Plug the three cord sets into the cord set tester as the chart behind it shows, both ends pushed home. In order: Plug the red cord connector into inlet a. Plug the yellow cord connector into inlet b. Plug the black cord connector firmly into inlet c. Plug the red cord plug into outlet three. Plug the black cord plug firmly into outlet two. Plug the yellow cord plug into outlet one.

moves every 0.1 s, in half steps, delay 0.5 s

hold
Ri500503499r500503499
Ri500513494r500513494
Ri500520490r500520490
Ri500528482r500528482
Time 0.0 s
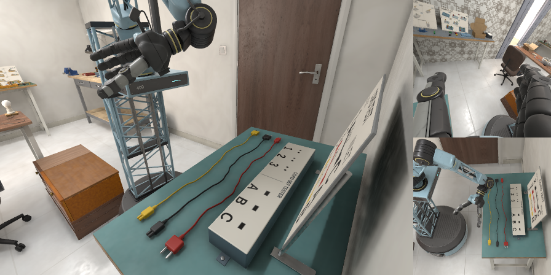C525 R433513380412536470461477589152t500408676i530590678m500590678r470590678e429404446

Ri500522485r500522485
Ri500515489r500515489
Ri500508494r500508494
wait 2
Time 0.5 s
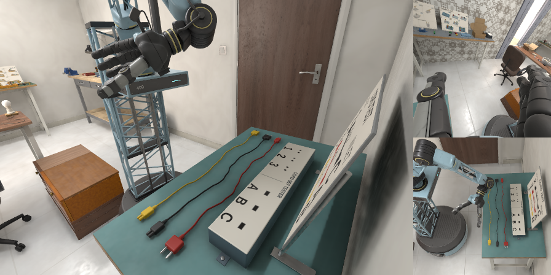C525 R433513380412536470461477589152t500408676i530609669m500590678r470609669e429404446

R517502507500508498500t500504500m500497500
R544508518499522494500t500507500m500493500
R569514526501534492500t500510500m500490500
R579518529501538490500t500511500m500489500
R581518531499540490500t500510499m500489499
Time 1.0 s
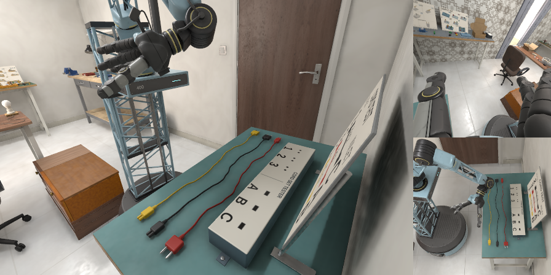C525 R433513380412536470461477589152t500407676i530624658m500590678r470624658e429404446

R581520533499542488500t500508499m500489499e552538475
R581522533499542488500t500507499m500490499e557536481
R579522531497542490500t500506500m500490500
R579524531495542490500t500507500m500489500
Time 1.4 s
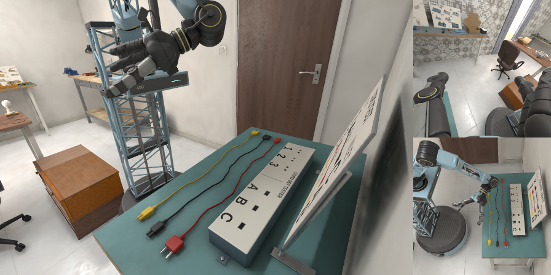C525 R445515384409540487477479595139t500417676i530624658m500580679r470624658e435410440

R577526531495542490500t500507500m500488500
R577528533495542488500t500508500m500488500
R577528533495542488500t500509500m500488500
R575530531495542490500t500509500m500488500
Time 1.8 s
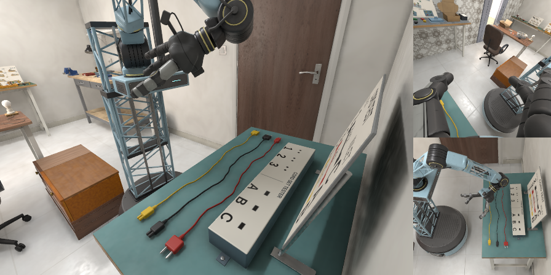C525 R461519392412546512504481598117t500426676i530624658m500567678r470624658e446417436

R575530531495542490500t500509500m500488500
R575532533493542491500t500509500m500488500
R573532534491542491500t500509500m500488500
R573534534491542493500t500510500m500495500
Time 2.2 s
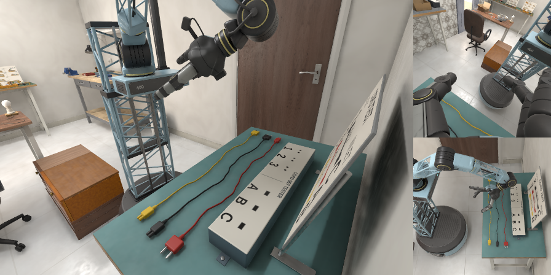C525 R475524398421552531527484595098t500433676i530624658m500555678r470624658e452424432

R573534534491542493500t500509500m500495500
R573538536491542493500t500510500m500497500
R573538534489542493500t500511500
R571538534489542493500t500512500
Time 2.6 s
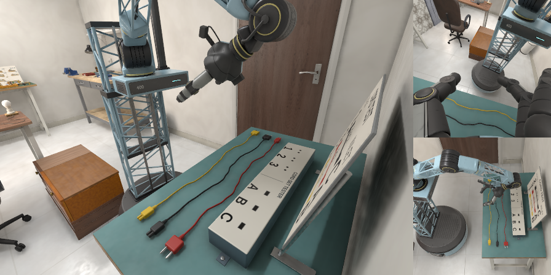C525 R490530405435558549552486585075t500442676i530624658m500541678r470624658e456430429

R571538534489542493500t500503499m500494499
R571540534490542495500t500514497i500498502m500477494r500498502
R571542534488544495500t500502500i500501499m500500501r500501499
R571544536488542497500t500502500m500502501
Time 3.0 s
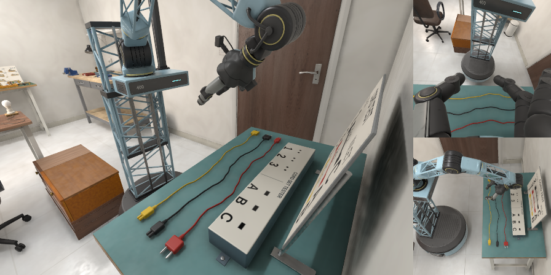C525 R507539413455564562575489565057t500454676i530624658m500534678r470624658e459433428

R570542536488542497500t500500501m500513503
R570544536488542499500i500502498r500502498
R569546534488544499500
R570546536488542499500
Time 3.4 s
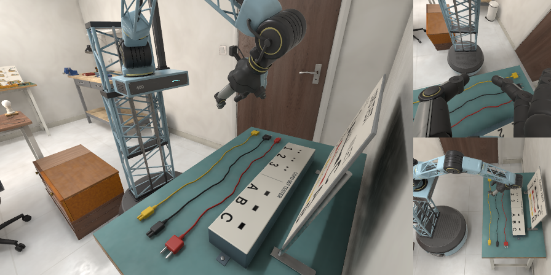C525 R520546419473569567588491546036t500463675i530623659m500523675r470623659e461433429

R569546534488542499500
R570548536488542501500i500503497r500503497
R570550536488542501500
R568550536488542503500
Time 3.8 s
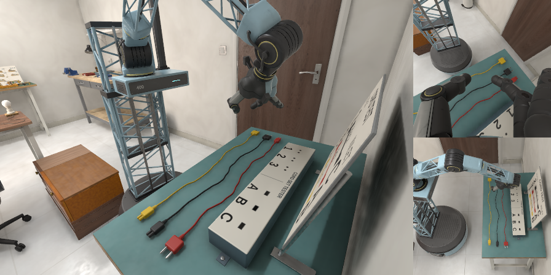C525 R535554426491575566598494520045t500464676i530623659m500533678r470623659e464432431

R565548534490542503500
R561546533490538503500
R555542529490534503500
R538530521492524503500
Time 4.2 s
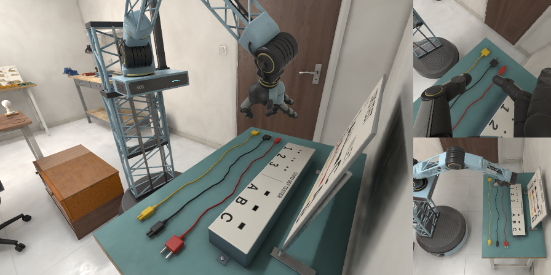C525 R551566434510580559599496489046t500465676i530622659m500534678r470622659e468432434

R517514511
hold
R498500498
hold
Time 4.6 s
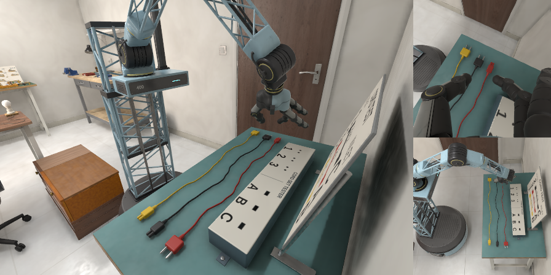C525 R562574439520583551594498466046t500465676i530622659m500534678r470622659e475433439

R502504504500502500500t500502500i500502498m500498500r500502498
R511522513498512502500t500504500m500495500
R520544524496524504500t500504500
R520564526495532507500t500504500i500503497m500495500r500503497
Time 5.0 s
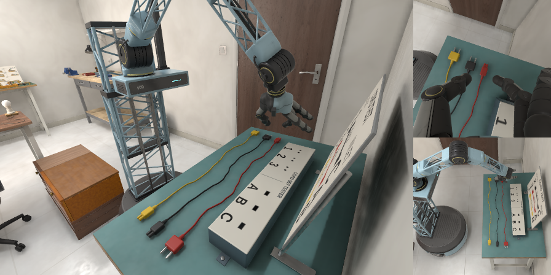C525 R566577441523585547591498459046t500465676i530622659m500534678r470622659e477433440

R516572519493532507500t500501500m500499500
R507570509494524505500t500509498i500501499m500486496r500501499
R505560506496514502500t500501500i500504497m500499500r500504497
R500548502t500504500m500494499
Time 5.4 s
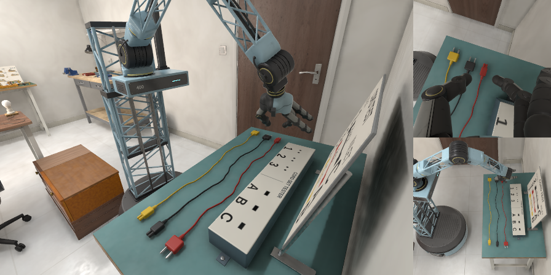C525 R568581443526586545588499452039t500467676i530621660m500530678r470621660e479434441

R500532500t500499501m500505502
R498518500
Rt500498501
hold
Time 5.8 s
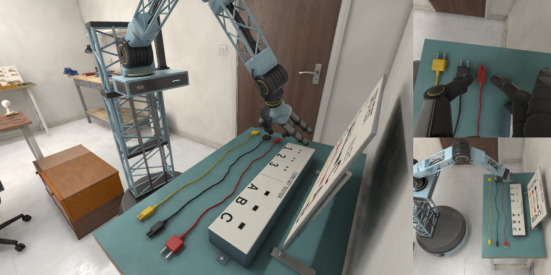C525 R570593446529588537579500439028t500471675i530620661m500523677r470620661e485440442

Rt500497502
hold
R500510498t500496502m500502500
R500506498t500496503
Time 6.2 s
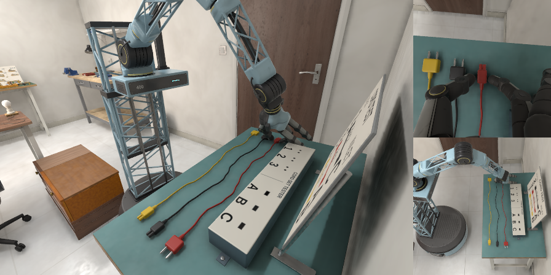C525 R570598446529588537578501437028t500473675i530624657m500525678r470624657e486442441

R500504500t500495503m500502501
Rm500501500
Rt500495502
Rm500499500
hold
Rt500501500m500498500
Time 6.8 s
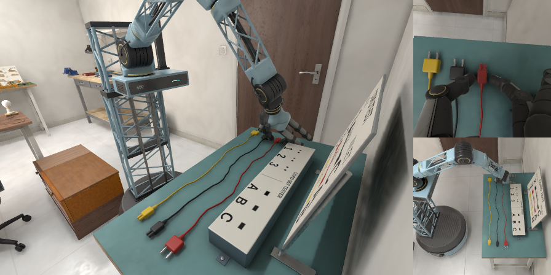C525 R570597446529588537578501437031t500473675i530625657m500527678r470625657e486442441

R500504500t500505500m500495500
Rt500506500m500495500
Rm500495500
Rt500506500m500495500
R502504500t500507499m500495500
Rt500507499m500495500
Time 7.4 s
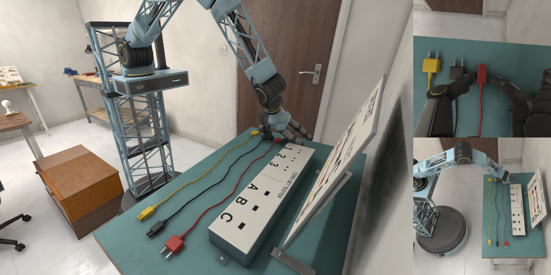C525 R570597446529588537578501437029t500473676i530625657m500525678r470625657e485442441

Rt500507499m500498500
Rt500510496i500498501m500488495r500498501
Rt500522491i500494505m500469485r500494505
Rt500533483i500493506m500454471r500493506
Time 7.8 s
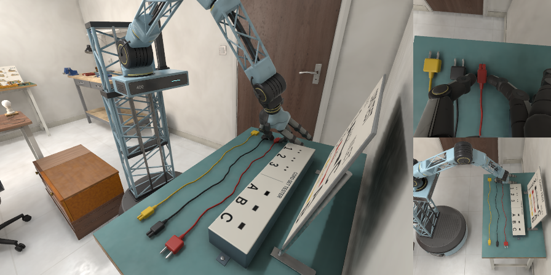C525 R570597446529588537578501438020t500476677i530625657m500519678r470625657e485442441

Rt500534482i500492506m500453469r500492506
R502500498t500534482i500492506m500453470r500492506
R502488498i500492506r500492506
R500474498i500492505r500492505
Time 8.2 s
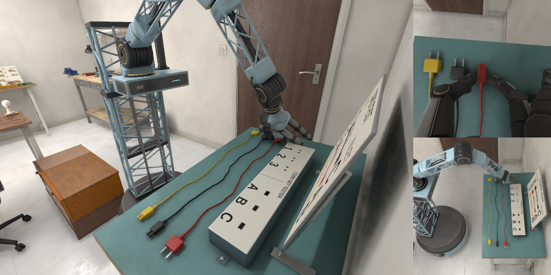C525 R570597446529588537578501438016t500478676i530622659m500518678r470622659e485442441

R498458500t500528486i500492505m500459476r500492505
R498456502t500523490i500492505m500466483r500492505e490468521
R500468500t500518493i500492505m500474488r500492505e495478516
Rt500516494i500492505m500477490r500492505e501492508
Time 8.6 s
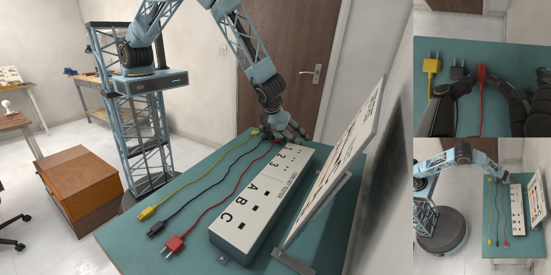C525 R570597446529588537578500437014t500479675i530613666m500517677r470613666e485441441

Ri500491504r500491504
hold
hold
hold
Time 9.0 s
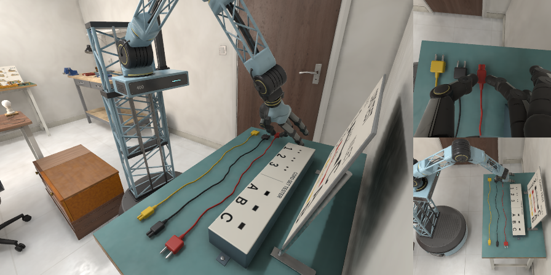C525 R570589446529588536578500437015t500479676i530603673m500517678r470603673e483436445

Ri500502499m500476489r500502499
Ri500515492r500515492
Ri500519489r500519489
Ri500519488r500519488
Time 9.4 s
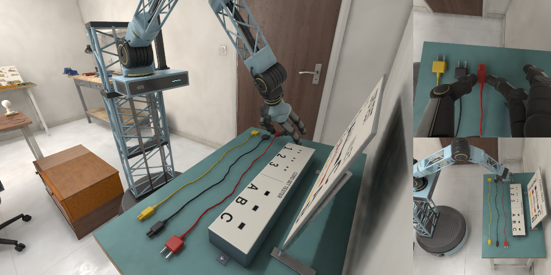C525 R570589446529588536578500438015t500479676i530595676m500517678r470595676e483436445

Ri500517488r500517488
Ri500512491r500512491
Ri500509493r500509493
Ri500506495r500506495
hold
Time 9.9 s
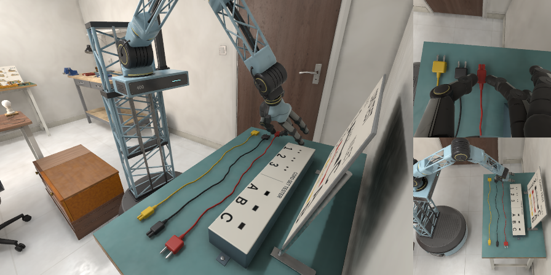C525 R570589446529588536578500438015t500479676i530611667m500517678r470611667e483436445

hold
R496474496494492505500
R487450491487484509500
R478434484479476514500
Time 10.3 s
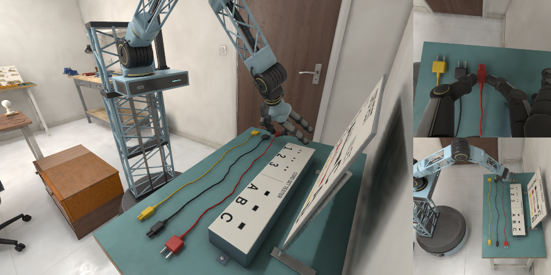C525 R570589446529588536578500438015t500479676i530624657m500517678r470624657e483436445

R468440477475474516500
R463448465473472516500
R456454462471472515500
R454460460471470513500
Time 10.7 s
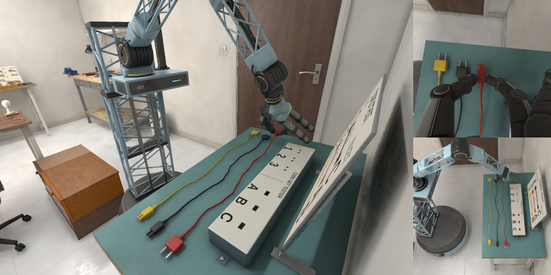C525 R569585445525590534581500442015t500479676i530626655m500517678r470626655e484432449

R454466456469470513500
R455472452469472511500
R455478450469472509500
R455480446469472509500
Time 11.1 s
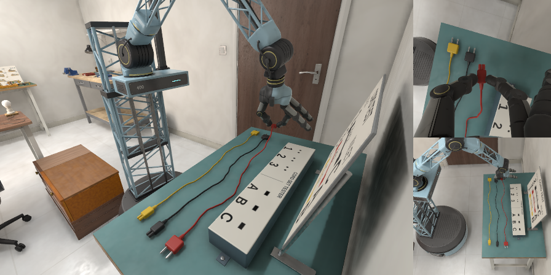C525 R562574439511597521591499458015t500479676i530627655m500517678r470627655e484422462

R457486442466472507500
R463488441466472505500
R464494439468470503500
R468494435468472501500
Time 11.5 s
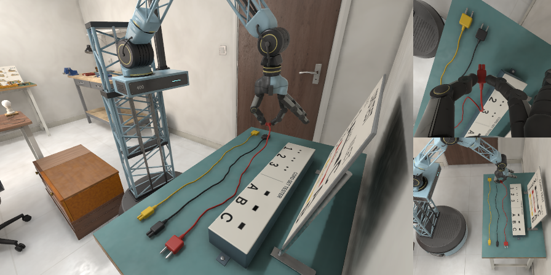C525 R553568429503600503597498477015t500479676i530627655m500517678r470627655e483415471

R472498432468472499500
R476500432468472497500
R480502432468472497500
R484502429467472495500
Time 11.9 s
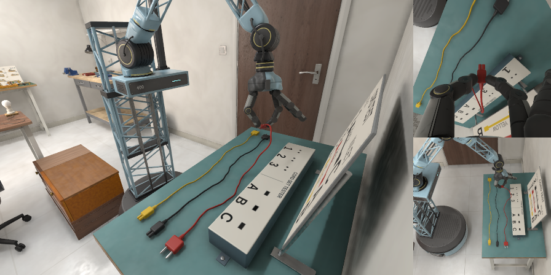C525 R544566415502598479600498499015t500479676i530627655m500517678r470627655e482412478

R488502429467472493500
R492502428467472491500
R493504426469472489500
R495504426469472487500
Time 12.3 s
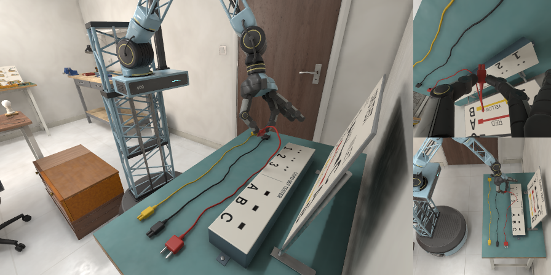C525 R540566402509592463599498517015t500479676i530627655m500517678r470627655e485412483

R491504424469472487500e568568520
R489504425470472485500e562574500
R485506423470472483500e554578479
R481510423472472480500e551584461
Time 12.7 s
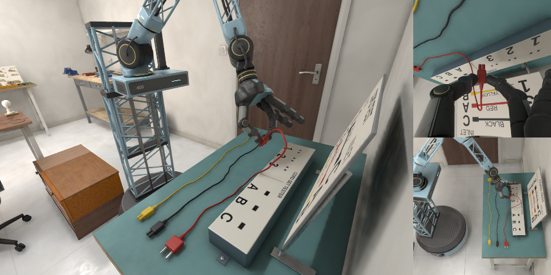C525 R539566388523582447593498536015t500479676i530627655m500517678r470627655e494417489

R475514426472472480500e541586438
R472524430474472480500e531590421
R470534438478476482500e522594414
R478542454485484485500
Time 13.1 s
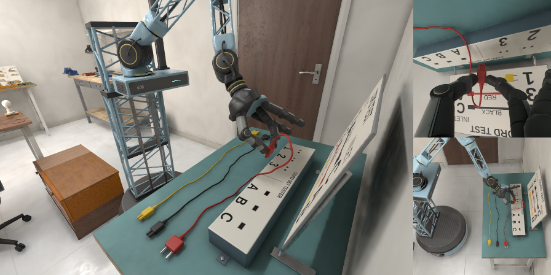C525 R537567373541568439584497554015t500479676i530627655m500517678r470627655e505430489

R485542469491492491500
R493530485496496496500
hold
hold
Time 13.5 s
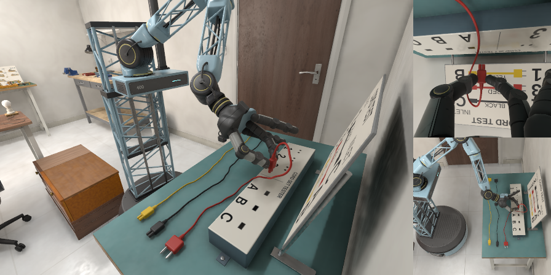C525 R533570359560552439573497569015t500479676i530627655m500517678r470627655e511447475

hold
hold
R496508500
R492514501
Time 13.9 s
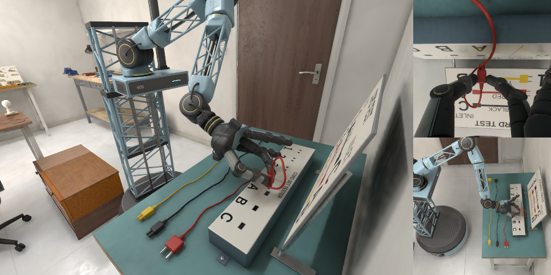C525 R531576355564547440569497572015t500479676i530627655m500517678r470627655e513456468

R494520501502500502500
R498522500
R500520500500500500500
R500518500
R500510500
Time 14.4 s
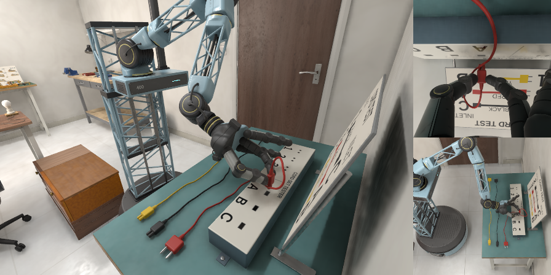C525 R531577355564547440570497572015t500479676i530627655m500517678r470627655e513457468

hold
hold
hold
R500506500
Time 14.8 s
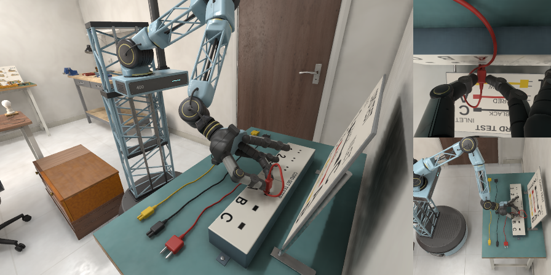C525 R530582355564548440570497572015t500479676i530627655m500517678r470627655e513460467

R500510500
hold
hold
R502508498
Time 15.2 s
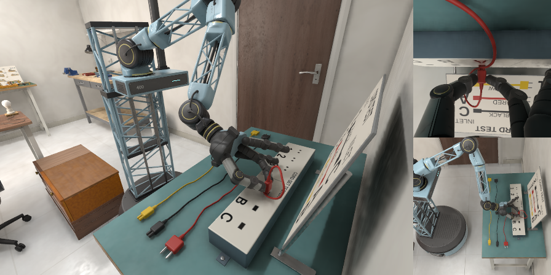C525 R530582355564548440570497572015t500479676i530627655m500517678r470627655e514460467

hold
hold
hold
R502514500
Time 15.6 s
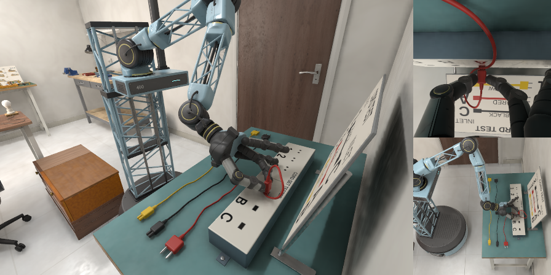C525 R530582356564547440570497572015t500479676i530627655m500517677r470627655e514461466

R502522500
R502528498
R504528498
R504528498
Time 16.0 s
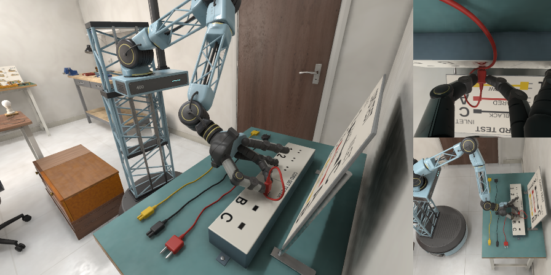C525 R530582355564547440570497572015t500479676i530627655m500517677r470627655e514461466

R502522498
Ri500499501
Ri500498502
Ri500497502
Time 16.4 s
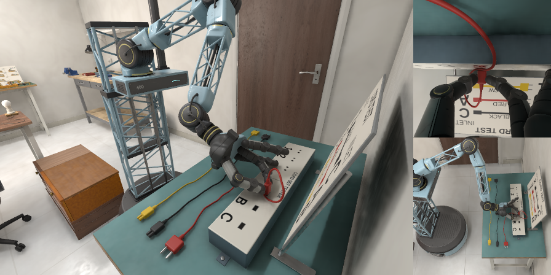C525 R530584355565547440569497572015t500479676i530627655m500517677r470627655e514463465

Ri500497503
Ri500496503
R502512498
R500502498
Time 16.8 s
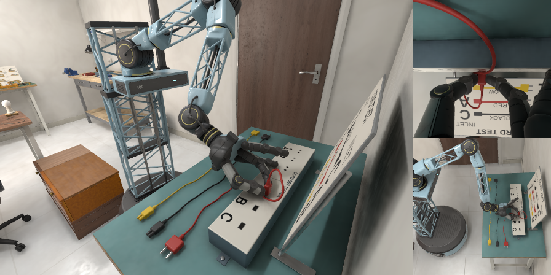C525 R530585355565547440570495572014t500480675i530627655m500517677r470627655e514463465

R500498498
R500498498
Ri500499502
Ri500496505
Ri500494506
Rt500497500i500499501m500504501r500498502
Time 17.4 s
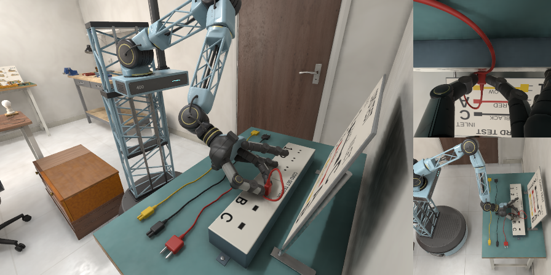C525 R530585356564548440570496572014t500479675i530626656m500517677r470627655e514462465

Rt500493500i500501499m500509501
R500502498t500488500m500514501
R502502500t500484500m500517500
R498498502t500489500i500501499m500511500
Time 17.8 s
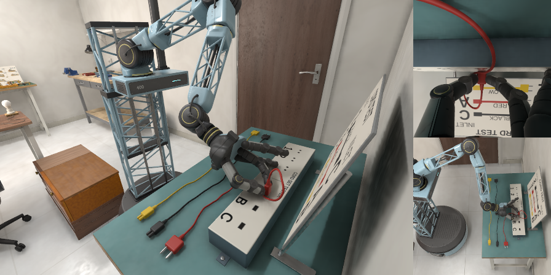C525 R530585356564548440570496572015t500479675i530625657m500517677r470627655e514462465

R483488516500498502500t500494500i500501499m500504500
R468476529503496506500t500499500i500501499
R459466534507486511500i500499500
R459464532514476519500
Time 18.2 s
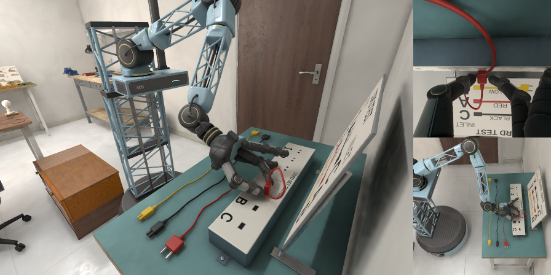C525 R530585355564548440570496572036t500470676i530626656m500529678r470625657e514462465

R456464524516470523500i500501499e461438487
R456462522518470524500i500503497e461440491
R456464520516470525500i500503497
R455464516516470527500i500504496
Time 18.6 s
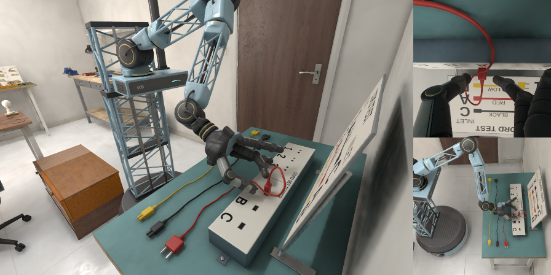C525 R525581360565551444567497574046t500464676i530625657m500534678r470625657e512456466

R451468510515470529500
R448468507513470529500i500505496
R446474501511470529500
R445478495511470529500i500504496
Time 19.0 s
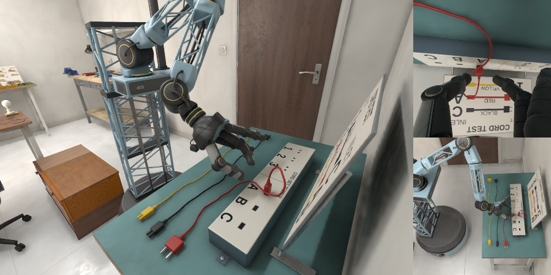C525 R516573366564568466549498587046t500464676i530621661m500534678r470625657e505444465

R445484491509470529500i500501499
R445486487507470530500e505518488
R444490485505470532500
R446492485505470532500
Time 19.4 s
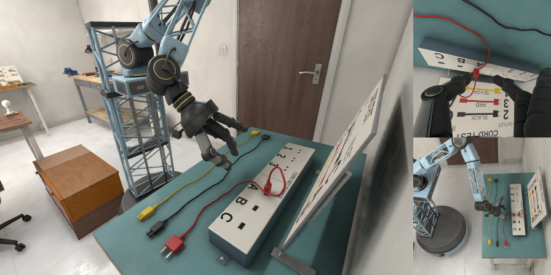C525 R507568368557580482533499594046t500464676i530624658m500534678r470625657e500438463

R446494485503470532500
R444496485501470530500
R446498485499470530500
R447502487497472530500
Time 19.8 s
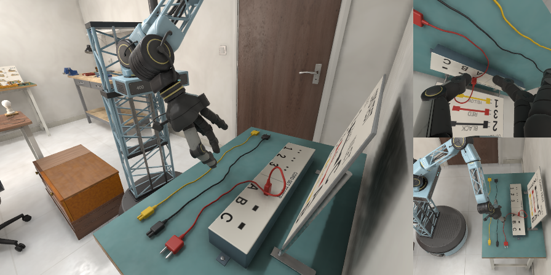C525 R495565366542591496513499599046t500464676i530625657m500534678r470625657e500440461

R449504487495472531500
R447506491495472531500
R447508491493470529500
R447510493491470529500
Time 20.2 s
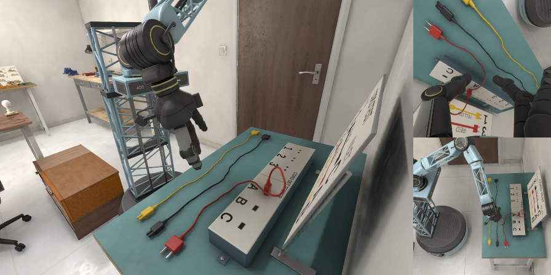C525 R484565363523597504492498600046t500464676i530625657m500534678r470625657e501445459

R447514495489470529500
R449518495487472529500
R453528494486472527500
R457536492484472528500e535544527
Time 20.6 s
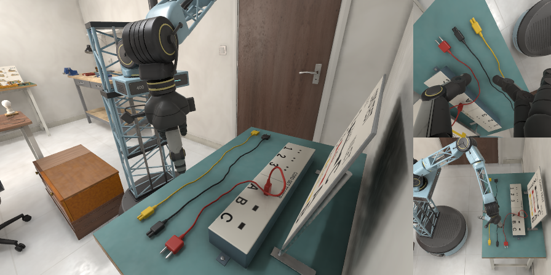C525 R473565361502600502472498596046t500464676i530625657m500534678r470625657e505450460

R463542489484472526500e534548525
R471544489484474522500e530546521
R483530491489484513500
R494514497
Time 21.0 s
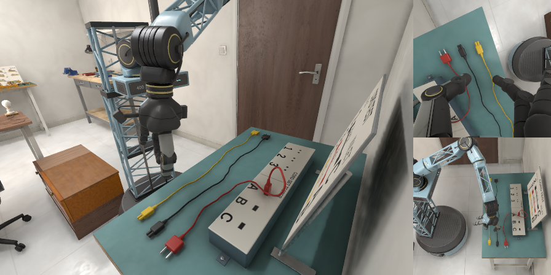C525 R462569360484598493454499589046t500464676i530625657m500534678r470625657e510456464

hold
hold
hold
R491520489493490507500t500503500m500496500
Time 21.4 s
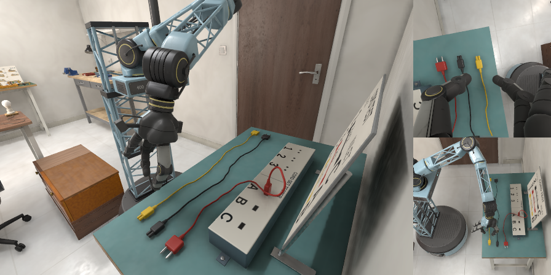C525 R456577357473594481439499579046t500464676i530625657m500534678r470625657e516463468

R484540477487480515500t500505500m500495500
R484562479482472520500m500495500
R489566487480472518500t500505500m500496500
R492564497485480511500m500495499
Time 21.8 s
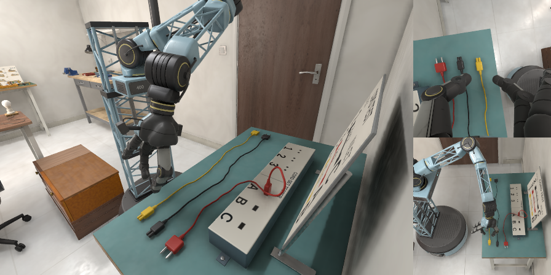C525 R456577357472594480439499579046t500464676i530625657m500534678r470625657e516464468

R496556498491490507500t500512497i500496503m500482494r500496503
R498546498t500501500i500500499m500499500r500500499
R500534500i500501499r500501499
R500518500
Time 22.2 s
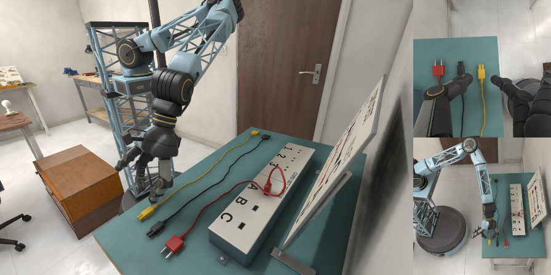C525 R453588353467587464426500567035t500469676i530625657m500528678r470625657e518470469

hold
hold
hold
R500502500t500501500m500499500
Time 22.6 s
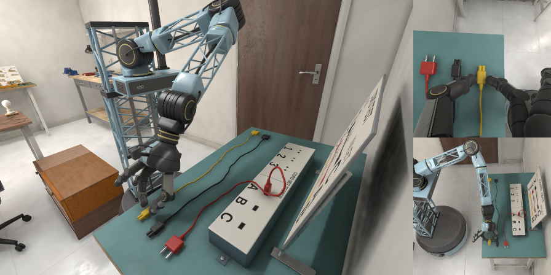C525 R452596353466585461424500565025t500474675i530623658m500522677r470623658e519475468

R500504500t500504500m500496500
R500506500
Rm500496500
Rt500504500m500496500
Rt500504500m500496500
Rm500496500
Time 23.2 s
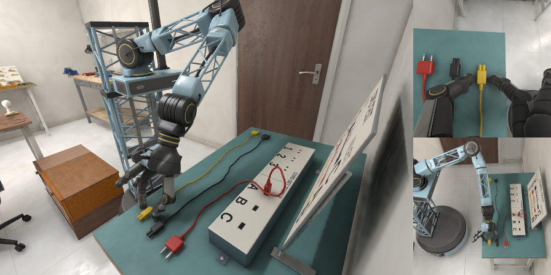C525 R452597353466585460424500565030t500472675i530625657m500526678r470625657e519475467

Rt500505500m500495500
Rt500505500m500495500
Rm500499500
Rt500507497i500499501m500491496r500499501
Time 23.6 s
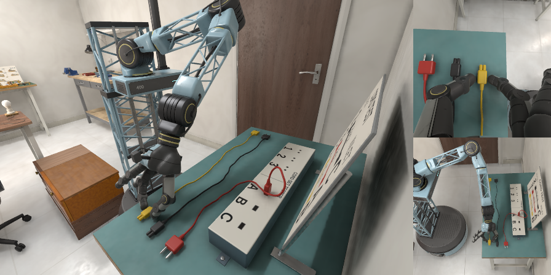C525 R453597352466585460424501565023t500474676i530625657m500520678r470625657e519475467

R496504502t500520492i500493506m500472486r500494505
R496494502t500531485m500457474r500493506
R498478502t500534483i500493506m500454471r500493506
R500462500t500532485i500492506m500457474r500492506
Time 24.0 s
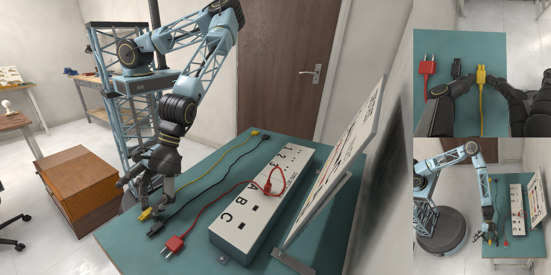C525 R453597352467585460424501565019t500474676i530625657m500517678r470625657e519474467

R500454500t500526488i500492506m500464480r500492506
R498468500t500521492i500492506m500471486r500492506
Rt500515495i500492505m500479491r500492505
Ri500492505r500492505
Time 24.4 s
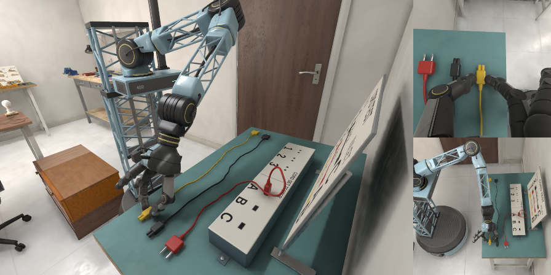C525 R452597353466585460424500565015t500477675i530619661m500515677r470620661e519474468

Ri500492505m500478490r500492505
Rt500516494i500492504r500492505
Ri500516489r500516489
hold
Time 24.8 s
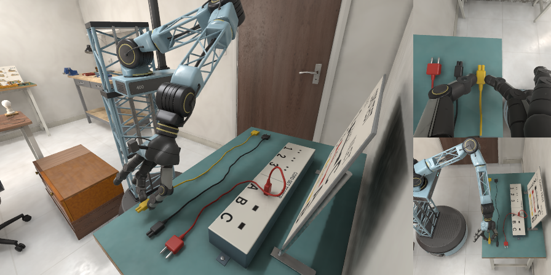C525 R452589353466585461424500565015t500477675i530611668m500515677r470611668e519471470

Ri500518487r500516489
Ri500511491r500510491
Ri500507494r500507493
hold
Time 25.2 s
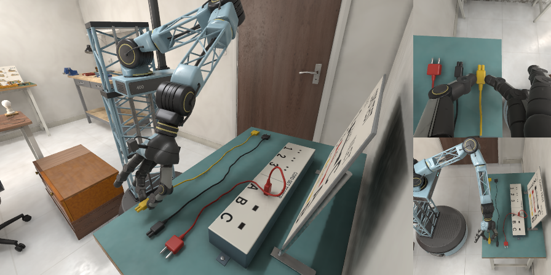C525 R452589353466585461424500565015t500476676i530601674m500515677r470602674e519471470

hold
hold
hold
hold
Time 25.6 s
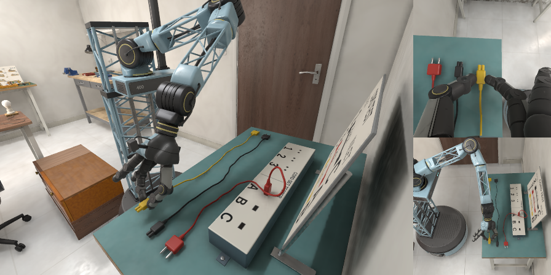C525 R452589353466585461424500565015t500476676i530620661m500515677r470621660e519471470

R508472499504504498500
R518446496507512493500
R526436494511522487500
R528448494515530485500
R529456491516534482500
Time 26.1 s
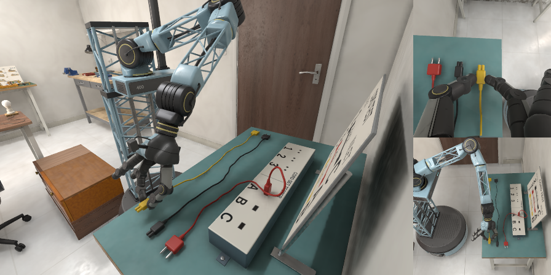C525 R452589353466585461424500565015t500476676i530626656m500515677r470626655e519471470

R531460491516534480500
R535462491514534479500
R535464491514534479500
R537466491512534477500
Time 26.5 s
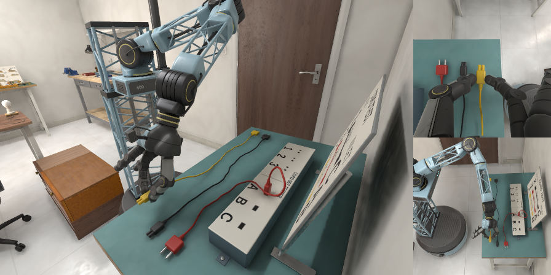C525 R456580352467589468431501573015t500476676i530626656m500515677r470626655e519469470

R537466493512534475500
R537468493510534475500
R537470493508534475500
R542472494506534475500
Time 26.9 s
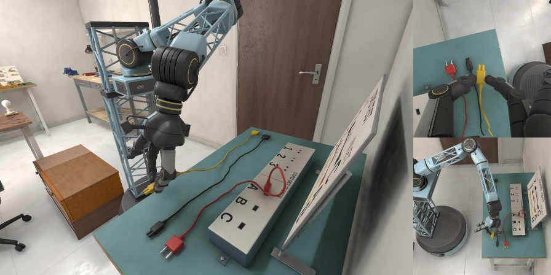C525 R463573351474595485450500587015t500476676i530626656m500515677r470626655e515466464

R540472494506534473500
R542474494504534474500
R540474494502534474500
R542474496500534474500
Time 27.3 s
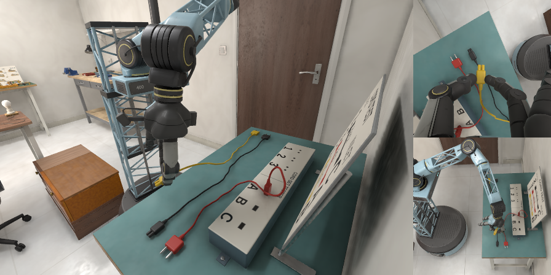C525 R472566350489599497475500597015t500476676i530626656m500515677r470626655e509461458

R542474496498534474500
R544474496498534474500e491474509
R548478498495532472500
R550492497493530470500
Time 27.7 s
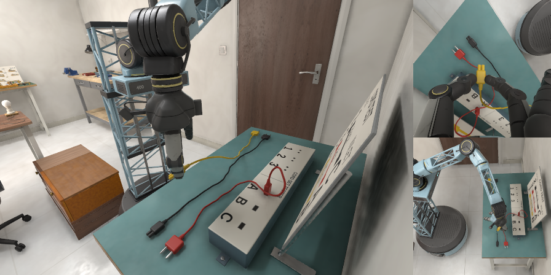C525 R480561349503600500496500600015t500476676i530626656m500515677r470626655e505455456

R550510497491526467500
R548522496491524467500
R546524496489522465500
R544524498487522465500
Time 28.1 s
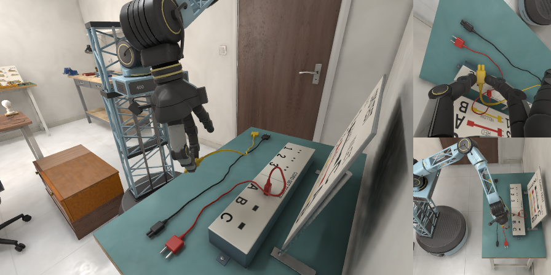C525 R490555348522597494523500597015t500476676i530626656m500515677r470626655e503450457

R542526498485522467500e501494508
R542528498483524467500e509504509
R544532498481524470500
R542536498481524470500
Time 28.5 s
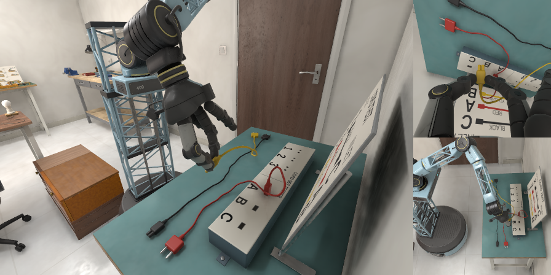C525 R499558347539591485538499593015t500476676i530626656m500515677r470626655e502446459

R538538497479524470500
R536544497479524470500
R532548497478522474500
R526548496482516482500
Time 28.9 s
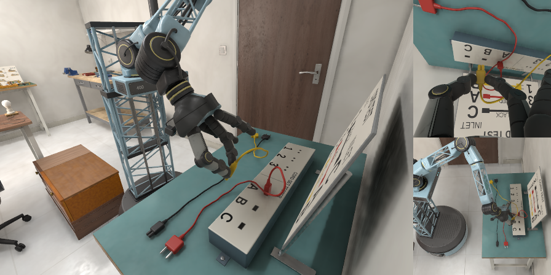C525 R509563346554578468552498585015t500476676i530626656m500515677r470626655e503446460

R518544496489510489500
R510528495
hold
hold
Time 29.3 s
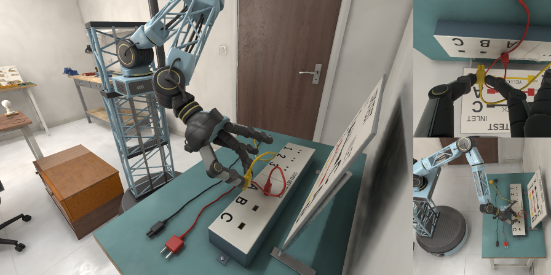C525 R517570345561561450565497576015t500476676i530626656m500515677r470626655e508454461

hold
R500506498e506514501
R502512498e506516499
R502518498
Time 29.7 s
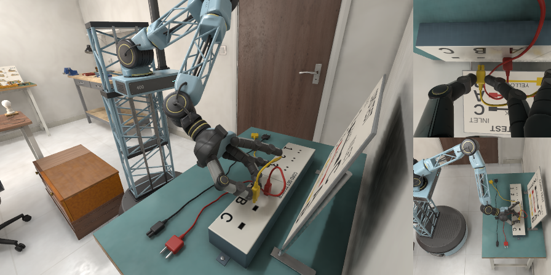C525 R520577344562553442570497572015t500476676i530626656m500515677r470626655e511461461

R500518500498500498500
R498518500
R500516500
hold
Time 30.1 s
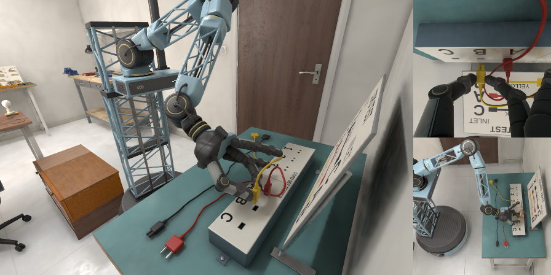C525 R520578344562553442570497572015t500476676i530626656m500515677r470626655e512462461

hold
hold
R500504500
R500508500
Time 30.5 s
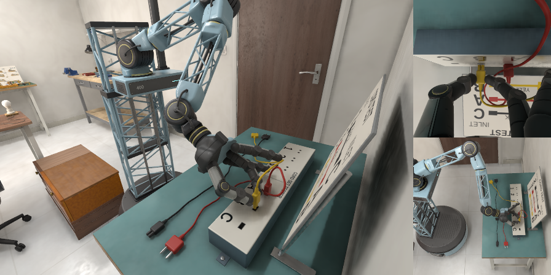C525 R520581343562552441570497572015t500476676i530626656m500515677r470626655e512465460

R500508500
hold
hold
R500514498
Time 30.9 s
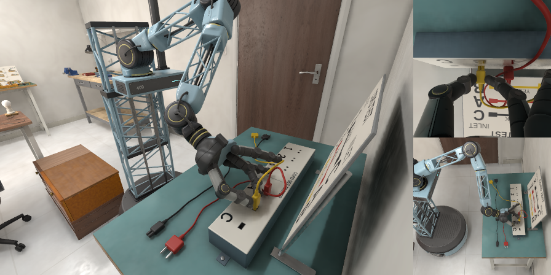C525 R520582343562552441570498572015t500476676i530626656m500515677r470626655e512466460

R502522498
R502528498
R502528500
R502524500
hold
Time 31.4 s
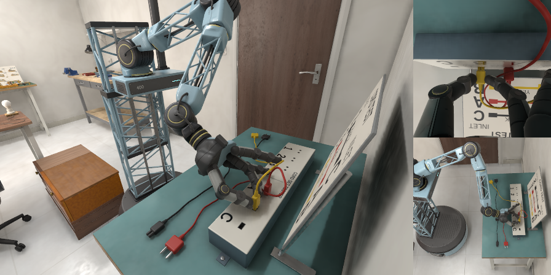C525 R520583343562552441570498572015t500476676i530626656m500515677r470626655e513467460

Ri500501499
Ri500502498
R502520500500500504500
hold
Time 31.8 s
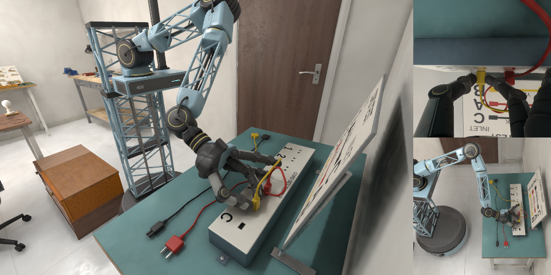C525 R520585343563551441570497572015t500477675i530627655m500516677r470626655e513469458

hold
R500506500
R500498500
R500496500i500498501
Ri500496503
Ri500495504
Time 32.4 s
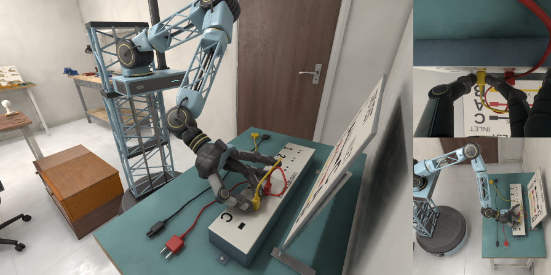C525 R520585343563551441570496571015t500477675i530628654m500516677r470626655e512469458

Ri500495504
Ri500496504
Rt500508498i500499502m500488496
R500500500t500501500i500501499m500499500
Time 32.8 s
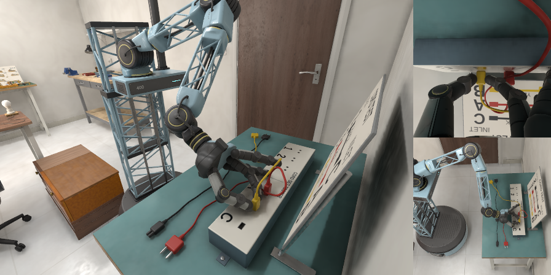C525 R520585343562552442570497572015t500477675i530627655m500516677r470626655e512468459

Rt500499500m500501500
R500500500i500499501
R493494507t500499499i500501499m500500499
R476482520502496502500m500500499
R465472531505490508500t500495500m500505500
R461468530511480515500t500491500i500500501m500511500r500500501e482456498
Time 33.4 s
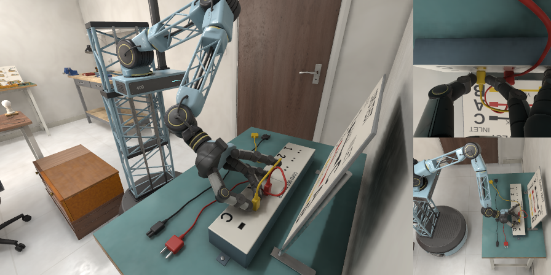C525 R520585343562552442570497572017t500476676i530625656m500517678r470626655e512467459

R464470525516474521500t500488501m500515501r500499501
R466470521518470522500
R468470519516470525500t500495500i500499501
R467470517514470525500t500499500i500499501
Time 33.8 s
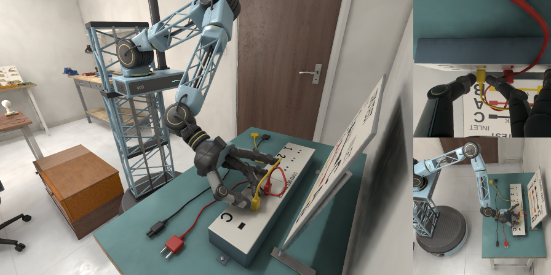C525 R517583346562553443569497573019t500475675i530626655m500517677r470626655e511463459

R467472515514470527500
R465470513514470527500m500501500
R463470511513470529500
R463474507511470529500e498502496
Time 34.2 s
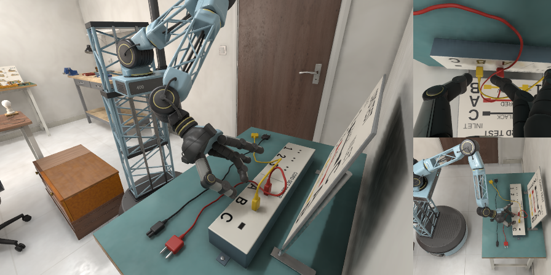C525 R510577351563566460555498583044t500464676i530626656m500531678r470625657e507455458

R462478501509470529500e502510496
R462480497506470528500e503514494
R459482496506470528500
R459486492505470530500
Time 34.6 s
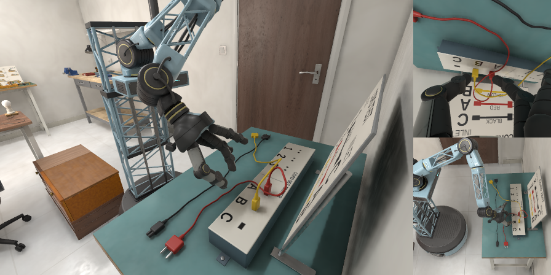C525 R503571355555581480535499593046t500464676i530625657m500533678r470625656e504451457

R459490488503472530500
R461492485501472530500
R461494485499470528500
R460498483499470528500
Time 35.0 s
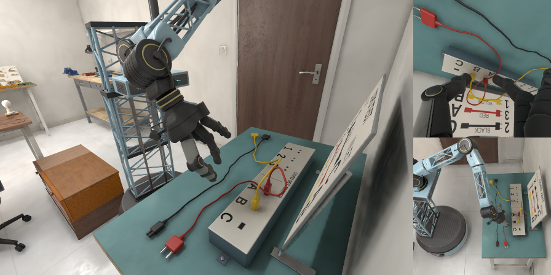C525 R496567355543590493518499598046t500464676i530625657m500533678r470625656e504453456

R463502485497472528500
R462502483495472529500
R463506487493472529500
R461510485493472529500
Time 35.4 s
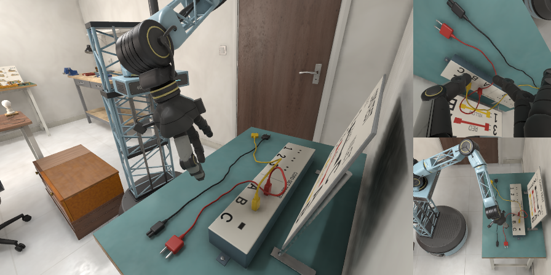C525 R486565353523597502495499600046t500464676i530625657m500533678r470625656e506457455

R463516487490472527500
R465520487488472527500
R469524491486472525500
R473532492486472525500e533550531
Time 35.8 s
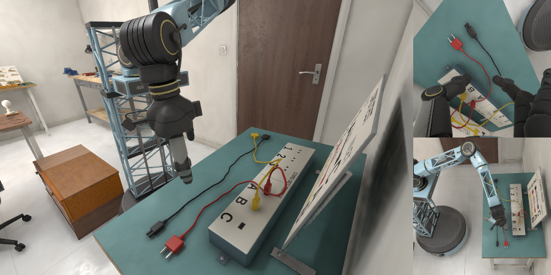C525 R479565350506600502477499597046t500464676i530625657m500533678r470625656e508463455

R477538490484472526500
R481546488484472524500
R487536491488478519500
R494520497
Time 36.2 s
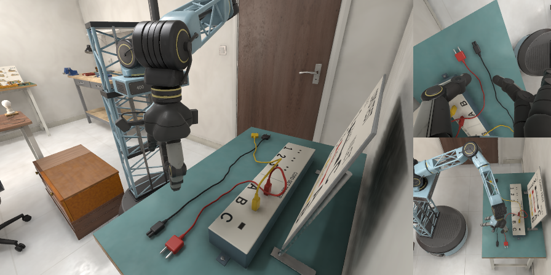C525 R470569347486599494456500590046t500464676i530625657m500533678r470625656e513470458

hold
R500500500498500500500
hold
hold
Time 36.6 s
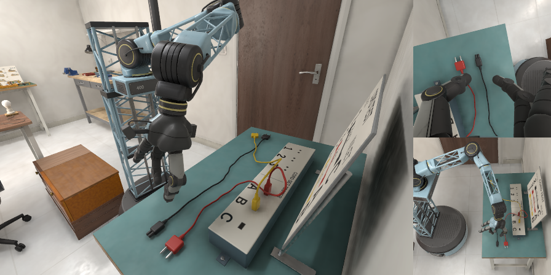C525 R466576345474595482441500581046t500464676i530625657m500533678r470625656e518479464

R491520489493490507500t500502500m500499500
R482542478487480513500t500505500m500495500
R482564480484472518500
R489568485482472518500t500505500m500495500
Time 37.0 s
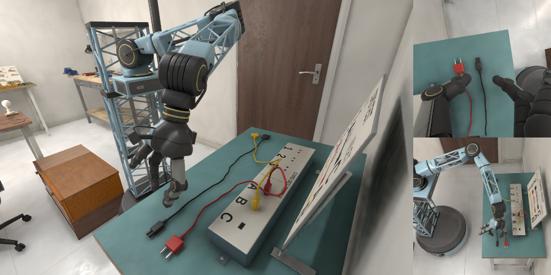C525 R466577344472594479439499579046t500464676i530625657m500533678r470625656e519480465

R493566495485480513500t500503499m500496499r500500501
R498558498491488507500t500513496i500495504m500481494r500497503
R498548498t500502500i500499500m500499500r500500501
R498536500t500508498i500497502m500489497r500497503
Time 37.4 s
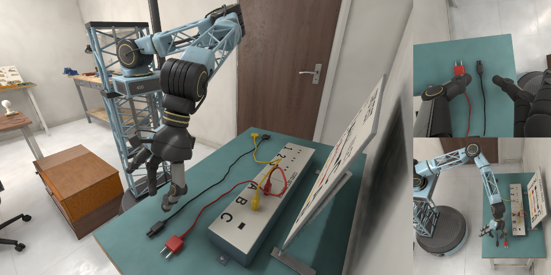C525 R463584341468590470430500572039t500467676i530625657m500530678r470625656e521486466

R500520500t500496502i500503498m500508503r500501499
Rm500506502
Rt500495502m500508503
Rt500494502m500504501r500504497
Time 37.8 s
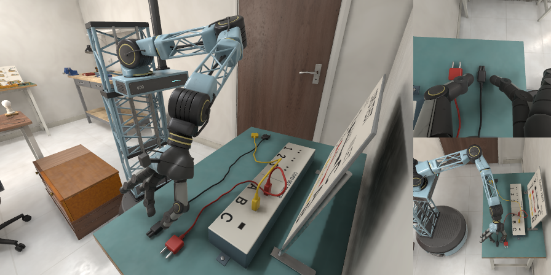C525 R462594340467585460424500564023t500474674i530623659m500520675r470624658e523493468

Rt500494502m500504501
Rt500500502m500499501r500503497
R500504498t500502501m500497501
Rt500503501
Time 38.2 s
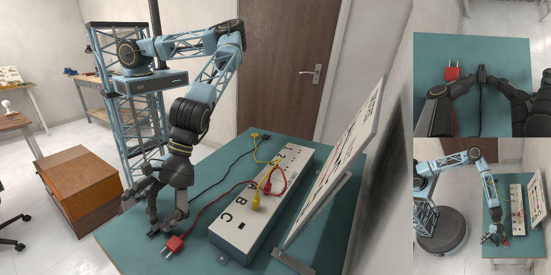C525 R462597340467585460423500564025t500475674i530625657m500524677r470621660e523494468

R498506498t500504500m500495500
R498506498t500505500m500494500
Rm500494500
Rt500505500m500494500
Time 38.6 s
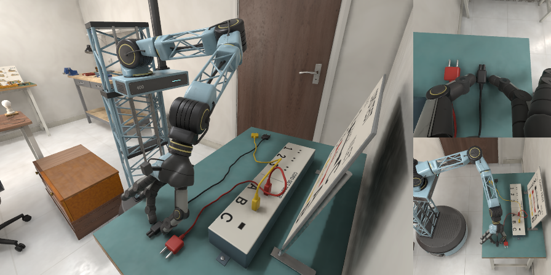C525 R462597340467585460423500564026t500475675i530624658m500525678r470625657e523494468

Rt500506498m500490496r500499501
Rt500518492i500497502m500472486r500494505
Rt500530485i500493506m500456474r500493506
R498500500t500533482i500490508m500453470r500493506
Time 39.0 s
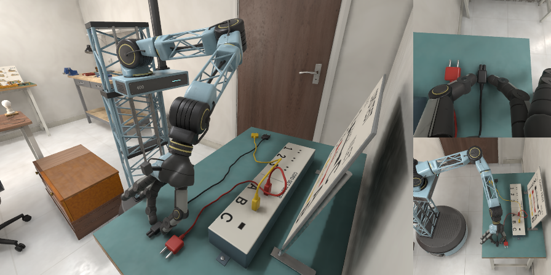C525 R462597339467585460423501564020t500477676i530624658m500521679r470625657e523494468

R498486502i500492506m500454471r500492506
R498470500i500494504r500492506
R498454500t500528487i500496502m500460477r500492506
R498458500t500522490i500497502m500466483r500492505
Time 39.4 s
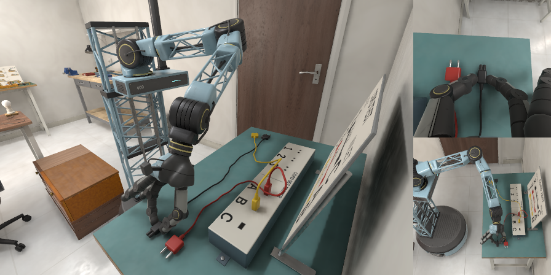C525 R462597339467585460423501564015t500479675i530617663m500517677r470620661e523494468

Rt500517493i500499501m500474488r500492505
Rt500514495i500502499m500478491r500492505
R500500500i500503498r500492505
hold
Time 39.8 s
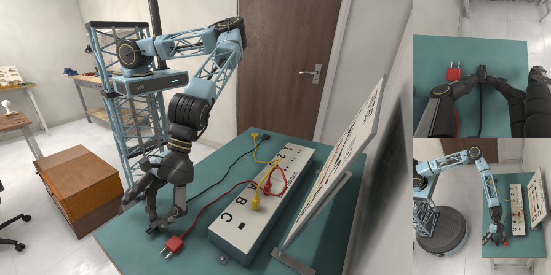C525 R462592339467585460423500564014t500480675i530606672m500517677r470612667e523491468

Rt500516494i500502498r500496502
hold
Ri500508495r500515490
Ri500508495r500519488
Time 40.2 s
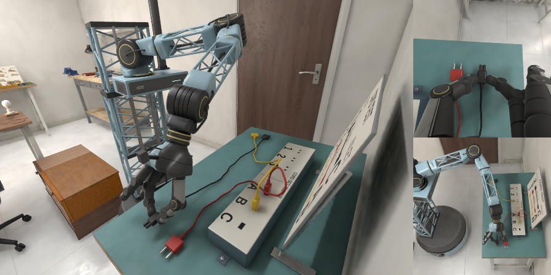C525 R462590339467585460423500564015t500479675i530605672m500518677r470603673e523490469

Rr500519487
Ri500508494r500517487
Ri500508494
hold
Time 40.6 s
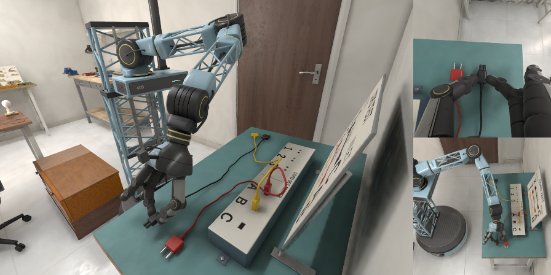C525 R462589339467585460424500564015t500479675i530602674m500518677r470601674e523490469

Ri500507494
hold
hold
hold
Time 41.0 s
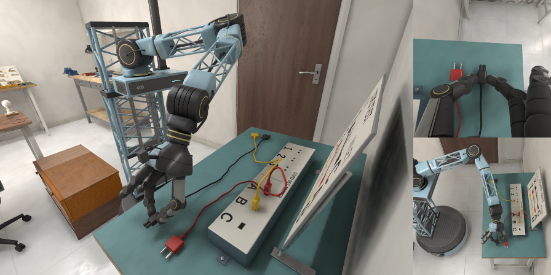C525 R462589339467585460424500564015t500479675i530611668m500518677r470624658e523490469

R504474500504506498500e498494496
R508450497507514493500e495484494
R512440495511524489500
R512452495515530485500
R516460495516534480500
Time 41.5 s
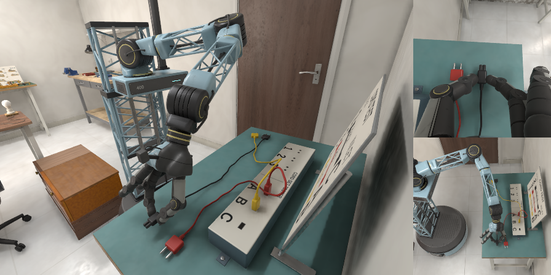C525 R462589339467585460424500564015t500479675i530612667m500518677r470626656e523490469

R514462495516534480500
R516464497516534478500
R518466496514534479500
R520466496512534477500
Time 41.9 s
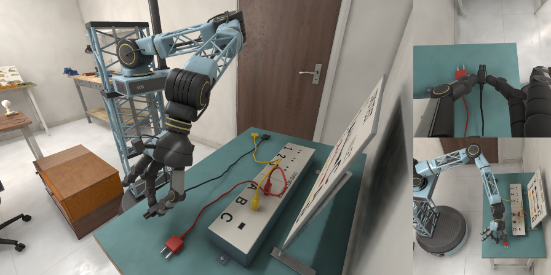C525 R464580339468590471434500575015t500479675i530612667m500518677r470626656e521486466

R520466496512534477500
R520466496510534475500
R520470498508534475500
R522470498506534475500
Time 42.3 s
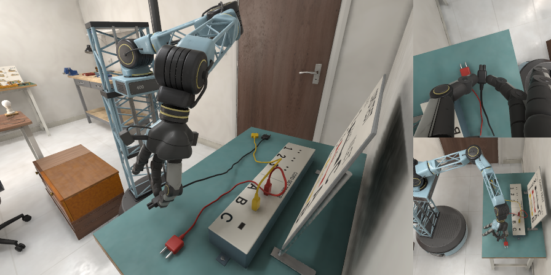C525 R468573339475596487453500588015t500479675i530612667m500518677r470626656e515480457

R522470498506534475500
R522470498504534474500
R522472500502534474500
R524472502500534474500
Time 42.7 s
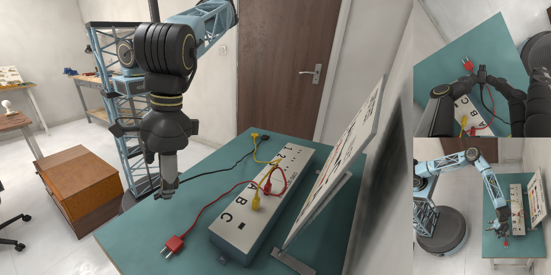C525 R472567338489599497476500597015t500479675i530612667m500518677r470626656e509473450

R524474502498534474500
R526472502498534474500e493468511
R530474501496532474500
R538490497494528472500
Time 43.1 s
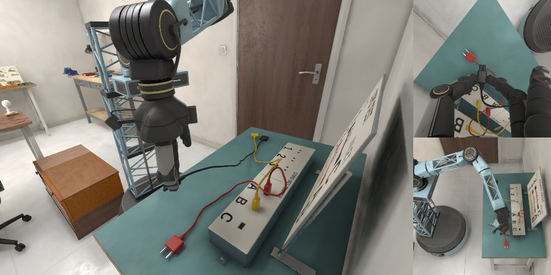C525 R477561338506600500500500600015t500479675i530612667m500518677r470626656e504465447

R541510490491526469500
R541522488489524467500
R539522488487524467500
R537524491485522467500
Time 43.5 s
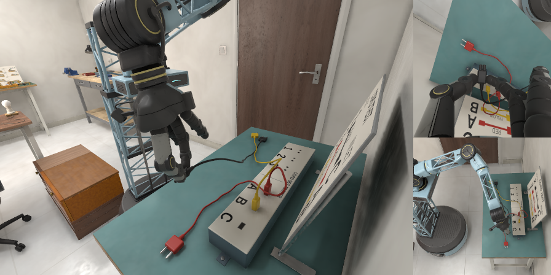C525 R484555338524597493526500597015t500479675i530612667m500518677r470626656e503459449

R539526490483522467500
R537530491481522468500e507502509
R537532493481524470500e513510511
R535536493479524470500e517520509
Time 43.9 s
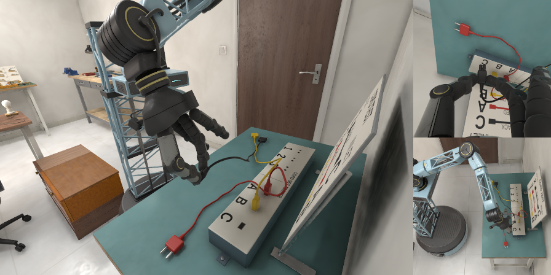C525 R492559336541590482540500591015t500479675i530612667m500518677r470626656e501455450

R533538491477524470500
R531542491475524472500
R530544493478522474500
R526548494482516482500
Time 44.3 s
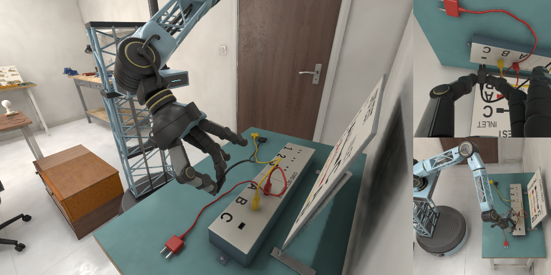C525 R500564334554576465554500584015t500479675i530612667m500518677r470626656e502455452

R517544492489510489500
R510528495
hold
R498500500498500500500
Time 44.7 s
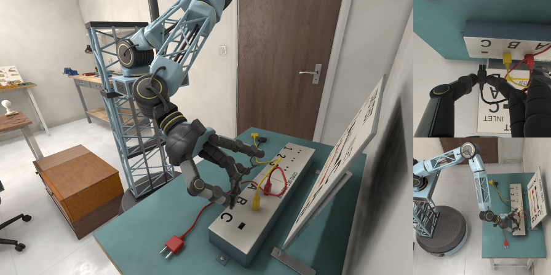C525 R507571332560558445568500574015t500479675i530612667m500518677r470626656e506461453

hold
hold
hold
hold
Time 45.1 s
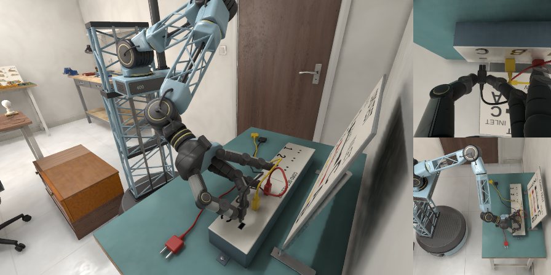C525 R509577331560553440571500571015t500479675i530612667m500518677r470626656e509467452

R502506500
R504512500
R504518498
R502516498
R500516500
R500516502
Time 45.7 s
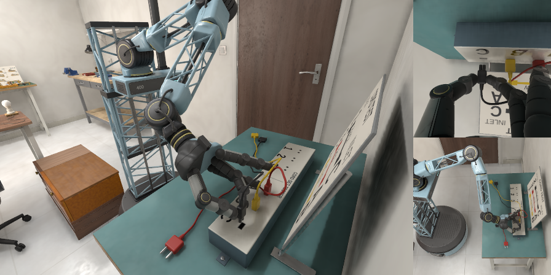C525 R509577331560552439571501571015t500479675i530612667m500518677r470626656e509468453

hold
R500506500
hold
hold
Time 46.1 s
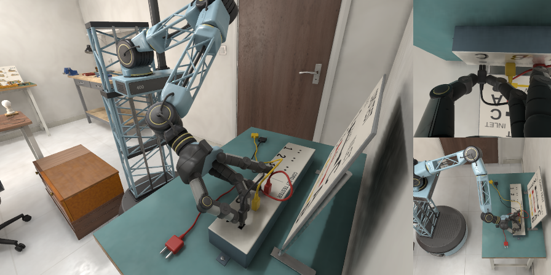C525 R509581330560552440571500571015t500479675i530612667m500518677r470627655e509470452

R502506500
R502510500e506514503
Re506514503
hold
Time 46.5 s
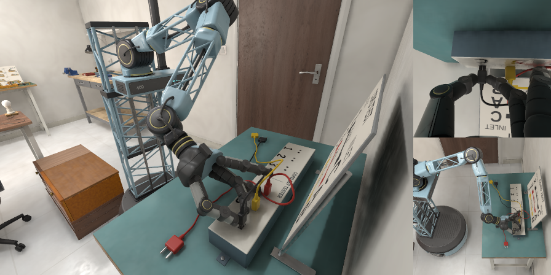C525 R509582330560552440571500571015t500479675i530612667m500518677r470627655e509471451

hold
R502514500
R502524498
R504530498
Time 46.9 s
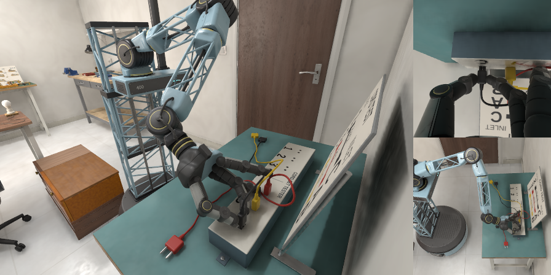C525 R509582330561552440571499571015t500479675i530612667m500518677r470627655e509472451

R504534498i500507494
R504532500i500507494
hold
Ri500507494
hold
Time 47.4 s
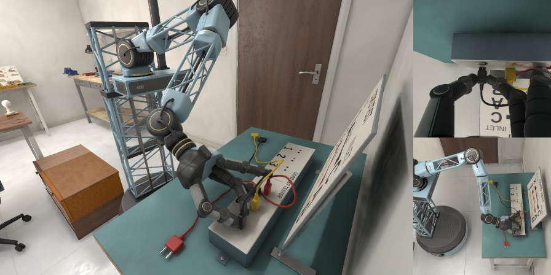C525 R509583330561552440571498571015t500479675i530613667m500518677r470628654e509473450

hold
hold
R504510500
R502498500
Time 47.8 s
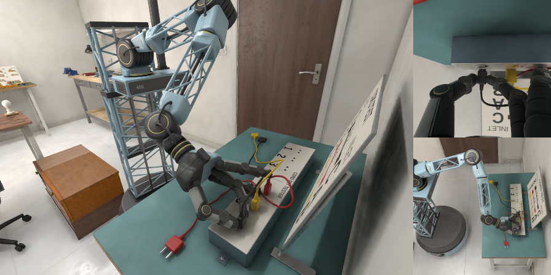C525 R509584330562552441571495570015t500479675i530613666m500518677r470628654e508473448

R502498500
R500498500
hold
hold
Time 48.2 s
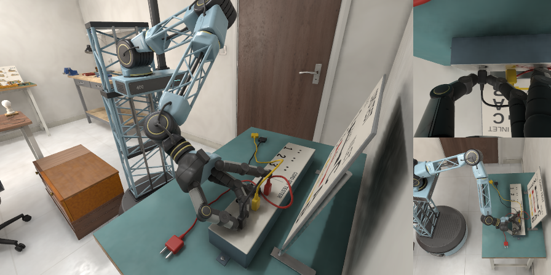C525 R509584330562552441571495570015t500480675i530613666m500518677r470628653e508473448

R502500500t500495501i500509493m500505501r500496504
Rt500493501i500510492m500507501r500495505
Rt500493501i500511491m500507501r500494505
Rt500494500i500509491m500505500r500494505
Rt500499500i500509491m500501500
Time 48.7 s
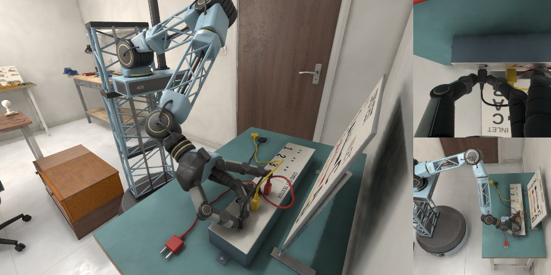C525 R509584330561553441571496570016t500479675i530614666m500518678r470628653e508472449

Ri500508491m500499500r500495504
Rt500502500i500509490m500498500
hold
R500500500498496502500i500507492
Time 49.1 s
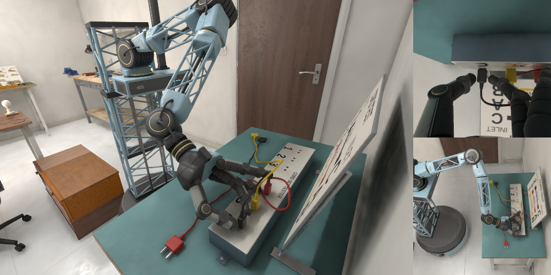C525 R510584330561552440571498571028t500473676i530623659m500525679r470626656e509473450

R500490502498488502500i500504496r500496504
R500480500496486502500i500501499
R502470498496490502500i500499501
R506472495i500498502r500501499
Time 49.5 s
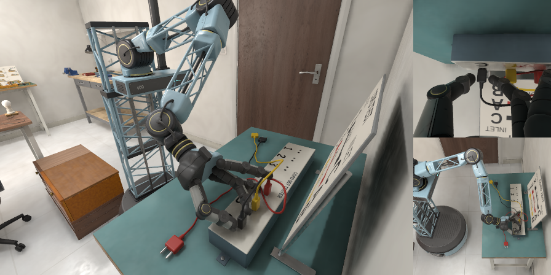C525 R509584330561552440570499571027t500474676i530626655m500524678r470625656e509473450

Rr500503498
Rr500503497
R500500500i500500499
hold
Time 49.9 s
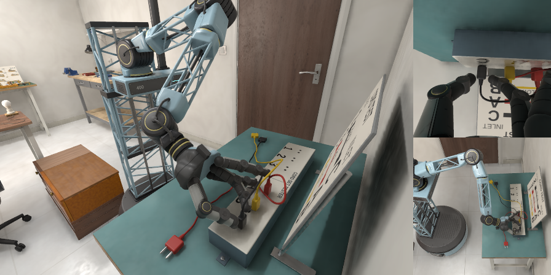C525 R510580330565552444565500576026t500474676i530626655m500524678r470621660e507471449

hold
Ri500504496
Rt500504500i500504496m500496500
R502502498t500508500m500494500
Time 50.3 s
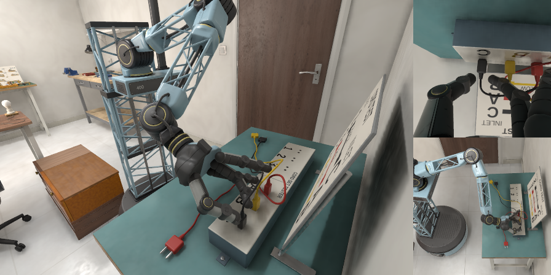C525 R510578330565552444565501576026t500474676i530625657m500524678r470624658e507470449

Rt500506500
Rt500506500m500494500
Rt500505500m500494500
Rt500508497i500504497m500488495r500498502
R500502500t500519492i500501500m500473487r500495505
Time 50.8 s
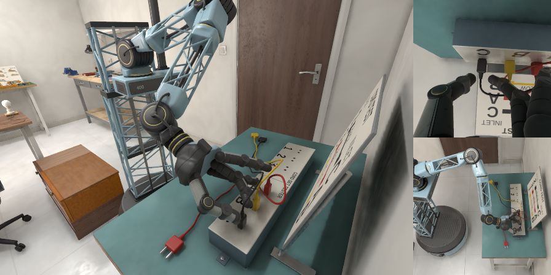C525 R510578330565552444565501576021t500477676i530620661m500521678r470624657e507470449

R500508500t500524488i500496503m500466480r500493506
R500514500t500518492i500490508m500475488r500492506
R500518500t500512496i500489508m500483493r500492506
R500522500i500493505r500492506e504522496
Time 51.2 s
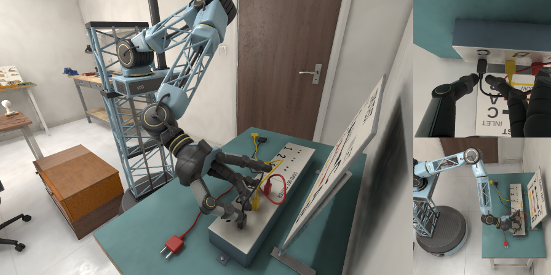C525 R511578329565552444565501576006t500483676i530620661m500513678r470624657e507470449

R500526502r500492505
R500530502t500511496i500496503m500483493r500492505
R502536500t500510496i500497502m500485494r500492505
R502538500t500509496i500498501m500486494r500492505
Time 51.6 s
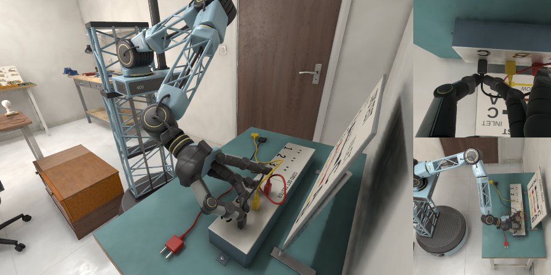C525 R511579329565551444565501576001t500486675i530613666m500511676r470616664e507471448

Ri500501499m500487495r500492505
Ri500500499r500493504
Rt500512495i500498501m500482493
Rt500515493i500495502m500478490
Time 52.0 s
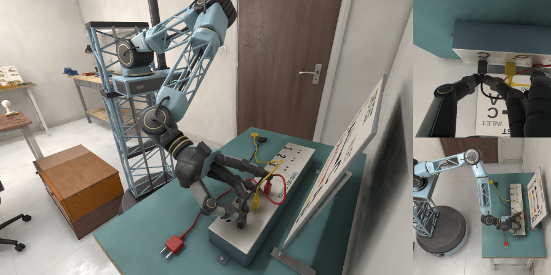C525 R510579329566550444565501576001t500486675i530608671m500511676r470608670e508473448

Rt500516493i500494503m500477489
hold
R500534500t500517493i500494503m500476489
R500516500i500494502m500475488
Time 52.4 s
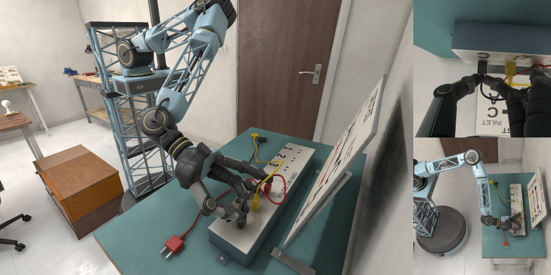C525 R510580329566549443565501576002t500486675i530606671m500511676r470599675e508473448

R500500500
R502496500
Rt500516493i500500501m500476489
Rt500514493m500478490
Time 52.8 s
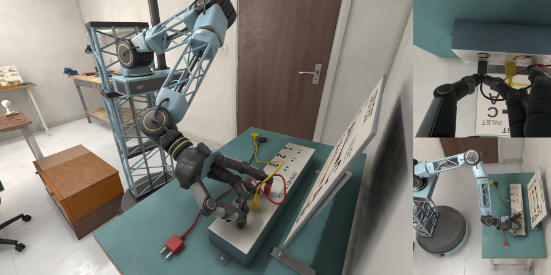C525 R510580329566549444565501576001t500486675i530600674m500511675r470599675e507473448

Rt500513494m500481491
Rt500512495i500499500m500483493
Rt500509496i500502499m500486494r500501499
R500502500t500497499i500514492m500501499r500512493
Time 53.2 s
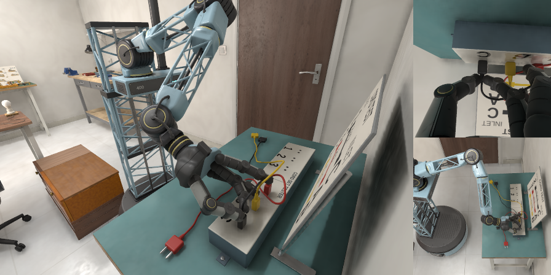C525 R510579329565552444565501576001t500486675i530595676m500511676r470599675e507471449

Rt500483500i500517491m500517501r500521487
R500500500t500479501i500526482m500522502r500521485
R491494507502498502500t500480501i500517488m500522502
R474482520502496504500t500489501i500513490m500512501r500509492
R464472527507490509500i500506495
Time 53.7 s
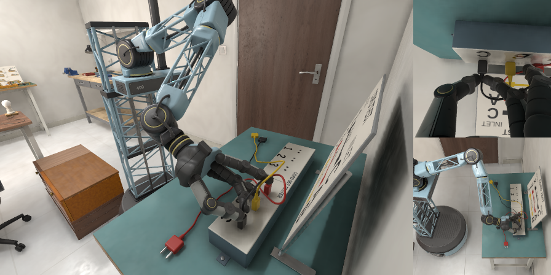C525 R510579329565552444565501576002t500486675i530596676m500511676r470599675e507471449

R464472527514480517500m500501500
R470472519516474523500e483474491
R471476515516470525500i500502498
R475476514516470527500
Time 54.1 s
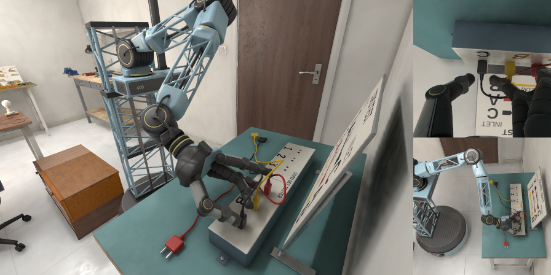C525 R510578330565553445564501577041t500467676i530621660m500532678r470620660e507469449

R475476514515470529500
R477476514515470529500
R479478514513470529500
R477478512511472529500
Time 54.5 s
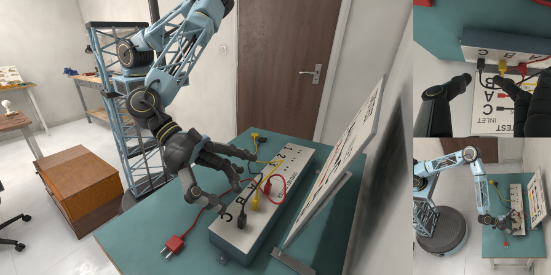C525 R503573335565564458553501585046t500465676i530623659m500534678r470624657e504464448

R475478512509472529500
R475478510507470532500
R475480508507470532500e510520501
R472484505505470532500
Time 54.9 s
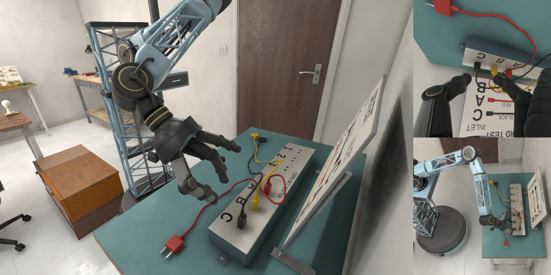C525 R497568339557580480532501595046t500465676i530623659m500534678r470624657e503462447

R472490503503472530500
R470496499501472530500
R471500495499472530500
R473506488497470530500
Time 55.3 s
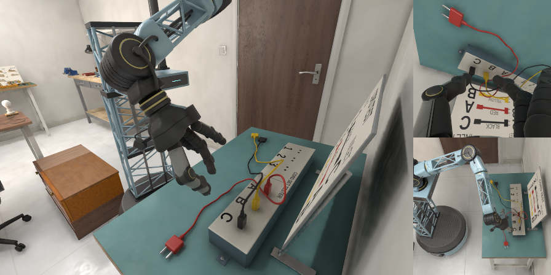C525 R492564342541591494512501599046t500465676i530623659m500534678r470624657e504463448

R476510482497470530500
R480514478495472531500
R486520477493472529500
R492524479491472529500
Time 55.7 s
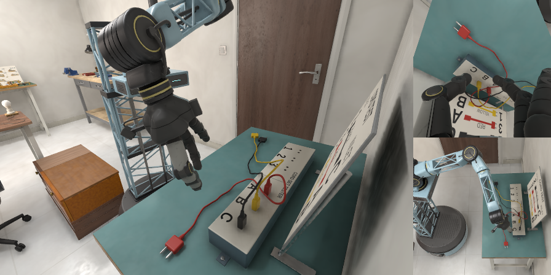C525 R486562342525597501495500600046t500465676i530623659m500534678r470624657e506468448

R494528480489472529500
R498532482486472527500
R499534486486472527500
R499536490484472526500e533560537
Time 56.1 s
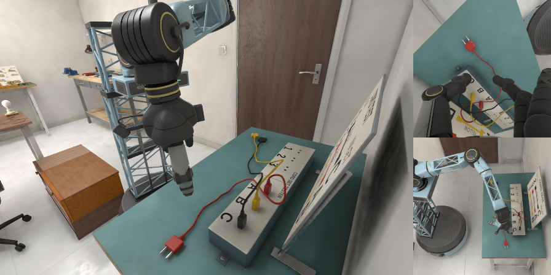C525 R481565338504600501474500597046t500465676i530623659m500534678r470624657e508476448

R499542492484470526500
R498534496486478521500
R498518498491488511500
hold
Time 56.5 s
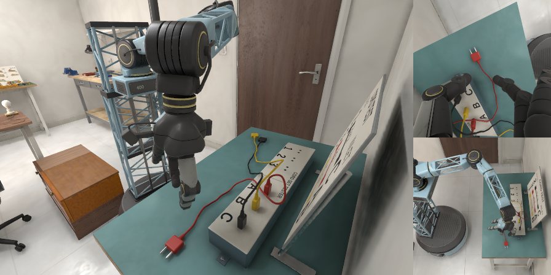C525 R479571334483598492453500588046t500465676i530623659m500534678r470624657e513486452

hold
hold
R493516493497492506500t500501500i500502498m500499500
R484532483491482513500i500503497
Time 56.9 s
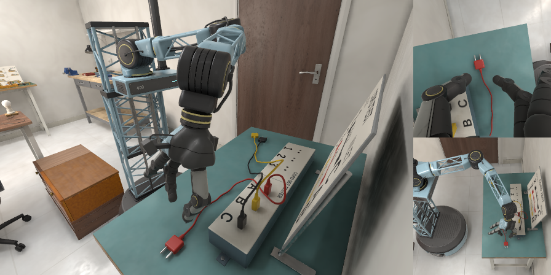C525 R479577332472594481441499581046t500465676i530623659m500534678r470624657e518495459

R482548482487474515500
R489550487485472513500m500499500
R493554495485474513500
R496554496487476511500
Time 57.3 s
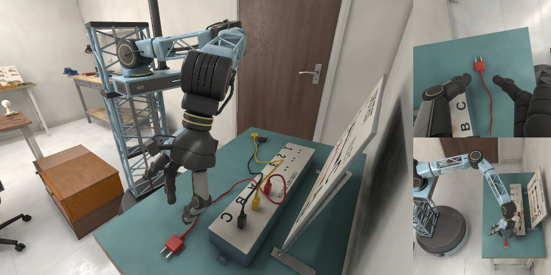C525 R478578332472593478439500579046t500465676i530623659m500534678r470624657e519496459

R498550498491486507500
R498542500494494503500
R498534500
R498526500e498526498
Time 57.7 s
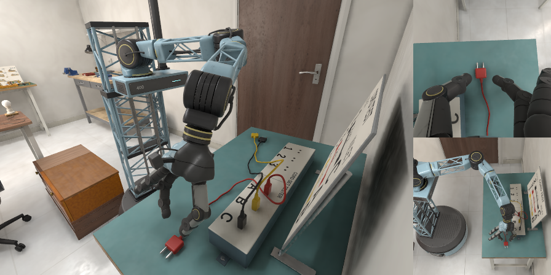C525 R475586329468589467427499568044t500465676i530623659m500533678r470624657e521505464

R500514500e500516502
hold
R500508500
hold
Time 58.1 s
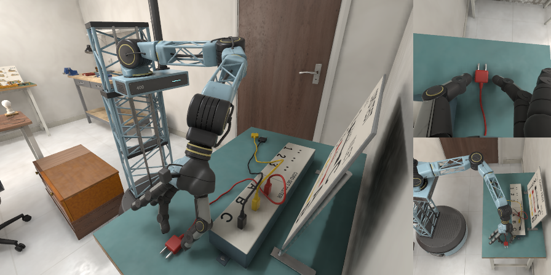C525 R475596328468585459421499562044t500465676i530623659m500533678r470624657e522510466

hold
Rt500503500i500502498m500497500
R500504500t500505500m500495500
hold
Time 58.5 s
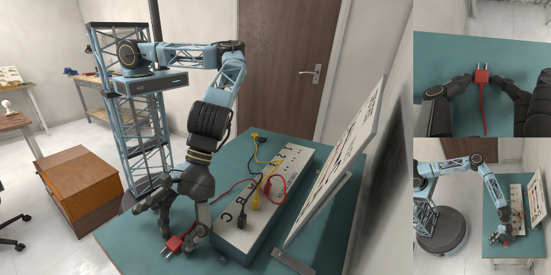C525 R475597328468585459421500562044t500466676i530623659m500533678r470624657e522512467

Rt500505500m500495500
Rt500505500m500495500
Rt500506500m500495500
Rm500495500
R496506502t500506499m500495500
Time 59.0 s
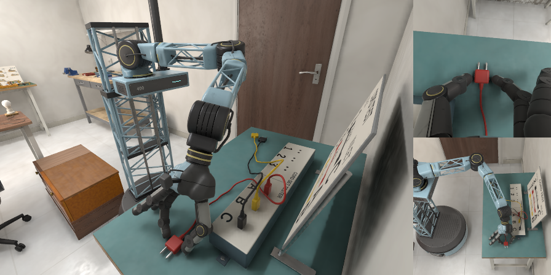C525 R475597328468585459421500562038t500467676i530622660m500529678r470624657e522512466

Rt500502499m500499500
Rt500515495i500501499m500481493r500497503
Rt500527489i500498502m500464482r500495505
R498502502t500537483i500494505m500452471r500493506
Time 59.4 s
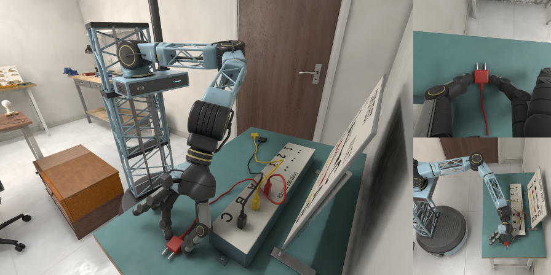C525 R475597328468585458421501562032t500469677i530622660m500524678r470624657e522512466

R498492502i500492506m500454473r500492506
R498478502i500491507r500492506
R498460500t500533486i500493505m500457476r500492506
R498452500t500527490i500492505m500463482r500492505
R500466500t500522492i500492505m500471487r500492505
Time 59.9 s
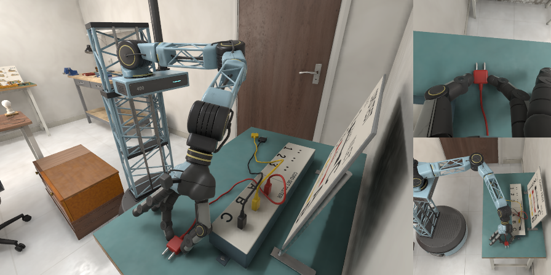C525 R475597328468585459421500562026t500471675i530618663m500521677r470619662e522512466

Rt500516495i500492505m500479492r500492505
Ri500493504r500492505
Ri500496502r500492505
Ri500499500m500478491r500493504
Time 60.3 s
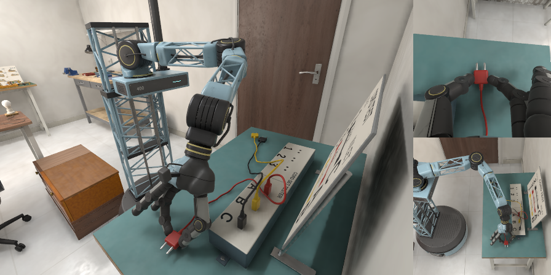C525 R474591328468585459421500562026t500471675i530609669m500521677r470611668e523508467

Ri500514491r500517489
Ri500519487
Ri500518487r500519487
Ri500515488r500513489
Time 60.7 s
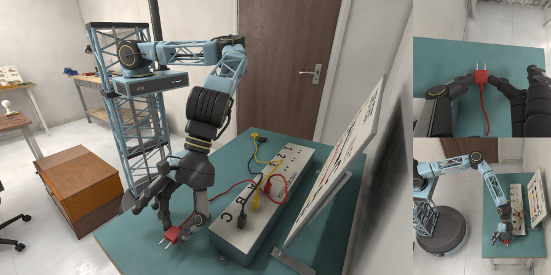C525 R475589328468585459421500562027t500471675i530601674m500522677r470601673e523507467

Ri500510492r500510491
hold
hold
hold
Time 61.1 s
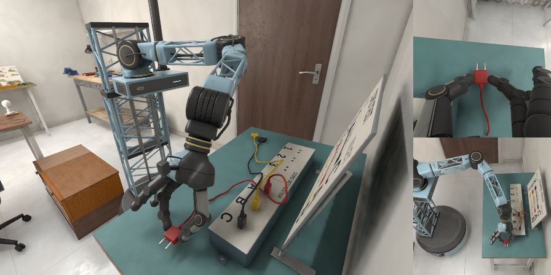C525 R475589328468585459421500562027t500471675i530616664m500522677r470617664e523507467

hold
hold
R499474508506508495500
R499448516513516491500
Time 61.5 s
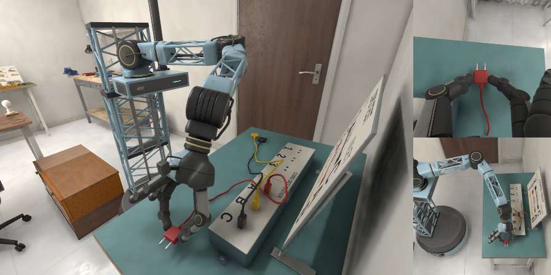C525 R475589328468585459421500562027t500471675i530625657m500522677r470626655e523507467

R499430528519524484500
R499434538520530482500
R500436548520532480500
R503440554520532478500
R505446558520532476500e488436495
R509452559520532476500
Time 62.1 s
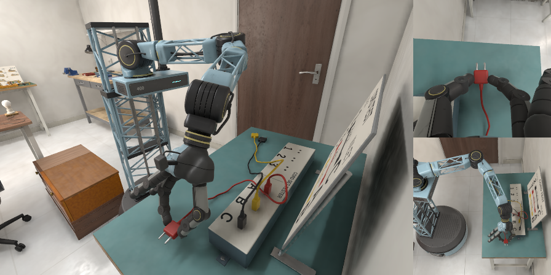C525 R475583330469589466426499567027t500471675i530625657m500522677r470626655e521500465

R516456561518530474500
R520458562516530474500
R526466562516532472500
R536474561514532473500
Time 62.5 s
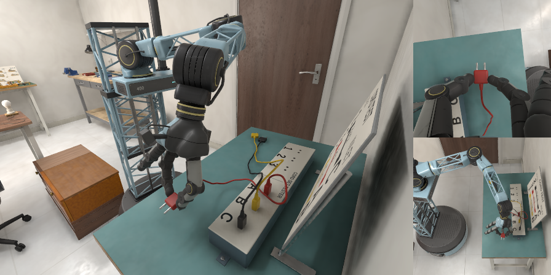C525 R476571341476596484441500581027t500471675i530625657m500522677r470626655e519486463

R543480558512532473500
R551482556509530471500e496456524
R557490549509530471500
R562496541507530471500
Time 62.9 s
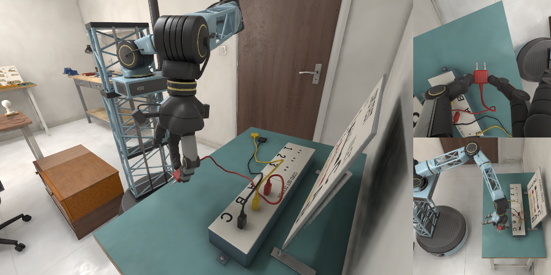C525 R479563353491600497460499592027t500471675i530625657m500522677r470626655e517474465

R567498534505530471500
R569498528503530470500
R570500524501530470500e501474530
R572500518499532470500e501478528
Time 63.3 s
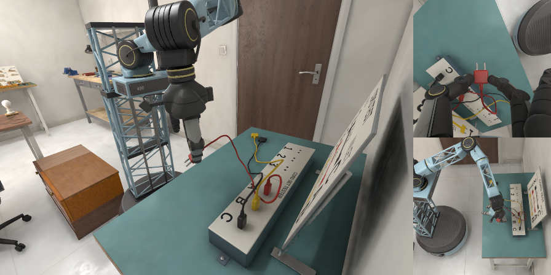C525 R490559366513599504483498599027t500471675i530625657m500522677r470626655e517464470

R574500515497532470500e503480532
R573500511497530470500e503480534
R573504511495530470500e506484540
R575504511493530470500e508488545
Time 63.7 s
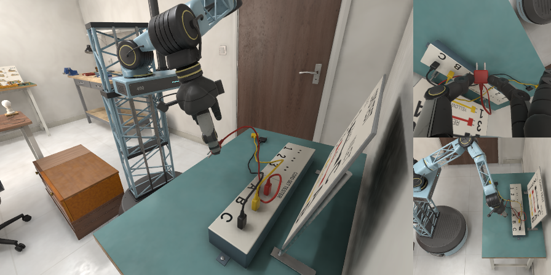C525 R503559371531595502501498600027t500471675i530625657m500522677r470626655e516458476

R575504513492530473500
R576504515490530473500
R576510517488532473500
R574514521486532473500e523516572
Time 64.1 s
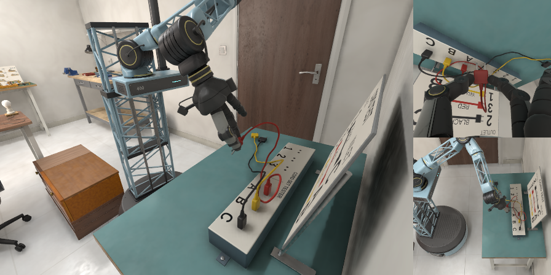C525 R518559374548587492522497597027t500471675i530625657m500522677r470626655e517454483

R572522524484532475500e527532578
R568534524484530475500e531548578
R556550523484530477500e535570577
R542558520484526479500
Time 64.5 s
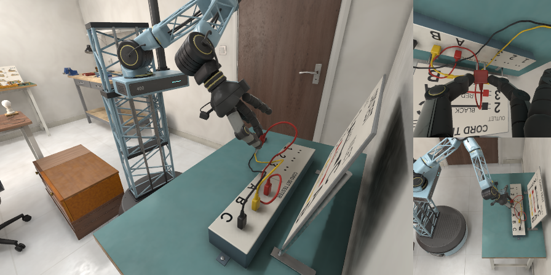C525 R534560376560576475542496591027t500471675i530625657m500522677r470626655e519453493

R528560516487518487500
R515554509491510495500
R504534502
hold
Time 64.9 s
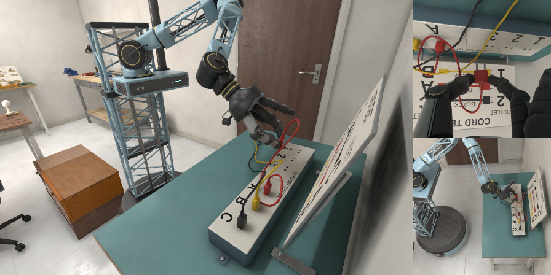C525 R548564380565562455560496580027t500471675i530625657m500522677r470626655e525461508

R500500500
hold
hold
hold
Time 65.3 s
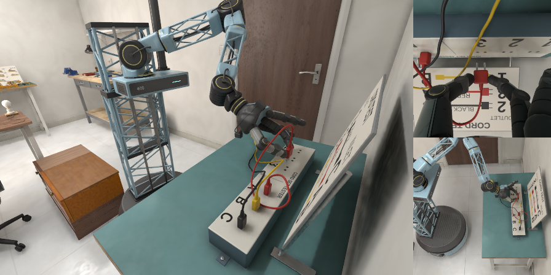C525 R553576382563553444568496573027t500471675i530625657m500522677r470626655e529473515

R498504500500500498500
R500510500
R500516500
R500516502
R498516502
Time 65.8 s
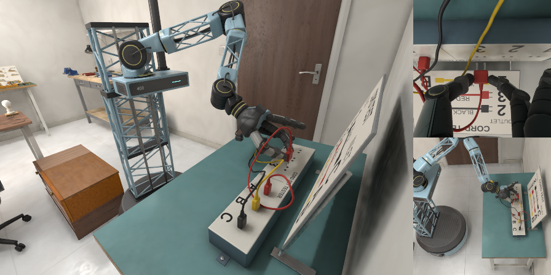C525 R553576382563553444568496573027t500471675i530625657m500522677r470626655e529474515

R500514500
R500510500
hold
hold
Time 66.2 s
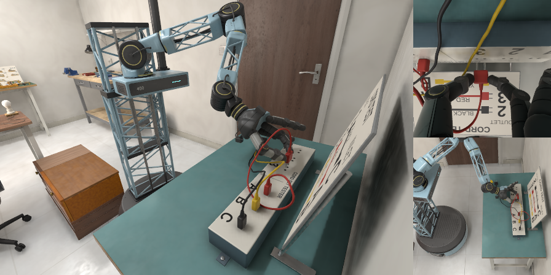C525 R553578382563553443568496573027t500471675i530625657m500522677r470626655e530476514

hold
hold
R500508498
R500516498e504520498
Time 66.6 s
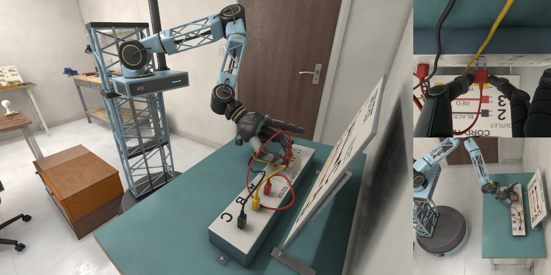C525 R553581382563553443568496573027t500471675i530625657m500522677r470626655e530478514

R500524498e506528499
R502528500e506528499
R502526498e504522496
R502528500
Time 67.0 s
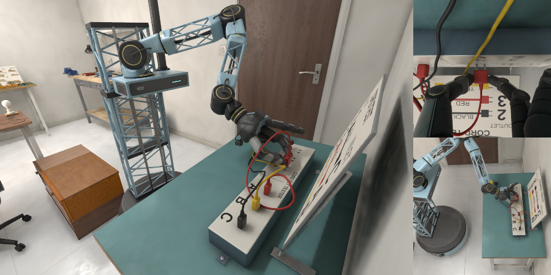C525 R553581382563553443568496573027t500471675i530625657m500522677r470626655e530478514

R502528498
hold
R504514498i500505494
hold
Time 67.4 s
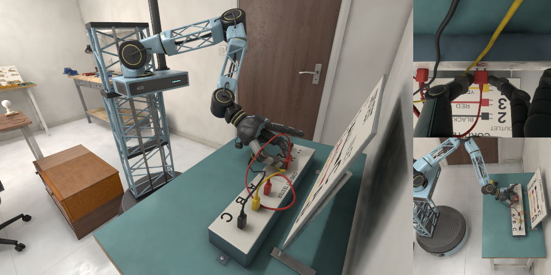C525 R553584382564552443568496573027t500471675i530625657m500522677r470626655e531482514

Ri500506494
Ri500507493
Ri500506494
R504508500i500502498
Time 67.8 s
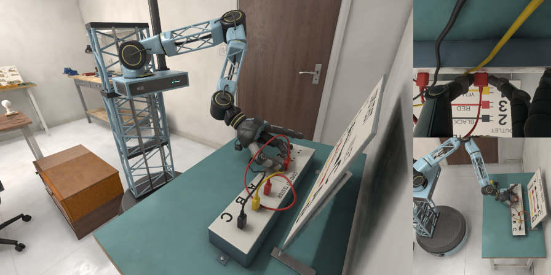C525 R553586382564552443569495573027t500471675i530626656m500522677r470626655e531483513

R502500500
R500496500
hold
hold
Rt500496501i500494506m500510502r500498502
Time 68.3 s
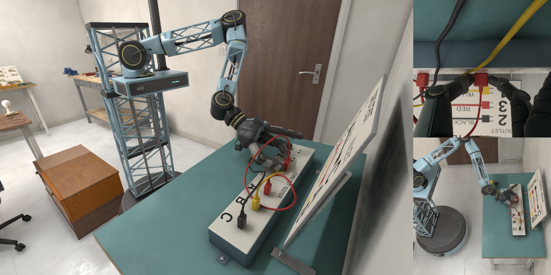C525 R553586382564552443569496573027t500471675i530632650m500522677r470626655e531483514

Rt500492501m500515502
Rt500491501m500517502
R498498502t500491500m500510500
R483488514t500496500i500498502m500501500
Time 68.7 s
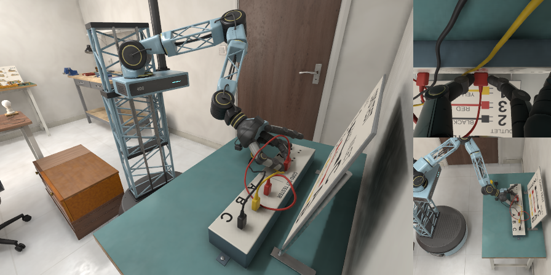C525 R553585382563553443568496573027t500471675i530631651m500522677r470626655e531483514

R468476527502504504500t500500499i500498502
R461466538511512511500t500502500m500497500
R464462541520520518500e471394539
R467460539524524522500e466392545
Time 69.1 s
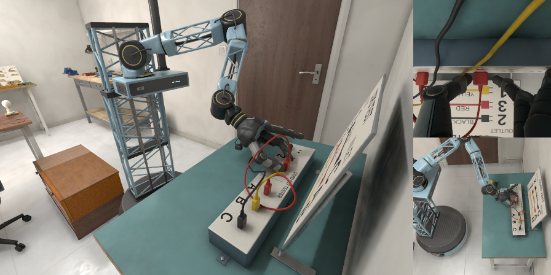C525 R552585382564553444568496573051t500463676i530626656m500537678r470624657e531482514

R472462541526526522500e464404545
R475464538524526520500i500500499e461408536
R479466536524524518500e458408520
R487470533522520516500i500501499e456412506
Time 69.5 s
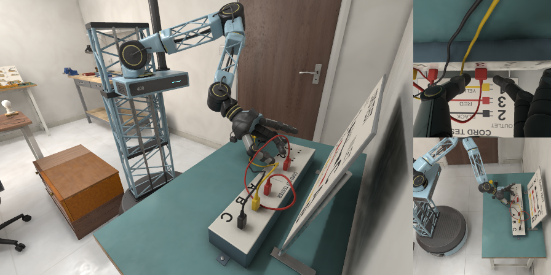C525 R545579390554562443575496566047t500464676i530624657m500534678r470624657e528470520

R493476531521518514500i500505496e457418494
R497480530519518512500i500505496e456422484
R497482530519516510500i500503497e456424476
R503484530517514509500e467446487
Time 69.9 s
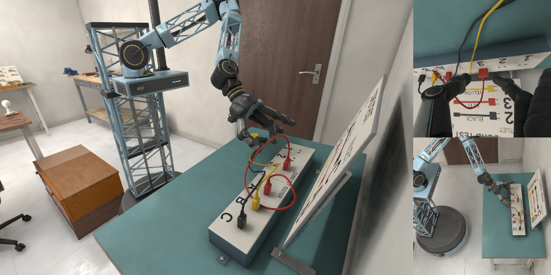C525 R540572398536577447585496552047t500464676i530621660m500534678r470624657e521452527

R505486530517514509500e487484511
R505490532519516508500i500503497e509520537
R509490537521518510500e518538549
R512490545527522510500e522540544
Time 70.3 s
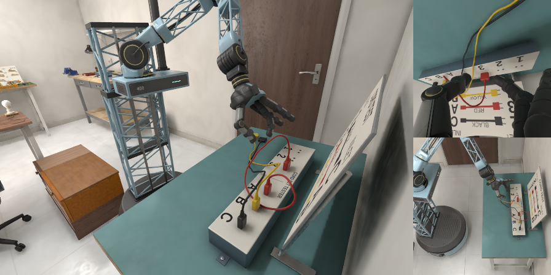C525 R539569403526584453590497543046t500464676i530625657m500534678r470624657e513437526

R517492551529524509500e519536530
R517494553531526509500i500503497
R519498553533526509500
R521500552535526507500
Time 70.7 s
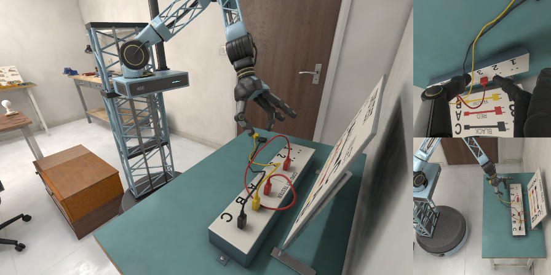C525 R540566410516591461594497533046t500464676i530622659m500534678r470624657e512437531

R521504550535526505500
R519508551534526501500
R519512551534526499500
R519518551534526499500
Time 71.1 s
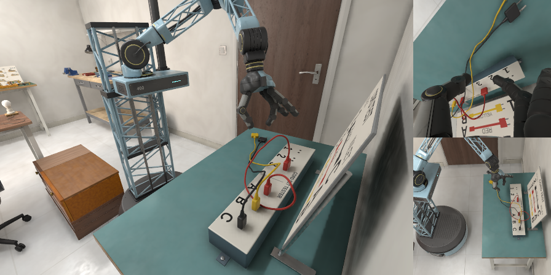C525 R544565422504598481599498513046t500464676i530622659m500534678r470624657e515443535

R520526546534526497500
R520534542534526495500
R519540534534526493500
R517546529532524493500
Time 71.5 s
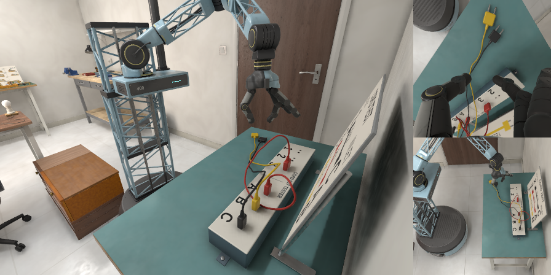C525 R547566431501600500600499497046t500464676i530622659m500534678r470624657e517445531

R514538519524518494500
R509520509
hold
R500500502502500498500
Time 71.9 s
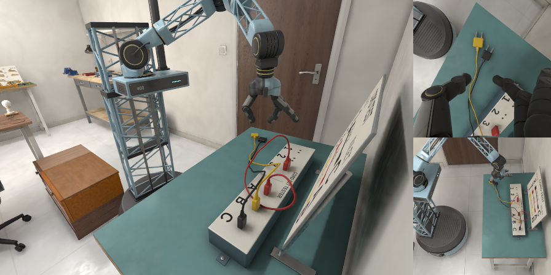C525 R551572441505598521598500478046t500464676i530622659m500534678r470624657e519447523

hold
R500504502504502498500t500501500i500502498m500498500
R505522514512510495500i500504496m500499500
R508542521519518492500
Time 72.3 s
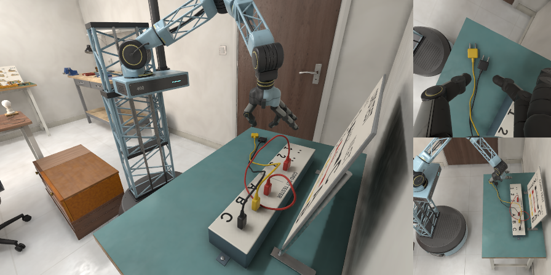C525 R553577443509595530596500471046t500464676i530622659m500534678r470624657e520449517

R508560519525522490500t500501500i500504496
R505564514527522490500i500504496
R501564506519516492500
R500558502510508495500i500503497
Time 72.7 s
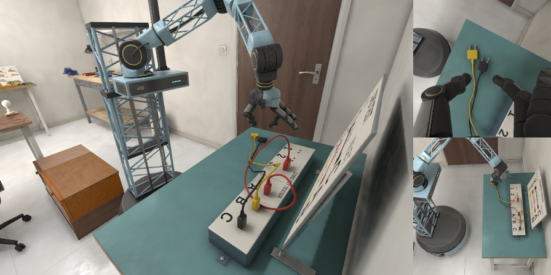C525 R553579445511594533595500468045t500464676i530622660m500533678r470624657e520449515

R500544502
R500532502502502498500
R500516498
Ri500503497
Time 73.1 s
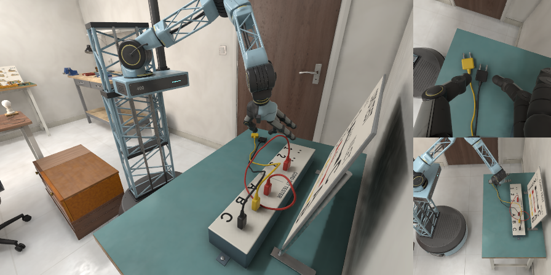C525 R554593448522586546589501455044t500465676i530622660m500533678r470624657e522456504

hold
hold
Ri500504496m500497500
R498504498m500494500
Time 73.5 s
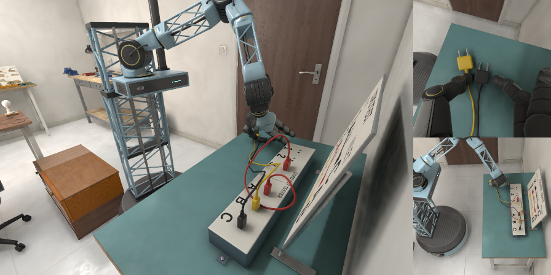C525 R555597448524585547589501454044t500465676i530621660m500533678r470624657e524460501

hold
Rm500494500
Rm500494500
Rm500494500
Rm500494500
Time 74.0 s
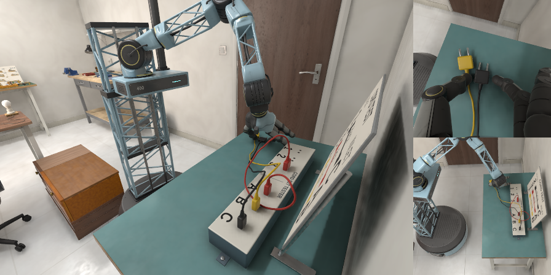C525 R555597448524585547589501454042t500465676i530620661m500531678r470624657e524460500

Rm500494500
Rm500494500
Rt500505499m500491497
Rt500506499i500503497r500497503
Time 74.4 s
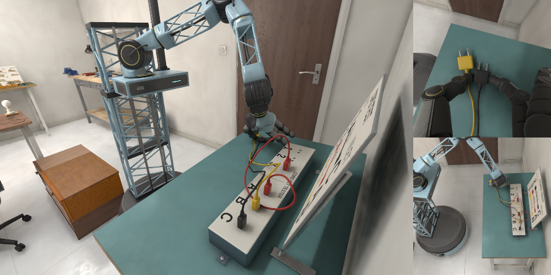C525 R555597448524585547589501454035t500465676i530620661m500524678r470624657e524460500

Rt500508499i500502498m500491496r500495504
Ri500501499m500490496r500494505
R498502498t500509498m500489496r500497503
R498492498t500510498i500502498m500488496r500496503
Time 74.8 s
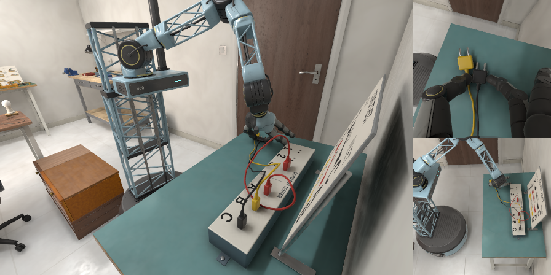C525 R555597448524585547589501454031t500465676i530620661m500519679r470624657e524460500

R498478498i500502498m500487495r500496503
R500460500t500511497i500502498m500486494r500497502e491476517
R500452500t500511497i500502498m500484494r500496503
R500466500t500512497i500501499m500483493r500494504
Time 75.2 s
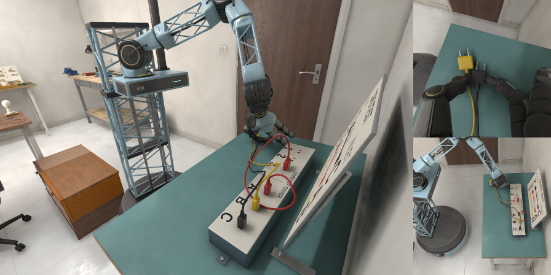C525 R554597448524585547589501454029t500466676i530617664m500518678r470619662e524460500

Rt500513497i500501500m500482493r500493505
Rt500514496i500501500m500481492r500493505
Ri500499500m500480492r500493504
Rt500515496m500479491r500494503
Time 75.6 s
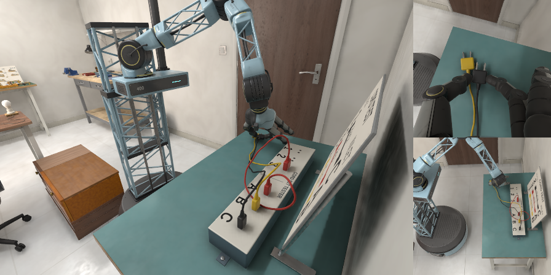C525 R554591448524585546589500454028t500466676i530614666m500518678r470615664e522456503

Ri500507494r500516488
Ri500508494
Ri500508495r500518487
Ri500507494r500509492
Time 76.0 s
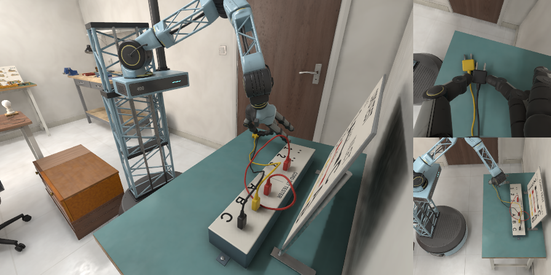C525 R554589448524585546589500454028t500467676i530611668m500518678r470606671e522455503

Ri500507494
Ri500511490
Rr500504497
hold
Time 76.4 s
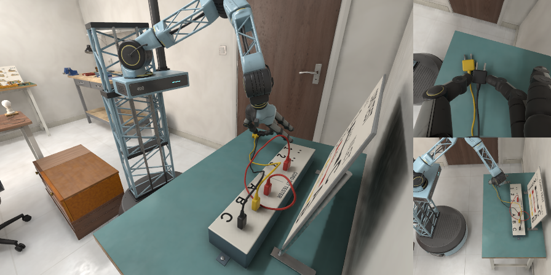C525 R554589448524585546589500454028t500467676i530614666m500518678r470623658e522455503

hold
hold
R502478496490490505500
R505456491481482510500
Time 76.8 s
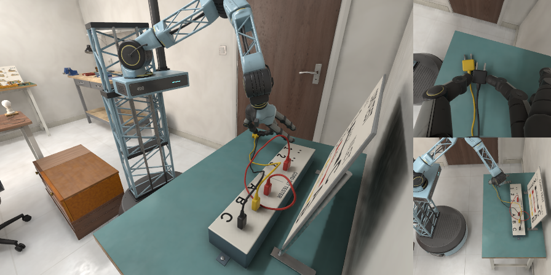C525 R554589448524585546589500454028t500467676i530623658m500518678r470623659e522455503

R511446487473476512500
R513456483469474513500
R514462477469472513500
R514464477469472511500
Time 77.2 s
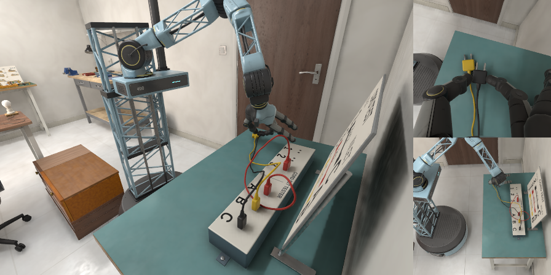C525 R554587447521587544590500457028t500467676i530626655m500518678r470627654e522455504

R512466473469472509500
R511470471467472509500
R511472467466472507500
R509476467466472505500
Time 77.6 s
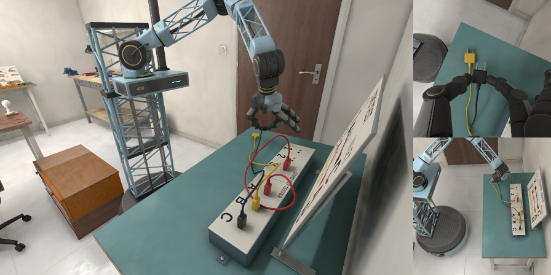C525 R557578443506596528597501474028t500467676i530626655m500518678r470627654e521451516

R509480465468472503500
R509482465466472501500
R507484465466472499500
R507484465466472499500
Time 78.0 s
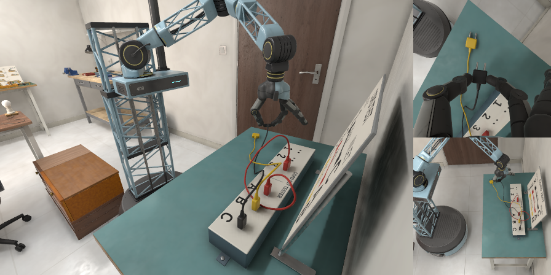C525 R559572436498600507600502493028t500467676i530626655m500518678r470627654e521452527

R507486461468472497500
R505490461467474495500
R503492462467474493500
R503492462467472491500
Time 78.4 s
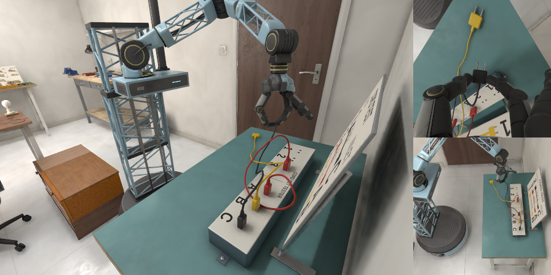C525 R560569429498599487599503510028t500467676i530626655m500518678r470627654e520453536

R504494459469472489500
R502496458471472489500
R499498466475478490500
R498498478481486494500
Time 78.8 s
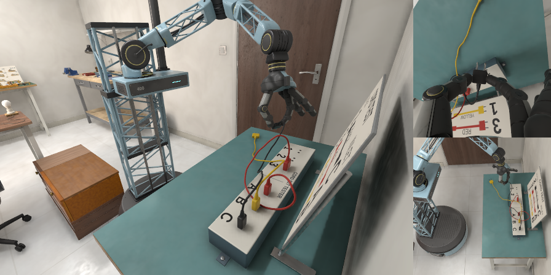C525 R562566420507593464595505530028t500467676i530626655m500518678r470627654e519453542

R501498484487490493500
R503498484489490493500e482456453
R498498482490490495500e484462455
R497502486490490497500e494486478
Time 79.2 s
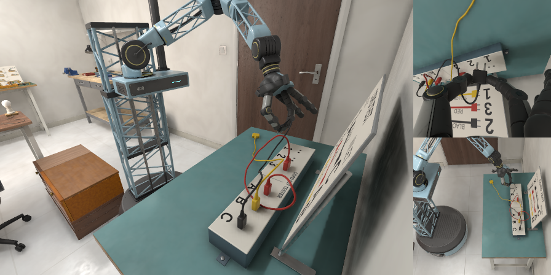C525 R563566413519585451590505544028t500467676i530626655m500518678r470627654e515445539

R499500488491490495500e506510501
R499502486491490495500e518536524
R501498484489490493500e526552540
R503500486490490495500
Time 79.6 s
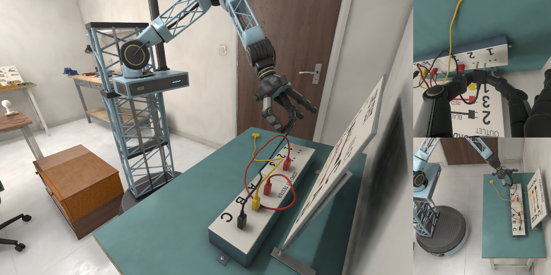C525 R563565410526580446586506550028t500467676i530626655m500518678r470627654e512437532

R503498486490490495500
R500504480489488491500e534578539
R500510474485482487500e539598535
R501514468478478484500e540608520
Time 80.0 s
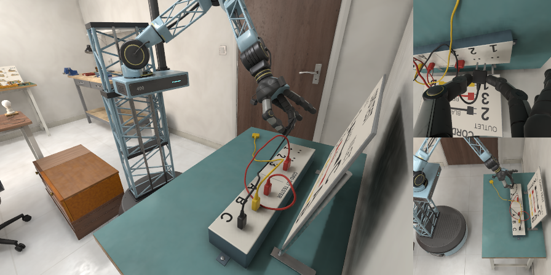C525 R563566407532576443583506555028t500467676i530626655m500518678r470627654e515442534

R501524464476474482500e541614504
R501532466476474482500e539612482
R501544472483482486500e532602477
R502546482491490491500e523582484
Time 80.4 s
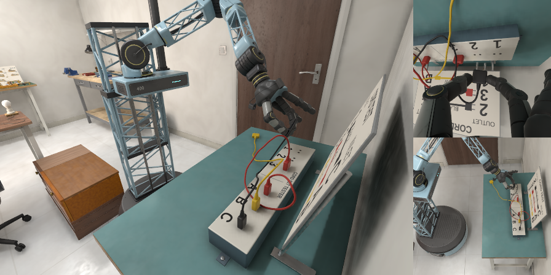C525 R563566403541569441578506562028t500467676i530626655m500518678r470627654e521456541

R501532494e511550493
R500512498498498498500e504520498
Re500504500
hold
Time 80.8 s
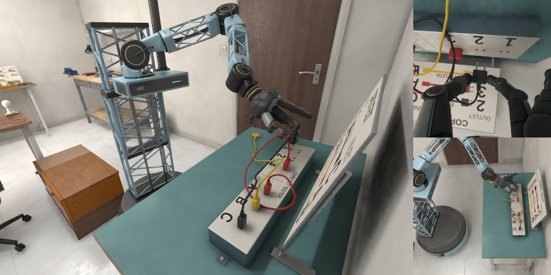C525 R564573396558555440568507573028t500467676i530626655m500518678r470627654e528476539

hold
R498502498
R494508497
R494514497
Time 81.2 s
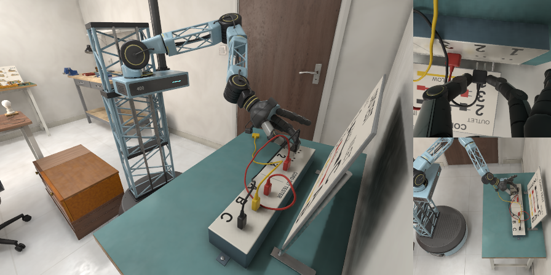C525 R564576396560553440567508574028t500467676i530626655m500518678r470627654e529483538

R496516498
R500516500
R500516500
R500512500
hold
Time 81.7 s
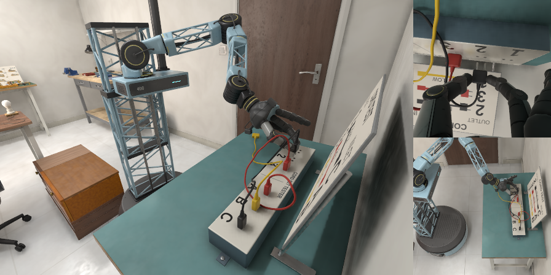C525 R564577395560553440567508574028t500467676i530626655m500518678r470627654e530484538

hold
R500502500
R500508500
R502516500
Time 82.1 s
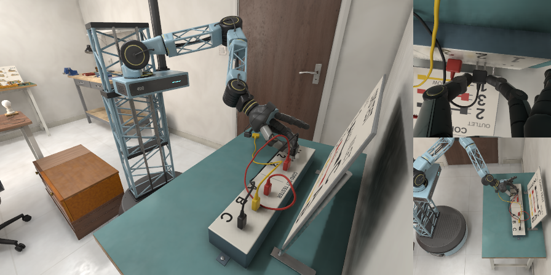C525 R564580395560553440567508574028t500467676i530626655m500518678r470627654e530487537

R502522500
R502528500
R502532498
R502530500
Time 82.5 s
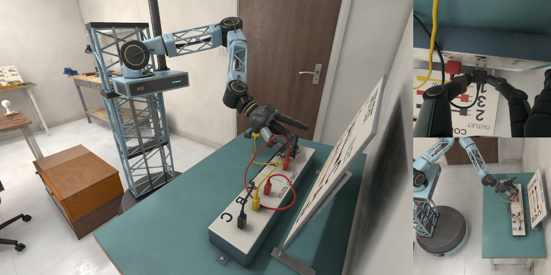C525 R564581395560553440567508574028t500467676i530626655m500518678r470627654e530487537

R502528498
Rr500499501
Ri500496504
Ri500494506
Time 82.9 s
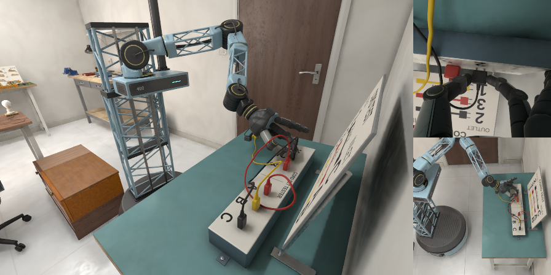C525 R564584395560553440567508574027t500467676i530626655m500518677r470627654e531490537

hold
Ri500493506
Ri500494506
R502512498t500508498i500498502m500490496
R500504498t500501500i500501499m500499500e501510506
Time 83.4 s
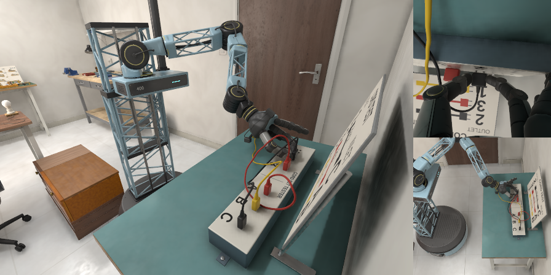C525 R564585395560553440568507573027t500467676i530626655m500517677r470626655e531491537

R500500498t500499500m500501500
R500500500
R498496496500498498500t500499500m500500499
R493486493505494491500t500499500m500501500
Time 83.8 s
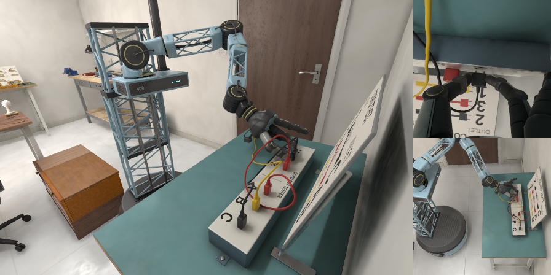C525 R564585395560553440567506574027t500467676i530627655m500517677r470626655e531490537

R493470489507492489500t500497500m500502500
R497454488
R503456492t500499500m500500499
R504474496t500501500
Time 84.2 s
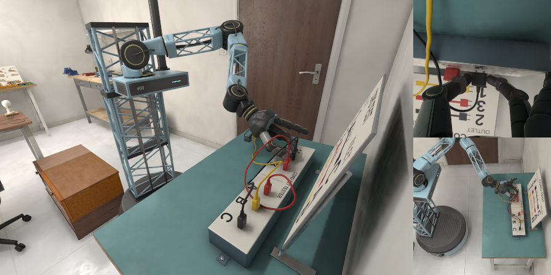C525 R564585395560553440567507574031t500465676i530627655m500519677r470626655e531490537

Rt500502500i500499501m500503500
Rt500503500m500507501r500499501
Rt500503500i500498502
Rt500501500m500499501r500499502
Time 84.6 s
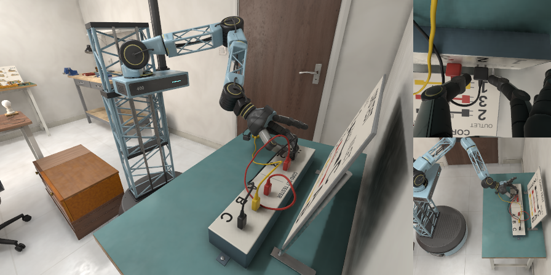C525 R563578394565552444565501576036t500463676i530627655m500523678r470626655e531483532

R502500498t500504500m500493500
R504502498t500507500m500489500
Rt500510500m500490500
Rt500512500m500495500
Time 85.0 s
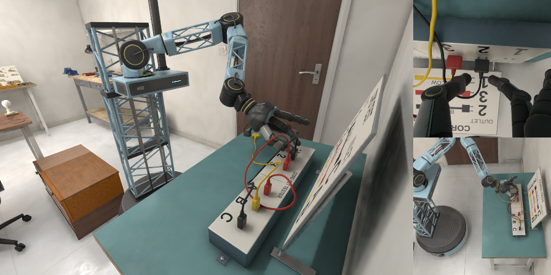C525 R564576393565552444565501576038t500465676i530626655m500526678r470626656e530483532

Rt500512500m500496500
Rt500503499i500499501m500493498
Rt500512495i500494505m500477490r500498502
Rt500502500i500500501m500500501r500501499
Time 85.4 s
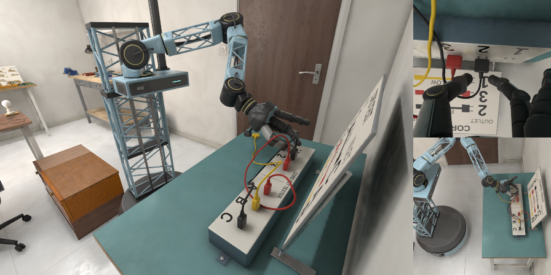C525 R564577393565552444565501576024t500471676i530625657m500518678r470624658e530483532

Rt500502500m500498500r500501499
Rt500509497i500497503m500489495r500498501
R500506500t500515494i500492506m500478489r500494505
R500512500t500513495i500492506m500482491r500491507
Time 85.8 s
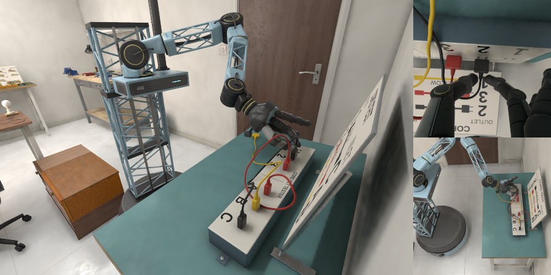C525 R564577393565552444565501576010t500480675i530624657m500513677r470624658e530483532

R498518500t500509497i500492506m500487494r500493506
R498524500t500507498i500492505m500489496r500495504e504526500
R500528500t500506498i500492505m500491496r500497502
R500532500t500505498i500492505m500493497
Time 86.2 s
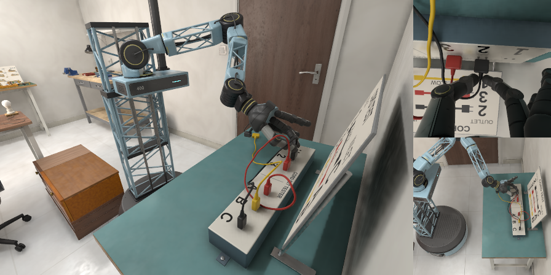C525 R564577393565552444565501576002t500483674i530620661m500508676r470618663e531483532

R500538500t500504499i500492505m500494498r500498502
R500538500i500492505r500497502
R500536502504500502500t500505499i500492504m500491497r500499501
Rt500507498i500493504m500487495
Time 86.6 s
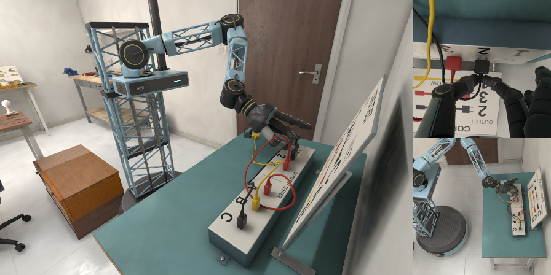C525 R564578393565551444565501576001t500483674i530611667m500508676r470610669e531486532

Ri500494503
hold
Rm500488495
hold
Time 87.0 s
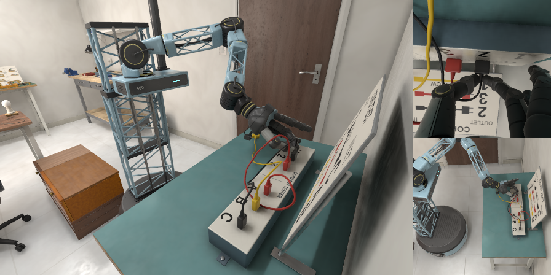C525 R564579393565550443565502576002t500484674i530602673m500509676r470607671e531488532

hold
R500516500
R500498498
R500496498
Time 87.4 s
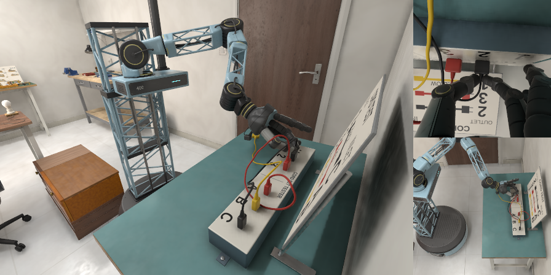C525 R564579393565550443565502576002t500484674i530595676m500509676r470608670e531489533

R500496498
Rt500505498m500490496
Rt500504499m500492497
Rt500503499m500493498
Rt500501499i500502499m500496498r500502499
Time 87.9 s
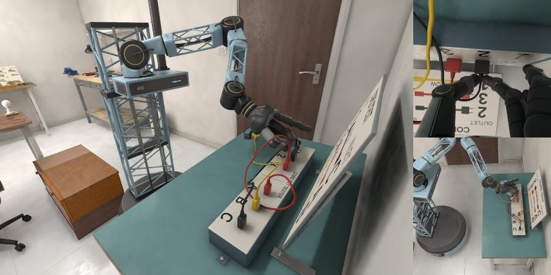C525 R564578393565552444565501576002t500484674i530595676m500509676r470608670e531485532

R500500500t500493500i500514492m500507500r500507495
Rt500484501i500522487m500520501r500511491
Rt500482501i500522486m500523501r500509493
R491494507i500516489r500508494
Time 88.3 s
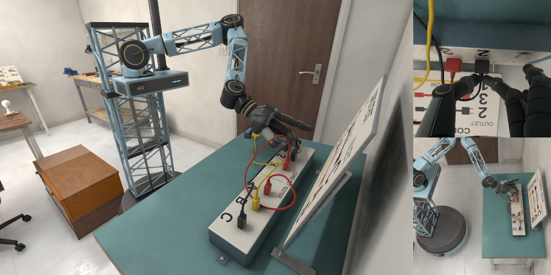C525 R564578393565552445565500576003t500483675i530595676m500509677r470608670e531484531

R474482520500502502500i500511491r500506495
R463470533507508507500r500505496
R461466538513514515500r500505496e475414536
R465464537520520520500e468408541
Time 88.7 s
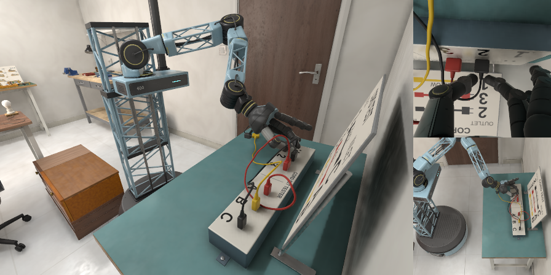C525 R564578393565552444565500576028t500472675i530614666m500524677r470613666e531484531

R469466537524524522500i500503497r500505496e466412541
R471466537524526522500r500505495e461406532
R475468532522524520500e461410518
R479472530522520518500r500504496e462414505
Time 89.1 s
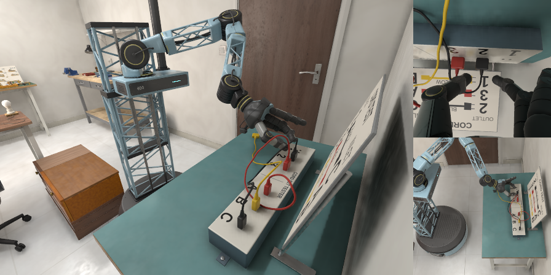C525 R557573399558559444569501572045t500465676i530622659m500533678r470619662e528475536

R485476531522518516500e464422497
R487480531521518514500e463422487
R489482533519518512500e467436493
R491484535521520512500e476456500
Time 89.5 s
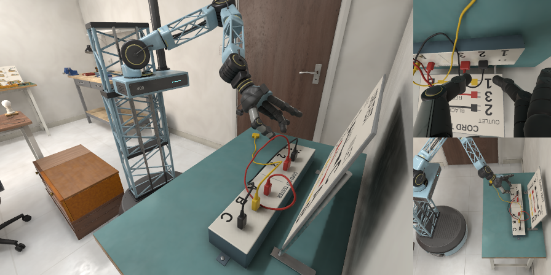C525 R552567406542573446579500561045t500465676i530622659m500533678r470621661e521458543

R494490541521520512500r500505496
R498492542523520514500
R499496550527522514500
R499498552531524513500r500501499
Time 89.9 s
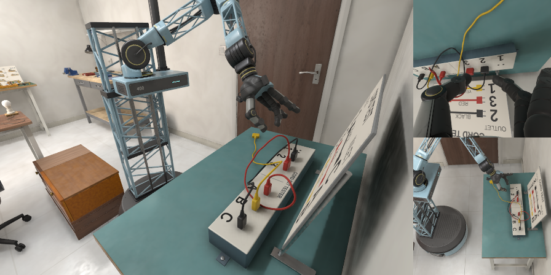C525 R549563412529583452586500552045t500464676i530622659m500533678r470621660e514444542

R501504554531526513500
R503506554533524511500
R503510556533524509500
R501512552535524507500
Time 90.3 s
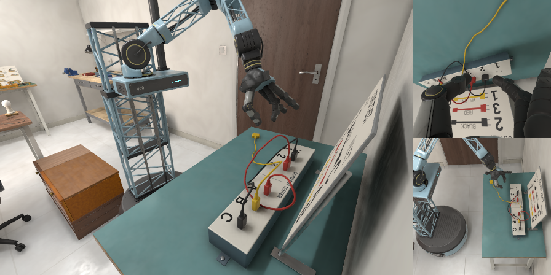C525 R548562421515591462592500539045t500464676i530622659m500533678r470625657e513443546

R501514552535524505500
R501516552535524505500
R501520550534526503500
R500526548534526501500
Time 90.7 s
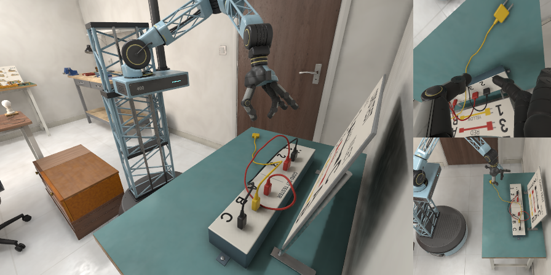C525 R547563433504598481597501523045t500464676i530622659m500533678r470625657e515446547

R502534544534524499500
R503540538534524499500
R507546530534522497500
R508544519528518495500
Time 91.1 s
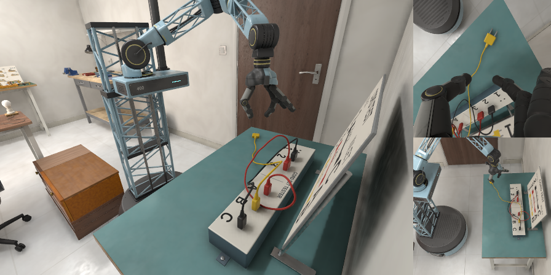C525 R547566444499600503600501506045t500464676i530622659m500533678r470625657e516446541

R507528511516510497500
R503510506506504497500
hold
hold
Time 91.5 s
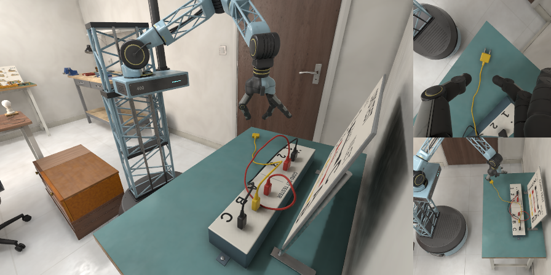C525 R548573452501597524599502489045t500464676i530622659m500533678r470625657e519448531

hold
hold
R503520512512508497500i500503498
R506542524522518496500t500504499i500501499m500495499r500498502
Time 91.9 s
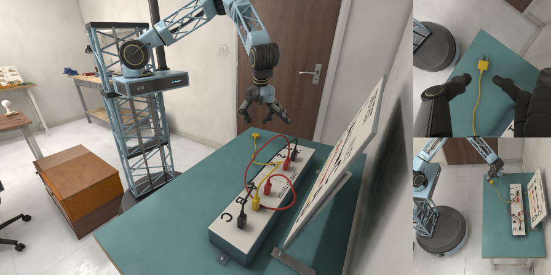C525 R549577454504595531599501485045t500464676i530622659m500533678r470625657e520450527

R506562524528524494500t500501500i500502498m500500501r500499500
R504568518527522492500t500503500i500500499m500495500r500499501
R499566508522516494500t500499501i500501499m500502501r500500499e519546444
R500560502512510497500i500501499m500501500r500504496
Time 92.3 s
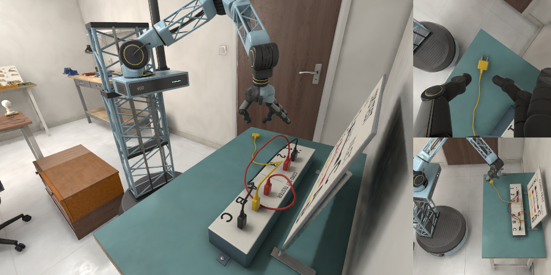C525 R549578455505594533599501483045t500465676i530623659m500533678r470625657e520450526

R500546502504504498500r500503497
R500532500r500505496
R498518498
Rr500503497
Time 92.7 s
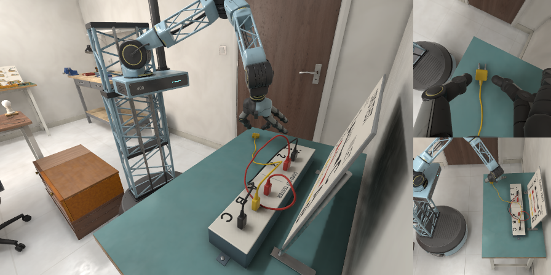C525 R550591459514587547595501470040t500467676i530623658m500530678r470622659e523457514

R500504502500500500500
hold
hold
Rt500504500m500497500
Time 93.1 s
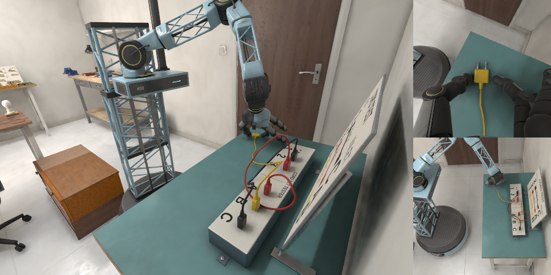C525 R550597459516586549595501468043t500465676i530624657m500532678r470624657e525462512

R500502504t500505500m500495500
hold
Rt500505500m500495500
Rt500505500m500495500
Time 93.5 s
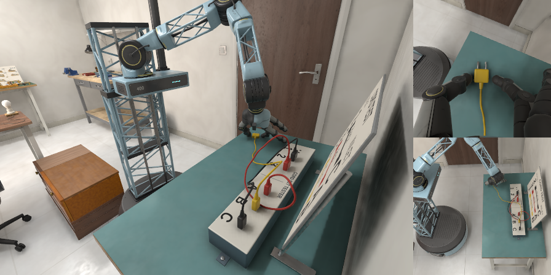C525 R550597459515586549595502468043t500466676i530624657m500532678r470625657e525462511

Rt500506500m500495500
Rm500495500
Rt500506499m500495500
R502504502t500513496i500497503m500482494r500497503
Rt500526490i500493506m500465483r500493506
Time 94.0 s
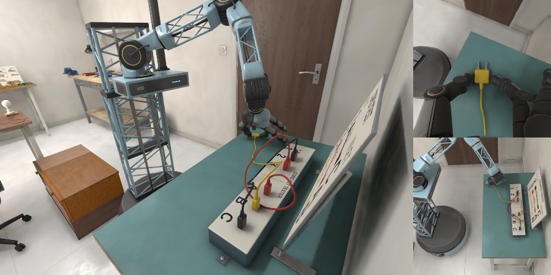C525 R550597459515586549595502468035t500468676i530624657m500527678r470625657e525462512

Rt500536483i500493506m500452471
R502502500i500492506m500454472r500492506
R502490500t500536483i500492506m500453472r500492506
R500476500t500535484i500492506r500492506
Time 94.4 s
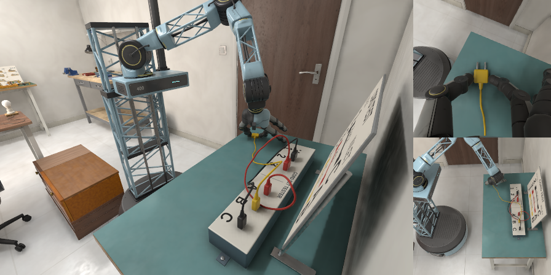C525 R550597459515586549595502468029t500470676i530624658m500522678r470624657e525462512

R500460502t500533486i500492505m500455475r500492505
R498454500t500528489i500492505m500462481r500492505
R500466500t500522492i500492505m500470486r500492505
Rt500517495i500492505m500477491r500492505
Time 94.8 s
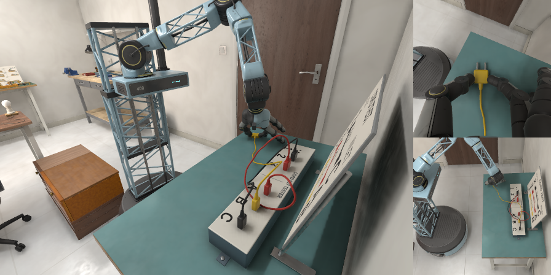C525 R550597459515586549595501468026t500472675i530615665m500521677r470616664e525462512

Ri500492505r500492505
Ri500493503r500493504
hold
Ri500516490r500516490
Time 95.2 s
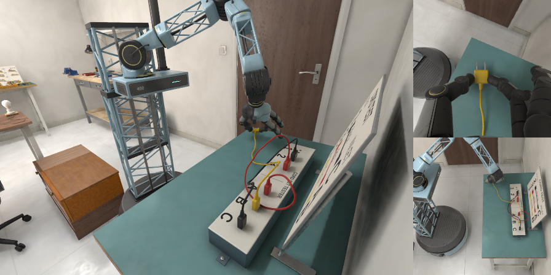C525 R550589459516586549595501468027t500472675i530605671m500522677r470605671e523456514

Ri500519488r500519488
Ri500519488r500519488
Ri500517487r500515488
Rr500511490
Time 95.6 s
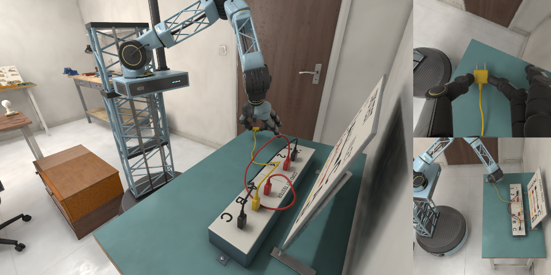C525 R550589459516586549595501468027t500471676i530597676m500522677r470598675e523456514

Ri500508493r500507494
Rr500507494
hold
hold
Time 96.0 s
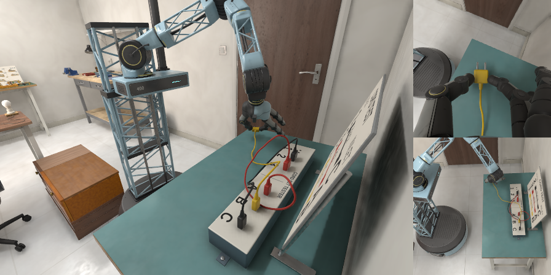C525 R550589459516586549595501468027t500471676i530621660m500522677r470620661e523456514

hold
R504478496490492503500
R509458489480484506500e493482553
R515448487472480506500
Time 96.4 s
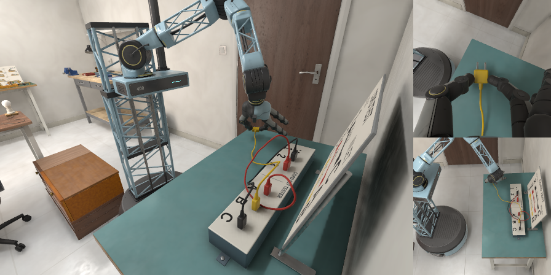C525 R550589459516586549595501468027t500471676i530626656m500522677r470625656e523456514

R516456482468478507500
R520462476468476505500
R520464474468476505500
R520468472466476503500
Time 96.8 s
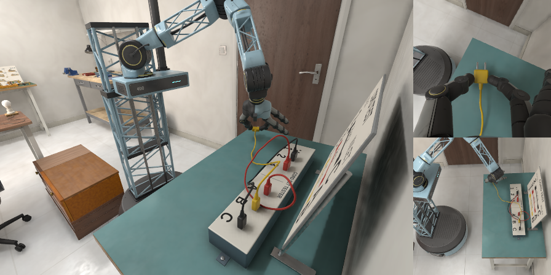C525 R551584458511590542597501474027t500471676i530626655m500522677r470627655e522454518

R519472470466476503500
R521474470466476501500
R521478468466476499500
R521478466466476497500
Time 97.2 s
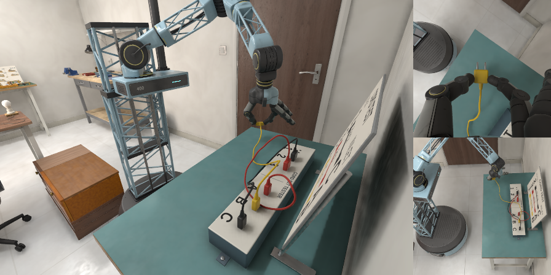C525 R554578453503596526599500488027t500471676i530626655m500522677r470627655e520452530

R519480466468476497500
R519482464467478495500
R519486464467478493500
R517488464467476491500
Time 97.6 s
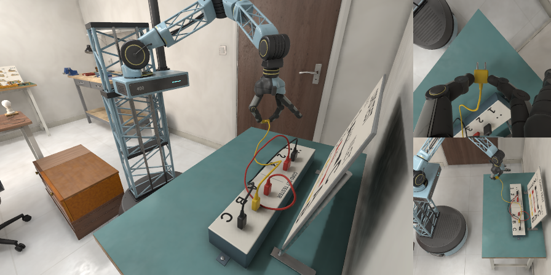C525 R558572446500600504600500505027t500471676i530626655m500522677r470627655e519453541

R517490462467476491500
R517492460467476489500
R517492460469478489500
R515494461469476487500
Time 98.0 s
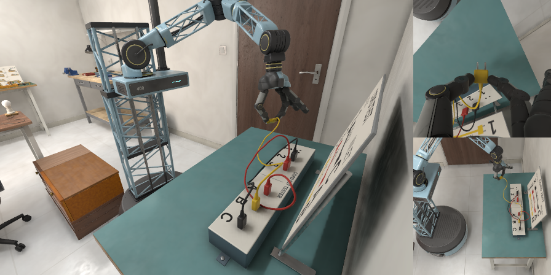C525 R563568438505598480597499523027t500471676i530626655m500522677r470627655e518454549

R512496459470478485500
R511496461472480484500e495480486
R509498467477482488500e504506498
R507502471479484488500e511530511
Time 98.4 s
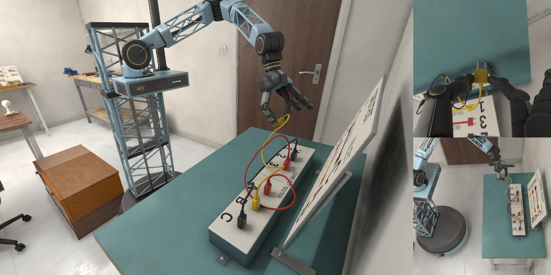C525 R566567431515592463593499537027t500471676i530626655m500522677r470627655e516454553

R507502471481484488500e518556524
R505502467481484486500e525582534
R507502467481482486500
R509506465480482484500e530612525
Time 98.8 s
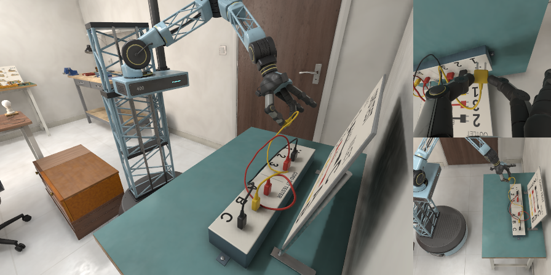C525 R569566423529582451587499550027t500471676i530626655m500522677r470627655e515451552

R509510461478480482500e530616515
R509522461478478478500e530624501
R507534463478478478500e529626487
R505544471482484484500e522596480
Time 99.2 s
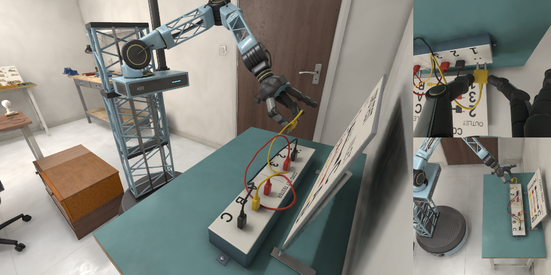C525 R571566416543571444579499561027t500471676i530626655m500522677r470627655e520464556

R504546482489492489500e514568481
R501532494495496494500e507540489
Re502520498
hold
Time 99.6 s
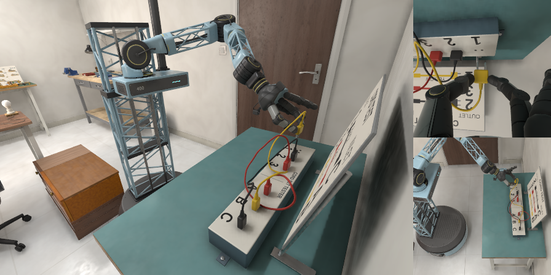C525 R573569409558558443571498570027t500471676i530626655m500522677r470627655e526487556

hold
hold
hold
R500506498
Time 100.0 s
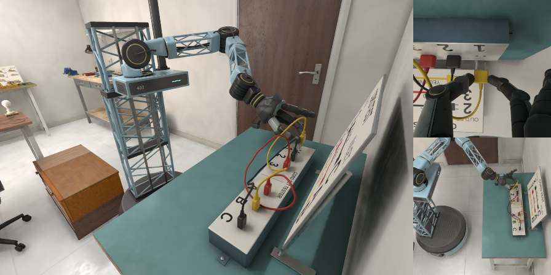C525 R574576407563552443568499573027t500471676i530626655m500522677r470627655e528496554

R500512496
R500516496
R498514498
R498514500
R498514500
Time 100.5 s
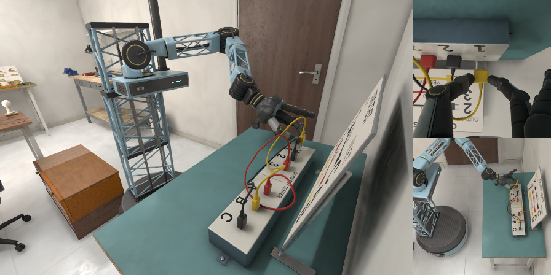C525 R574575407563552443568499573027t500471676i530626655m500522677r470627655e528496554

R500510500
R500504500
hold
hold
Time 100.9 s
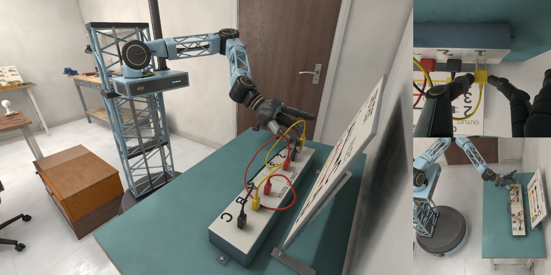C525 R574578406563552443568499573027t500471676i530626655m500522677r470627655e528499553

hold
hold
hold
hold
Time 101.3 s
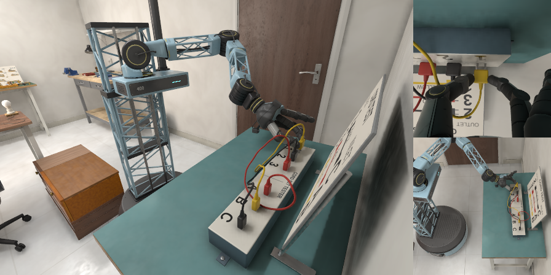C525 R574580406563552443568499573027t500471676i530626655m500522677r470627655e528500553

hold
R500508498
R502516498
R502524498
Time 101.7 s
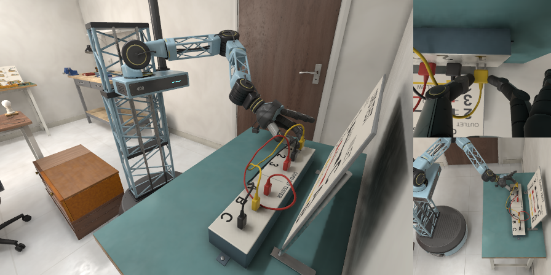C525 R574580406563552443568499573027t500471676i530626655m500522677r470627655e528500553

R502528498
R502528498e502530502
R504530498
R504528498
hold
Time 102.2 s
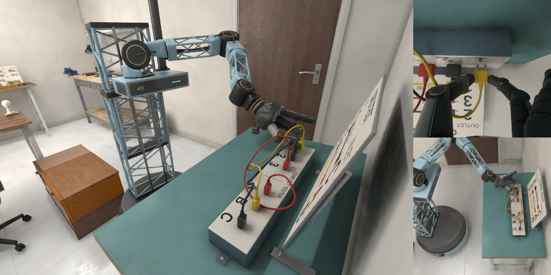C525 R574582406563552443568499573027t500471676i530626655m500522677r470627655e528501553

hold
hold
R502506498
R502498498
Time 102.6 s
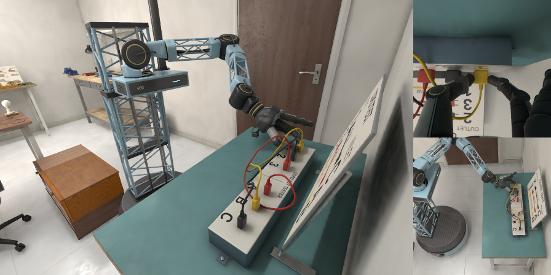C525 R573584406563551442568499573027t500472676i530626655m500522677r470627655e528505553

R502496498
R500498498
hold
hold
R502500498t500497500i500499501m500507501r500498502
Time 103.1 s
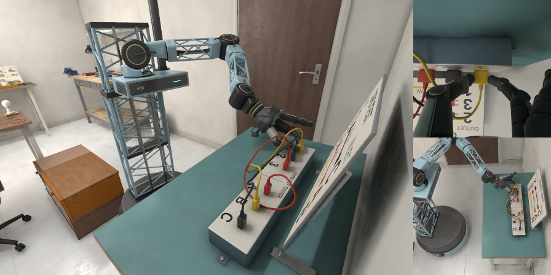C525 R573584406563552442568499573027t500472676i530626655m500522677r470627655e528504553

Rt500493500m500512501
Rt500488500m500518501
R498496502t500484500i500499501m500517500
R483486516m500512500
R466474529t500489500m500508500
R449460539502500502500t500491500
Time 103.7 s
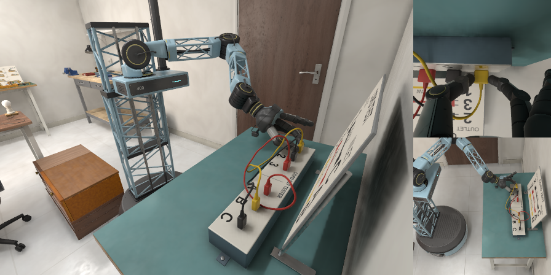C525 R573584406563552443568499573030t500471676i530626656m500524678r470626655e528503553

R442452543504500504500t500496500e482452544
R434444544509498511500e481432536
R428440543514498519500e478400522
R425432535518498522500e476362498
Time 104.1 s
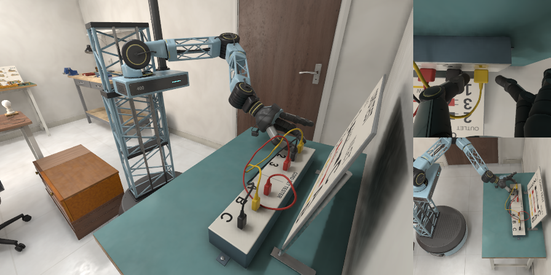C525 R570582409563552443568499573064t500456676i530625657m500543678r470625657e527501556

R418436527520498524500e472358484
R421440519518498522500e470366477
R425448513516498521500e470384475
R434458508514498519500e472404474
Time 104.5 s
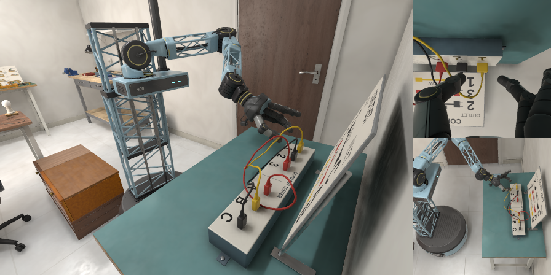C525 R560573417561557445567499574070t500452676i530625657m500545678r470625657e523488563

R442464503511498515500e478428476
R462480501509500511500e486456483
R482490498505500506500
hold
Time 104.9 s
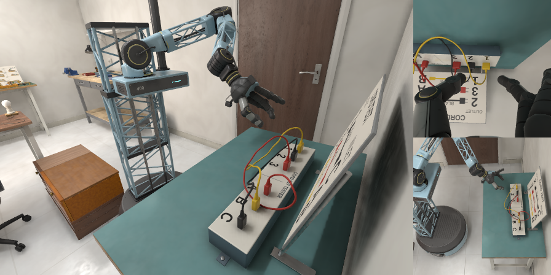C525 R542560423551573455566500575070t500452676i530625657m500545678r470625657e518463560

hold
hold
R500500500
hold
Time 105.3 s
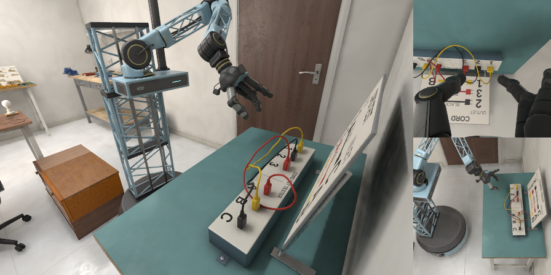C525 R534555424546579459565501576070t500452676i530625657m500545678r470625657e515453557

hold
hold
hold
hold
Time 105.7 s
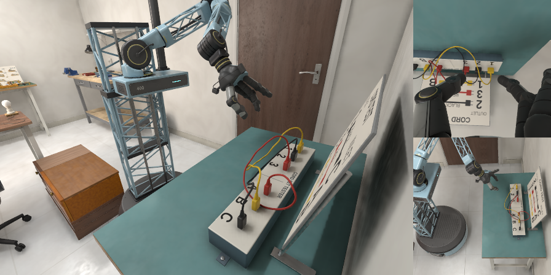C525 R534555424546579460565501576070t500452676i530625657m500545678r470625657e515453557

hold
hold
hold
hold
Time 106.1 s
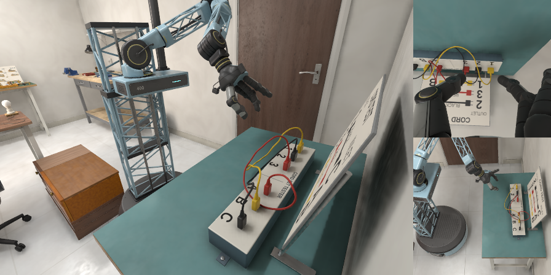C525 R534555424546579460565501576070t500452676i530625657m500545678r470625657e515453557

hold
hold
hold
hold
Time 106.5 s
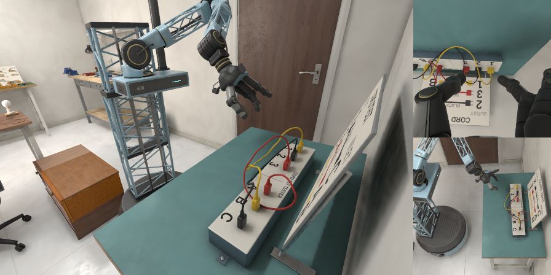C525 R534555424546579460565501576070t500452676i530625657m500545678r470625657e515453557

done
